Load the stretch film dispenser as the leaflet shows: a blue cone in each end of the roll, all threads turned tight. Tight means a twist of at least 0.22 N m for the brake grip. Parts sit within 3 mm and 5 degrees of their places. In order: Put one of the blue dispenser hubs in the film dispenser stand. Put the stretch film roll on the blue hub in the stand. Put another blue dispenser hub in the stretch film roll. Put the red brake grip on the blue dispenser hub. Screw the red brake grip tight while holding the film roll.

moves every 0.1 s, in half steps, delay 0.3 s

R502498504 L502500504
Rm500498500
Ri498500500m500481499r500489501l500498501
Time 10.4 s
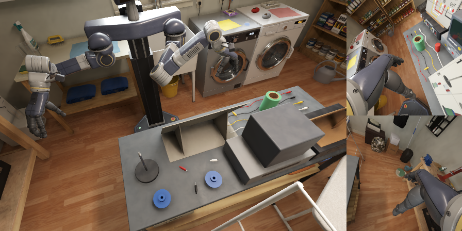C550 R368631353507599489477491403096t515488623i521606624m504606625r487607622l472604602e327625435 L561634432495599487411490456096t515512623i521394624m504394625r487393622l472396602e478627424

Ri496500500m500456485r500458494l502476507
R500498502i495500500m502445462r502437467l506446496 L500500502
Rm502458456r503449447l507439468
Ri498500500m502482469r502476456l505461455
Rr501496479l501489465
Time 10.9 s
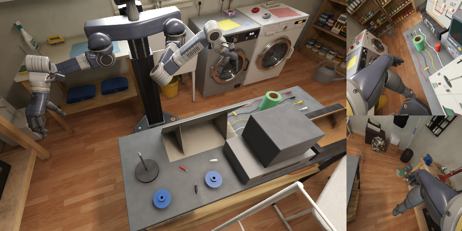C550 R369631353507599489477491403086t515488623i518605624m504573618r487578620l473590608e327625435 L561634432496599487411490456096t515512623i521394624m504394625r487393622l472396602e478627424

Rm500499494l500501483
Rm500500495r500500498
Rr500501496l501500497 Lm500502500
Li498500500m500519499r500511501l500502501
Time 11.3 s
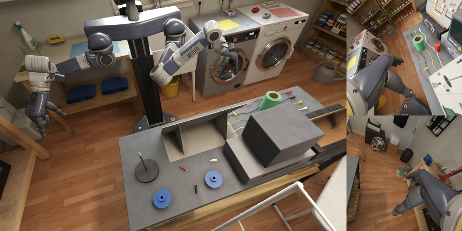C550 R368631353507599489477491403072t515488623i516605624m506544579r490539570l478539564e327625435 L561634432496599487411490456096t515512623i521394624m504394625r487393622l472396602e478627424

Rr500500498 Li496500500m500544485r500542494l502524507
Rr500500499 Li495500500m502555462r502564467l506554496
Lm502542456r503551448l507561468
Li498500500m502518469l504538454
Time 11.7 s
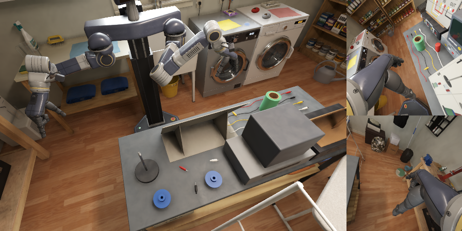C550 R368631353507599489477491403072t515488623i516605624m506544574r490540567l479539560e327625435 L561634432496599487411490456096t515512623i520394624m504406625r487400622l472398603e478627424

Ll502511463
Lm500501494l500500484
Lm500500495r500500495l501500495
L502498502498500500500l500500498
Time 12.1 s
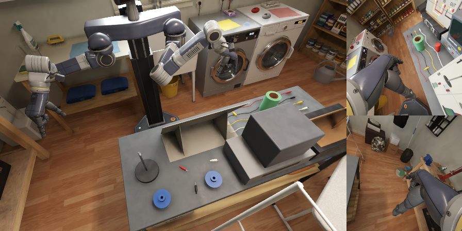C550 R368631353507599489477491403072t515488623i516605624m506544574r490540566l479539560e327625435 L561634432496599487411490456071t515512623i516395624m506456580r490460572l478462569e478627424

L506492500496498496500r500499497
L510482493489496491500r500500499
L513468485481492485500e510504499
L515454479473490482500e516510497
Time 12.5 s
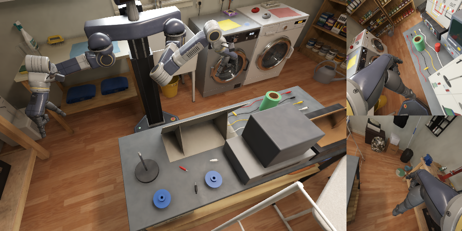C550 R368631353507599489477491403072t515488623i516605624m506544574r490540566l479539560e327625435 L561634432496599486411490456072t515512623i516394624m506456574r490460567l479461560e478627424

L516440475466490476500e518510497
L516424469460488471500e516512497
L512408463452488469500e520510497
L503396460446492468500e522514497
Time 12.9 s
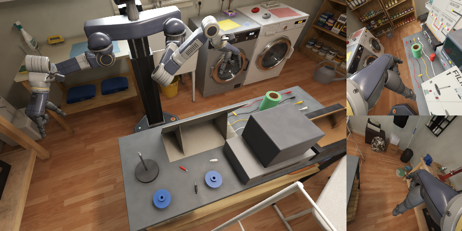C550 R368631353507599489477491403072t515488623i516605624m506544574r490540566l479539560e327625435 L565625427509595471412494452072t515512623i515394624m506456574r490460566l479461560e480628424

L491382457440496466500e528510498
L475372456435500464500e528514498
L455368453435506464500e526518498
L433368452434512468500e532518498
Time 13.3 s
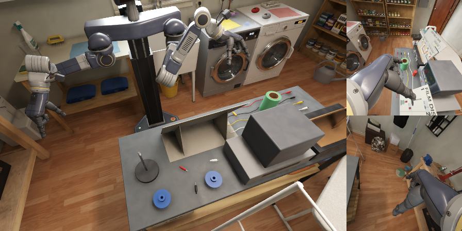C550 R368631353507599489477491403072t515488623i516605624m506544574r490540566l479539560e327625435 L567603417533573441415496447072t515512623i515394624m506456574r490460566l479461560e484630423

L413370452434520470500e536512500
L395382457434528472500e534516502
L379396464436534478500e536516502
L372416471439538486500e542510503
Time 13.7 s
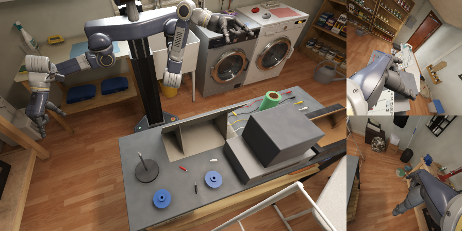C550 R368631353507599489477491403072t515488623i516605624m506544574r490540566l479539560e327625435 L555572404542526413411493454072t515512623i515394624m506456574r490460566l479461560e491632422

L370438477443540492500e540510505
L372458481452544495500e536514506
L375478483462548499500e536512506
L377496484470550502500e534512506
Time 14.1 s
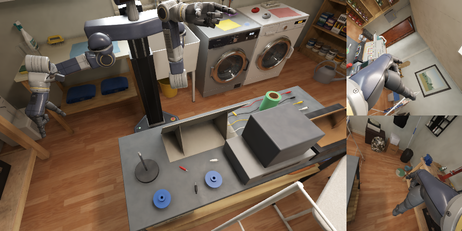C550 R368631353507599489477491403072t515488623i516605624m506544574r490540566l479539560e327625435 L527550396520478405402491481072t515512623i515394624m506456574r490460566l479461560e499634423

L383512484478548505500e532510506
L391526483486546507500e535506508
L403534485493542509500e530508506
L417540488497538510500e524506506
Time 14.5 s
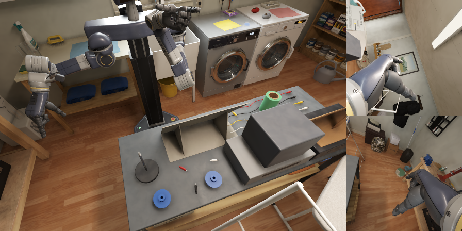C550 R368631353507599489477491403072t515488623i516605624m506544574r490540566l479539560e327625435 L498545391488453413402491518072t515512623i515394624m506456574r490460566l479461560e506636424

L429544491503534510500e524504506
L441542492505530508500e519506507
L456536495504524506500e517504507
L468528498504516506500e512502503
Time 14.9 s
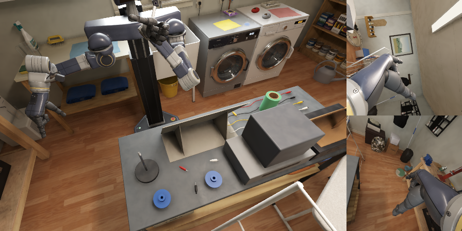C550 R368631353507599489477491403072t515488623i516605624m506544574r490540566l479539560e327625435 L476553387467447422413485547072t515512623i515394624m506456574r490460566l479461560e512637425

L480520499504510504500e506502502
L490510501e504500502
L498502502502502500500
hold
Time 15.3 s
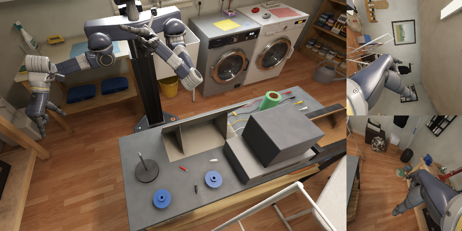C550 R368631353507599489477491403072t515488623i516605624m506544574r490540566l479539560e327625435 L466561386458448426422479559072t515512623i515394624m506456574r490460566l479461560e516638426

hold
hold
hold
hold
L503496508
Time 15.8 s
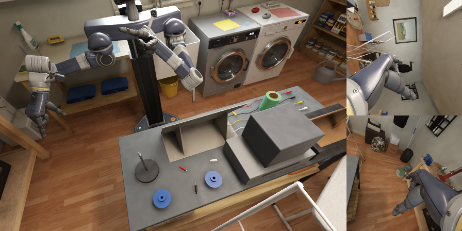C550 R368631353507599489477491403072t515488623i516605624m506544574r490540566l479539560e327625435 L465562385457448426423478560072t515512623i515394624m506456574r490460566l479461560e516638426

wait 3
R502496504 L502498504
R502486504e502488498 L502488504e504490502
R502470502e502472498 L502470504e504474500
R502458504e500462498 L502458504e502464500
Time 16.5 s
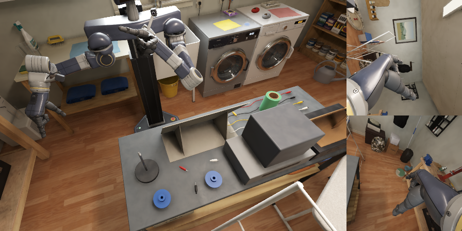C550 R368631353507599489477491403072t515488623i516605624m506544574r490540566l479539560e327625435 L465561386457448426423478560072t515512623i515394624m506456574r490460566l479461560e516637426

R502458504e500460498 L502458504e502462502
R502466502e500466500 L502466504e502470502
R500484502 L502484504e500486500
Le502498500
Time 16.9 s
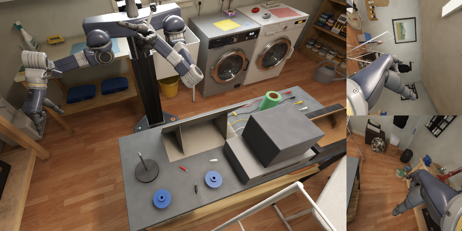C550 R368625353507599489477491403072t515488623i516605624m506544574r490540566l479539560e327620435 L466556386457448426423478560072t515512623i515394624m506456574r490460566l479461560e516632426

hold
hold
R502496504
hold
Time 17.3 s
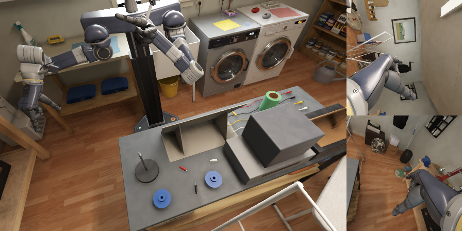C550 R368621353507599489477491403072t515488623i516605624m506544574r490540566l479539560e327615435 L466552386457449426423478560072t515512623i515394624m506456574r490460566l479461560e516628426

Le476524500
Le446550500
L500498502e430560503
L500498502498500500500e424556509
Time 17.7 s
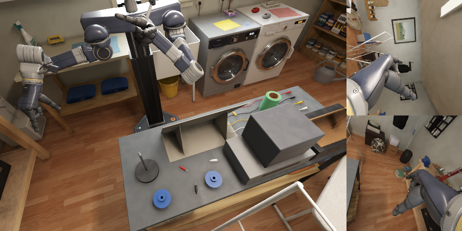C550 R368621353507599489477491403072t515488623i516605624m506544574r490540566l479539560e327615435 L466552386457448426423478560072t515512623i515394624m506456574r490460566l479461560e516628426

L502498504e421552515
Le423546517
Le421538521
R502498504 Le420532526
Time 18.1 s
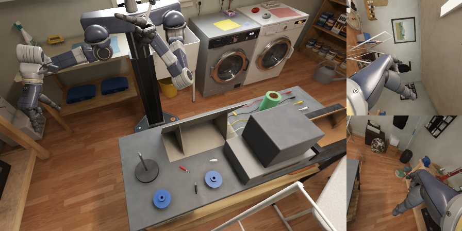C550 R368621353507599489477491403072t515488623i516605624m506544574r490540566l479539560e327615435 L465551386457448426423479560072t515512623i515394624m506456574r490460566l479461560e502639427

L502500504e436522524
hold
hold
hold
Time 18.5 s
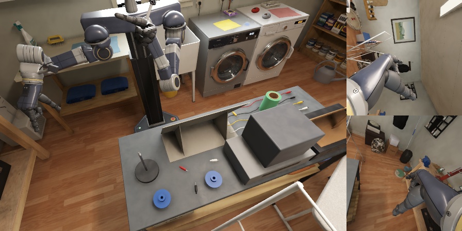C550 R368621353507599489477491403072t515488623i516605624m506544574r490540566l479539560e327615435 L465551386456448426423479560072t515512623i515394624m506456574r490460566l479461560e485647431

hold
R512514495498500494500t500502500i500499500 L508518493t500499500i500501500
R521534489497502488500t500510501i500491501 L515540483500498500500t500490501i500509501
R533554478495504480500t500513501i500488501 L524562472t500489501
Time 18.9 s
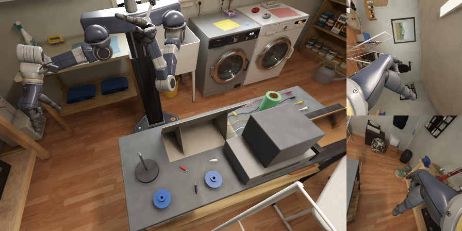C550 R368621353507599489477491403072t515488623i516605624m506544574r490540566l479539560e327615435 L466552386457448426423479560072t515512623i515394624m506456574r490460566l479461560e481648433

R540568473494504476500t500515501i500484501 L530576464502498498500t500492501i500509501
R544576471494504472500t500513500i500486500e516572501 L531586460502498498500t500494500i500506500
R544578469492504472500t500505501i500494501e520570503 L531586460500496498500t500492501i500510501m500500499r500500499l500500499
R544578469492506472500t501518499i501483499m500500498r500500498l500500498 L529584462t500497500i500503500m501500500
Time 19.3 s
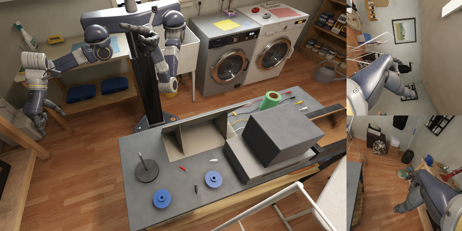C550 R373628350516598487475491404059t515496624i516597625m506544574r490540566l479539560e329622434 L468560382457448426422479559060t515504624i516402625m506456574r490460566l479461560e485656437

R544578471492506472500t500505500i500495500m501500500r500500499l500500499 L526578466500498498500m500500501
R544578469492504472500t501517498i501484498m500500498r500500498l500500498 L522560474m500500501
R546580469492504470500t499495500i499506500m500500501r500500501l500500501e539572511 L517540483502498500500r500500501l501500501
R546580469492504470500e541566513 L510518493
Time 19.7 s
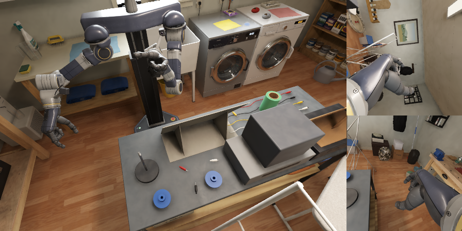C550 R383645342535592482470493405039t515509625i516583626m506544574r490540566l479539559e333638434 L475579372458449425421480558048t515496625i516411626m506456574r490460566l478461559e492671451

R546580471492506472500e545564513
R544580471492506472500e547560511
R546578469492504472500e549552509
R542574469494504474500e546542505
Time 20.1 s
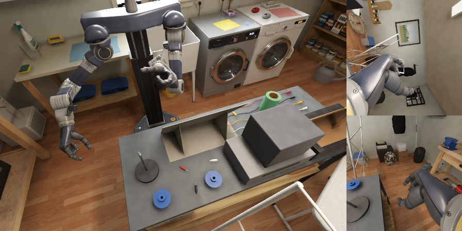C550 R394663335554581476466495406032t515515624i515579625m506544574r490540566l479539559e341655437 L478588368459450424420480557050t515498624i516409625m506456575r490460566l479461560e494675457

R538568473494506476500e542534501
R529552480495506480500e530524500
R519534489495504486500
R510516495
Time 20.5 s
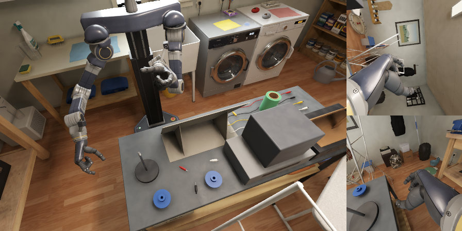C550 R404680327568567471462498407037t515511624i515582625m506544574r490540566l479539560e352666439 L478588368459450424420480556050t515498624i516409625m506456575r490460567l479461560e494675457

hold
hold
hold
L502500502
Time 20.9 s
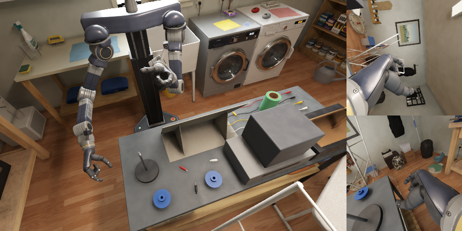C550 R409689324574558467459500409037t515511624i515582625m506544574r490540566l479539560e356670439 L478588368459451424420480556050t515498624i516409625m506456575r490460567l479461560e494675457

R502496504
hold
R502496504
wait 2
B500500501
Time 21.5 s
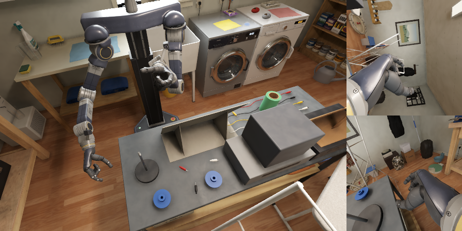C550 R409688324574559467459500409037t515511624i515582625m506544574r490540566l479539560e357670439 L478588367459450424420480556050t515498624i516409625m506456575r490460567l479461560e494675457

B503496509
B508490523
B513484539
B518479552
B521475561
B523474567
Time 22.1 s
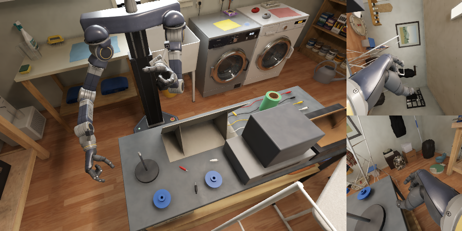C550 R414688322575559469462499407037t515511624i515582625m506544574r490540566l479539560e357670434 L481588368461450422418480554050t515498624i516409625m506456575r490460567l479461560e494675457

B524474568
B522474565
B519477558
L498498506 B516482546
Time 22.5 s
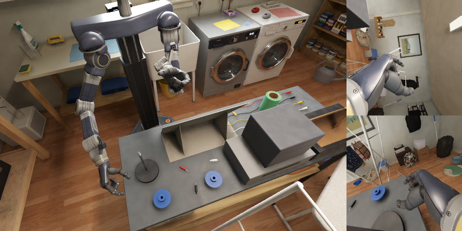C550 R439688307579559483479500402037t515511624i515582625m506544574r490540566l479539560e363670409 L497588364476451417410480538050t515498624i516409625m506456575r490460567l479461560e494675456

B511488532
B505494516
hold
hold
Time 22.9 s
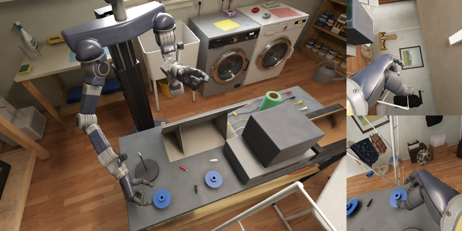C550 R466688299581559497497500400037t515511624i515582625m506544574r490540566l479539560e374670386 L514588365491451414405480522050t515498624i516409625m506456575r490460567l479461560e494676454

hold
hold
hold
hold
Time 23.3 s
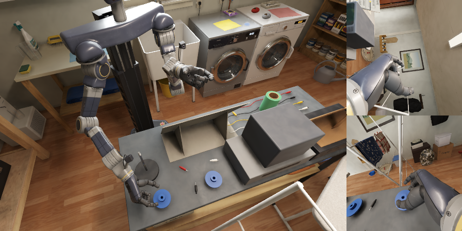C550 R471688299581559499500499400037t515511624i515582625m506544574r490540566l479539560e376670383 L516588367493450413404480519050t515498624i516409625m506456575r490460567l479461560e494676454

hold
hold
hold
R504510502t500503500i500498500
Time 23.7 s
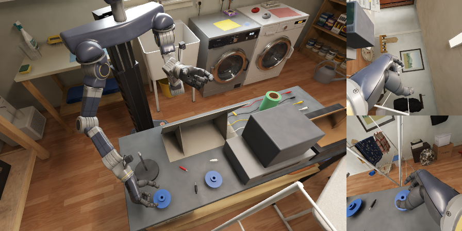C550 R471688298581559500500500400037t515511624i515582625m506544574r490540566l479539560e376670382 L516589366493451413404480519050t515498624i516409625m506456575r490460567l479461560e494675454

R508524501t500506500i500495500
R510530503t500506500
R510528503t500505500i500495500
R508528503t500504500i500495500
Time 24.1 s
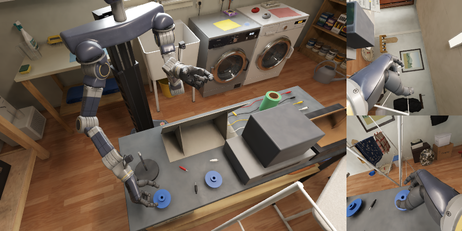C550 R471689298581559499500499400036t515512624i515582625m506544574r490540566l479539560e376670382 L516588366493450413404480519050t515498624i516409625m506456575r490460567l479461560e494675454

R508526503t500504500
R506522502t500504500i500496500
R504518502t500504500i500496500
R502510502t500504500i500496500
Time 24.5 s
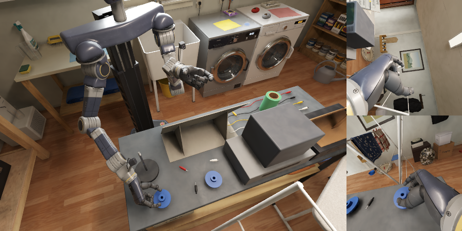C550 R473696298581559500500500400026t515518624i515575625m506544574r490540566l479539560e379671383 L516588366493451413404480519050t515498624i516409625m506456575r490460567l479461560e494675454

Rt500504500i500496500
Rt500505500i500496500
Rt500505500i500496500
Rt500505500i500496500
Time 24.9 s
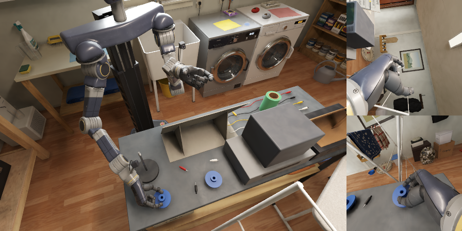C550 R474700298581559500500500400020t515523625i515571625m506544574r490540566l479539560e380672383 L516588366493451413404480519050t515498624i516409625m506456575r490460567l479461560e494675454

Rt500503499i500497499
Rt501509498i501491498m500500498r500501498l500500498
Rt501514496i502486496m500500497r500500497l501500497
Rt501515496i502485496m500500497
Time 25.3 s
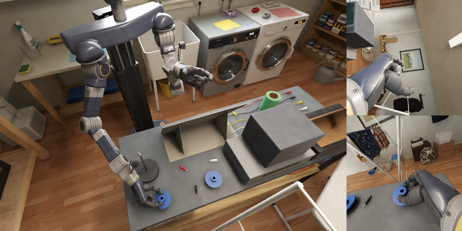C550 R474700298581559499500500400014t515526625i515568626m506544574r490540566l479539560e380672383 L516588366493450413404480519050t515498624i516409625m506456575r490460567l479461560e494675454

Rt501516495i502484495m500500497r500500497l501501497
R500494504m500500497r500500497
R500472504502500500500t502515496m500500497l500500498
R502448506504500500500m500500497r500500497l500500498e495490488
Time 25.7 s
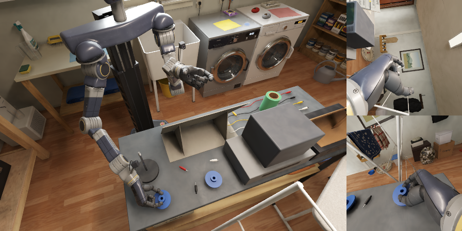C550 R474700298581559500500500400013t515528624i516567625m506544571r490540564l479539557e380672383 L516588366493451413404480519050t515498624i516409625m506456575r490460567l479461560e494675454

R511428511514500495500e495482478
R517418521524500492500i502485496m500500497r500501497l500501498e500476470
R522418527532500492500e504474464
R524424528535500490500m500500497r500501498l500501498e507470459
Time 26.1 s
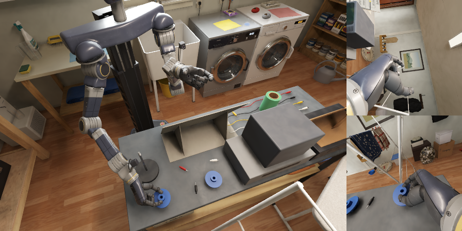C550 R475695299581558500500501400012t515528624i516566625m506544568r490540560l479540554e379671382 L516588366493451413404480519050t515498624i516409625m506456575r490460567l479461560e494675454

R526426528537498489500
R526426530535498490500
R524428530535500490500m500501499r499501499l500501499
R524428530535500490500
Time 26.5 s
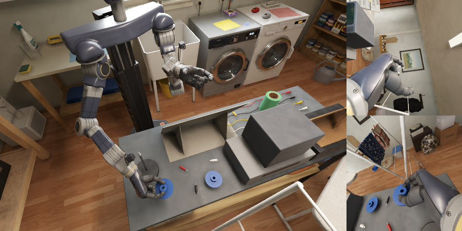C550 R479678304585551512500524403012t515528624i516567625m506544565r490541558l479541552e379666375 L516588366493450413404480519050t515498624i516409625m506456575r490460567l479461560e494676454

R526426530535498490500e516462463
R526428530535498490500r500502499
R524428528535500490500
R524428530537500489500
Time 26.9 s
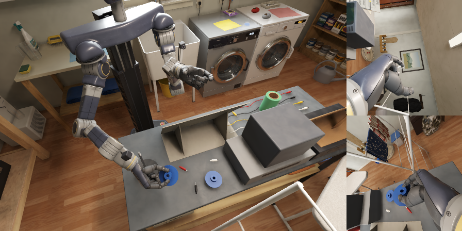C550 R485662310588539525503549413013t515528624i515567625m506545563r490542556l478542551e383659368 L516588366493450413404480519050t515498624i516409625m506456575r490460567l479461560e494675454

R524430530537498489500
R524430530535498490500e524466476
R526428530535500490500e523468478
R526428532535500490500e527470480
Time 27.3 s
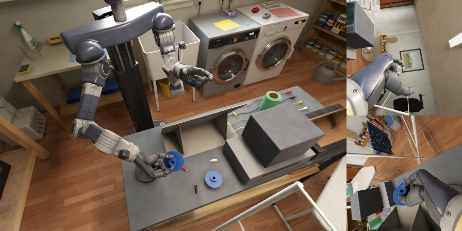C550 R490645316591524534508571430013t515528624i515567625m506545563r490543556l478542551e387652361 L516588366493451413404480519050t515498624i516409625m506456575r490460567l479461560e494676454

R524430532535500490500
R524430532535500490500
R526430532535498490500
R526430532535498490500
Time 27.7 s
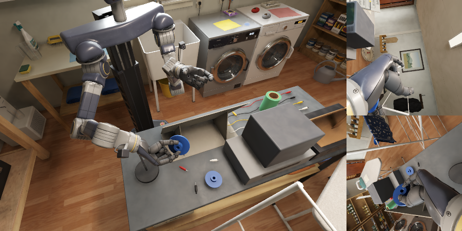C550 R496629323592507539514587452013t515528624i515567625m506545563r490543556l478542551e392645357 L516588366493451413404480519050t515498624i516409625m506456575r490460567l479461560e494676454

R524430534535500488500
R525432536535500488500e524482492
R525438542535500490500
R524446551535500490500
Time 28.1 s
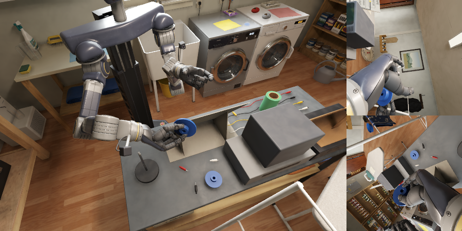C550 R501613329592489538521595477013t515528624i516567625m506545563r490543556l478542551e399640354 L516588366493450413404480519050t515498624i516409625m506456575r490460567l479461560e494675454

R522456561535500490500
R520468563533500490500
R516480553526500492500
R509488539516500495500
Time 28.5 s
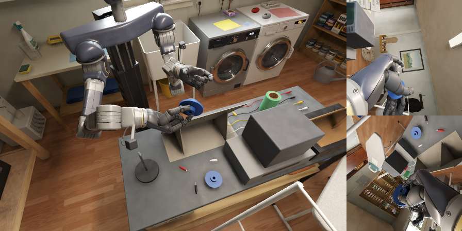C550 R507599338590471533529596504013t515528624i516567625m506545563r490543556l478542551e404638353 L516588366493450413404480519050t515498624i516409625m506456575r490460567l479461560e494676454

R503494522508500497500
hold
R500498502500498498500
hold
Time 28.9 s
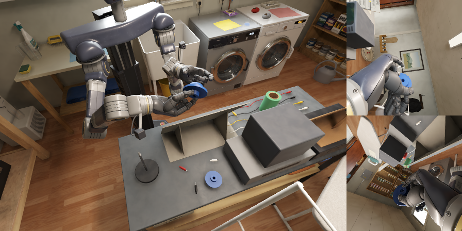C550 R510594348588461525534591522013t515528624i516567625m506545563r490543556l478542551e406642355 L516588366493450413404480519050t515498624i516409625m506456575r490460567l479461560e494676454

hold
hold
hold
hold
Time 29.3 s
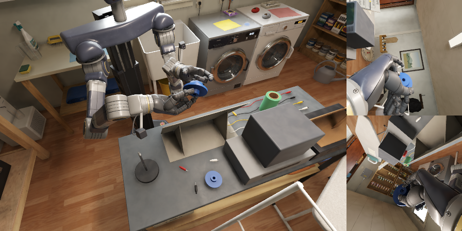C550 R510594349588460526535591524013t515528624i516567625m506545563r490543556l478542551e407643355 L516588366493450413404480519050t515498624i516409625m506456575r490460567l479461560e494676454

R498500504
hold
R500500504
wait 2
R500498504 L495504490500498498500t500495500i500506500
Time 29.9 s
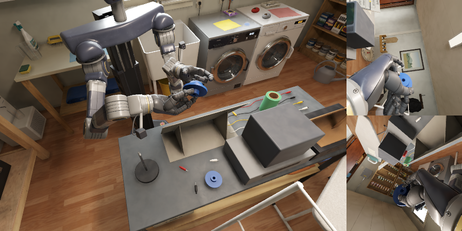C550 R510594349588460526535591523013t515528624i516567625m506545563r490543556l478542551e407643355 L516588366493450413404480519050t515498624i516409625m506456575r490460567l479461560e494676454

L489510479498496498500
L488512477498496498500t500495500i500506500
L491510479t500496500i500506500
L493508480500498500500t500496500i500506500
L495506484t500496500i500505500
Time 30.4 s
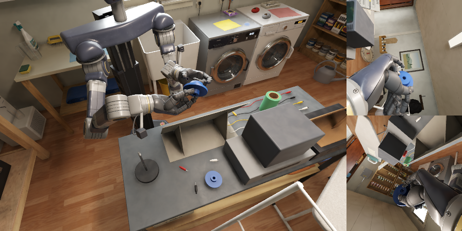C550 R510594349588460526535591523013t515528624i516567625m506545563r490543556l478542551e407643355 L515590363494450414403481518044t515494624i516414625m506456575r490460567l479461560e493675454

L497502492t500496500i500505500
L500500500t500496500i500505500
Lt500496500
Lt500496500i500499500
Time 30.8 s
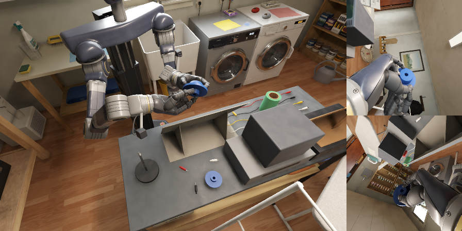C550 R510594349588460526535591523013t515528624i516567625m506545563r490543556l478542551e407643355 L514592358495450414403481517036t515489624i516421625m506456575r490460567l479461560e492675452

Lt500496500
Lt500496500
Lt500496500
Lt500495500
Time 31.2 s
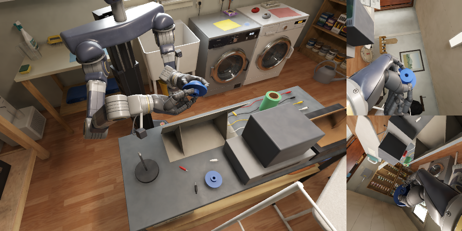C550 R510594349588460526535591523013t515528624i516567625m506545563r490543556l478542551e407643355 L514592358495450414403481517030t515485624i516423625m506456575r490460567l479461560e492675452

Lt500497500i500504500m500500499r500500499l500500499
Lt500492499i500510499m500500497r500500497l500500498
Lt500488498i501516498l500500497
Lt500487497m500500497r500500497
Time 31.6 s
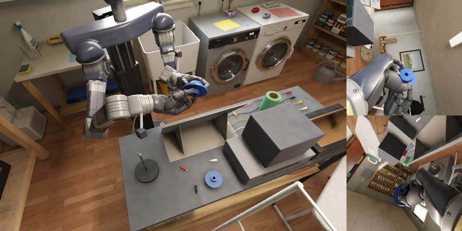C550 R510594349588460526535591523013t515528624i516567625m506545563r490543556l478542551e407643355 L514592358495450414403481517028t516481625i515421625m506456575r490460567l479461560e492675452

Rt502511498i501488497 Lt501485497i502515497m500500497r500500497l501500497
Rt501504499i501496499 Lm500500497r500500497
R498500502t500499500i500501500 Lm500500497r500500497l501499498
Rt500498500i500502500 Lm500500497r500500497l500500498
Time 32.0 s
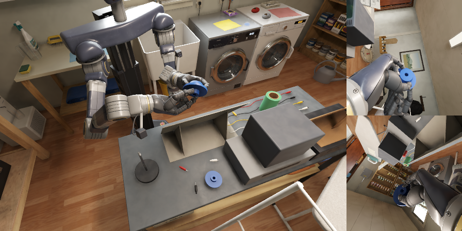C550 R510594349588460526535591523013t515528624i516567625m506545563r490543556l478542551e407643355 L514592358495450414403481517026t515481624i515424625m506456571r490460563l479461557e492675452

R500498502t500497500i500503500
Rt500496500i500504500 Lm500500497r500499497l500500498
R500500500t500488500i500511500m500499505r500498504l500498504
R495506482t501487500i500511500m500500506l500499503 Lm500500497
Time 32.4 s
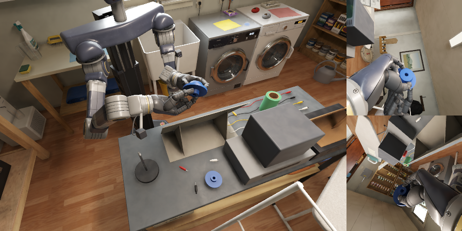C550 R510594349588459526535591523016t515526624i515569625m506545563r490543556l478542551e407643355 L514592358495450413403481517026t515481624i516424625m506456567r491460560l479460554e492675452

R489514461498500500500m500500506r500498507l501498506 Lm500499498r499499499l500499499
R484526445490498501500t500495500m500500506r500499504
R482536439482494501500m500499505r500500504l500500503
R482538449472492504500m500499504r500500502l500500502 Lm500500499r500499499l500499499
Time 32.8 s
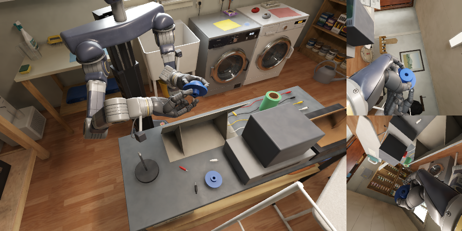C550 R510595346588460526535591523033t515514624i515580626m506544568r490541559l478541554e407643355 L514592358495450414403481517026t515481624i516424625m506456564r491459557l479460552e492675452

R486536465466490504500r500500502l500500502e493480490 L498500502
R488534473464488502500r500500502l501499502e495478490 L490506501506500498500
R488534475464488502500 L478514498516500495500r500498499
R490534475464488504500r500499501 L465524492526500492500
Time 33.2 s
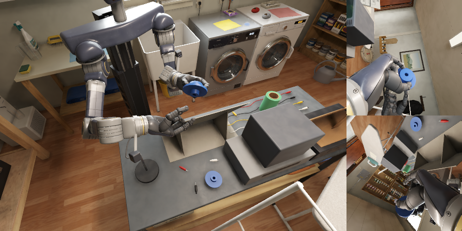C550 R506604334587466536533594510036t515511624i515582625m506543574r490541564l478540558e406642355 L514592358495450413403481517027t515481624i516424625m506455563r490458556l478459551e492675452

R490534473464490504500 L459530489532502492500
R490534475464490502500 L453534487534502492500
R488534475464488502500 L453534485534500492500
R488534475464488502500 L453534485535502490500
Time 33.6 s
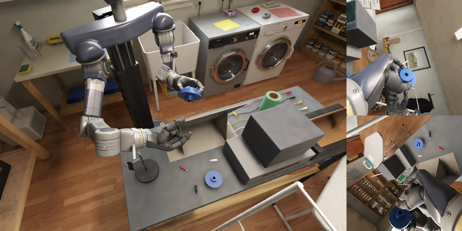C550 R503612328583480552531594487036t515511624i515582625m506543574r490540566l479539559e405638353 L508597356493463407403483514027t515481624i516424625m506455562r490457556l478459551e491675452

R490532475464488504500 L453534485535502490500
R490532475464490504500 L451536485536502492500
R490534477464490502500 L451534483536500492500
R488534477464488502500 L453534483535500490500
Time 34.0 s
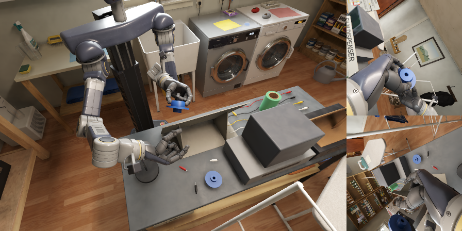C550 R500621322578497562531588465036t515511624i515582625m506543574r490540566l479539559e405635352 L497606352490489401402486511027t515481624i516424625m506455562r490457555l478459551e489672448

R488532477464488502500 L453534483533502490500e490474469
R490532477464490502500 L453534483534502492500
R490534477464490504500 L453534483536500492500
R488532477464488504500 L451534483536502492500
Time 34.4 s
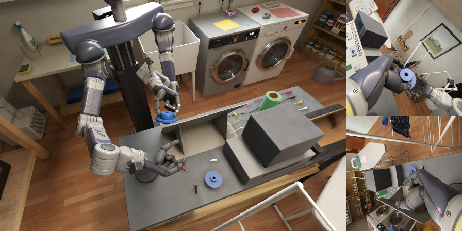C550 R498629316572516567534577446036t515511624i515582625m506543574r490540566l479539559e405633352 L487615347490517402401491508027t515481624i516424625m506455562r490457555l478459551e486668442

R488532477464488502500 L451534483535502490500
R488534477464488502500e492500501 L451534481535502490500
R491534479464490502500e490502501 L453540481534502492500
R491532479464490502500 L463560486526500494500
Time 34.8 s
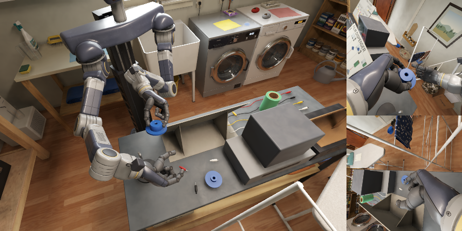C550 R495638309565536566538560430036t515511624i515582625m506543574r490540566l479539559e405633351 L476624343491543410400495508027t515481624i516424625m506455562r490457555l478459551e481662435

R489534479464488502500 L469578490518500495500
R489534479464488504500 L459576487510502497500
R491534481464490504500 L447556482
R491534481464490502500 L447532484
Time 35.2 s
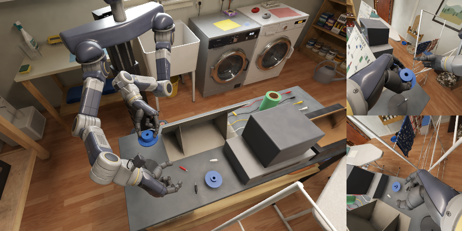C550 R493646303559554560544540420036t515511624i515582625m506543574r490540566l479539559e403633352 L467637339494562422400499507027t515481624i516424625m506455562r490457555l478459551e475656431

R489534481464488502500 L459514489
R489532481466488502500 L478502496
R491530483468490502500
R493524486474492502500 L502498504
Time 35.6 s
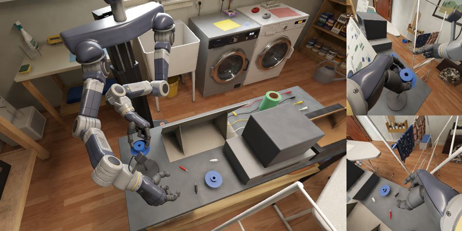C550 R490655298553570548550519416036t515511624i515582625m506543574r490540566l479539559e401637353 L456648335494564424400500508027t515481624i516424625m506455562r490457555l478459551e470656432

R495516492482496501500
R498506498492498501500
hold
hold
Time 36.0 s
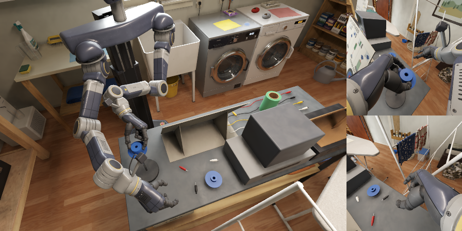C550 R488662293548580535556502417036t515511624i515582625m506543574r490540566l479539559e399641354 L455648334494564424400500508027t515481624i516424625m506455562r490457555l478459551e469655431

R500498504
hold
L500504502502500504500
L498512502504500506500
L498516502
L500522504500500502500
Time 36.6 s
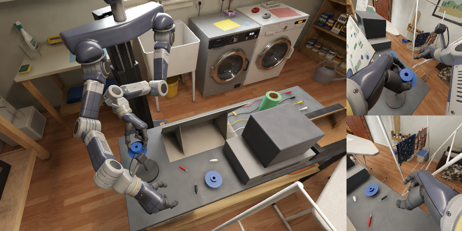C550 R488662292548581534557500418036t515511624i515582625m506543574r490540566l479539559e399642355 L455648334494564424400500508027t515481624i516424625m506455562r490457555l478459551e469655431

L502530504
L500538504
L500556504
L500572504
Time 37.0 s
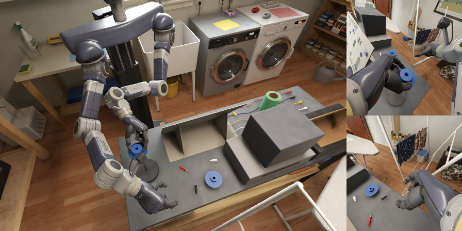C550 R488662292548581534557500418036t515511624i515582625m506543574r490540566l479539559e399642355 L454652334492566425400497508027t515481624i516424625m506455562r490457555l478459551e469656432

L500580504
L500578504
L500578504
L498578502
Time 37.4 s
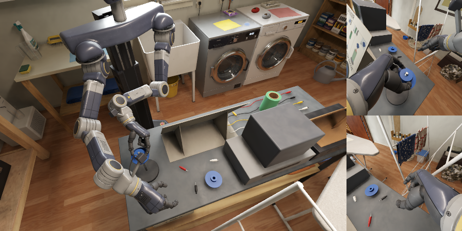C550 R488662292548581534557500418036t515511624i515582625m506543574r490540566l479539559e399642355 L454665334492566425400497508027t515481624i516424625m506455562r490457555l478459551e470661436

L498576504
L500570504
L500556504t503485497i501515498
L500536502
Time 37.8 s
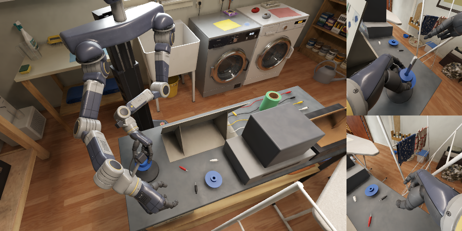C550 R488662292548581534557500418036t515511624i515582625m506543574r490540566l479539559e399642355 L454683334492566425400497508027t515481624i516424625m506455562r490457555l478459551e470666440

L500524504
L500518504
L500512504
hold
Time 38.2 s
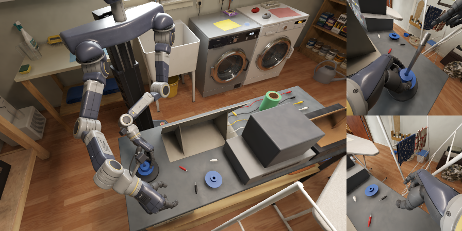C550 R488662292548581534557500418036t515511624i515582625m506543574r490540566l479539559e399642355 L454695334492566425400497508026t516481624i515423625m506455562r490457555l478459551e470668442

Lt500486497
hold
Re496494498
Re487482493
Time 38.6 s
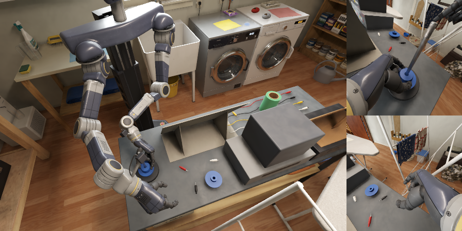C550 R488662292548581534557500418036t515511624i515582625m506543574r490540566l479539559e399642355 L454698335492565425400497508026t517480624i515423626m506455562r490457555l478459551e470668443

Re481474491
Re481468489
Re481464489
Re483466491 L500500502
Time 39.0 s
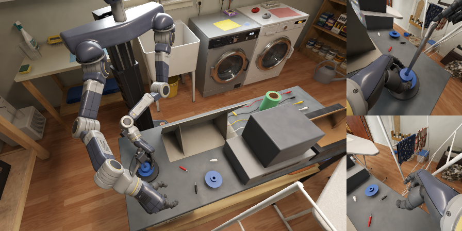C550 R488662293548581534557500418036t515511624i515582625m506543574r490540566l479539559e398640354 L454698335492565425400497508026t516480624i515423626m506455562r490457555l478459551e470668443

Re489466491
Re489464493
R500498504e492470495 Lt500492499i500509499
Re500486496 L500498504t500499500i500501500
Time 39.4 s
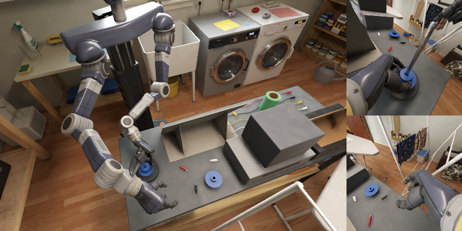C550 R488662292548581534557500418036t515511624i515582625m506543574r490540566l479539559e393633352 L454698334492565425400497508026t516480624i516423626m506455562r490457555l478459551e470668443

Lt500501500i500499500
Lt500503500i500497500
L500498502t500504500i500497500
Lt500508500i500493500m500501502r500501502l500501501
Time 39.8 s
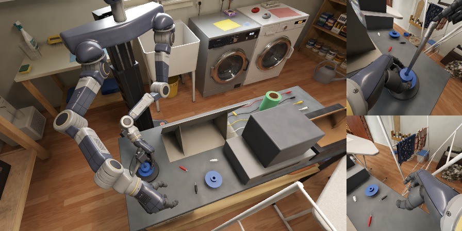C550 R488662293548581534557500418036t515511624i515582625m506543574r490540566l479539559e391627350 L454698335492566425400497508027t516481624i515423626m506455562r490457555l478459551e470668443

L500486506t500508500m500501506r500502504l500501503e506496496
L501466514i500496500m500500507r500504505l500501503e510500499
R511504509 L504446530t499503500m500500506r500502506l501501506
R527512518 L506430552m500500506r500501504l500500504
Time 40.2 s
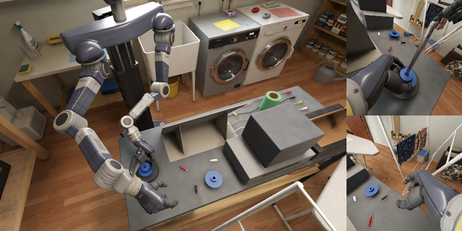C550 R488662293548581534557500418036t515511624i515582625m506543574r490540566l479539559e391627350 L454698335492566425400497508034t516486624i515418626m506456563r490457556l478459551e470668443

R548524529498498500500 L503420566500496500500l500500503
R569534539 L493414567500492500500m500500503r500500502l500500502
R581542547e552512498 L484410563498490498500r500500502
R585546548500498500500e558512502 L486410563498486498500r500500502
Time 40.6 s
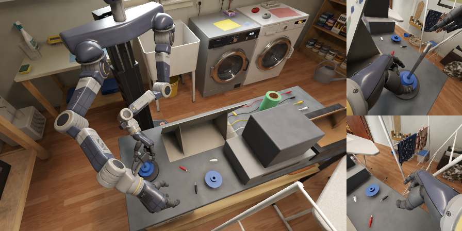C550 R490664294548581534557500418036t515511624i515582625m506543574r490540566l479539559e392627350 L455687341491566425400497508041t515492624i515414626m506456571r490460563l478460557e473671446

R587544548e565518508 L501418566498482498500r500500502
R587544548500498500500e571516511 L523428571498480498500l501501501
R585544548e573514515 L547442573498480498500e495508512
R583542546498498500500e573516519 L569462569500482498500e492522535
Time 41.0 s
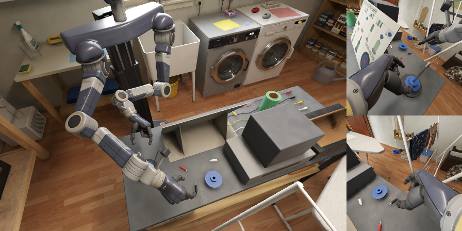C550 R507673303547581534558500419036t515511624i515582625m506543574r490540566l479539559e402630351 L453669355497565424400497501042t515492624i515414626m506456574r490460565l478460559e471671446

R571536541e568514521 L583478565500482498500e491530549
R552528531e551510519 L592490560498482498500e496532554
R531516520 L594498556498484496500e510530551
L594500556498484496500
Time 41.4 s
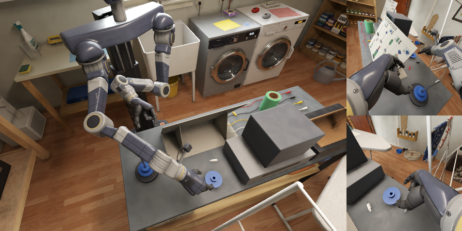C550 R526683313547581535560500420036t515511624i515582625m506543574r490540566l479539559e418634354 L462656370508564424401498488042t515492624i515414626m506456574r490460566l479461560e470673450

L596498556498484498500
L596500556500484498500
L594500556500484498500
R500498504 L594498554498484498500
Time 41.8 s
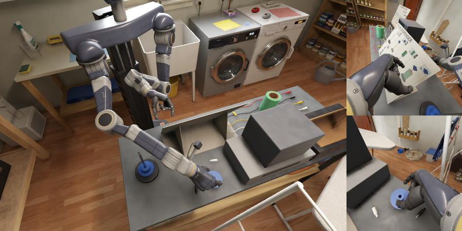C550 R534687317547581535560500420036t515511624i515582625m506543574r490540566l479539559e425635357 L483655382518563425403499476042t515492624i515414626m506456574r490460566l479461560e472680461

L594498554498486498500
L592500556498486498500
L592502556498484498500
L594502554500484498500
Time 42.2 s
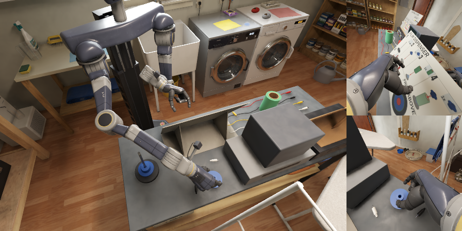C550 R534687317547581535560500420036t515511624i515582625m506543574r490540566l479539559e425635356 L504655394527563427406499465042t515492624i515414626m506456574r490460566l479461560e477684470

L596502550500486498500
L596504550498484498500
L596506550498484498500
L595508546498486498500
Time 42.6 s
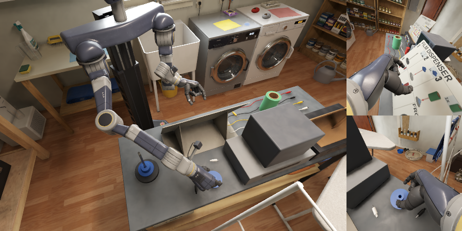C550 R534687317547581535560500420036t515511624i515582625m506543574r490540566l479539559e425635357 L526656406535562430410500456042t515492624i515414626m506456574r490460566l479461560e480686478

L595510544498486498500
L597512543500484498500
L597514541500484498500
L599514539498484498500
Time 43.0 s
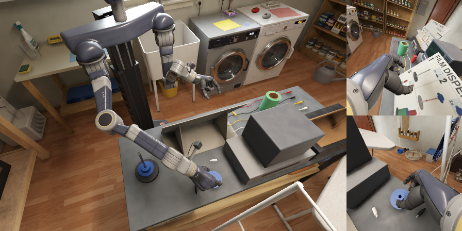C550 R534687317547581535560500420036t515511624i515582625m506543574r490540566l479539559e425635356 L547657416543561433416500446042t515492624i515414626m506456574r490460566l479461560e481686482

L599516537498486498500
L599518535498486498500
L599520533498484498500
L600522531500484498500
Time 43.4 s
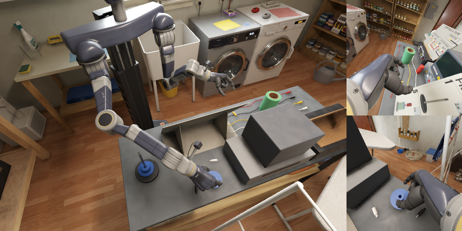C550 R534687317547581535560500420036t515511624i515582625m506543574r490540566l479539559e425635356 L569660425551560438422500437042t515492624i515414626m506456574r490460566l479461560e484686480

L600524529500486498500
L600526527498486498500
L598526523498486498500
L594524522498486498500
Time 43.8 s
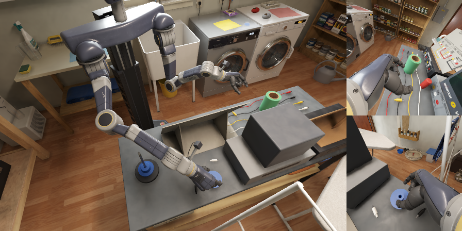C550 R534687317547581535560500420036t515511624i515582625m506543574r490540566l479539559e425635356 L592665433558559444430501429042t515492624i515414626m506456574r490460566l479461560e489684473

L581522516498488498500
L559518512500490500500
L536510506500494500500
L514502501
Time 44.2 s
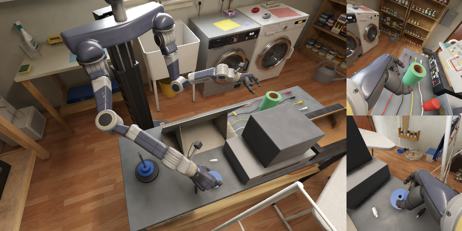C550 R534687317547581535560500420036t515511624i515582625m506543574r490540566l479539559e425635356 L614670439564558449437500422042t515492624i515414626m506456574r490460566l479461560e499680466

hold
hold
hold
hold
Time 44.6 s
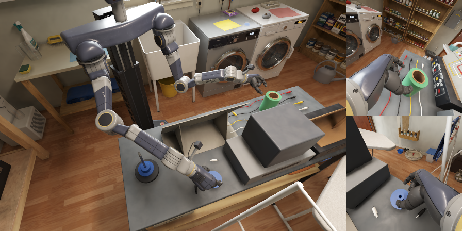C550 R534687317547581535560500420036t515511624i515582625m506543574r490540566l479539559e425635356 L624673441566558452441500419042t515492624i515414626m506456574r490460566l479461560e504677464

R496498500 L498498498
R496496500 L496498496
hold
hold
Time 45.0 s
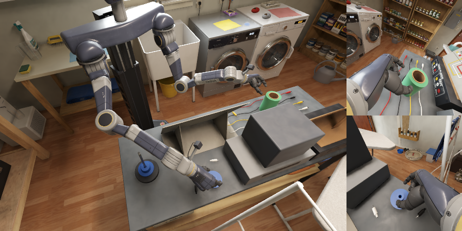C550 R534687317547581535560500420036t515511624i515582625m506543574r490540566l479539559e425635356 L623673441566558452441500419042t515492624i515414626m506456574r490460566l479461560e504677464

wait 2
Lt500502500i500497500m500500505r500500501
Lt500509501i502490501m499495524r499501515l501502506
Lt500516500i504485500m498470545r497485543l500498528
Lt500517499i505487499m498447544r496452553l496473546
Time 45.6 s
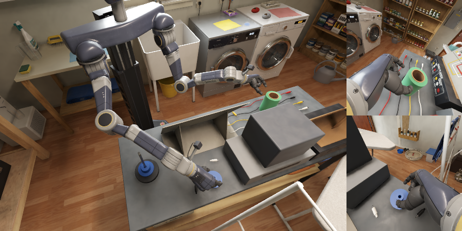C550 R534687317547581535560500420036t515511624i515582625m506543574r490540566l479539559e425635356 L623673440566558452441500419042t515492624i515414626m506456574r490460566l479461560e504677463

Lt500511498i504490498m498449526r498440538l492438536
Lm501471506r500449513l491440515
Lm500483500r501476500l497464497
Lr500489498l500489496
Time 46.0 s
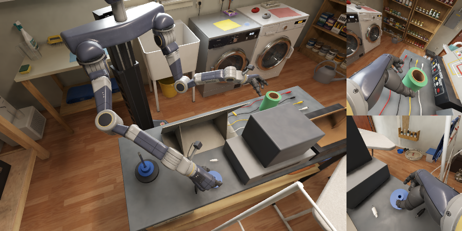C550 R534687317547581535560500420036t515511624i515582625m506543574r490540566l479539559e425635356 L623673440566558452441500419085t515509624i520398626m504419624r487433618l477450600e504677463

R498502504t500505500i499495500 Lr500495499l501496498
R500514506500500498500
R503526508i500495500 Ll500497498
R505532508t500504500i500494500
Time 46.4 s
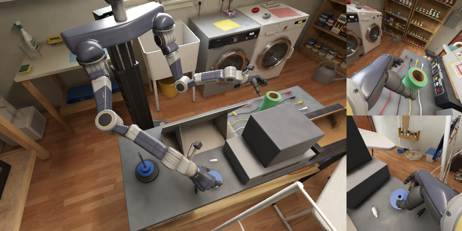C550 R534687317547581535560500420036t515511624i515582625m506543574r490540566l479539559e425635356 L623673440566558452441500419096t515512623i521394624m504394626r487395622l472399604e504677463

R505530508t500504500
R505530510t500504500i500494500 Ll500501501
R502528506t500504500i500494500
R500524504t500504500i500494500 Ll500500501
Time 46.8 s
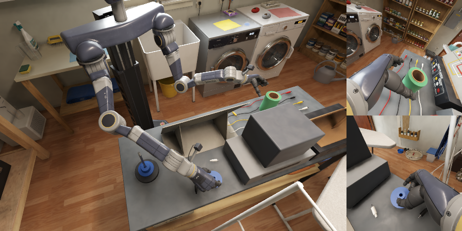C550 R535693318547581535560500420027t515517624i515574626m506543574r490540566l479539559e427638358 L623673440566558452441500419096t515512623i521394624m504393626r488393622l472396602e504677463

R498520504t500505500i500494500 Ll500499499
Rt500505500i500494500
R498500502t500505500i500494500 Ll500498499
Rt500501500i500498500
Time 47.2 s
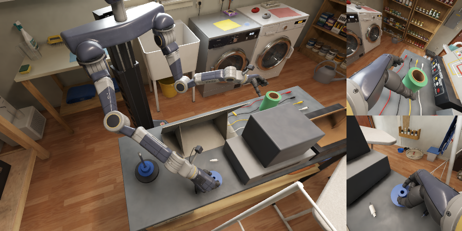C550 R536700319547581535560500420019t515522625i515568626m506543574r490540566l479539559e430642361 L623673440566558452441500419096t515512623i521394624m504393626r488393622l472397603e504677463

Rt500507499i501493498m500500499
Rt500513497i502487496m500500497r500500497l500500498
Rt501517495i503483494l501500497
Rm500500497r500500497
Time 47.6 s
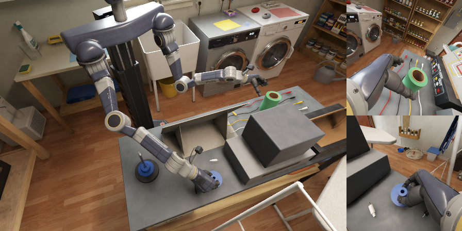C550 R536700319547581535560500420015t515524625i515565626m506543574r490540566l479539559e431642362 L623673440566558452441500419096t515512623i521394624m504393626r488393622l472396603e504677463

Rt501518495i503483494m500500497r500500497l501501497
Rt501515497i502486496m500500497r500500497
Rt500510498i501491498m500500497r500500497l500500498
Rt500509498i501492498m500500497r500500497l500500498
Rm500500497r500501498l500500498
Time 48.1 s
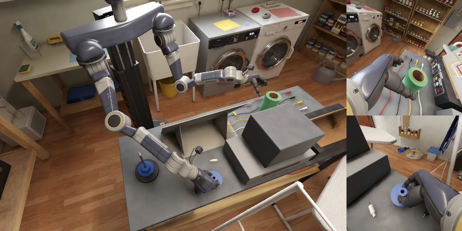C550 R536700319547581535560500420014t515525624i516563625m507544570r490540562l479539556e431642362 L623673440566558452441500419096t515512623i521394624m504393626r488393622l472396602e504677463

Rm500500497l500501498
Rm500501498
Rr499501499l500501499
hold
hold
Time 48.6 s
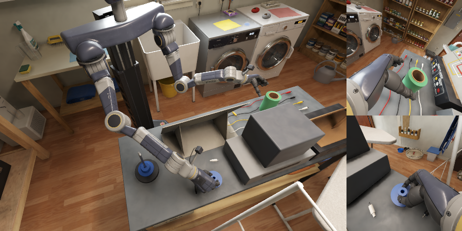C550 R536700319547581535560500420014t515525624i515564626m507544565r490541558l479540552e431642362 L623673440566558452441500419096t515512623i521394624m504393626r488393622l472396602e504677463

L512508493
L527520484
L537526477500500498500
L536528475
L533526478
L527522482
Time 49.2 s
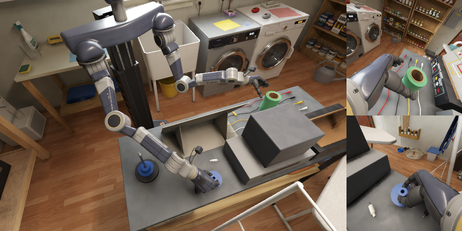C550 R536700319547581535560500420015t515525624i515564626m507545564r490541558l478541552e431642362 L626676438566558452441500419096t515512623i521394624m504393626r488393622l472396602e506676462

L519518485
L515512487
L513512489
L513510491
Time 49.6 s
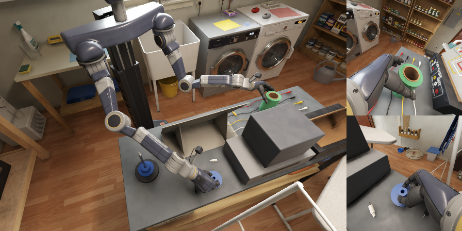C550 R536700319547581535560500420015t515525624i515564626m507545564r490541558l478541552e431642362 L634682433566557452441500419096t515512623i521394624m504393626r488393622l472396602e511673460

L506506496
hold
hold
hold
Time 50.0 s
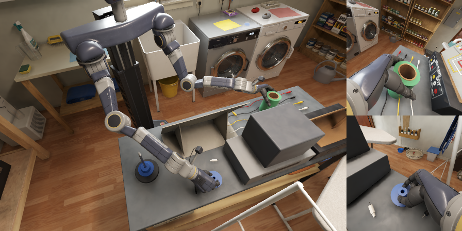C550 R536700319547581535560500420015t515525624i515564626m507545564r490541558l478541552e431642362 L638685431566557452441501419096t515512623i521394624m504393626r488393622l472396602e514670459

hold
L498498502
hold
Rt502509499r500501500
L498498502
hold
Lt500497501i500508501m500504499r500504500l500503502
Lt500496501i500509501m500505499r500505500
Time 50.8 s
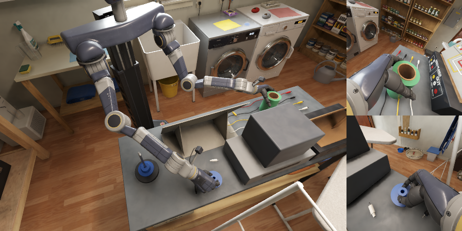C550 R536700319547581535560500420015t516524625i515564626m507545564r490542558l478541552e431642362 L638685430567557452441500419096t515512623i521394624m504393626r488393622l472396602e514670459

Lt500496501i500508501m500504500l500503502
Lt500494500i500506500m500506500r500504500l500504502
Lt500494500i500506500m500506500r500504500
Lt500495500i500505500r500504500l500503501
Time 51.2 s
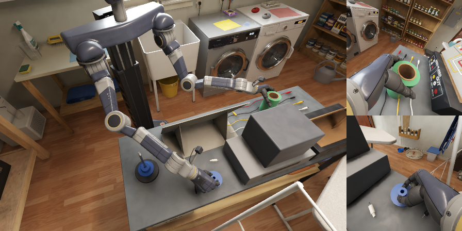C550 R536700319547581535560500420015t516524625i515564626m507545564r490542558l478541552e431642362 L638685430566557452441500419094t515509624i521402625m504398625r488397622l472398604e514670459

Rt500509498 Lt500494500i500499500m500505500r500504500l500501501
Lt500494500m500505500r500504500
Lt500499500i500499500m500505500r500504500l500506503
Lt500492501i500506501m500502500r500508500l501508503
L498496502t501476500i500515501m500506500
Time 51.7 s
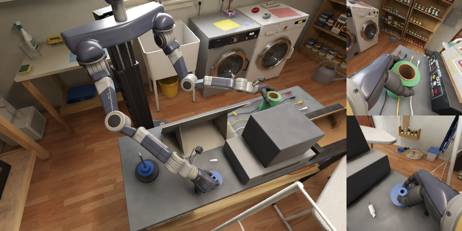C550 R536700319547581535560500420015t516524625i515564626m507545564r490542558l478541552e431642362 L638685430566557452441500419081t515501624i521406625m504405625r488403622l472402606e514670459

Lt502460497i499521500m500511500r500504500
Lt502456494i499522499m500512499r500505500
Li499522499m500513499
Li500523499r500506500
hold
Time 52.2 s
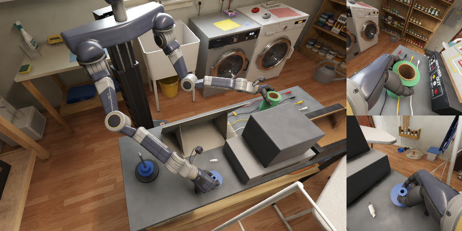C550 R536700319547581535560500420015t516524625i515564626m507545564r490542558l478541552e431642362 L638685430566557452441501419076t515498624i521408626m504406625r488408622l473410609e514670459

hold
R496476504 L496474502
R492450503 L492446501
R472428502e454466467 L474420496498504498500
R448424504e429462461 L453408493500506500500
R424438499t499510498i501491498e416474468 L437406490500508500500
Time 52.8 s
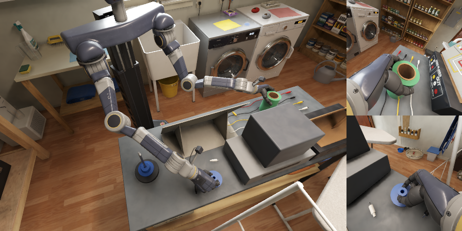C550 R537699319547581535560500420015t516524625i515564626m507545564r490542558l478541552e430642361 L638684431566558452441500419075t515497624i521408625m503406625r487408622l473410609e514670458

R407460490t500512497i502489497m500500499r500501499e410488478 L431408487500510500500
R401476483t500513497i502487497l500501499e409500490 L431414487500510500500
R398484481t501515496i502485495e414506498 L433414487500510500500
R398488479t502516496i502484495r500500499e418510506 L431414487500510500500
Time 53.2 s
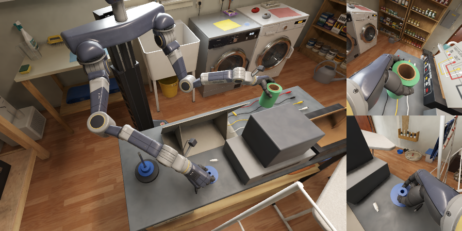C550 R527685319547581534560499420015t516525625i515564626m507545564r490542558l478541552e415634353 L630666429565557449438500421075t515497624i521408625m504406625r487408622l473410609e511670456

R398488479t502517495i503482494e421510511 L429416487500510500500
R398488479t502518495e427510515 L425418485500510500500
R398488481e433508517 L425420481500510500500
R400488481i502483494m500501499e437510520 L422426479500510500500
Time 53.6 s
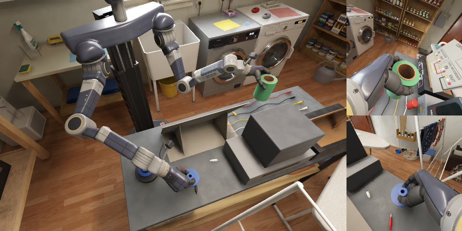C550 R505681314547581534559499420014t515525625i515564626m507545563r490543557l478542551e394635352 L615648426561557445433500426075t515497624i521408625m504406625r487408622l473410609e508670453

R400488479t502516496i501484495e442510524 L420428477500510500500
R400488479t502517495i502483494e447508524 L418432476500510500500
R400486479t501512497i501488496r500501499e451504523 L416436474500510500500
R404488480t501508498i501492498e459504523 L414440474500510500500
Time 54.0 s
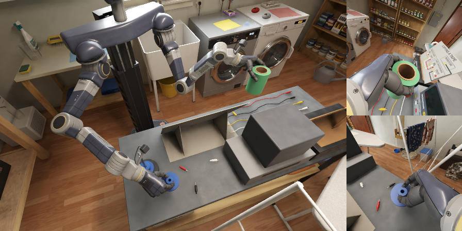C550 R483679309548581534560499420014t515525624i516564626m507545563r490543556l478542551e377637356 L598631421556557440427500431075t515497624i521408625m504406625r487408622l473410609e507667448

R415490482t501509498m500499501r500500501e467502520 L412442470500510500500
R435492488l501500501e477500514 L410448468500510500500
R455494493 L409454466500512500500
R478494498 L409458464500512500500e451470461
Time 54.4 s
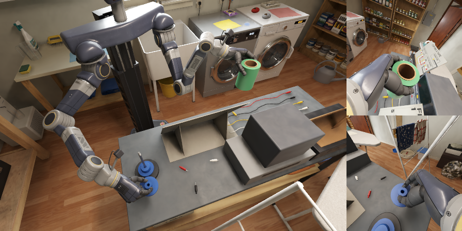C550 R461676304548581535560499420015t515525624i515564626m507546562r490543556l478542551e365638362 L580618415552557436422500437075t515497624i521408625m504406625r487408622l473410609e504662441

L409462462500510500500e421468457
L407468460500510500500e401468461
L405472460500510500500e392470471
L405476460500510500500e389472486
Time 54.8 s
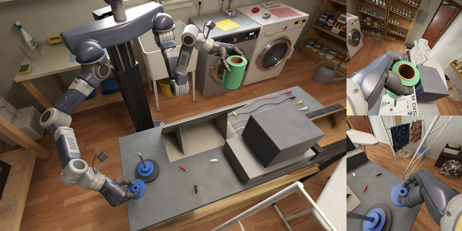C550 R451675301548581535560499420015t515525624i515564626m507544563r490543557l479542552e361638365 L560608407547557432417500444075t515497624i521408625m504406625r487408622l473410609e497655433

L405480458500510500500e398476497
R500498504 L407484456500510500500e406482506
L407488456500510500500e427486511
L407492454500510500500e443494516
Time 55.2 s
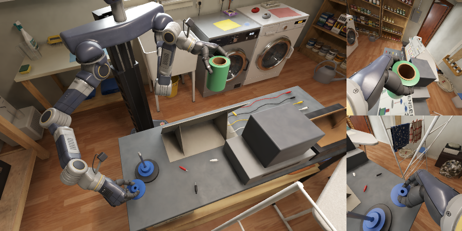C550 R451675301547581535560500420015t515525624i515564626m507544563r490543557l479542552e361638365 L539602397541557429413500450075t515497624i521408625m504406625r487408622l473410609e474649426

L407496454500510500500e437492520
L407498454500510500500e441490520
L405496454500510500500t501458494r501507500e457490515
L405496454498510500500e467488512
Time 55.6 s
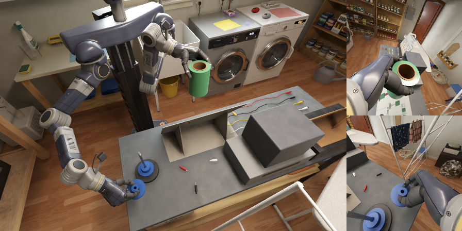C550 R451675301547581535560500420015t515525624i515564626m507544563r490543557l479542552e361638365 L518600386536557426410501456075t515497624i521408625m504406625r487408622l473410609e457646429

L407498454498510502500
L407498454500510502500
L407496456500510500500
L407496456500510500500
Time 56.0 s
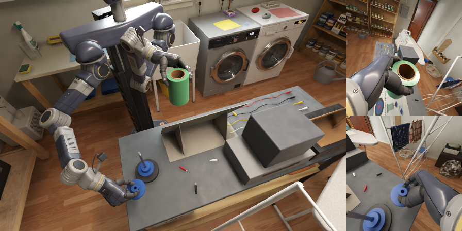C550 R451675301547581535560500420015t515525624i515564626m507544563r490543557l479542552e361638365 L496600375531557424407501463075t514498624i521408625m504406625r487407622l473410609e446644433

L409500454500510500500
L416512448500512500500
L428530443500514500500e482488507
L460554443498514500500
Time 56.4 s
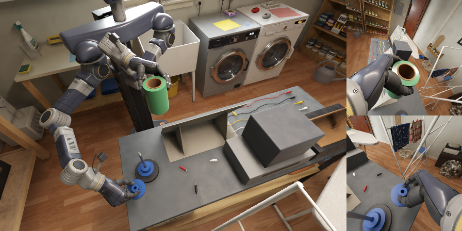C550 R451675301547581535560500420015t515525624i515564626m507544563r490543557l479542552e361638365 L476600364526557422405501469075t514497624i521408625m504406625r487407621l473410609e440639434

L490574445498512502500t503458494
L517586449500510502500
L523586454500510500500
L501576456500512500500
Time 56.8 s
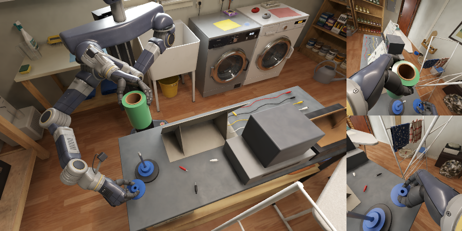C550 R451675301547581535560500420015t515525624i515564626m507544563r490543557l479542552e361638365 L460607350519557420402501478075t514498624i521408625m504406625r487407621l473410609e437638435

L473560456500510500500
L462536467500508500500
L465516480
L480502493498502500500
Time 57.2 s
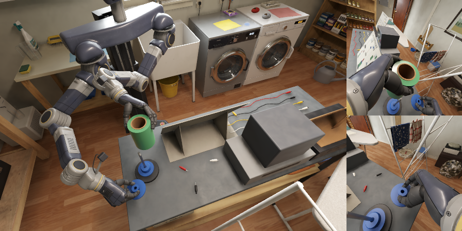C550 R451675301547581535560500420015t515525624i515564626m507544563r490543557l479542552e361638365 L462626338512557419401500486075t514497624i521408625m504406625r487407621l473410609e443646436

hold
hold
hold
hold
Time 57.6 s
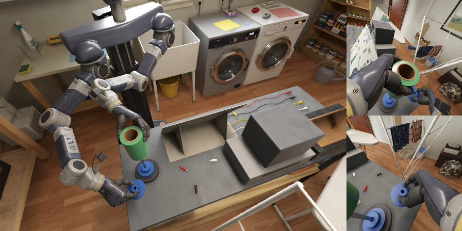C550 R451675301548581535560500420015t515525624i515564626m507544563r490543557l479542552e361638365 L454632332509557418401500489075t514497624i521408625m504406625r487407621l473410609e442645435

hold
L500496506t504458494
L503496508
hold
hold
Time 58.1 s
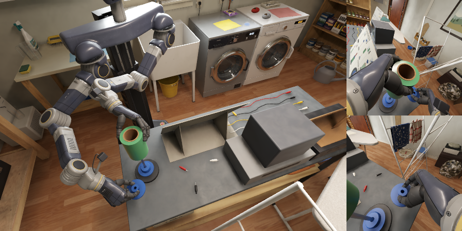C550 R451675301547581535560500420015t515525624i515564626m507544563r490543557l479542552e361638365 L455631332509557418401500489075t514497624i521408625m504406625r487407621l473410609e442645436

hold
L498518504502500500500
L496540504
L496560504
L498570504
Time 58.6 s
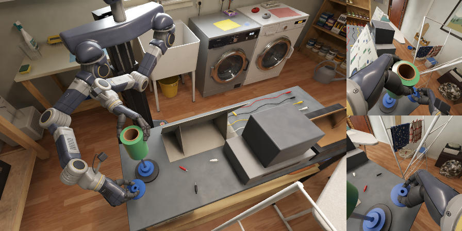C550 R451675301547581535560500420015t515525624i515564626m507544563r490543557l479542552e361638365 L455631333509557418401500489075t515498625i521408625m504406625r487408621l473410609e442645436

L500580504e507532520
L502580504e507530520
L500580506
L500578506
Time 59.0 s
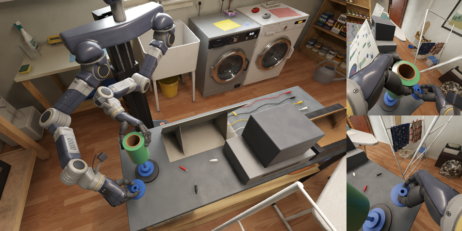C550 R451675301547581535560500420015t515525624i515564626m507544563r490543557l479542552e361638365 L454644333509557419401501490075t515498625i521408625m504406625r487408621l473410609e444651438

L500568504
L500552504
L500536504
L500524504
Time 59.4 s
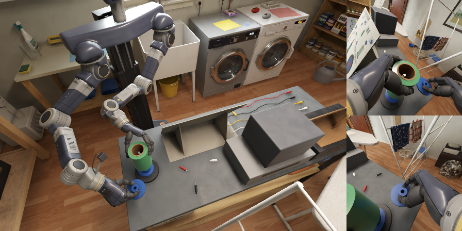C550 R451675301547581535560500420015t515525624i515564626m507544563r490543557l479542552e361638365 L454663333509557419401501489075t515498625i521408625m504406625r487408621l473410609e446658443

L500518506
L500516506
L500516504
L500514504
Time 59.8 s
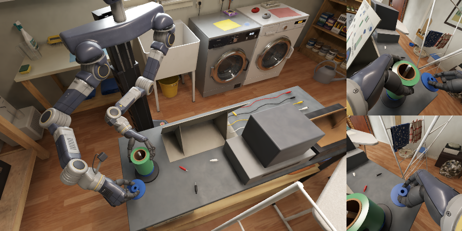C550 R451675301547581535560500420015t515525624i515564626m507544563r490543557l479542552e361638365 L454672333509557419401501489075t515498625i521408625m504406625r487408621l473410609e448660444

L500506504t502459494
hold
hold
R500474504 L500500504t500479500i500512501m500507500r501504500
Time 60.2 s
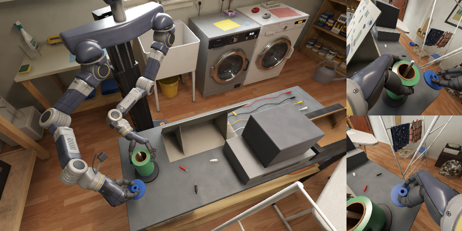C550 R451675301547581535560500420015t515525624i515564626m507544563r490543557l479542552e361638365 L454677333509557419401501489075t515498625i521408625m504406625r487408621l473410609e449661444

R501446510500504500500 Lt500500501i500500501m500501500r499500500
R500426526500516500500e466460508 Lt500501500i500498500m500498500r500498500l500498500
R501418546500526500500e449446520 Lt500502500i500497500m500497500r500497500l500497499
R502420558500534500500i502490497m500500501l500499500e447436524 Lt500502500i500497500m500496500r500496500l500497499
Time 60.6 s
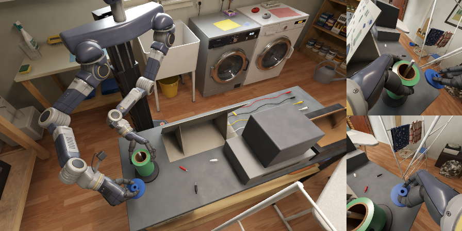C550 R451672301548581535559500420015t515525624i515564626m507544563r490543557l479542552e361637364 L454677333509557419401501489077t515498624i521408625m504406625r488408621l473410609e449661444

R505428566500536500500t501511498i502488497r500500499e452428525 L500496506t500507500i500493500m500493500r500492500l500491496
R507436568502538498500t501513497i502487496m500501500 L500484522t500511498i500491499m500490500r500489500l500488494
R507446570502538498500t501514497i502485496l500501499 L497472542r500491500l499490495
R507468576502536500500t501516496i502484495 L494458561i500496499m500496500
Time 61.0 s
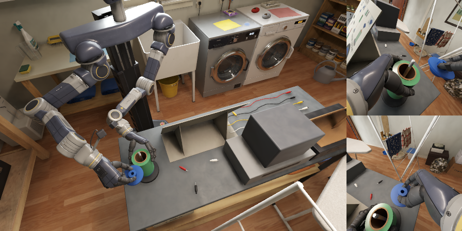C550 R451655311554581524541499409015t515525624i515564626m507544564r490543557l478541552e351626368 L454677333509557419401501489085t515502625i521403626m504402625r487404621l473407608e449661444

R507488578502534500500t502518495i503483494m500500499 L493450569
R504500564502528500500 L494458561
R505504544500518500500 L497472542e492510523
R503504522500510500500t501515497i502485496 L500484522
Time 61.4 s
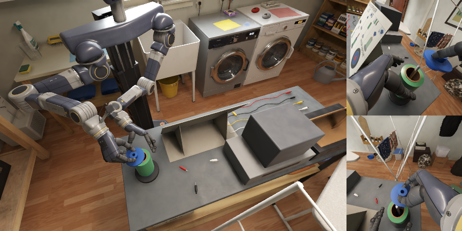C550 R453646326558581508515500401015t515525624i515563626m507545563r490543556l478542551e345611373 L453670343509557419401500490096t515512623i521394624m504394625r487393622l472396602e448666450

Rt501510498i501490497r500501499
R500498504t501508499i501491498 L500498502
Rm500500501r499500500l501499501
Rr500499501
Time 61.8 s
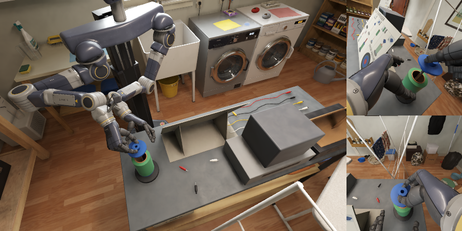C550 R453647333559581501502499400014t515525624i516564626m507545563r490543556l478542551e345610372 L452665350509558419401500490096t515513623i521394624m504393625r487393622l472396602e447669455

hold
R502498504
hold
hold
hold
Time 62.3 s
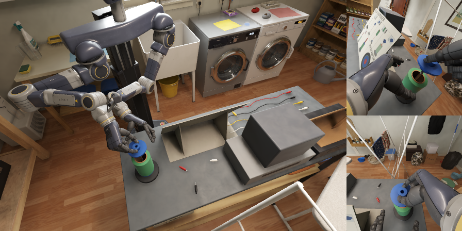C550 R453647333559581501502500400015t516524625i516564626m507545563r490542557l479541552e345610372 L452665350509557419401501489096t515513623i521394624m504393625r487393622l472396602e447669455

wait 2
Lr500501500
Li501500500m501500500r500520501l501508504
Li502500500m502500500r501551487l503533506
Li502500500m502500500r502563458l507560488
Lm502500500r503543447l506556459
Lr501515460l502529455
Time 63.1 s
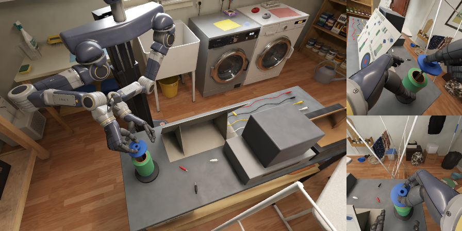C550 R454647333559581501502500400015t516524625i516564626m507545563r490542557l479541552e345610372 L452665350509557419401501489096t515513623i521394624m504393625r487398622l472397603e447669455

Ll501506472
Lr500500495l500498491
Ll501500496
Ll500499497
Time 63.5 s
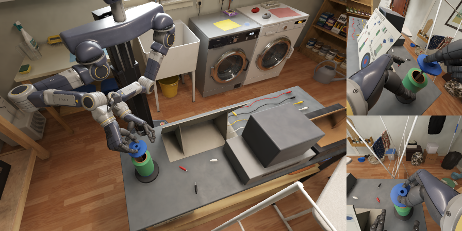C550 R454647333559581501502500400015t516524625i516564626m507545563r490542557l479541552e345610372 L452665350509557419401501489096t515513622i523396625m506393625r490460572l478463571e447669455

Ll501500498
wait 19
Rt502510498i501492498m500499501
hold
hold
hold
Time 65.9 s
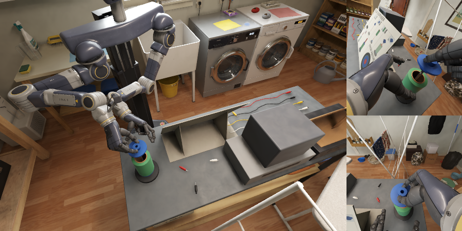C550 R454647333559581501502500400015t516524625i516564626m507545563r490542557l479541552e345610372 L452665350509557419401501489096t515513622i523396625m507393625r490460567l479461560e447669455

hold
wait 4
R500506502 Lt500493502i501503501m500503500
R500514502498500504500 L500500502t500482502i501511501m500511500
R500518502 Li500511500m500512500
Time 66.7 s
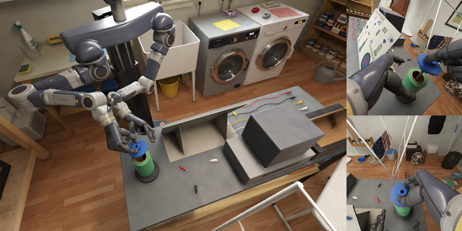C550 R454647333559581501502500400015t517524625i516564626m507544564r490542557l479541552e345610372 L452665350509557419401501489096t515513622i523396625m507393625r490460567l479461560e447669455

R500518502e500506498 Lt500487500i500509499m500512500
R502522502e500508498 Lt500496500i500508499m500511500
R500530504 Lt499498500i500505500m500505500
R500540504t500509498i501491497 Lt500499500i500501500m500501500
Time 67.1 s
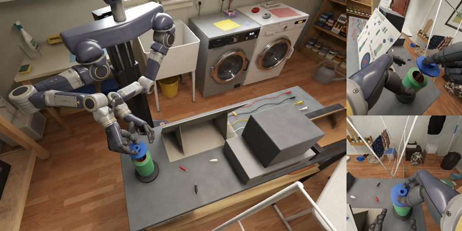C550 R453650333557582501502499400015t517524625i516564626m507544564r490542557l479541552e346611372 L452665350509557419401501489079t515498625i524406626m506403625r490460567l479461560e447669455

R500544502 Lt500494500i500501500m499500500r500499499l500500499
R500538504 Lt500499500m500502500
R500526504 Lt500497500i500503500m500503500
R500518504 Lt500502500i500501500
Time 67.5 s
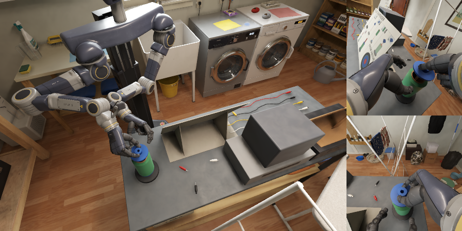C550 R454657333557582501503499400015t516524625i516564626m507544564r490542557l479541552e346616372 L452665350509557419401501489067t515493625i524413625m506411625r490460567l479461560e447669455

R500516504
Re498502502 L500498502
R500502502
hold
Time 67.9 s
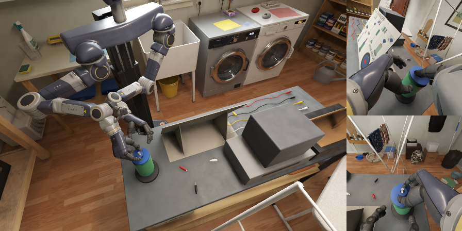C550 R454664333557582501502499400015t516524625i515564626m507544564r490542557l479541552e346622372 L452665350509557419401501489062t515491625i524414625m506413625r490460566l478461559e447669455

hold
R500498502t500507499i501493499 L507480518502502500500
R500496502t500502500i500498500 L514460535506504498500
R500496504500500500500t500499500i500501500 L522444555508504497500
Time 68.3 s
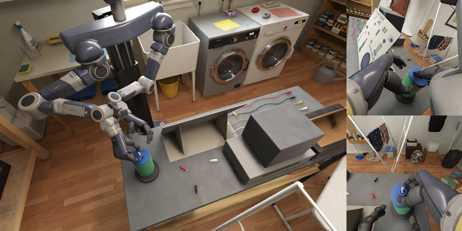C550 R454665333557582501502499400014t516525625i515564626m507544564r490542557l479541552e346622372 L452665350509557419401501489063t515492625i524414625m506414625r490460566l478461559e447668455

Rt500498500i500502500 L526430564510504499500
Rt500497500i500503500 L533424570512504499500
R500498502t500496500i500504500 L537424572512506497500
Rt500492499i500511499m500499504r500500503l500498502 L543428569512506497500
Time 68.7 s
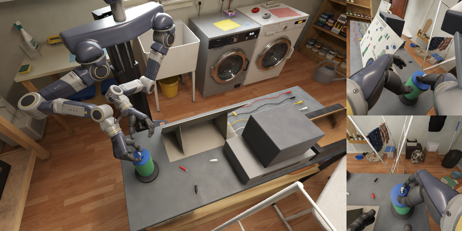C550 R454665333557582501502499400016t516523625i515565626m507544564r490542557l479541552e346622372 L455658357508560421400502492063t515492625i524414625m506414625r490460566l478461559e447670457

R498494502t500495499m499500506r500499504l500498505 L551430569514504497500
R494476502m499499507l500499505 L559434568514504497500e483478481
R488454503t499500500m500500506r500497504l500500503 L563438566514506497500e469470484
R472432504m500500504r500498504l501499502 L569442565514506497500e461460483
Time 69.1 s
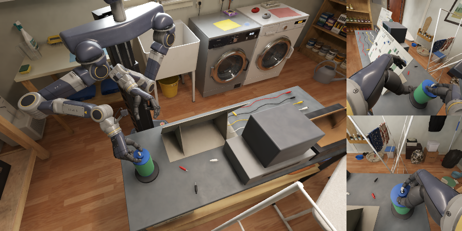C550 R454665333557582501502499400023t516519625i515570626m507544565r490542558l479541552e346622372 L463642372505567426400503497063t515492625i524414625m506414625r490460566l478461559e447669457

R460422505l500500502 L576448563514506497500e462452477
R464434504r500500502 L580456559514506497500e464444470
R476456502r500500502l500500502 L586462554514504497500e465434464
R488478501r500501501 L594468550514504497500e479428455
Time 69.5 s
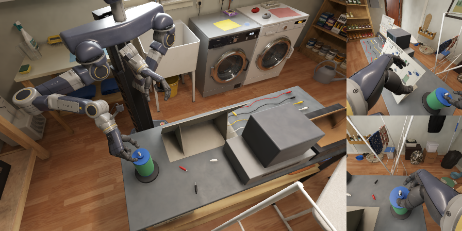C550 R450656332557582501502499400029t515516624i515577625m506543573r490540563l478539557e343614375 L477628386503575433400505502063t515492625i524414625m506414625r490460566l478461559e441663453

Rr500501501 L597474545514506497500e490422449
L599482543514506497500e504420444
L599486541512504497500e528426438
L601490537512504495500e552436436
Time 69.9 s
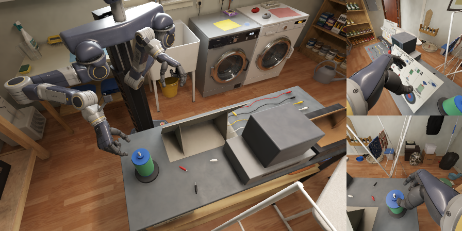C550 R444646333557582501502499400029t515516624i515577625m506543574r490540566l478539559e339606381 L495620398500581441400506507063t515492625i524414625m506414625r490460566l478461559e434649445

L604494533512506495500e568440437
L604500529512506497500
L604504527512504497500
L604510523512504497500
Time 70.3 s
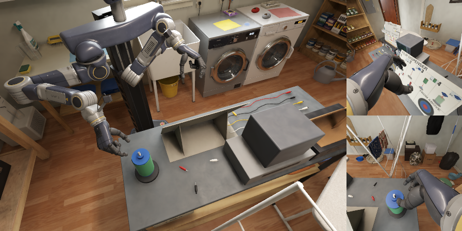C550 R444646333557582501502499400029t515516624i515577625m506543574r490540566l479539560e339606381 L517617407499586450401506512063t515492625i524414625m506414625r490460566l478461559e440632431

L604514521512506497500
L603520517512506497500e589480478
L603528513514504497500e581488486
L601534507514506497500
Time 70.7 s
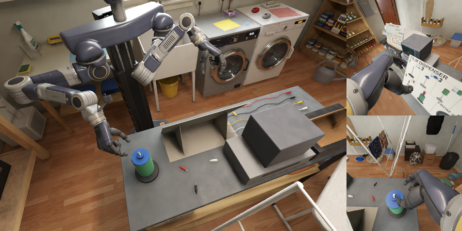C550 R444646332557582501502499400029t515516624i515577625m506543574r490540566l479539560e338606381 L540619412498591458402506517063t515492625i524414625m506414625r490460566l478461559e459621420

L598540501512506497500
L596548497512506497500e575532505
L592554492514504495500
L587560488514504495500
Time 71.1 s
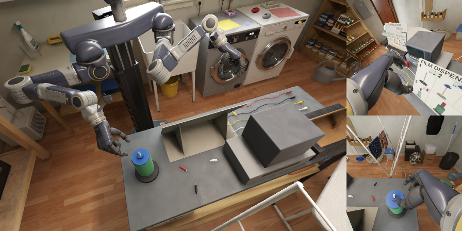C550 R444646333557582501502499400029t515516624i515577625m506543574r490540566l479539560e338606381 L563624415498595468403505523063t515492625i524414625m506414625r490460566l478461559e478618417

L583564482512506497500
L579568479512506497500
L576572475512506497500
L570578471512504497500
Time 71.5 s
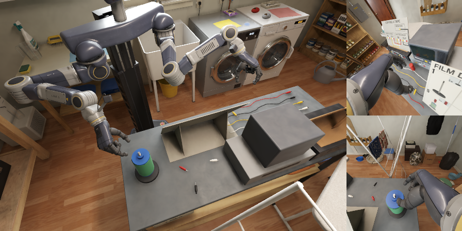C550 R444646333557582501502499400029t515516624i515577625m506543574r490540566l479539560e338606381 L584636413498597478404505527063t515492625i524414625m506414625r490460566l478461559e494623419

L566580467510504497500e542524521
L564580466510506497500e544518523
L564580466512506495500e548518529
L560580468512504495500e554516532
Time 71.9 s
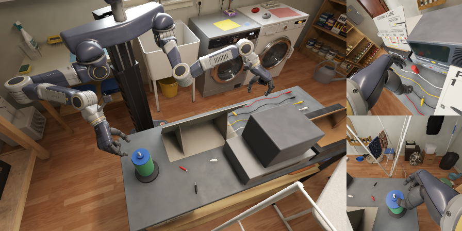C550 R444646333557582501502499400029t515516624i515577625m506543574r490540566l479539560e338606381 L601652408498599487405502532063t515492625i524414625m506414625r490460566l478461559e506629423

L556574470510504497500e557506536
L543558477506504498500
L527538482504502498500
L511520489
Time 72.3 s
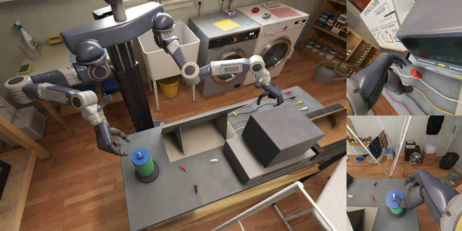C550 R444646333557582501502499400029t515516624i515577625m506543574r490540566l479539560e338606381 L615669402499600496407501536063t515492625i524414625m506414625r490460566l478461559e517632429

hold
R498498502
hold
hold
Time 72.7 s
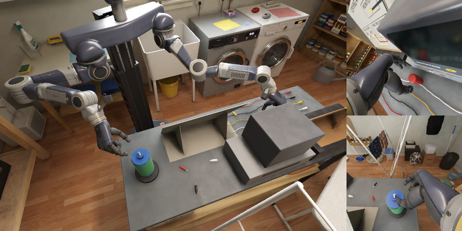C550 R445646333557582501502499400029t515516624i515577625m506543574r490540566l479539560e338606381 L622678398500600500408500538063t515492625i524414625m506414625r490460566l478461559e525631435

hold
hold
R498500500 L498500502
hold
L498500502
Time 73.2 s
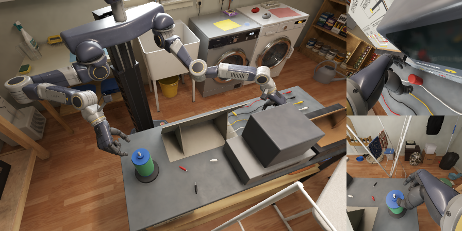C550 R444646333557582501502499400029t515516624i515577625m506543574r490540566l479539560e338606381 L622678398500600500407500538063t515492625i524414625m506414625r490460566l478461559e525632435

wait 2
Rt500499500i500501500m500500501
Rt500493501i501508502m499501512r499500503l501500501
Rt500483501i503517501m498511532r499501525l501498514
Rt500476499i505524499m498540546r497526550l499510538
Rt500479498i504517499m499559538r495553551l494541546
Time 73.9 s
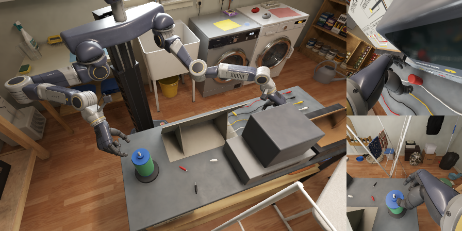C550 R444646332557582501502499400029t515516624i515578625m506543574r490540566l479539560e338606381 L622678397500600500407500538063t515492625i524414625m506414625r490460566l478461559e525632435

Rt500487498i503511498m500543519r498563529l490562529
Rm500524502r501537507l492551506
Ri501502499m500511499r502517498l499526494
Rr501508498l502511495
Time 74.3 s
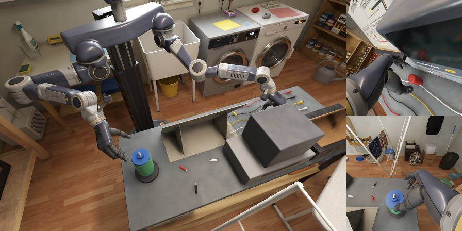C550 R444646332557582501502499400082t515493624i520602625m504578623r487562616l478548599e338606381 L622678397500600500407500538063t515492625i524414625m506414625r490460566l478461559e525632435

Rl501507496 L498506504t500496500i500505500m500505500
L498522504
Rl499504498 L496532504t500496500i500505500m500505500
L498534506t500496500i500505500m500505500
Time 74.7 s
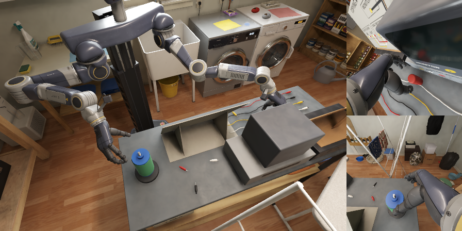C550 R444646332557582501502499400096t515488623i521602625m504605625r488603622l472598606e338606381 L622678397500600500407500538063t515492625i524414625m506414625r490460566l478461559e525632435

L498532506t500496500i500505500m500505500
L498530504t500496500i500505500m500505500
L498526502t500496500i500505500m500505500
L498524502t500496500i500505500m500505500
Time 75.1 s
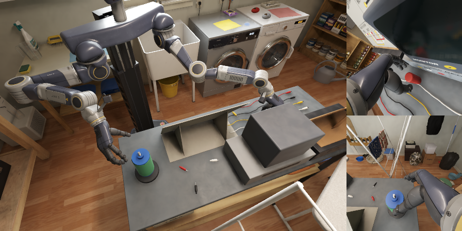C550 R444646332557582501502499400096t515488623i521601626m504606625r488607621l472603603e338606381 L622684398500600500408500538053t515488625i524420625m506420625r490460566l478461559e525635436

L498518504t500496500i500505500m500505500
Lt500496500i500505500m500505500
Lt500495500i500505500m500505500
Lt500495500i500505500m500505500
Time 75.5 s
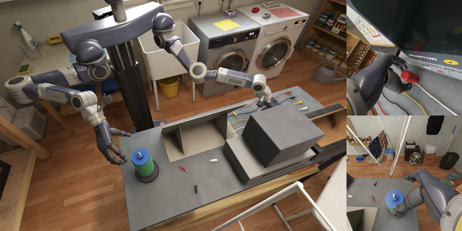C550 R444646332557582501502499400096t515488623i521601626m504606625r488607621l472605602e338606381 L622691398500600500407500538042t515483625i524427625m506426625r490460566l478461559e525637437

L498498502t500495500i500505500m500505500
Lt499500500i500502500m500505500
Lt500494499i500502500m500502499
Lt501483496i499506498m500506497r500500498l501500498
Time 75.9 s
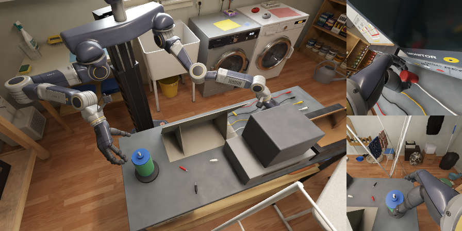C550 R444646332557582501502499400096t515488623i521601626m504606625r488607621l472605602e338606381 L622692398500600500407500538031t515478625i524432625m506432625r490460566l478461559e525638437

Lt502479494i499508497m500507496r500500497
Lt501482495l501499497
Lt501481495i499510497m500510496r500500497
Lt501482496r500500497l501500498
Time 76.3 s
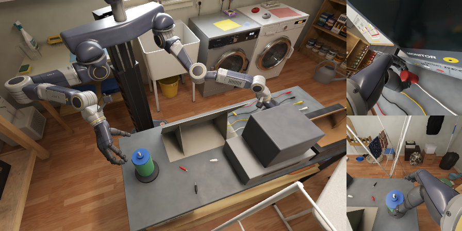C550 R444646332557582501502499400096t515488623i521601626m504606625r488607621l472605602e338606381 L622692398500600500407500538027t515476624i524434625m506434625r490460565l479461558e525638437

Ll500500498
Lm499510497r500500497l500500498
hold
Lt502481495r500499497l500499498
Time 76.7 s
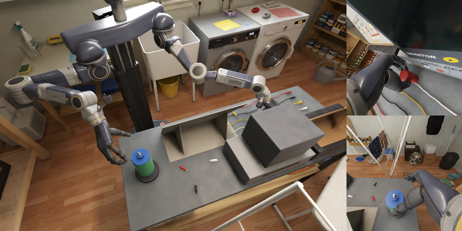C550 R444646332557582501502499400096t515488623i521601626m504606625r488607621l472605602e338606381 L622692398500600500407500538026t515475624i525434625m507434625r490460561l479460555e525638437

hold
L500496502
Li498510498r500499499l500499498
hold
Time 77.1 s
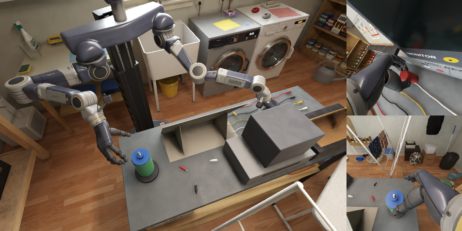C550 R444646332557582501502499400096t515488623i521601626m504606625r488607621l472605602e338606381 L622692398500600500407500538026t515475625i524434625m506434625r490459558l479460553e525638437

hold
L496474504r499499499
L494448504500498500500
L482424505500488500500
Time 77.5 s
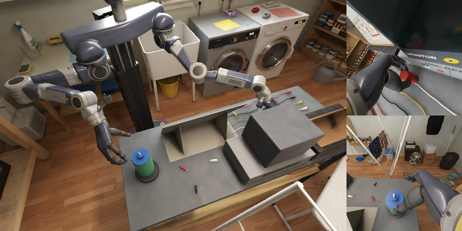C550 R444646332557582501502499400096t515488623i521601626m504606625r488607621l472605602e338606381 L622692398500600500407500538026t516476625i524434626m506434625r490458557l478458551e525638437

L466410506500476500500t502480494e461480465
L456404507500468500500t502477493i498512496m500511496e453476461
L453408509500464500500t502475492i498513496m500512495e458478467
L453410511500462500500t502474492i498514496m500513495e460478473
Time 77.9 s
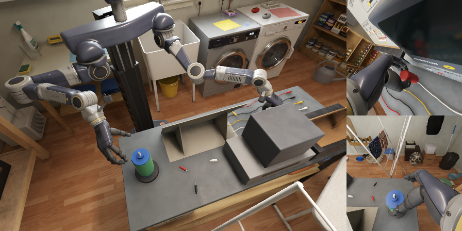C550 R444646332557582501502499400096t515488623i521601626m504606625r488607621l472605602e338606381 L619679399500600500405500532026t516476625i524434626m506434625r490458556l478458551e522636434

L453410513500462502500e466470476
L453410511500462502500
L453410511502462502500
L453410511502462502500
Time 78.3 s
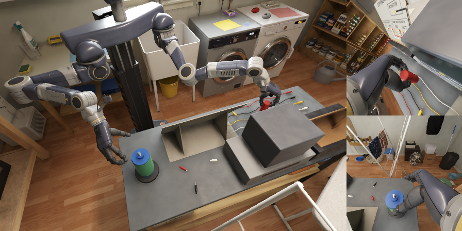C550 R444646332557582501502500400096t515488623i521601626m504606625r488607621l472605602e338606381 L609660400501600499400501506026t516475624i524434626m506435625r490458556l478458551e512631426

L453408511500462500500
L451410511500464500500
L453410511500464502500
L455412511500464502500e500440496
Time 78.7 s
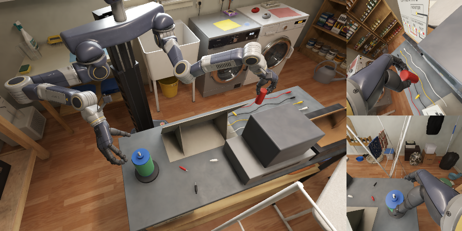C550 R444646332557582501502499400096t515488623i521601626m504606625r488607621l472605602e338606381 L599640402500600500403500477026t516475625i524435626m506435625r490458556l478458551e507624422

L459420513502466502500e498440500
R500498504 L467438510502474500500
L478456507500482500500
L490478505500490502500
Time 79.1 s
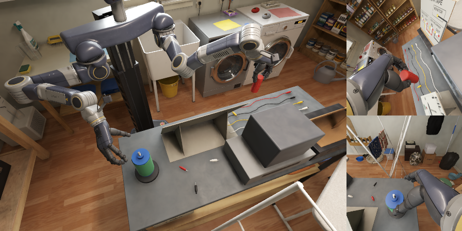C550 R444646332557582501502499400096t515488623i521601626m504606625r488607621l472605602e338606381 L589621404500600499412500452026t516475625i524435626m506435625r490458556l478458551e505613421

hold
hold
hold
L498498504
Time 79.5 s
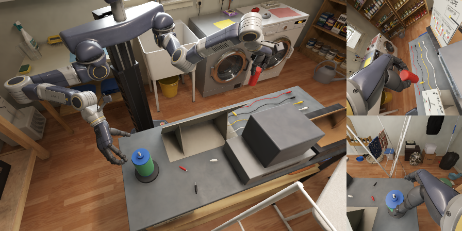C550 R444646332557582501502499400096t515488623i521601626m504606625r488607621l472605602e338606381 L585613404500600500419500442026t516475625i524435626m506435625r490458556l478458551e506606421

hold
B499500497
B497499489
B494498477
B490497464
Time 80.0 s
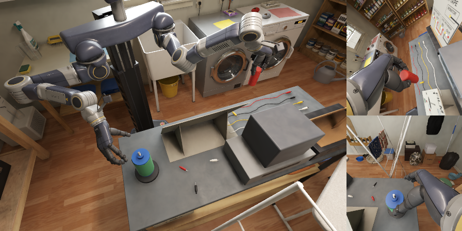C550 R444646332557582501502499400096t515488623i521601626m504606625r488607621l472605602e338606381 L584613404500600500418500442026t516475625i524435626m506435625r490458556l478458551e506606421

B487496453
B484495444
B482494436
B481494430
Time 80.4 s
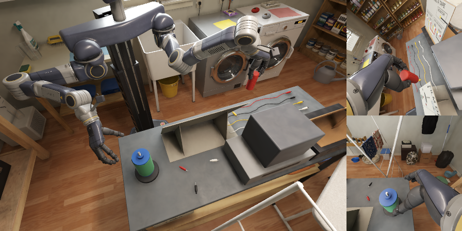C550 R433646333557582497496500400096t515488623i521601626m504606625r488607621l472605602e330606389 L578614396500600500415500448026t516475625i524435626m506435625r490458556l478458551e500606417

B480494426
B479494424
B479494424
B479495427
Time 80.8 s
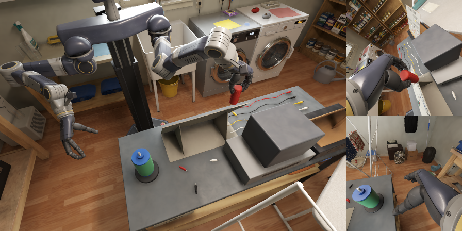C550 R399646339556582486477499403096t515488623i521601626m504606625r488607621l472605602e309606414 L553613373500600500406500465026t516475625i524435626m506435625r490458556l478458551e481606409

B481495432
B483495438
B485495446
B488496457
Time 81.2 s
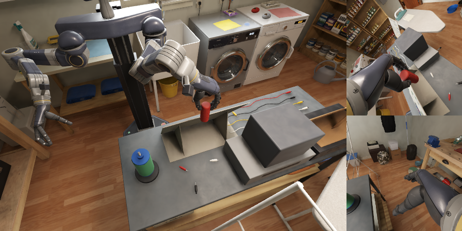C550 R362646355551582474455500411096t515488623i521601626m504606625r488607621l472605602e291606448 L519613352500600500401500487026t516475625i524435626m506435625r490458556l478458551e458606404

B491497468
B495498480
B498499491
hold
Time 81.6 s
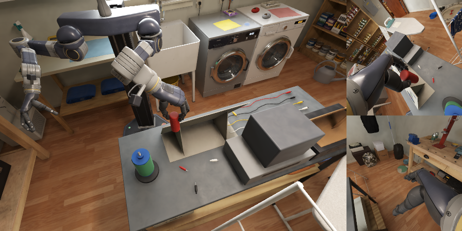C550 R337646371546582466441499419096t515488623i521601626m504606625r488607621l472605602e283606474 L492613343500600500400500504026t516475625i524435626m506435625r490458556l478458551e440606404

Lt503474491i497514495
hold
hold
hold
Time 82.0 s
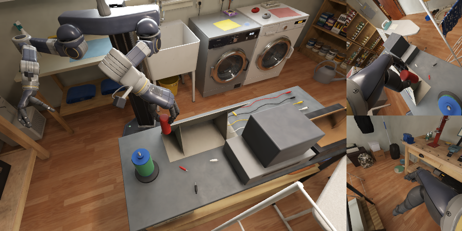C550 R332646375545582464438499422096t515488623i521601626m504606625r488607621l472605602e282606480 L486613341500600500400500508026t516475625i524435626m506435625r490458556l478458551e436606404

hold
hold
hold
L488516499500498500500
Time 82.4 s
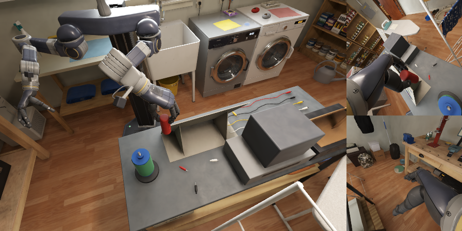C550 R332646375545582464438499422096t515488623i521601626m504606625r488607621l472605602e282606481 L486613341500600500400500508026t516475624i523434625m506435625r490458556l478458551e436606404

L470532496
L453550493500496500500
L443564490500494500500
L433570487500494500500
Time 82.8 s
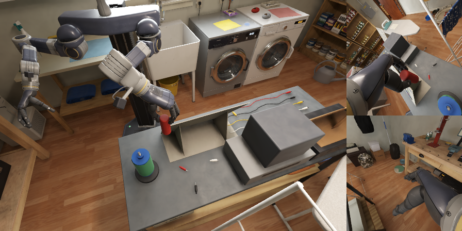C550 R332646375545582464438499422096t515488623i521601626m504606625r488607621l472605602e282606481 L485615341500600500400500507026t516475624i523434625m506435625r490458556l478458551e436607404

L429568485500494500500
L427554483498492502500
L429540485498494502500
L441524488500496500500
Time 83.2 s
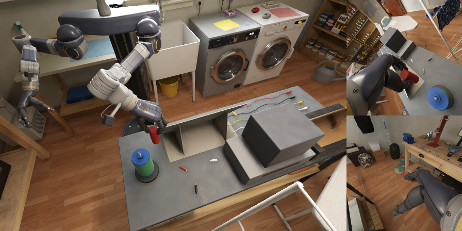C550 R332646375545582464438499422096t515488623i521601626m504606625r488607621l472605602e282606481 L473628338500600500400500503026t516475624i523434625m506435625r490458556l478458551e430614407

L459512493
L482502499500498502500
L496500502t501474492
hold
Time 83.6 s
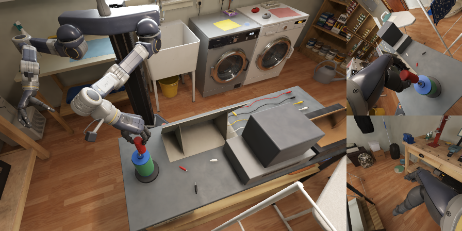C550 R332646375545582464438499422096t515488623i521601626m504606625r488607621l472605602e282606481 L457638334501600500400501499026t516475624i523434625m506435625r490458556l478458551e428615408

hold
hold
hold
R524504494498498498500
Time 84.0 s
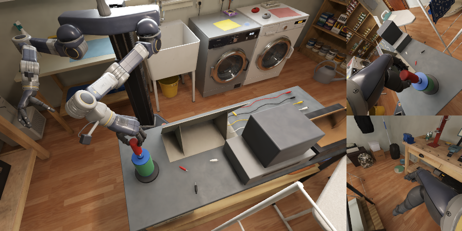C550 R332646375545582464438499422096t515488623i521601626m504606625r488607621l472605602e282606481 L454638333500600500400500498026t516475624i523434625m506435625r490458556l478458551e429613407

R547510487498496496500
R573516477498492494500e497524430
R588520472496490494500e502526412
R596522469495492492500e510534405
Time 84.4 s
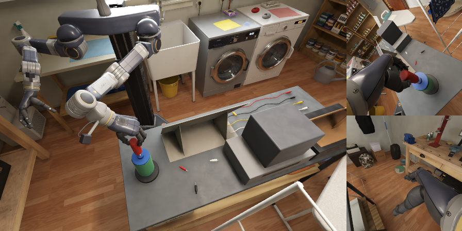C550 R336646374546581464439499421096t515488623i521601626m504606625r488607621l472605602e282607479 L454638333500600500400500498026t516475624i523434625m506435625r490458556l478458551e429613407

R598522469495492490500e517542403 Le496494502
R598520467495490492500e526544404
R596522467495490492500e532544410
R598522469495490492500e542542411
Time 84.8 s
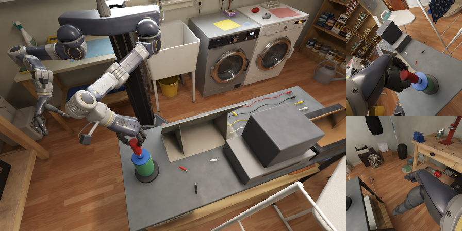C550 R355651367553578465444501417096t515488623i521601626m504606625r488607621l472605602e283613462 L454638333500600500400500498026t516475624i523434625m506435625r490458556l478458551e429613407

R598522469495490492500e548544417
R598522467495490490500e553542424
R598522467495490490500e557538430
R598522467493490492500e562536434
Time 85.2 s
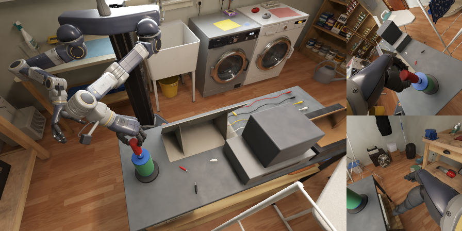C550 R376656360560573467451501413096t515488623i521601626m504606625r488607621l472605602e290622441 L454638333500600500400500498026t516475624i523434625m506435625r490458556l478458551e428613408

R596522469493492492500e566534439
R596522469495492490500e567532447
R598520467495490490500e571528451
R598520465495490492500e573530457
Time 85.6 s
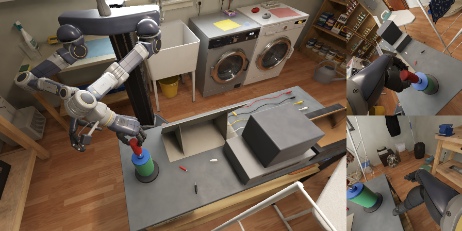C550 R398661352567568470458501409096t515488623i521601626m504606625r488607621l472605602e302631426 L454638333500600500400500498026t516475624i523434625m506435625r490458556l478458551e428613408

R596520465495490492500e575526461
R592522468495492492500e574520467
R584518470495494492500e570516473
R565512480495494492500e555512482
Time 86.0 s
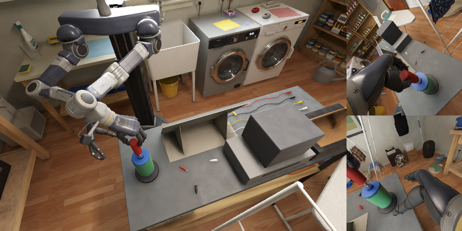C550 R420666345573563474465501406096t515488623i521601626m504606625r488607621l472605602e318637415 L454638333500600500400500498026t516475624i523434625m506435625r490458556l478458551e428613408

R543506485496496494500
R520502493
hold
hold
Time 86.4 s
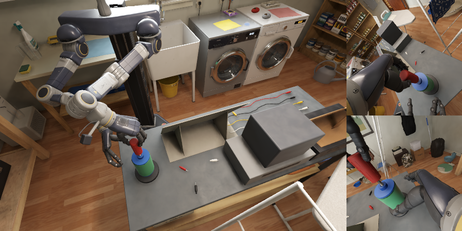C550 R437670339578558476471500404096t515488623i521601626m504606625r488607621l472605602e332641409 L455638333500600500400500498026t516475624i523434625m506435625r490458556l478458551e428613408

hold
hold
L502498504
R510506499
R526518494
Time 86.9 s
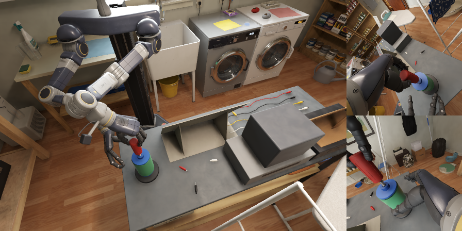C550 R438671338578557476471500404096t515488623i521601626m504606625r488607621l472605602e335642408 L454638333500600500400500498026t516475624i523434625m506435625r490458556l478458551e428613408

R541528489
R549532487e553508490
R547532489e551504490
R539526491
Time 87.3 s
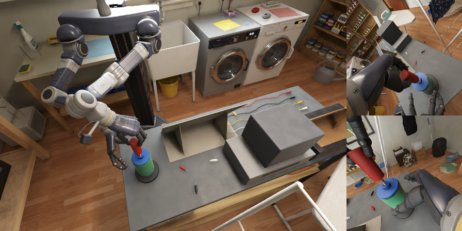C550 R442674337578557476471500404096t515488623i521601626m504606625r488607621l472605602e337643408 L455638333500600500400500498026t516475624i523434625m506435625r490458556l478458551e428613408

R532522494500500500500
R526518494
R518512497i500505498
R510506501i500505498
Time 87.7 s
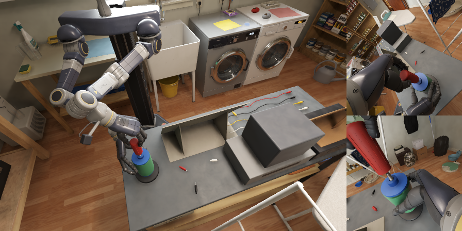C550 R451680334578557476471500404096t515488623i521601626m504606625r488607621l472605602e348644406 L455638333500600500400500498026t516475624i523434625m506435625r490458556l478458551e428613408

Ri500506498
hold
hold
Ri500502499
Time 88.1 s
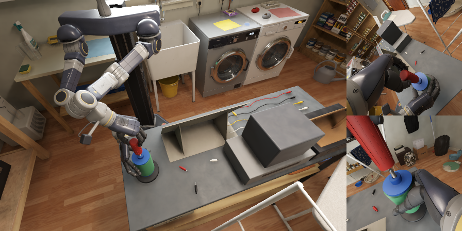C550 R454683333578557476471500404096t515488623i521604625m504606625r488607621l472605602e353645406 L455638333500600500400500498026t516475624i523434625m506435625r490458556l478458551e428613408

R498498500
hold
Ri500501500
R498498502
hold
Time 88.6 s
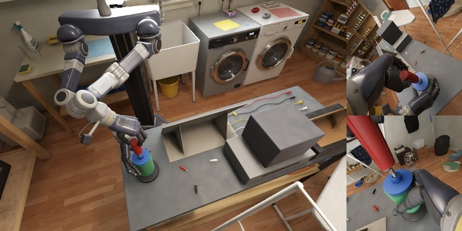C550 R455683333578557476471500404096t515488623i521607624m504606625r488607621l472605602e353646407 L455638333500600500400500498026t516475624i523434625m506435625r490458556l478458551e428613408

Ri500499500
hold
hold
Rt500504501i500490501m500495500r500494500l500497502
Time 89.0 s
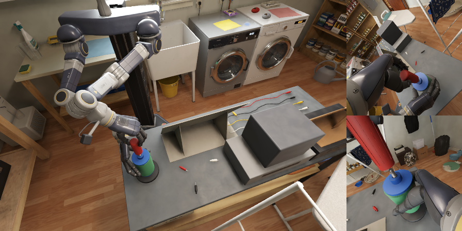C550 R454683333578557476471500404096t515488623i521607624m504606625r488607621l472605602e353645406 L455638333500600500400500498026t516475624i523434625m506435625r490458556l478458551e428613408

Ri500490502
Rt500508501i500491501m500495500r500494500l500497502
Rt500507500i500493500m500495500r500494500l501496502 Lt501475492i499514495
Rt500506500i500495500m500495500r500494500
Rt500505500i500495500m500495500r499494500l500497502
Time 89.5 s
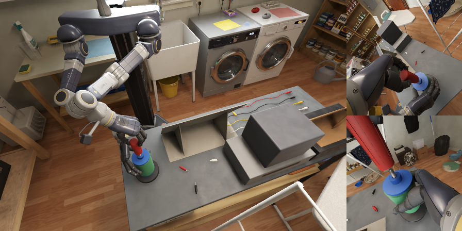C550 R454683333578557476471500404093t515492624i521597625m504602625r488601621l472602604e353645407 L455638333500600500400500498026t516475624i523434625m506435625r490458556l478458551e428613408

R500500502t500501500i500499500m500495500r499494500l500498501
R500506502m500495500r500494500l500497501
R498510504m500495500r500494500l500495502
R498510504m500495500r500499500l500495502
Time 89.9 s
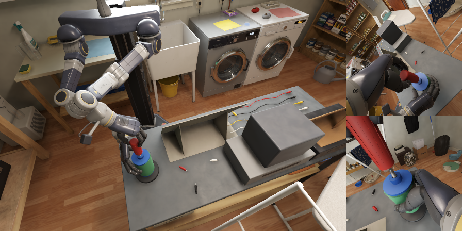C550 R454683333578557476471500404081t515498624i521592625m504596625r487594621l472598606e353645407 L455638333500600500400500498026t515475624i525435625m506435625r490458556l478458551e428613408

R500508502t500511501i500495500m500498500r500498500l500496501
R502508504t500527501i500486501m500495500r500497501
R500508504t501542497i500479500m500491500r500494501
R500510502t501544495i499477499m500488499
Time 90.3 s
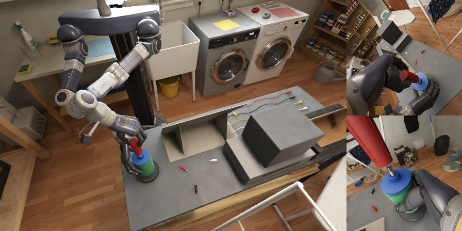C550 R454685333578557476471500404080t516497624i521592625m504592625r487591621l473590609e353647407 L455638333500600500400500498026t515475624i525435625m506435625r490458556l478458551e428613408

R500512500i499476498m500487499l499502499
R500514500t499542494
Lt503474492i497513496
R502516502
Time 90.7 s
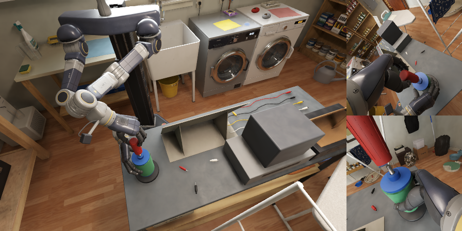C550 R454685333579557476471499404076t517501625i522591625m505593625r488591622l474585610e354647407 L455638334500600500400500498026t515475624i525435625m506435625r490458556l478458551e428613408

hold
R500518502
hold
Rt496542494i498476499r501493500
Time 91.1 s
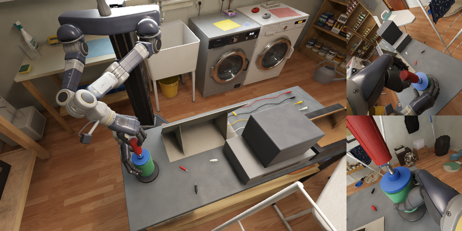C550 R454686333579557476471499404075t518501624i522591625m505592625r488591622l473584611e354648408 L454638334500600500400500498026t515475624i524435625m506435625r490458556l478458551e428613407

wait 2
L502502500
L502506502498500502500
L502510502
Rt495542494 L502510502498500502500
L502510502
L502510502
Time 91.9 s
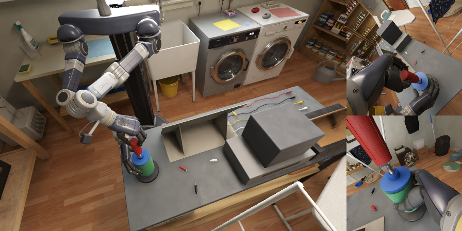C550 R454686333579557476471499404075t519501624i522591625m505592625r488591622l473584611e354648408 L455639334499600500400499498026t515475624i524435625m506435625r490458556l478458551e428614408

L502510500
Rt494542494 L502510500
L502510500
L502510500
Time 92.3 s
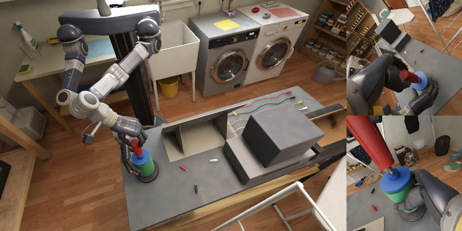C550 R454686333579557476471499404075t518501624i522591625m505592625r488591622l473584610e354648408 L455641334499600499400499498026t515475624i524435625m506435625r490458556l478458551e427616408

L502510500
L502510502
Rt493542494 L502510502
L502510500
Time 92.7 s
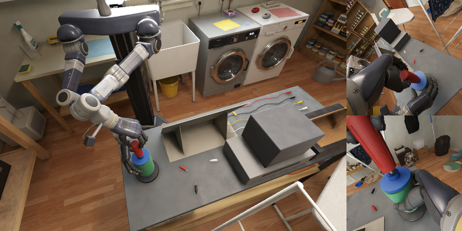C550 R454686333579557476471499404075t518501624i522591625m505592625r488591622l473585610e354648408 L455643333499600499400499498026t515475624i524435625m506435625r490458556l478458551e427617408

L502506500
L502500500
hold
hold
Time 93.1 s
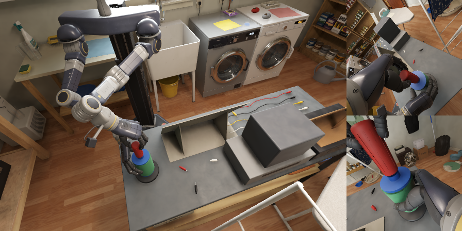C550 R454686333579557476471499404075t518501624i522591625m505593625r488591622l473585610e354648408 L455645334499600499400499498026t515475624i524435625m506435625r490458556l478458551e427618409

hold
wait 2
Rt492542494m500487499r501493500 L502500500500522500500t503478494i498512497m499511496
L502502500500548500500t501491498i499505498m500505498
L502502498500576500500t500499500i500501500m501500500
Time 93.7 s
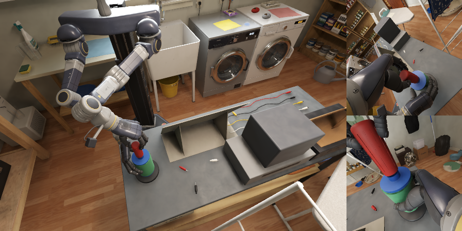C550 R454686333579557476471499404075t518501624i522591625m505593625r488591622l473585610e354648408 L454645334499600499400499498026t515475624i524435625m506435625r490458556l478458551e427618409

L502502498500598500500t499499500i500501500m501500500
L502502498500608500500t499496500i500499500r501502510l501503508e470538532
L502502498500610498500t500491499i500502500m500503499r500502509
L500502498500610498500t500486497i499505499m500506498r500501504l501501504
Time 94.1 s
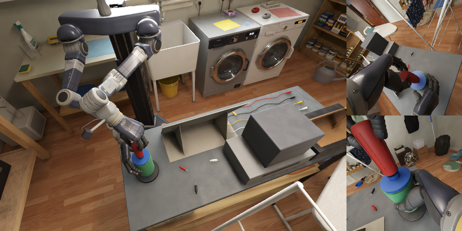C550 R454686333579557476471499404075t517501624i522591625m505593625r489591622l473585610e354648408 L455645333497600500408498540028t516477625i524434625m506434625r490458556l478458551e421626413

L502500498500610498500t500486497r500500497l500499498
L502500498500610500500t500488497r500500497l501499497e530478472
L500502498500610500500t500489498i500504499r500500497l501499498
L500502498500610500500t499490498i500503499m499504499r500500497l500499498
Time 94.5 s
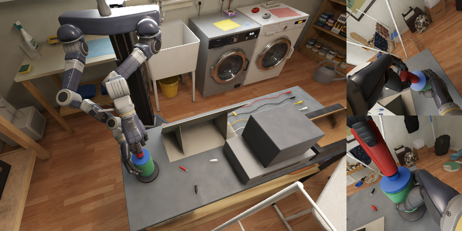C550 R454686333579557476471500404075t517501624i522591625m505593625r489591622l473585610e354648408 L454645333498600502468498595027t516476625i523434626m507434626r490460563l479461557e417632417

L500502498500610500500t499490498e573460453
L500502498500610500500t499490498m500503499r500499498l500499498
L498502498500608500500t498491498
L500502500502592500500t497490498r500498499
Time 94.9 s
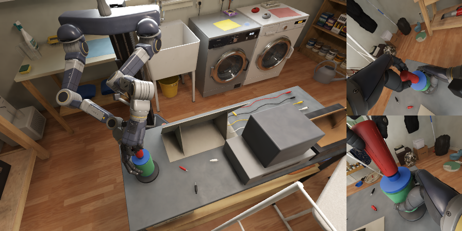C550 R454686333579557476471500404075t517501624i522591625m505593625r489591622l473586610e354648408 L454645333501600502548498588028t517477625i524434625m506435625r490460559l479459554e427626410

L500502500502574502500
L500502500502558502500t497488498
L500502500500546500500i499504499r500499499
L500502500500528500500t496488497m499504498l500500499
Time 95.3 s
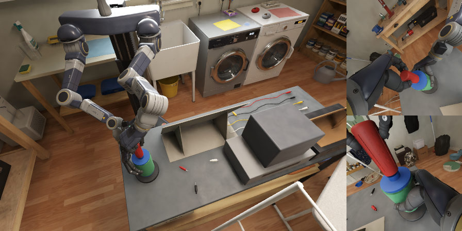C550 R454686333579557476471500404075t517501624i522591625m505593625r489591622l473586610e354648408 L454645333502600501594498533028t518477625i524434625m507435625r490458558l479459552e445618402

hold
L498502500t496490498m500504499
Lt496489498m500504499
Lt496487497i500505499m500505499r499500499
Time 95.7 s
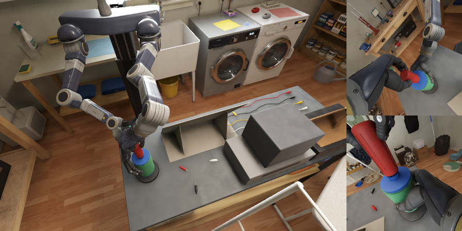C550 R454686333579557476471500404075t517501624i522591625m505593625r489591621l473586610e354648408 L454645333501600500600499505027t518476625i524433625m506435625r490457557l479459552e457611400

L500500500500500500500
Lt495486497
Lt495487497
hold
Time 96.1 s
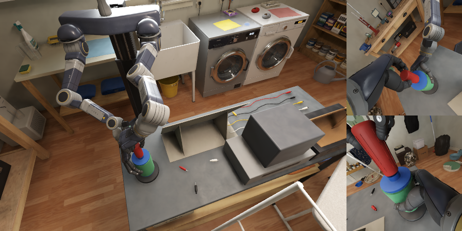C550 R454686333579557476471500404075t517501624i522591625m505593625r489591621l473586610e354648408 L454645333501600500600499505027t518476625i524434625m506435626r490457556l478459551e457611400

Lt496489498m500504498
L498502500502498498500t499495499i500502499m500502499
L498502500502494498500t500501500i500499500m500499500
L498502498502478498500t500502500i500498500m500498500
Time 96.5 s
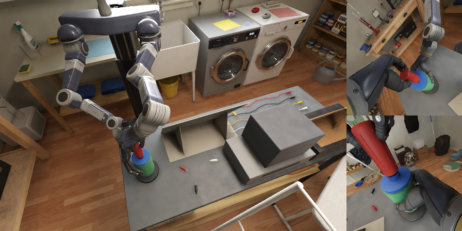C550 R454686333579557476471500404075t517501624i522591625m505593625r489591621l473586610e354648408 L454645333501600500600499505027t517476625i524434626m506435626r490457556l478459551e457611400

L500502500502458498500t500503500i500496500m500496500
L500502502502434500500t500503500i500495500m500495500
R500516500t501543494i498477499m499488499r499494500 L502500504502416500500t499504499i500494500m500493500r500502503l500500502
L502500504502404500500t498503499i499496500r501503504l500501503e412542532
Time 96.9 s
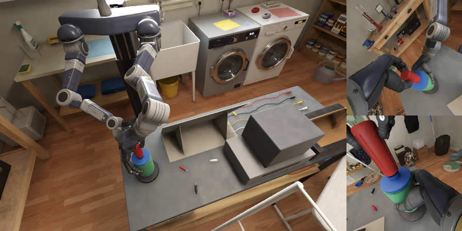C550 R454686333579557476471500404075t517501624i522591625m505593625r489591621l473586610e354648408 L454645332501600500598499518031t518479625i525432625m506433626r490457556l478459551e454613400

L502500502500396500500t498500500r500502506l501502506
L504500502500392500500t498498500
L504500502500392498500l500500503e431534545
R500516502t498543494 L504500502500390498500r500500502l500500502
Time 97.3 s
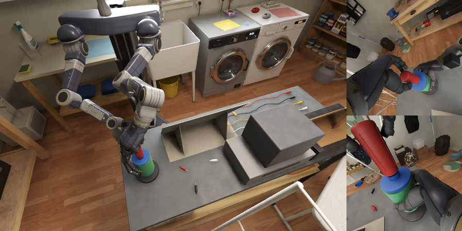C550 R454686333579557476471499404075t519501624i522591625m505593625r488591621l473586610e354648408 L454645333500600501567499574042t516483624i524426625m506426626r490460559l478459553e437623405

L502500500500390498500r500500502l500500502
L502500500500390498500
R502518502t497543494 L502500500500392498500r500500502
L502500500500392498500
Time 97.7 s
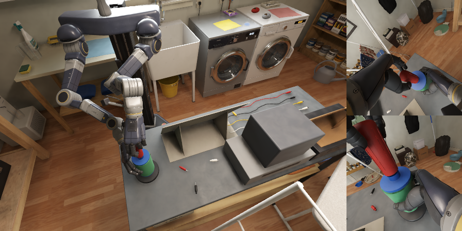C550 R454686333579557476471499404075t519502624i522591625m505593625r488591621l473586610e354648408 L454646333499600501491499600040t515481624i524426625m506426626r490460563l478460558e421631415

L502500500500390498500e512464477
Rt496543494r501494500 L504500500500400498500
L504500500500422498500
L504500500500440500500
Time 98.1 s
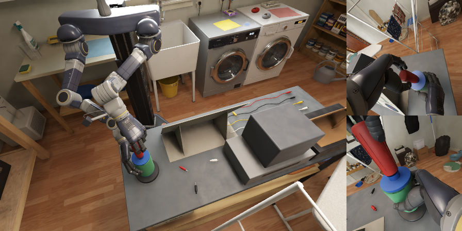C550 R454686333579557476471499404075t519502624i522591625m505593625r488591621l473586610e354648408 L454646333499600500421499561040t515481624i524426625m506426626r490460566l478461559e418633417

Rt495543494 L502500500500450500500
L502500500500466502500
L502500502500484502500
hold
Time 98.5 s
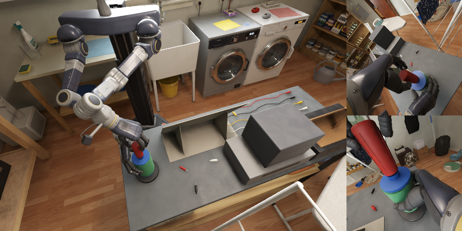C550 R454686333579557476471499404075t519501624i522591625m505593625r488591621l473586610e354648408 L454645333500600499400501509040t515481624i524426625m506426626r490460566l478461559e424623411

hold
R500518500t494543494
L502502500
hold
L504504498
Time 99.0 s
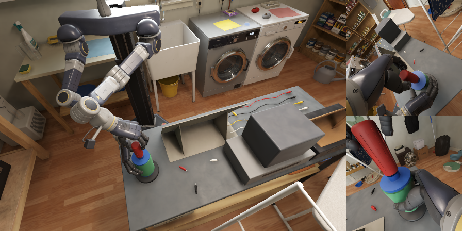C550 R454686333579557476471499404075t518501624i522591625m505593625r488591621l473586610e354648408 L454645333500600500400500498040t515481624i524426625m506426626r490460566l478461559e428618408

hold
L502502500
Rt493543494m500488500
hold
Lt500497500i500503500m500503500
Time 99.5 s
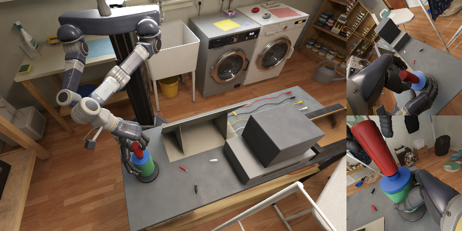C550 R454686333579557476471499404075t518501624i522591625m505593625r488591621l473586610e354648408 L454646333500600500400500498040t515481624i524426625m506426626r490460566l478461559e428618408

L502502500500504500500t500495500i500505500m500506500
L502502500500506500500t500495500i500505500
L502500500500508500500t500496500i500505500m500506500
L502500500500512500500t500496500i500504500
L502500500500526500500t501490498i499505499m500506498r500500499
L500500500500546500500t502477493i499509497m500511495r500500497l501500498e468536526
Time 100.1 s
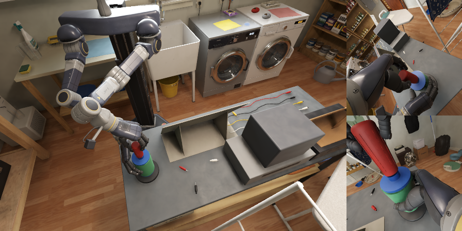C550 R454686333579557476471499404075t518501624i522591625m505593625r488591621l473586610e354648408 L454646333500600500400500500032t515477624i524430625m506431626r490460566l478461559e427619408

Rt500543494m499488499r499494500 L500502500500572500500t502472490i498512496m499513494
L502500500500596500500t500482495i499507498m500509496r500500497l501499497
L502500500500608498500r500500497e472540532
L504500500500610498500t499482495l501500498
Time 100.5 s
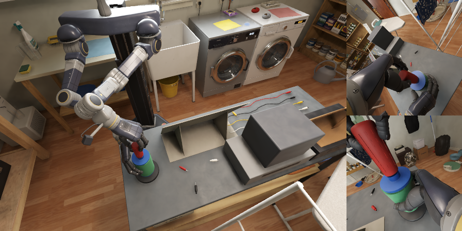C550 R454686333579557476471499404075t518501624i522591625m505593625r488591621l473586610e354648408 L454646333500600500402500521027t516475624i523434625m506432626r490460565l478461559e423624412

L504500500500608498500r500500497l500500498
L504500500500608498500t499483495i499506498l500500498
L504500500500610498500t499484495i499505498m499508497r500499497l500500498e532478470
Rt497543494r500494500 L504500498500610500500i500505499l500499498
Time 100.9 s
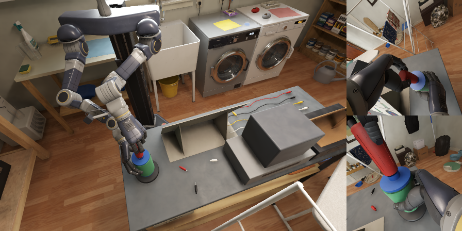C550 R454686333579557476471499404075t519502624i522591625m505593625r488591621l473586610e354648408 L454646333499600500445499583026t516474624i523434625m506433625r490460561l479460555e417633418

R500520502 L504500498500610500500r500499498l500499498
L504500498500610502500t499479494i499506499m500508497r500499498e579460451
L504500498500608502500t498479494l500499499
Rt496543494r501494500 L502500498500606502500i499506498r500499499l500499499
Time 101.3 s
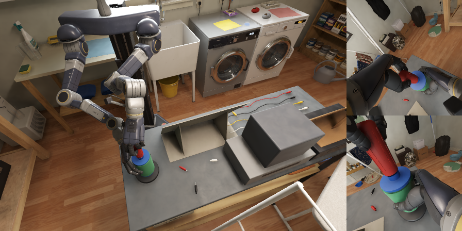C550 R454686333579557476471499404075t519502624i522591625m505593625r488591621l473586610e354648408 L454646333501600500523499597027t517475624i523435624m506433625r490459558l479460553e423629413

L502500498500588500500t497480494r500498499
L502500498500562500500
Rt499543494r499494501 L500500498502548500500
L500500498502544500500
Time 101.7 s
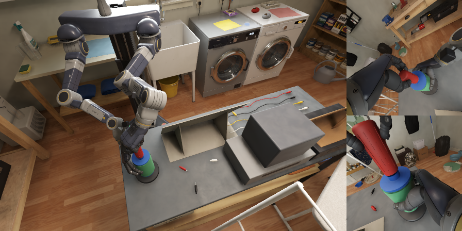C550 R454686333579557475471498404075t519502624i522591625m505593625r488591621l473586610e354648408 L454646333500600500587500550026t517475624i523434625m506433625r490458556l478458551e441621403

L500500500500532500500t496480494i499507498m500509497
L500500500
hold
hold
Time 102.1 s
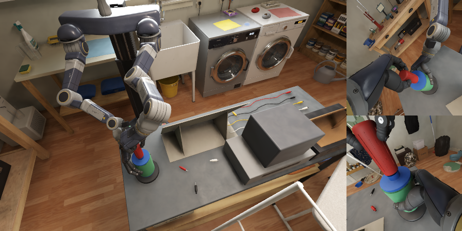C550 R454686333579557475471498404075t520502625i522591625m505593625r488591622l473586610e354648408 L454646333500600500599500511026t518475624i524434625m506433625r490457556l478458551e455614400

L498500500500500500500
Rt497542494r500495500 Lt495481494
hold
hold
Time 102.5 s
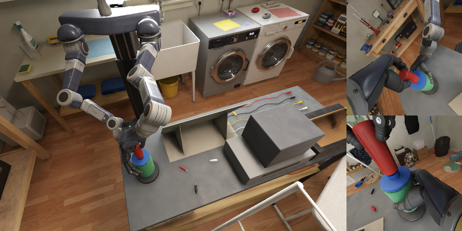C550 R454686333578557475471498404075t520502625i522591625m505593625r488591622l473586610e354648408 L454646333500600499600500505026t517475624i524434625m506433625r490457556l478458551e457613400

L498500500502496498500t496485496i499505499m500507497
L498500500502490498500t499495499i500502500m500503499
L498500498502474500500t501501500i500499500m500499500
L500500500502454500500t501502500i500498500m500498500
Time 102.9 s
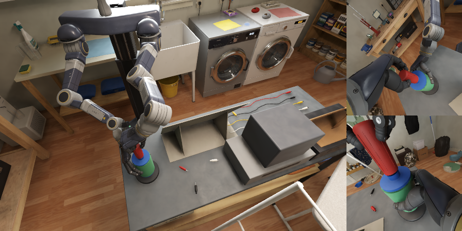C550 R454686333578557475471498404075t520502624i522592625m505593625r488592622l473586610e354648408 L454646333500600499600501506026t516475624i524434625m506433625r490457556l478458551e457613400

L500500502502430500500t500503500i500497500m500496500
L498502502504414500500t500503500i500496500m500496500
L498500502502402500500m500497500e414544534
L500500502502394498500
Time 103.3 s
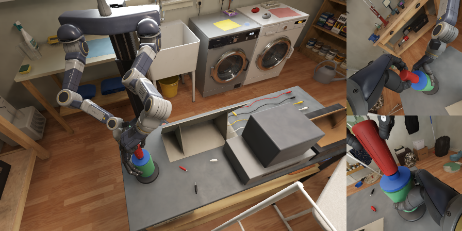C550 R454686333579557475471498404075t520502624i522592625m505593625r488591622l473586610e354648408 L454646332500600499595501532031t517477624i524432625m507431625r490457556l478458551e450618401

L502500504502392500500m500498500r500501502l500501501e421536546
L502500502500392500500t499500500i500499500r500502504l501502503
R500518504 L502500500500390498500i499498500r500503505l501502506
L500500500502390498500t499500500r500501506l500501504
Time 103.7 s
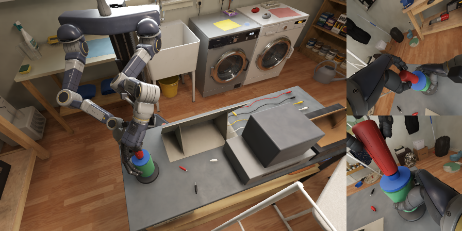C550 R454686333579557475471498404075t520502624i523592625m505593625r488592622l473586610e354648408 L454646333500600500547500588037t517480624i524428625m507427625r490457556l478458551e431628408

L500500500502390500500e473506522
L500500500500390500500r500500503l500500502
L502500500500390498500r500500502
L502500500502392498500r500500502
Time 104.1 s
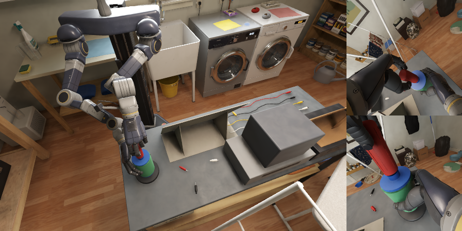C550 R454686333579557475471498404075t520502624i523592625m505593625r488592622l473586610e354648408 L454646333499600500467500594039t516480624i524427625m507426625r490459562l478460556e419634417

L504500500502406498500l500500502
L504498502500426498500r500501501
L502500502500442500500
L502500502500452502500l501501501
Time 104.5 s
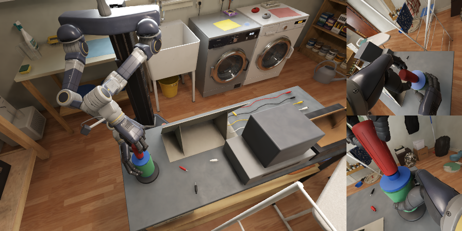C550 R454686333579557475471498404075t520502624i523592625m505593625r488592622l473586610e354648408 L454646333500600500409500541039t516480624i523426625m507426625r490459565l478460558e419630416

L502500502500468500500
L502500502500488500500
hold
hold
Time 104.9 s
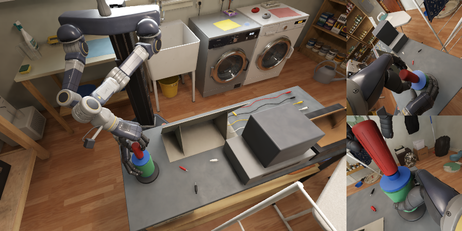C550 R454686333579557475471498404075t520502624i523592625m505593625r488592622l473586610e354648408 L454646333500600500400500500039t516480624i523426625m507426625r490460566l479461560e427621409

L500500500
hold
Lt499496500i500504500m500505500
L502500502500504500500
L502500502500508500500t500496500i500504500m500505500
L500500502500510500500t500496500i500504500m500504500
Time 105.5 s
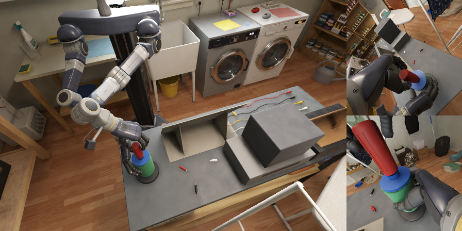C550 R454686333579557475471498404075t520502624i523592625m505593625r488592622l473586610e354648408 L454646333500600500400500498039t516480624i523426625m507426625r490460566l479461560e428619408

L502500502500516500500i500504500
Rt498542494 L502500500500534500500t500492498m500504498l500500499e473524520
L500502500500556500500t501478494i499509498m499510496r500499498l500500498
L500502500500582500500t503468488i498514495m499514493r500500497l501500497
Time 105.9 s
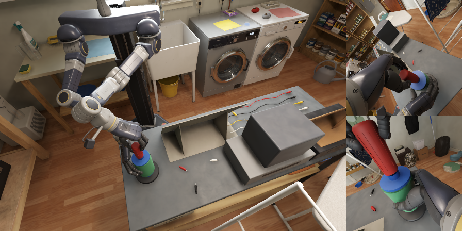C550 R454686333579557475471498404075t520502624i523592625m505593625r488592622l473586610e354648408 L454646333500600500400500503030t515476624i523431625m507431626r490460566l479461560e427620409

L500500500500602500500t502472490i498513496m499513495
L500500500500608498500t502473491i499514496m500514495r500500497l501499497
L500500500500610498500t501475492r500500497e493514511
L500500500500610498500t501477493i499512497m500513496l500500498
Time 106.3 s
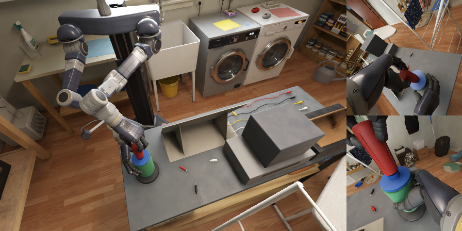C550 R454686333579557475471498404075t520502624i523592625m505593625r488592622l473586610e354648408 L454646333499600500410499543026t516474624i523432625m506433625r490460564l479461558e420629415

L500500500500610500500t501479493i498511497m500511496r500500497l500500498
L500502500500610500500t501482495i498509498m500510497l500500498
L500502500500610500500t501484496i499508498m500509497r499499497l500499498e553468456
L498502502500610500500t501485496i499507498m500508497l500499498
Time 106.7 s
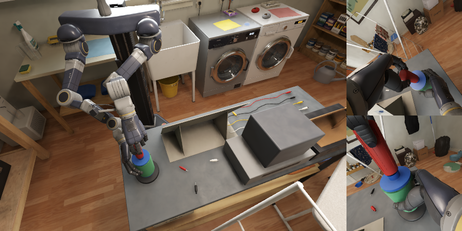C550 R454686333578557475471498404075t520502624i523592625m505593625r488592622l473586610e354648408 L454646333500600500470500596026t515474624i524433625m506433625r491460561l479460555e418633418

L498502502500610500500t501486496
L498502502500608500500t501485496r500499499l500499499e589456456
L498500502500598502500t501483495i499507498l500499499
L500500502500574502500t502480495i499508498m500509497r500499499
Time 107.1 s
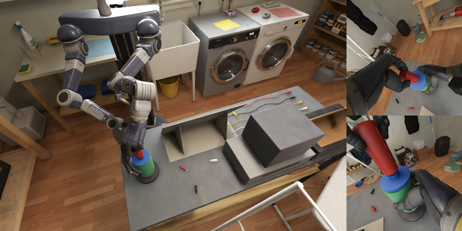C550 R454686333578557475471498404075t520502624i523592625m505593625r488592622l473586610e354648408 L454646333500600500551500586027t515474624i524433625m506433625r490460558l479460552e429627409

L498500502500552500500t502479494i499509498m500510497r500499499
L498500502500544500500r500498499
L498500502500540500500
L498500502500524500500
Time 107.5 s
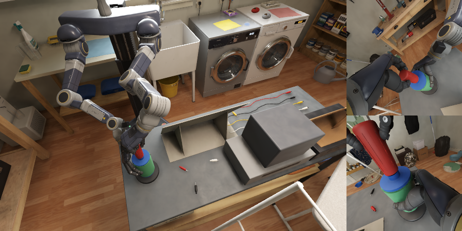C550 R454686333578557475471498404075t520502624i523592625m505593625r488591621l473586610e354648408 L454646333500600500595500532027t515475624i523433625m506433625r490459557l478458551e447618401

Lt502481495i499508498m499509497
hold
Lt501482495i499507498m500508497
Lt501488497i500505499m500506498
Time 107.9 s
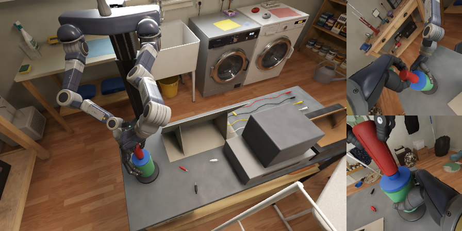C550 R454686333578557475471498404075t520502624i523592625m505593625r488591621l473586610e354648408 L454646333500600500600500505026t515475624i523433625m507434625r490457556l478458551e457612400

L498502502500494500500t500496500i500501500m500502500
L498502502500486500500t500501500i500499500m500499500
L500500500500470500500t500502500i500498500m500498500
L500502500500450500500t501503500i500496500m500496500e441532510
L500502500500428500500t501504500i500495500m500495500
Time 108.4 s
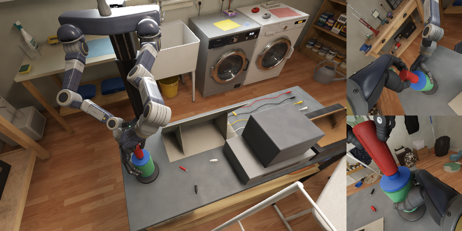C550 R454686333578557475471498404075t520502624i523592625m505593625r488591621l473586610e354648408 L454646333500600500600500506028t514476624i524433625m506433625r490457556l478458551e457613400

L500502502500412498500m500495500r500501502l501502503
L500500502500400498500t500501500i500497500r500502506l501502506e410544536
L500498500500394500500r500502504l500501504
L502500500500392500500r500503504l500501502
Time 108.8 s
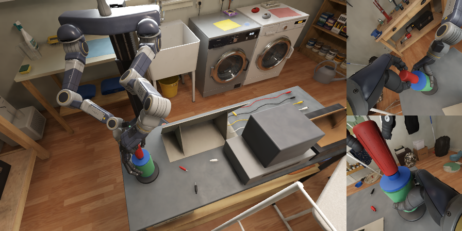C550 R454686333578557475471498404075t520502624i523592625m505593625r488591621l473586610e354648408 L454646333499600500591501541035t514479624i524429625m506429626r490457556l478458551e445620402

L502500500500392498500r500502503l500500502e433532547
L502498500500392498500r500501503
L500498498500390498500r500500502l500500502
L500500498500390500500r500500502l500500502
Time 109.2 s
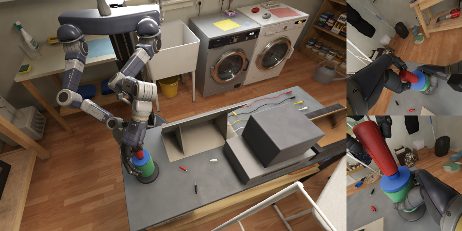C550 R454686333579557475471498404075t520502624i523592625m505593625r488591621l473586610e354648408 L454646333499600500536500593039t515480624i524426625m506426625r490460561l478460556e426629411

L500500498500392500500r500500502
L502500498500392498500
L502500500500392498500r500499501
L502500500500408498500
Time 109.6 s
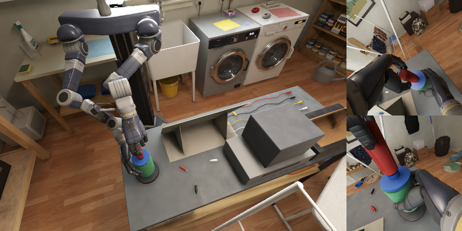C550 R454686333579557475471498404075t520502624i523592625m505593625r488591621l473586610e354648408 L454646333499600500455499589039t515480624i524426625m506426625r490461564l478461558e417634418

L504500500500428500500
L502500500500444500500
L502500500500454500500
L502500502500470502500
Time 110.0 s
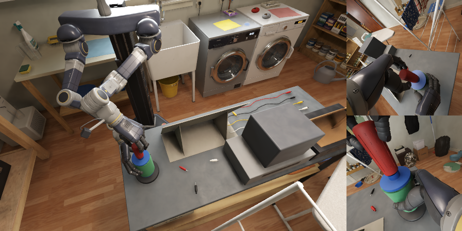C550 R454686333579557475471498404075t520502624i523592625m505593625r488591621l473586610e354648408 L454646333500600500406500533039t515480624i524426625m506426625r490460566l478461559e421628414

L502500502500488502500
hold
hold
hold
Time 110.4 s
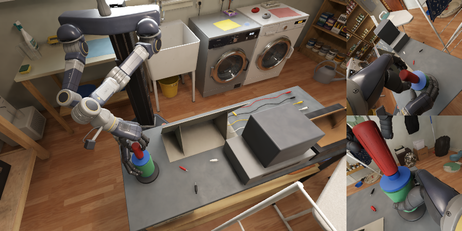C550 R454686333579557475471498404075t520502624i523592625m505593625r488591621l473586610e354648408 L454646333501600500400501499039t515480624i524426625m506426625r490460566l478461559e428619408

hold
L500500502
L500498502
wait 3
L500500500500504500500t500495500i500505500m500505500
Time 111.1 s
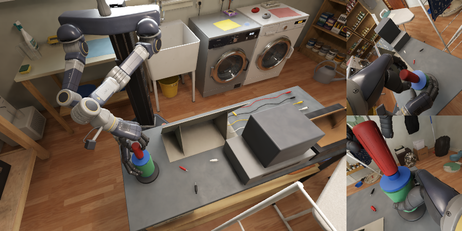C550 R454686333579557475471498404075t520502624i523592625m505593625r488591621l473586610e354648408 L454646333500600500400500498039t515480624i524426625m506426625r490460566l478461559e428619408

L500500500500508500500
L502502502500508500500t500495500i500505500m500505500e490506507
L502502502500512500500t500496500i500504500m500504500e487508509
L500500500500530500500t501494499m500503499
L500500500500552500500t502481495i499508498m500508497r500500498l501500498
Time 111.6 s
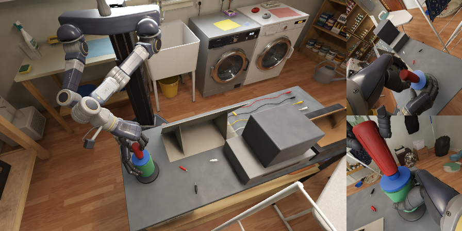C550 R454686333579557475471498404075t520502624i523592625m505593625r488591621l473586610e354648408 L454646333500600500400500502031t515476624i524430625m506430626r490460566l478461559e427619408

L500502502500578500500t503471490i498514496m500513495r500500497
L500500500500600500500t502476492i498512496m500511495l501500497e465550539
L500500500500608498500t501477493i498513497m500512496r500500497
L500500500500610498500t501479494m500511496r500500497l500500498
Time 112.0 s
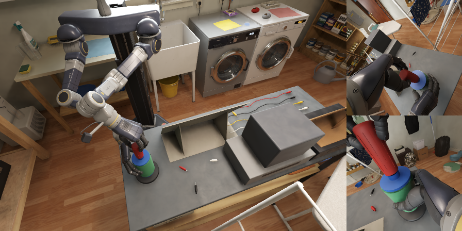C550 R454686333579557475471498404075t520502624i523592625m505593625r488591621l473586610e354648408 L454646333500600500405500531027t516474624i524432625m506433625r490460565l479461558e422625412

L500500500500610498500t501480494i499512497m500510497l500500498
L500500500500610500500t501483495i499510497m500509497r500500497l500499498e519484481
L498500500500610500500t501485496i499509498m500508498l500499498
L498502500500610500500t500487497i499508498m500507498r499500497l500499498
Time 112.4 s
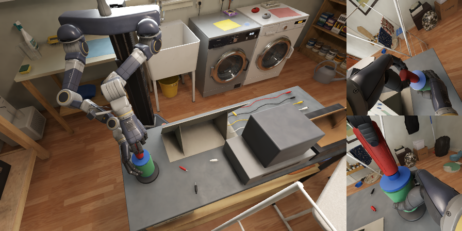C550 R454686333578557475471498404075t520502624i523592625m505593625r488591621l473586610e354648408 L454646333500600500457500590026t515473624i523432626m506433625r491460561l479460555e417633419

L498502500500610500500t500487497i499507498r499499498l500499498e565462451
L498502500500610500500t501488497m500506498l500499498
L498502502500610500500t501488497i499506499r500499499
L498500502500606500500m501505498r500499499
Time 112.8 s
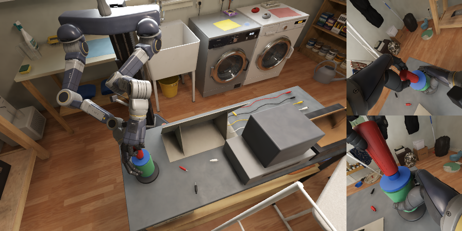C550 R454686333578557475471498404075t520502624i523592625m505593625r488591621l473586610e354648408 L454646333500600500537500593027t514474624i524432625m506433625r490460558l479459553e424629412

L498500502500580502500t502487497
L498502502500554502500
L498502504500544500500m500505498r500498499
L498500502500540500500
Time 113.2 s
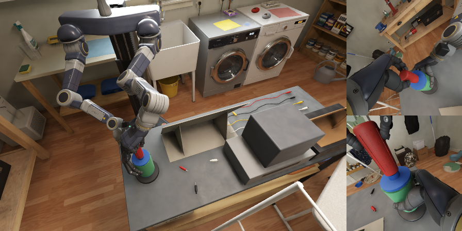C550 R454686333578557475471498404075t520502624i523592625m505593625r488591621l473586610e354648408 L454646333501600500592499538027t514475624i523433626m506433625r490459557l478458551e443620402

L498500502500526500500
hold
hold
L498500502500500500500
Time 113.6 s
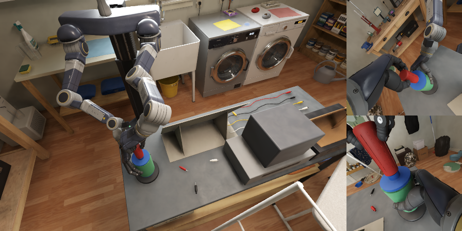C550 R454686333579557475471498404075t520502624i523592625m505593625r488591621l473586610e354648408 L454646333500600500600500506027t514475624i523433626m506433625r490457556l478458551e456613400

hold
hold
hold
L498500502500494500500t502489498i500505499m500504499
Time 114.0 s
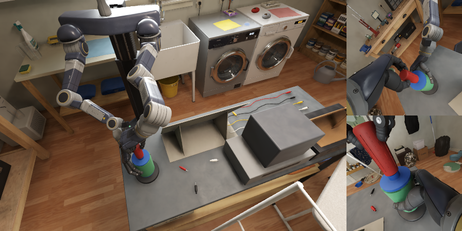C550 R454686333579557475471498404075t520502624i523592625m505593625r488591621l473586610e354648408 L454646333500600500600500504027t514475624i523433626m506433625r490457556l478458551e458612400

L498502502500486500500t501496499i500502499m500502499
L498502502500470498500t500501500i500499500m500499500
L498502502500450498500t500502500i499498500m500498500
L498500502500428500500t501503500i499496500m500497500
L500500500500412500500t501504500i500495500m500496500
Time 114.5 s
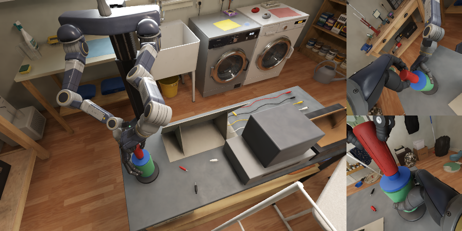C550 R454686333578557475471498404075t520502624i523592625m505593625r488591621l473586610e354648408 L454646333499600500600501508028t514475624i524433626m506433625r490457556l478458551e456613400

L500502500502402500500t501504500i500495500m500495500r500501504l500500502e414540534
L500502500502396500500t501502500l500501503
L502500500500392498500i500499500r500502507l501503504
L502498500500390498500l501502505e431532547
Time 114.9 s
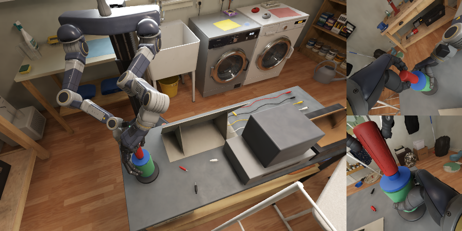C550 R454686333578557475471498404075t520502624i523592625m505593625r488591621l473586610e354648408 L454646333500600499584501555035t514479624i523429625m506429625r490457556l478458551e440623404

L502500500500390498500r500499503l500500503
L502500500500390498500r500500502l500500503
L502500500500390498500r500500502
L500500498500392498500r500501502l500500502
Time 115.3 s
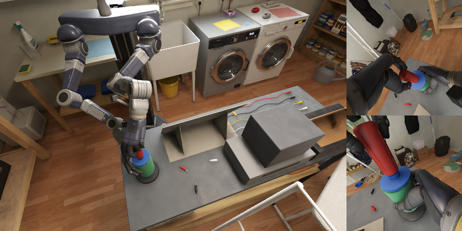C550 R454686333579557475471498404075t520502624i523592625m505593625r488591621l473586610e354648408 L454646333499600500518500598040t515481624i523426626m506426625r490459563l479461556e423631413

L500500498500392498500l500500501
L502500498500392500500r500501501
L504498500500406500500
L504498500500426498500
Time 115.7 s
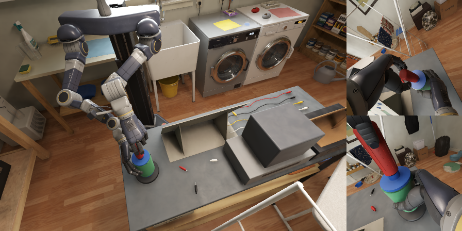C550 R454686333579557475471498404075t520502624i523592625m505593625r488591621l473586610e354648408 L454646333499600500440499580040t515481624i523426626m506426625r490459565l479461559e418634418

L502500502500442498500
L502500502500452500500
L502500500500468502500
hold
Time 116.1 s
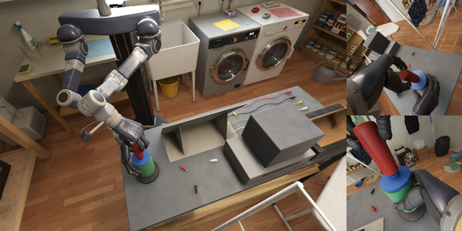C550 R454686333579557475471498404075t520502624i523592625m505593625r488591621l473586610e354648408 L454646333500600500402500522040t515481624i523426626m506426625r490460566l478461559e423626412

hold
hold
L500500502500504500500t500495500i500506500m500505500
L500500502500508500500
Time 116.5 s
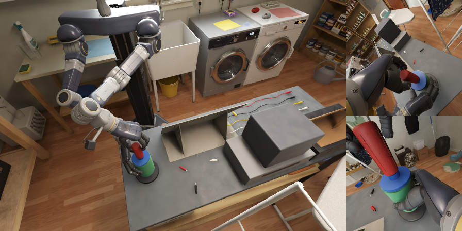C550 R454686333579557475471498404075t520502624i523592625m505593625r488591621l473586610e354648408 L455646333500600500400500498040t515481624i523426626m506426625r490460566l478461559e428619408

L500500500500510500500t500495500i500506500m500505500e489504509
L502502500500512500500t500496500i500504500m500505500
L502500500500530500500t500501500i500501500m500501500
L500500502500552500500t501491498i500506498m500504498r500500499l501500499
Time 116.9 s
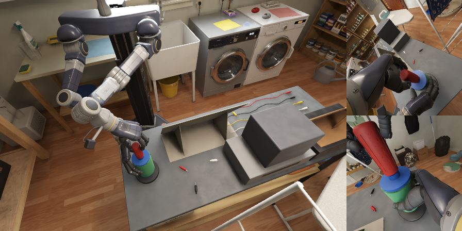C550 R454686333579557475471498404075t520502624i523592625m505593625r488591621l473586610e354648408 L454646333500600500400500501033t515477624i523430626m506429626r490460566l478461559e427620408

L500502502500578500500t501483495i499509497m500507497r500500497l501500497
L500502500500598500500t501479494i499512497m500509497
L500500500500608500500t501478494i498512497m500509497r500500497e476534530
L500500500500610498500t502478493i498514496m500510496r500500497l501500498
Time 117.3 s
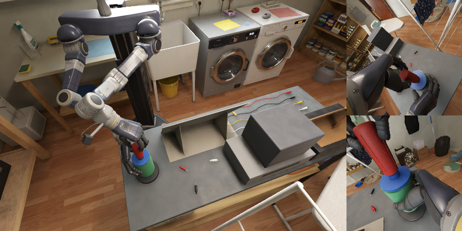C550 R454686333579557475471498404075t520502624i523592625m505593625r488591621l473586610e354648408 L454646333500600500403500524029t515476624i524432626m506432625r490460566l479461559e422625412

L500500500500610498500i498513496r500500497l501499498
L498500500500610500500t502481494m500509497r500500497l500500498
L498500500500610500500t501482495i499512497m500508497r500500497l500500498e534476468
L498500502500610500500i499511497l500500498
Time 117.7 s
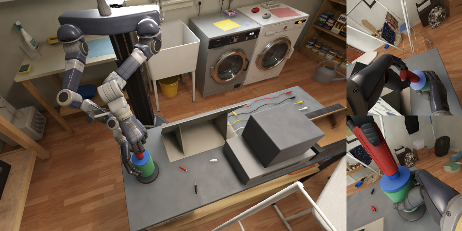C550 R454686333578557475471498404075t520502624i523592625m505593625r488591621l473586610e354648408 L454646333500600500448500585026t515474624i524432625m506433625r490460562l479461556e417633418

L496500502500610500500t501483495m500507497r500499498l500499498
L496500502500610500500e577462453
L498500502500610500500t502484496i498510498m500507498r499499498l500499499
L498500502500606502500t503484496r499499499l500499499
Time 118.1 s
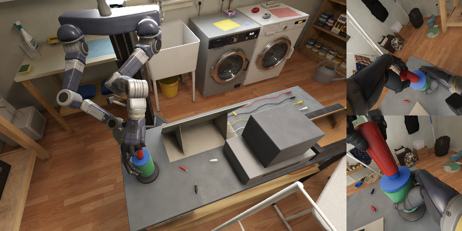C550 R454686333578557475471498404075t520502624i523592625m505593625r488591621l473586610e354648408 L454646333500600500527500596026t515474624i524432625m506433625r491460559l479460553e424629412

L498500504500582502500t503483496
L498500504500556500500m500506498r500498499l500499499
L498500504500544500500
L498500504502540500500t503485496i499508498m500505498
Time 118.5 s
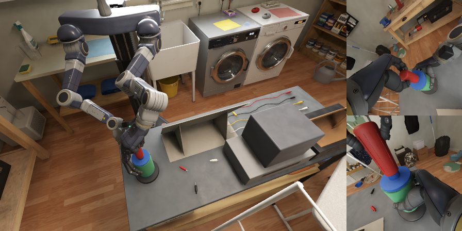C550 R454686333578557475471498404075t520502624i523592625m505593625r488591621l473586610e354648408 L454646333501600500589500545027t514475624i523433626m506434625r490459557l479459552e443621403

L498502504502526500500m500504498
L498500504500508500500t503486497i500507498
L498500504
hold
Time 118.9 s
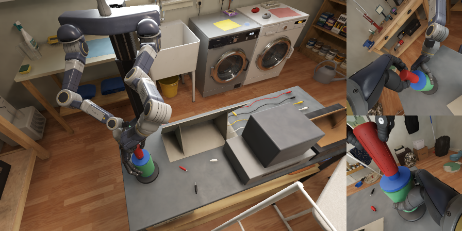C550 R454686333579557475471498404075t520502624i523591625m505593625r488591621l473586610e354648408 L454646333500600500600500509027t514475624i523433626m506434625r490457556l478458551e455614400

L500500502500500500500t503485496
Li499507498
hold
L498500504
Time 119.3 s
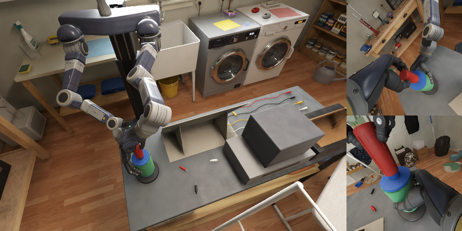C550 R454686333579557475471498404075t520502624i523592625m505593625r488591621l473586610e354648408 L454646333500600499600500505027t514475624i524433625m506434625r490457556l478458551e457613400

Lt503487497i499507498m500504499
L498500504500496498500t501495499i500503499m500502499
L498500504502490498500t500501500i500499500m500499500
L498500502502474498500t500502500i500498500m500498500
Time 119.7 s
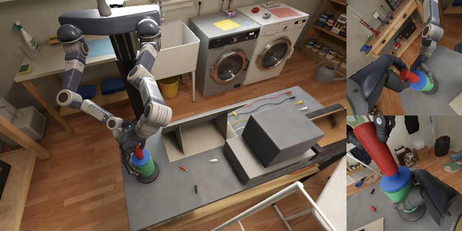C550 R454686333579557475471498404075t520502624i523591625m505593625r488591621l473586610e354648408 L454646333499600499600501504027t514475624i524433625m506433625r490457556l478458551e457613400

L498502502500456500500t501502500i500496500m500497500
L500502502500434500500t501503500i500495500m500496500
L500502500502414500500t501504500i500495500m500496500r500501502l500501503
L500500500502404498500t501502500r500502506e414540532
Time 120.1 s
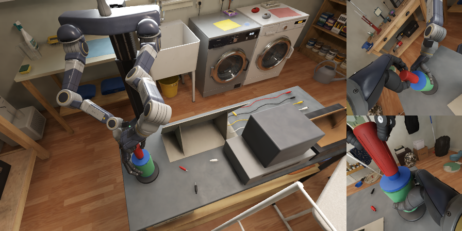C550 R454686333578557475471498404075t520502624i523592625m505593625r488591621l473586610e354648408 L454646333500600500599500513030t513477624i524432625m506432625r490457556l478458551e454615400

L502500500500396498500m501498500l501502506
L502500500500392500500r500501503l500501504
L502500500500392500500r500500502l500500503e431536547
L502500500500390498500r500500502l500500502
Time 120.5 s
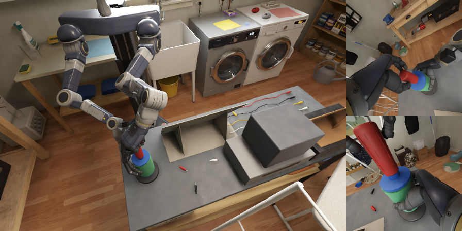C550 R454686333579557475471498404075t520502624i523592625m505593625r488591621l473586610e354648408 L454646333500600500574500567039t514480624i524426625m506427625r490459559l478459553e437625405

L500500500500390498500r500500503
L500500498500392498500
L502500498500392498500r500500502l500500501
L502500498502390498500
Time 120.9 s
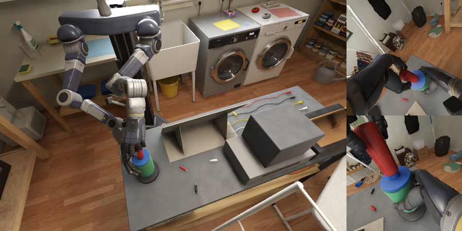C550 R454686333579557475471498404075t520502624i523592625m505593625r488591621l473586610e354648408 L454646333499600500501500600039t515480624i524426625m507426625r490459563l478460557e422633415

L502500498502390498500e512458477
L504500500500402498500l501501501
L502500500498424500500
L504500502500440500500
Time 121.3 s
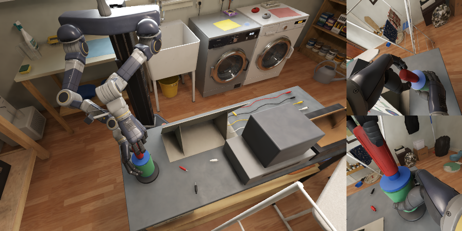C550 R454686333579557475471498404075t520502624i523592625m505593625r488591621l473586610e354648408 L454647333499600500427499569039t515480624i524426625m507426625r490459565l478460559e418634417

L502498500500450500500
L502500500500464500500
hold
hold
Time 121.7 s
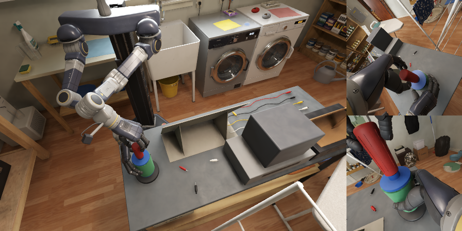C550 R454686333579557475471498404075t520502624i523592625m505593625r488591621l473586610e354648408 L454647333500600500401500514039t515480624i524426625m507426625r490459566l479461560e424624411

hold
L500500500500504500500t500495500i500505500m500504500
L502500502500506500500
L502500502500508500500i500505500m500504500
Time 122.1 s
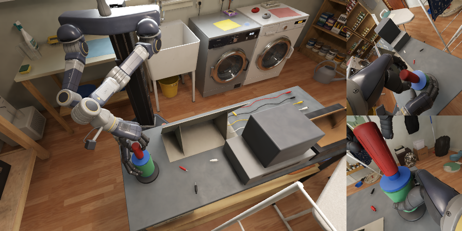C550 R454686333579557475471498404075t520502624i523592625m505593625r488591621l473586610e354648408 L454646333500600500400500498039t515480624i524426625m507426625r490460566l479461560e428619408

L502500500500514500500t500497500i500505500m500504500
L502500500500532500500t500495499i499503499m500502499
L500500502500552500500t502480494i498509497m499508497r500500498l500500498
L500500502500578500500t503468488i498515495m499513494r500500497e460550537
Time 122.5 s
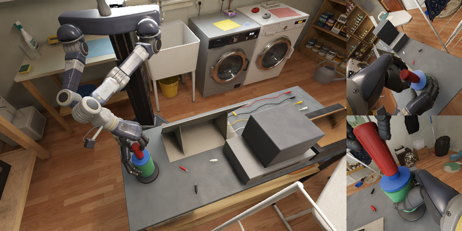C550 R454686333579557475471498404075t520502624i523592625m505593625r488591621l473586610e354648408 L454646333500600500400500503031t515476624i524431625m507431625r490460566l479461560e427620409

L500500500500598500500t503468488i498517495m499514495l501500497
L502500500500606500500t502469488i498518495m500515495r500500497l501499497
L502500500500610498500t502470489m500514495r500500497
L500500500500610498500t502472490i498516495m500513495l500500498
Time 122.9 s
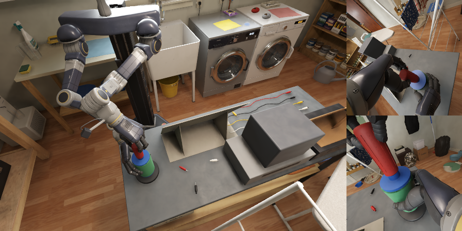C550 R454686333579557475471498404075t520502624i523592625m505593625r488591621l473586610e354648408 L454647333499600500413499549026t516473623i524432625m506433624r490460564l479461558e420629415

L500500502500610498500t501475492i499514496m500511496r500500497l500500498e519486481
L500500502500610500500t501479493i499511497m500509497l500500498
L498500500500610500500t500482495i499510498m500508498r500499497l500499498
L498502500500610500500t501485496i498508498m500507498l500499498e565462451
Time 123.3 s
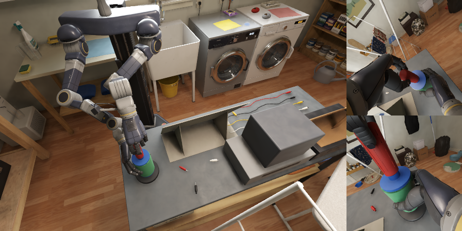C550 R454686333579557475471498404075t520502624i523592625m505593625r488591621l473586610e354648408 L454647333500600500476500597026t515473624i523432625m506433624r490460561l479460555e418634418

L498502502500610500500t501486496m500506498
L498502502500610500500r499499498l500499499
L498500502502606500500l500499499
L498500502500582502500t502482496i500509498m500507498r499499499
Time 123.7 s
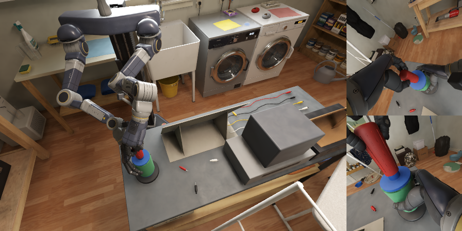C550 R454686333578557475471498404075t520502624i523592625m505593625r488591621l473586610e354648408 L454646333500600500556500583027t514474624i523432625m506433625r490459557l479459552e428628409

L498500502500554502500t502480494m500508497r500499499
L498500504500544500500
L498500502500540500500
L498500502500524500500t503481495r500499500
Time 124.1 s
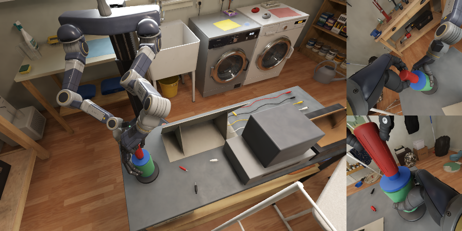C550 R454686333579557475471498404075t520502624i523591625m505593625r488591621l473586610e354648408 L454646333500600500596500528027t514475624i524433625m506433625r490458556l478458551e447619401

L498500502500508500500m500507498
hold
Lt504482495i498508498
L500500502500500500500
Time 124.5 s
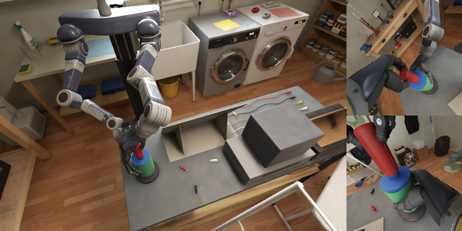C550 R454686333579557475471498404075t520502624i523591625m505593625r488591621l473586610e354648408 L454646333500600500600500505026t513474624i524433625m506433624r490457556l478458551e457614400

hold
Li499508498
hold
Lt503485496i499507498m500506498
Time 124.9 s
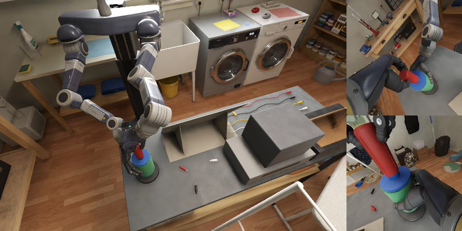C550 R454686333579557475471498404075t520502624i523591625m505593625r488591621l473586610e354648408 L454646333500600500600501504027t513474624i523433625m506433625r490457556l478458551e458613400

L498500502500494498500t501494499i500503499m500502499
L498500502500490498500t500501500i500499500m500499500
L498502502500474500500t500502500i500498500m500498500
L498502502500454500500t501503500i500497500m500497500
L500500500500434498500t501503500i500496500m500496500
L500500500500416498500t501503500i500495500m500496500r500502503l501502502
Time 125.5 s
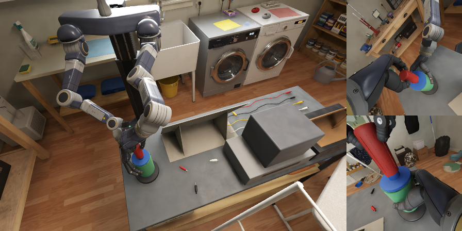C550 R454686333579557475471498404075t520502624i523592625m505593625r488591621l473586610e354648408 L454646333500600500600500506028t513476624i524433625m506432625r490457556l478458551e456614400

L500502500500404500500t501502500r500503504l501503503e416544532
L500502500500396500500r500502506l500502505
L502500500502392500500
L502498500500390500500m501499500r500500502l500500502e431532545
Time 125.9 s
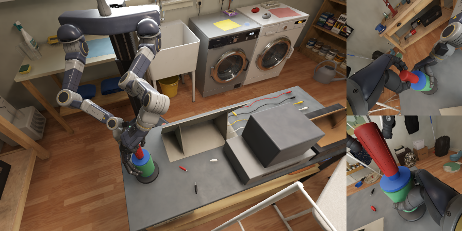C550 R454686333578557475471498404075t520502624i523592625m505593625r488591621l473586610e354648408 L454646333500600499586500551036t514479624i524428625m506428625r490457556l478459551e442624403

L502500500500390498500r500500502l501500502
L500500500500392498500r500500502
L502500498500392498500t501500500r500500502
L502500498500390498500r500500502l500500502
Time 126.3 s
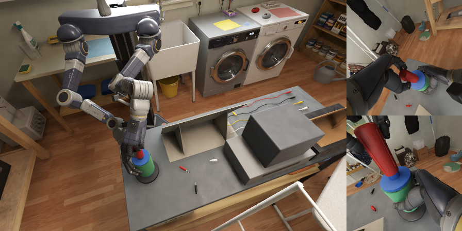C550 R454686333579557475471498404075t520502624i523592625m505593625r488591621l473586610e354648408 L454647333499600500522500598039t514480624i523426625m506426625r490459562l478461556e425632413

L502500498500390498500r500500502
L502500498500390498500
L502500500500402500500
L502500500500424500500
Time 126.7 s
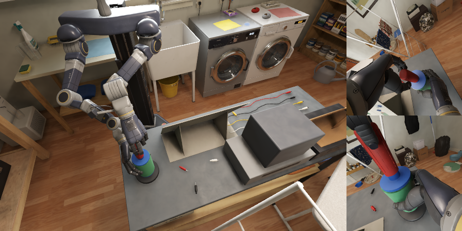C550 R454686333579557475471498404075t520502624i523592625m505593625r488591621l473586610e354648408 L454647333499600500443500582039t515480624i523426625m507426625r490460564l479461558e418635418

L504498500500440500500
L504500500500450500500
L502500502500466500500
L500500502500484500500
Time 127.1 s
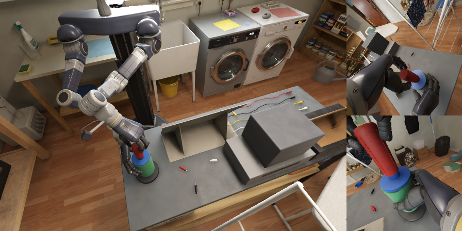C550 R454686333579557475471498404075t520502624i523592625m505593625r488591621l473586610e354648408 L454647333500600499403500524039t515480624i523426625m507426625r490459566l479461559e423627412

hold
hold
hold
L502502500500504502500t500496500i500505500m500504500
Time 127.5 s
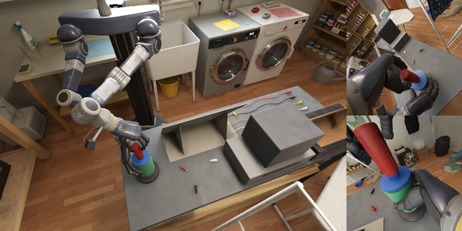C550 R454686333579557475471498404075t520502624i523592625m505593625r488591621l473586610e354648408 L454646333501600499400501498039t515480624i523426625m507426625r490459566l479461559e428620408

L502500500500508502500
L502500502500510500500t500496500m500504500e490504503
L502500502500512500500t500497500i500504500m500504500e487506509
L500500500500530500500t500501500m500504500
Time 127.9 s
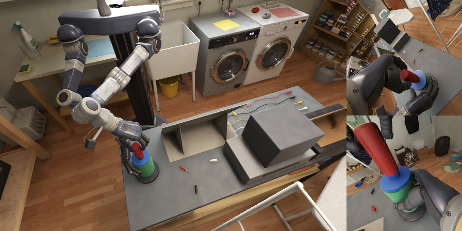C550 R454686333579557475471498404075t520502624i523592625m505593625r488591621l473586610e354648408 L454647333500600500400500500035t515478624i523429625m507428625r490459566l479461559e428620408

L500500500500552500500t500494499i500503499m499502499
L500502502500578500500t501481495i499509497m499507497r500500498l500499498
L500502500500598500500t503470490i498515496m499512495r500500497l501500497
L500500500500608498500t503469489i498517495m500514495l501499497e478538530
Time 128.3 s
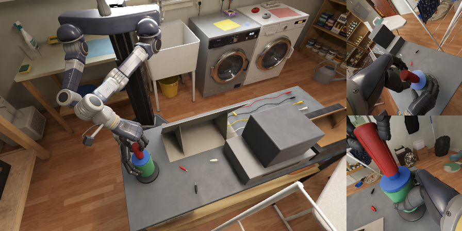C550 R454686333579557475471498404075t520502624i523592625m505593625r488591621l473586610e354648408 L454646333500600500402500518030t515477624i524431626m507432625r490459566l479461559e424623411

L500500500500610498500t503470489i498518495m500515495r500500497l501499498
L500500500500610498500t502472490m500514495r500500497l501500498
L500500500500610498500t502475491i498516495m500513495l500500498
L498500500500610500500t501478493i498513496m500510496r500500497l500500498e534476468
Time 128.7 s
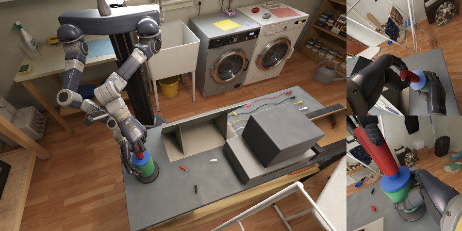C550 R454686333578557475471498404075t520502624i523592625m505593625r488591621l473586610e354648408 L454647333499600500439500579025t516473624i524432625m506433624r490460563l479460556e418634418

L498502500500610500500t501481494i498511497m500508497l500500498
L498502502500610500500t501484496i498510498m500507498r500499497l500499498
L498500502500610500500t502485496l500499498e577458451
L498502502500610500500t502486497i499509498
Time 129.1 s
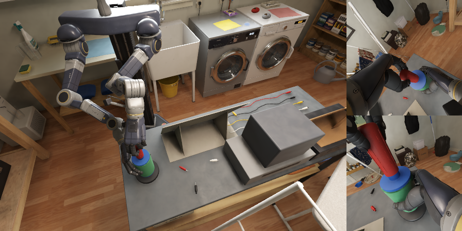C550 R454686333578557475471498404075t520502624i522591625m505593625r488591621l473586610e354648408 L454647333500600500517500598026t515473624i524432625m506433625r490460560l479460554e422632414

L498502502500606502500t503487497m500506498r499499499l500499499
L498502504500582502500i499507498l500499499
L498502504500556500500m500505498r500499499
L498500504500544500500r500499499
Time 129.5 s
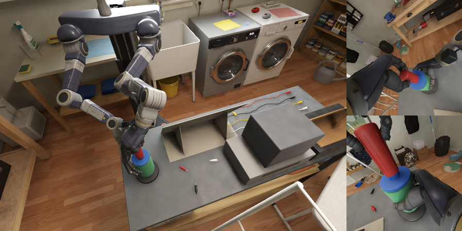C550 R454686333579557475471498404075t520502624i523591625m505593625r488591621l473586610e354648408 L454647333501600500584500554027t514475624i524433625m506433625r490459557l479459552e438624404

L498502504502540500500
L498502504502524500500t503485496i499508498
L498500504500508500500
Lt503484496
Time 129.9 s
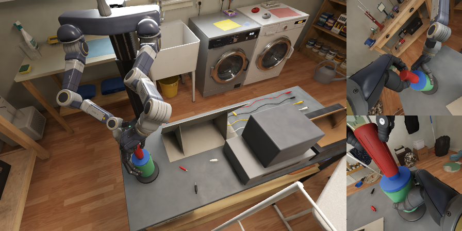C550 R454686333579557475471498404075t521502624i522591625m505593625r488591621l473586610e354648408 L454647333500600499599500513027t514475624i523433625m506434625r490458556l478458551e453617400

Lm501506498
L500500502500500500500t504483496
hold
Lm500506498
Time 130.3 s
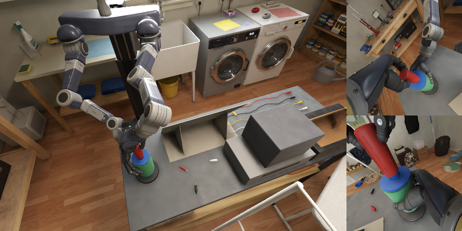C550 R454686333579557475471498404075t521502624i522591625m505593625r488591621l473586610e354648408 L454646333500600499600500505027t514475624i523433625m505434625r490457556l478458551e457614400

hold
Lt503486496i499507498m500505498
L498500504500496498500t501494499i500503499m500502499
L498502504502490498500t500501500i500499500m500499500
L498502504502474498500t500502500i500498500m500498500
L498502502502456500500t501503500i500497500m500497500
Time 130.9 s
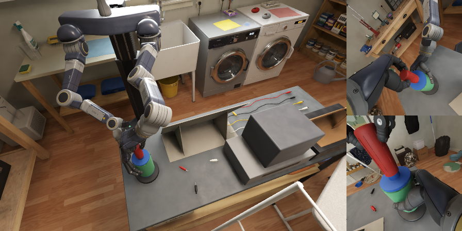C550 R454686333579557475471498404075t521502624i522591625m505593625r488591621l473586610e354648408 L454646333499600499600501504027t515475624i523433625m506433625r490457556l478458551e458613400

L500502502500432500500t501503500i500496500m500496500
L500502500500414498500t501504500i500495500m500495500r500500503l500501503
L500500500500404498500t501502500r500501504e416544532
L502500500500396500500r500502507l501502506
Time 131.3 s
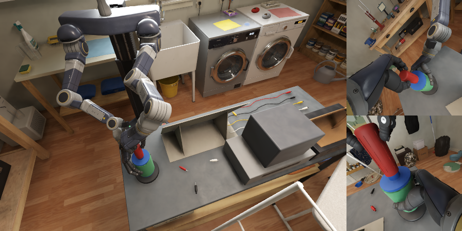C550 R454686333578557475471498404075t520502624i522592625m505593625r488591621l473586610e354648408 L454647333500600500598501522032t514478624i524431625m506431625r490457556l478458551e451618401

L502500500500392500500l500501503
L502500500502392500500r500499503l500500503e433534545
L502500500500390498500r500500502l500500502
L502500498500390498500r500500502
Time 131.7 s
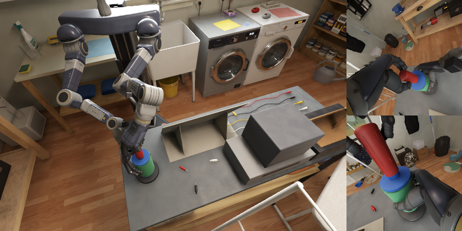C550 R454686333579557475471498404075t520502624i522592625m505593625r488591621l473586610e354648408 L454647333500600500559501580039t515480624i524426625m506426625r490459560l478459554e433629408

L500500498500392498500r500501502
L500500500500390498500l501500501e483496511
L502500498500390498500
L502498498500390498500r500500501l500501501
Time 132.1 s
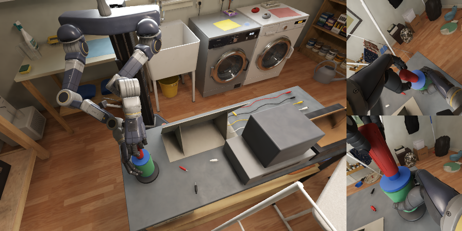C550 R454686333579557475471498404075t520502624i523592625m505593625r488591621l473586610e354648408 L454647333499600500481500598040t515480624i524426625m506426625r490459564l478460558e420636417

L502500500500402498500l500501501
L504498500500424498500
L504498500500440500500
L502500500500450502500
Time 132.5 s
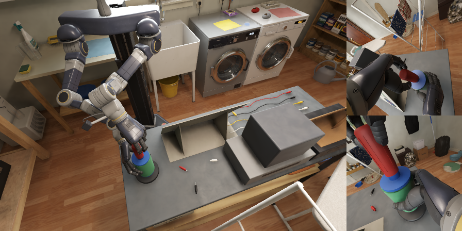C550 R454686333579557475471498404075t520502624i523592625m505593625r488591621l473586610e354648408 L454647333499600500415500552040t515480624i524426625m506426625r490460566l479460559e420632416

L502500502500466500500
L502500502500484500500
hold
hold
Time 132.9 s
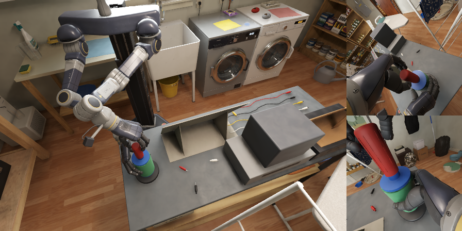C550 R454686333579557475471498404075t520502624i522591625m505593625r488591621l473586610e354648408 L454647333500600500400500505040t515480624i524426625m506426625r490460566l479461560e426622409

hold
hold
L500502500
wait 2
L502500500
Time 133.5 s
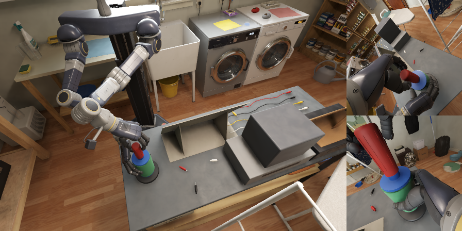C550 R454686333579557475471498404075t520502624i522592625m505593625r488591621l473586610e354648408 L454647333500600500400500498040t515480624i524426625m506426625r490460566l479461560e428620408

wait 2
L502500502500504500500t500495500i500505500m500504500
L502500502500506500500
L500502500500508500500i500505500m500504500
L500500500500514500500t500496500i500505500m500504500
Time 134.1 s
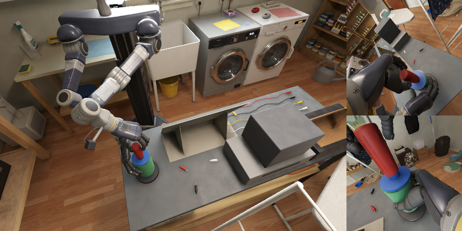C550 R454686333579557475471498404075t521502624i522591625m505593625r488591621l473586610e354648408 L454647333500600500400500498039t515480624i524426625m506426625r490460566l479461560e428620408

L502500502500532500500t500496500m500504500e473524518
L502500500500552500500t500495499i500503499m500502499
L500502500500578500500t501481494i499509497m500507497r500500497l500499498
L500502500500598500500t502470489i498515495m500512495l501500497
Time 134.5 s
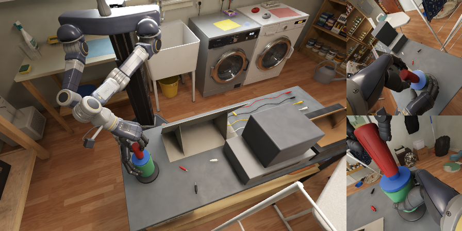C550 R454686333579557475471498404075t521502624i522591625m505593625r488591621l473586610e354648408 L454647333500600500400500509030t515476624i524431626m506431625r490460566l479461560e426622409

L500500502500608500500t502473491i498514496r500500497l501499497
L502500502500610498500i498515496r500500497l501499497
L502500500500608498500t502476492r500500497e506504498
L500500500500608498500t501477492i498514496m500511496r500500497l500500498
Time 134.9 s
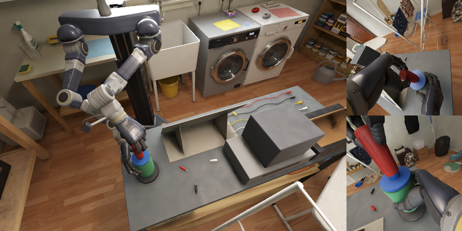C550 R454686333579557475471498404075t520502624i523592625m505593625r488591621l473586610e354648408 L454647333499600500424499565026t516473624i524432625m506432624r490460564l479461557e419632417

L500500500500610500500t501479494i498512497m500510497r500500497l500500498
L500500500500610500500t501481494i498511497m500509497l500500498e551468456
L498500500500610500500r500499497l500499498
L498500500500610500500t501483495i499510497m500508497l500499498
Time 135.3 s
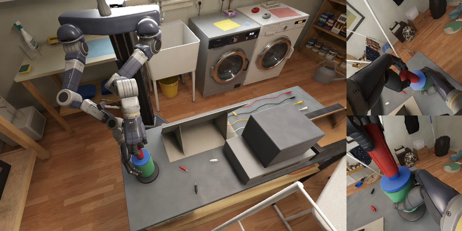C550 R454686333579557475471498404075t520502624i522592625m505593625r488591621l473586610e354648408 L454647333500600500496500600026t515473624i524432625m506432624r490460560l479460555e420634417

L498500500500610500500t501484496i499509498m500507498e587454454
L498500502500606500500t502483495r500499499l500499499
L498500502500582502500t502482495
L498500502500556502500
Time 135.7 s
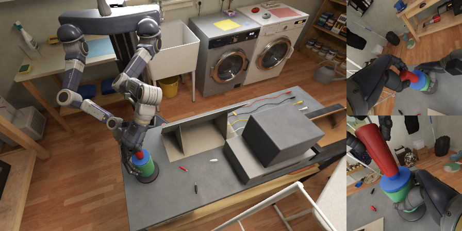C550 R454686333578557475471498404075t521502624i522591625m505593625r488591621l473586610e354648408 L454647333501600500572499570026t515474624i524433625m506433624r490459557l478459552e434627407

L498500502500544500500t502483495r499499499
L498500502500540500500
L498500502500524500500
L498500502500508500500
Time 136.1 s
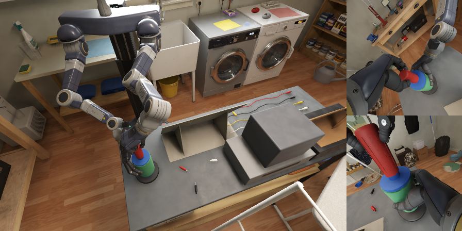C550 R454686333578557475471498404075t521502624i522591625m505593625r488591621l473586610e354648408 L454647333500600500598500520027t515474624i524433625m506433625r490458557l478458551e450618401

hold
hold
L500500502500500500500
hold
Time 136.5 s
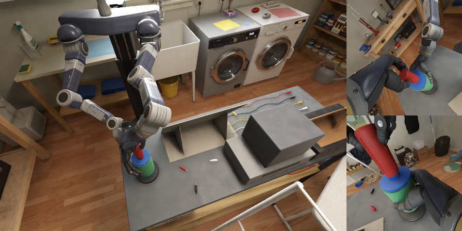C550 R454686333579557475471498404075t521502624i522591625m505593625r488591621l473586610e354648408 L454647333500600500600500504027t515475624i524433625m506433625r490457556l478458551e457614400

hold
hold
L498500502500494500500t502485496i499507498m500505498
L498500502500486500500t501494499i500503499m500502499
L498500502500470498500t500501500i500499500m500499500
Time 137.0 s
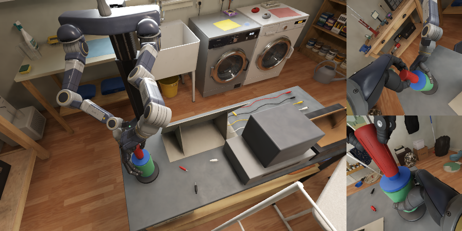C550 R454686333579557475471498404075t521502624i522591625m505593625r488591621l473586610e354648408 L454647333500600500600500503027t515475624i524433625m506433625r490457556l478458551e458613400

L498500502500452498500t501502500i500498500m500498500
L498502500500428500500t501503500i500497500m500497500
L500502500500412500500t501503500i500496500m500496500
L500502500500402500500t501504500i500495500m500496500r500500503l501502502e414544534
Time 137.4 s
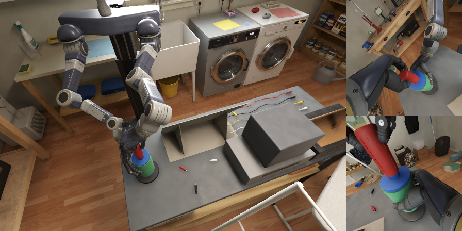C550 R454686333578557475471498404075t520502624i522591625m505593625r488591621l473586610e354648408 L454647333500600500599500514028t514476624i524433625m506432625r490457556l478458551e454617400

L500500500502394500500t500502500r500501504l500501503
L502500502502392500500r500502507l501502505
L502500500500392498500l500501504e433534547
L502500500500390498500r500499503
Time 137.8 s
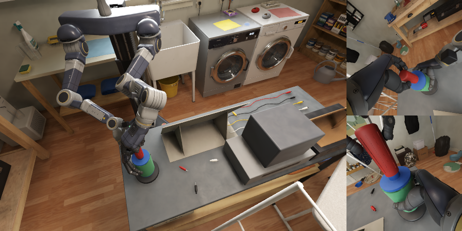C550 R454686333579557475471498404075t521502624i522591625m505593625r488591621l473586610e354648408 L454647333500600499572501570037t515479624i524428625m506428625r490458557l478458552e436627406

L502500500500390498500r500500502l500500502
R500520504 L502500500500390498500r500500502
L502500498500392498500r500501502l500500502
L500500498500392498500
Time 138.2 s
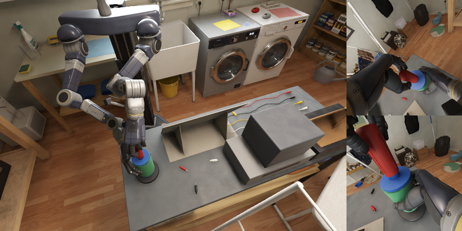C550 R454686333579557475471498404075t520502624i522592625m505593625r488591621l473586610e354648408 L454647333499600500497500600039t515480624i524426625m506427625r490459563l478460557e422635415

L502500498500390498500l501500501
L504500500500406500500r500500501
L504500500500428500500l501501501
L502500500500442500500
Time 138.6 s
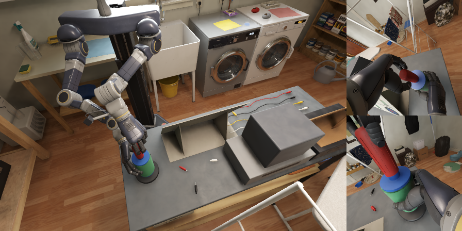C550 R454686333579557475471498404075t521502624i523592625m505593625r488591621l473586610e354648408 L454647333499600500425500566039t515480624i524426625m506427625r490459565l478460559e419635417

L502500502500452500500
L502500502500468500500
hold
hold
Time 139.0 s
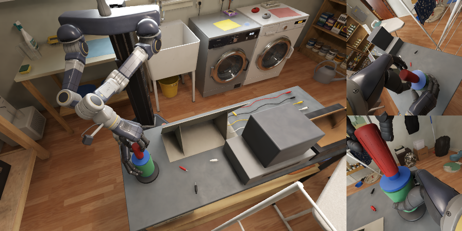C550 R454686333579557475471498404075t521502624i523592625m505593625r488591621l473586610e354648408 L454647333500600500401500512039t515480624i524426625m506427625r490460566l479461560e425624410

hold
L500500500500504502500t500494500i500506500m500505500
L500500500500508502500t500491500i500509500m500508500
L502502500500510500500t501490498i499504499m500504499r500500499l500500499e490504505
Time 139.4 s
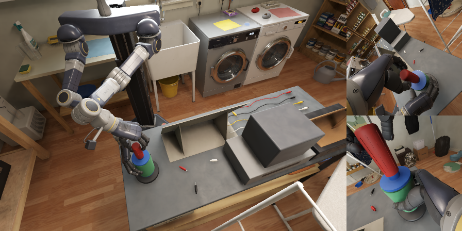C550 R454686333579557475471498404075t521502624i523592625m505593625r488591621l473586610e354648408 L454647333501600500400501498039t515480624i524426625m506427625r490460566l479461560e428620408

L502500502500512500500t502478494i498510497m500509497r500500497l500500497
L500500500500530500500t504466487i498516495m499514494l501500497
L502500500500552500500t503465485i498519494m499516493r500500497
L502500500500578500500t503467487i498518495m500515494r500500497l501499497
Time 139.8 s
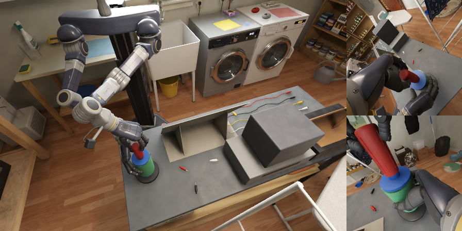C550 R454686333579557475471498404075t521502624i523592625m505593625r488591621l473586610e354648408 L454647333500600500400500503029t515475624i524431625m506432625r490460566l479461560e427621409

L502500500500598498500t502476491i498514496m500511496
L502500500500608498500t502472490i498516496m500513496r500500497l500500498e478536530
L500500500500610500500t503468487i497518494m500515494r500500497l500500498
L500500500500610500500t504465485i497520494m500517493l500500498
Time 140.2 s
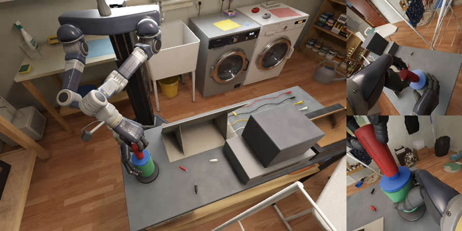C550 R454686333579557475471498404075t521502624i523592625m505593625r488591621l473586610e354648408 L454647333499600500408499540025t515472624i524432625m505433624r490460563l479461556e421630414

L500500500500606498500r500499497l500499498
L498500500500588498500l500499498
L498500500500568500500t503468487i498518494m500515494e524482476
L498500500500558502500t502476492i498514496m500511496r500499498l500499499
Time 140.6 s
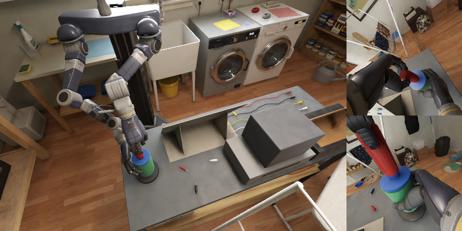C550 R454686333579557475471498404075t521502624i523592625m505593625r488591621l473586610e354648408 L454647333500600500467500594025t515472624i524432625m506433625r490460559l479460553e419635418

L496500500500556500500t502475491l500499499
L496500500500556500500t502471489i498516495m500513495r500499499
L496500500502556500500t502468487i498518494m500514494r499498500
L496500502502556500500t503466486i498519494m500515494e538476475
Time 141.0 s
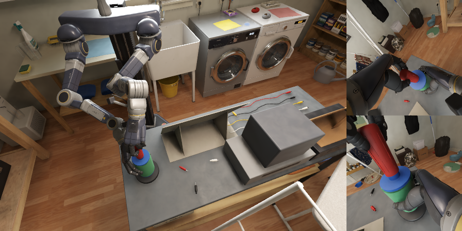C550 R454686333578557475471498404075t521502624i523591625m505593625r488591621l473586610e354648408 L455647333500600500522500598025t515473624i524432625m506433625r490459557l478459551e424632413

L496500502500556502500
L494500502500556502500t502467486
L494500502502556500500
L494500504502558500500
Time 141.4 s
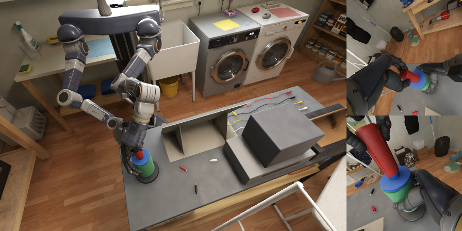C550 R454686333578557475471498404075t521502624i523591625m505593625r488591621l473586610e354648408 L455647333501600500560500580025t516472624i524432625m505433624r490457556l478458551e432628408

L494500506502556500500t498467486i498518494m500513494
L494500506502550500500
L494500506502542500500t495467487m501512495
L495500508502532500500
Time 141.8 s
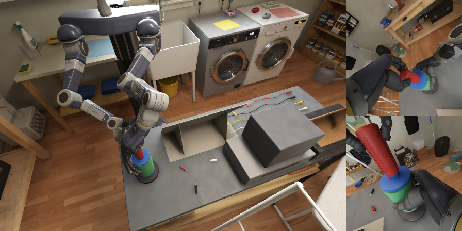C550 R454686333578557475471498404075t521502624i523591625m505593625r488591621l473586610e354648408 L455647333500600499587500550025t519473624i523432625m505435624r489457556l478459551e443623403

L495500508502524500500t492467486i499519494
L494502506502520500500
L496502506502518500500t491468487i498517495
L496502506502518500500
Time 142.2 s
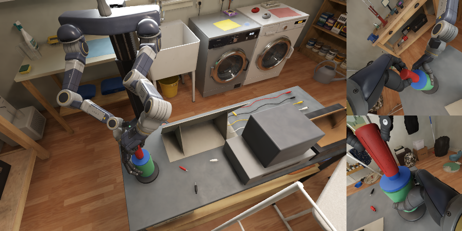C550 R454686333578557475471498404075t521502624i523591625m505593625r488591621l473586610e354649408 L454647333500600499598500522024t521473624i523432625m505435624r489457556l478459551e451618401

L496502506502516500500t489469487i498516495
L496502506502512500500
Lt488470487m501511495
L498500502500498500500
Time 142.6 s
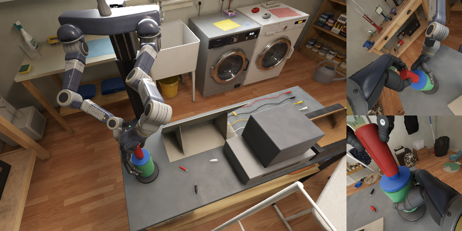C550 R454686333578557475471498404075t521502624i523591625m505593625r488591621l473586610e354649408 L454647333500600499599500510024t521473624i523432625m504435624r489457556l478459551e455616400

Lt487470487
L498500502
Lt486470487i499515495
hold
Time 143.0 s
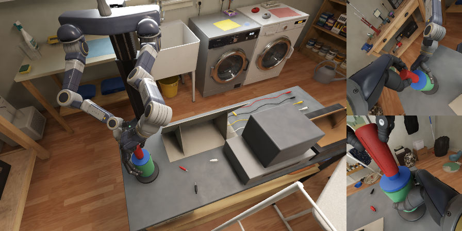C550 R454686333578557475470498404075t521502624i523591625m505593625r488591621l473586610e354649408 L454647333499600499600501508024t521473624i523432625m504434625r489457556l478459551e456615400

Lt493480494i499510498m501508497
Lt497495499i499502500m500502500
Lt500501500i499499500m500499500
Lt499502500i500497500m500497500
Lt499502500i500496500m500496500
Lt498505500i500494500m500494500r500501501l500500501
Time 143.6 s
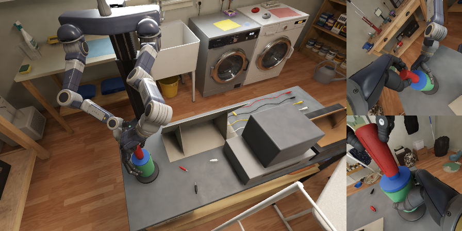C550 R454686333578557475470498404075t521502624i523591625m505593625r488591621l473586610e354649408 L454647333499600499600501509025t521473624i524432625m504434625r489457556l478459551e456615400

Lt496506500i500497500m501495500r500502503l500501504
Lt495505500r501503504l501503504
Lt496502500m502498500r500502506l500501504
Lt498499500r500500504l500500502
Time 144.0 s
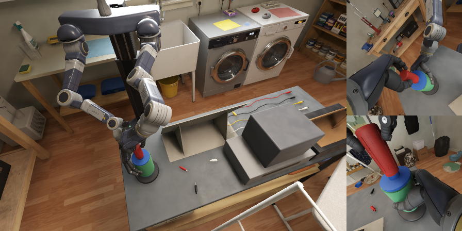C550 R454686333578557475471498404075t521502624i523591625m505593625r488591621l473586610e354648408 L454647333499600499600501508034t521477624i523428625m504430625r490457556l478458551e456615400

Lt499499500r500500504l501500502
Ll501500502
Lr500500502
Lr500500502l500500502
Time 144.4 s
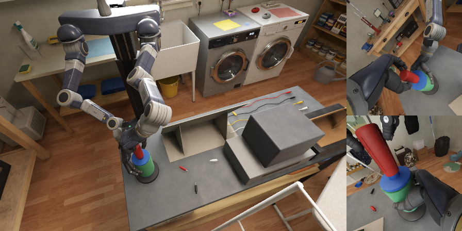C550 R454686333578557475471498404075t521502624i523591625m505593625r488591621l473586610e354648408 L454647333499600499600501508040t516481624i523426625m506426625r490460562l478460556e456615400

hold
L500500502
Ll501500501
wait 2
Rt497528498i499484500m499492500r500496500 L500498502t499506500i500493500m500494500
Rt499507500i500496500m500498500r500499500l500501500 L500496502t499514500i500485500m500486500
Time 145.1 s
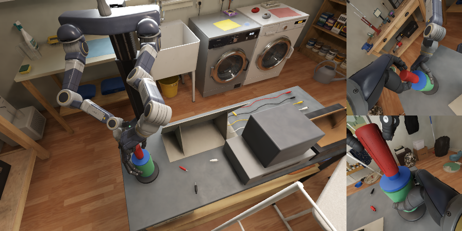C550 R454686333578557475471498404075t521502624i523591625m505593625r488591621l473586610e354648408 L454647333499600499600501508040t516481624i523426625m506426625r490460566l479461559e456615400

R500516504t500499500i500501500m500501500r500501500 L500482502t500514500i500486500m500486500
Rt499498500i499502500m500502500r500503500l500502499 L502466504
Rt498497500i499503500m500503500r500504500l500503499 L501450518
R498498504t498495500i499505500m500505500r500505500l500507498 L500442532
R492492507t497488498i499512499m500511500r500512500l500512495e502498498 L500452530498500500500e466458504
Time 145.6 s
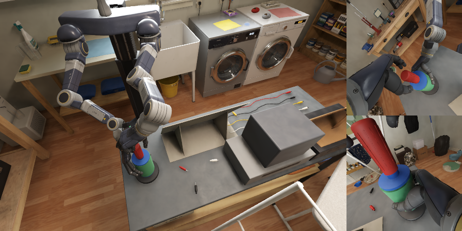C550 R454688333578557476471499404079t522500624i523593625m505595624r488593621l473587610e354649408 L454644333499600499600501508066t515493624i523412625m506412625r490460566l479461559e456614400

R486490507t496490499i499510499m499509501l500510496e488498499 L500474526e454436507
R484490505t496494499 L496488524e464446508
R484490505t497499500r500502500l499507496 L498490522502500498500e478462507
R486488505 L499486520e483464509
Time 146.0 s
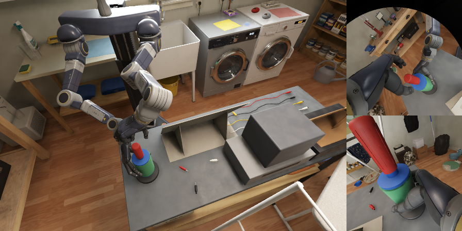C550 R454688334578557476471500404096t519491623i522603625m505603625r488602622l473595607e354649408 L455634337499600498600501508070t515496624i523411625m506411625r490460566l479461559e452609400

R478484507t499500500 L502486522e485464509
R457466517t499500500l500502499 L500484526e485462511
R433450523l500501500 L500486524e489468511
R428446525 L497492516
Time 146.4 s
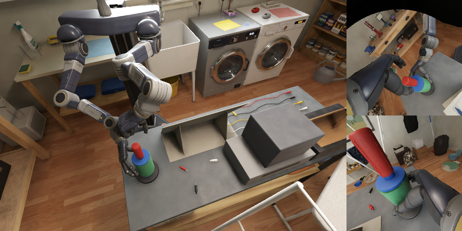C550 R450686334578557476471500404096t516488623i522606624m504606625r488607622l472603603e350648408 L455632342499600499600501508070t515496624i523411625m506411625r490460566l479461559e444599403

R433452523
R451464515e449480510 L500500502502502500500
R469478510e468482504
R486490507 L502500502500500500500
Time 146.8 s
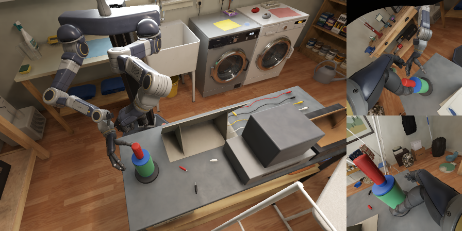C550 R437675339578557476471500404096t515487623i522606624m504606625r488607622l472605602e336646410 L455629345499600498600501508070t515496624i523411625m506411625r490460566l479461559e440592405

hold
hold
R500498502
hold
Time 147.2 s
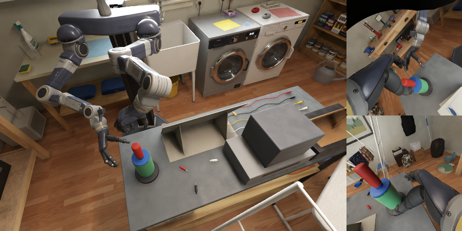C550 R431672340578557476471500404096t515487623i522606624m504606625r488607622l472604602e328643412 L455629345499600499600501507070t515496624i523411625m506411625r490460566l479461559e441592405

hold
L500498504
hold
L498498504
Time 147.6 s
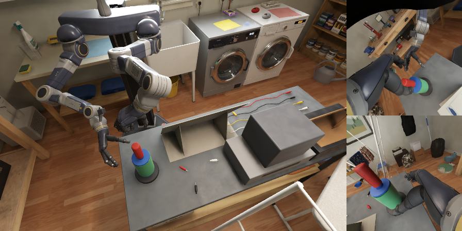C550 R431671340578557476471500404096t515487623i522606624m504606625r488607622l472604602e328643412 L455629345499600499600501507070t515496624i523411625m506411625r490460566l479461559e441592405

hold
hold
hold
hold
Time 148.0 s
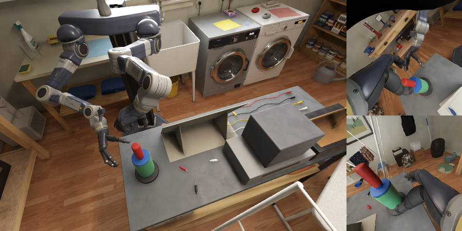C550 R431671340578557476471500404096t515487623i522606624m504606625r488607622l472604602e328643412 L455629345499600499600501507070t515496624i523411625m506411625r490460566l479461559e441592405

done
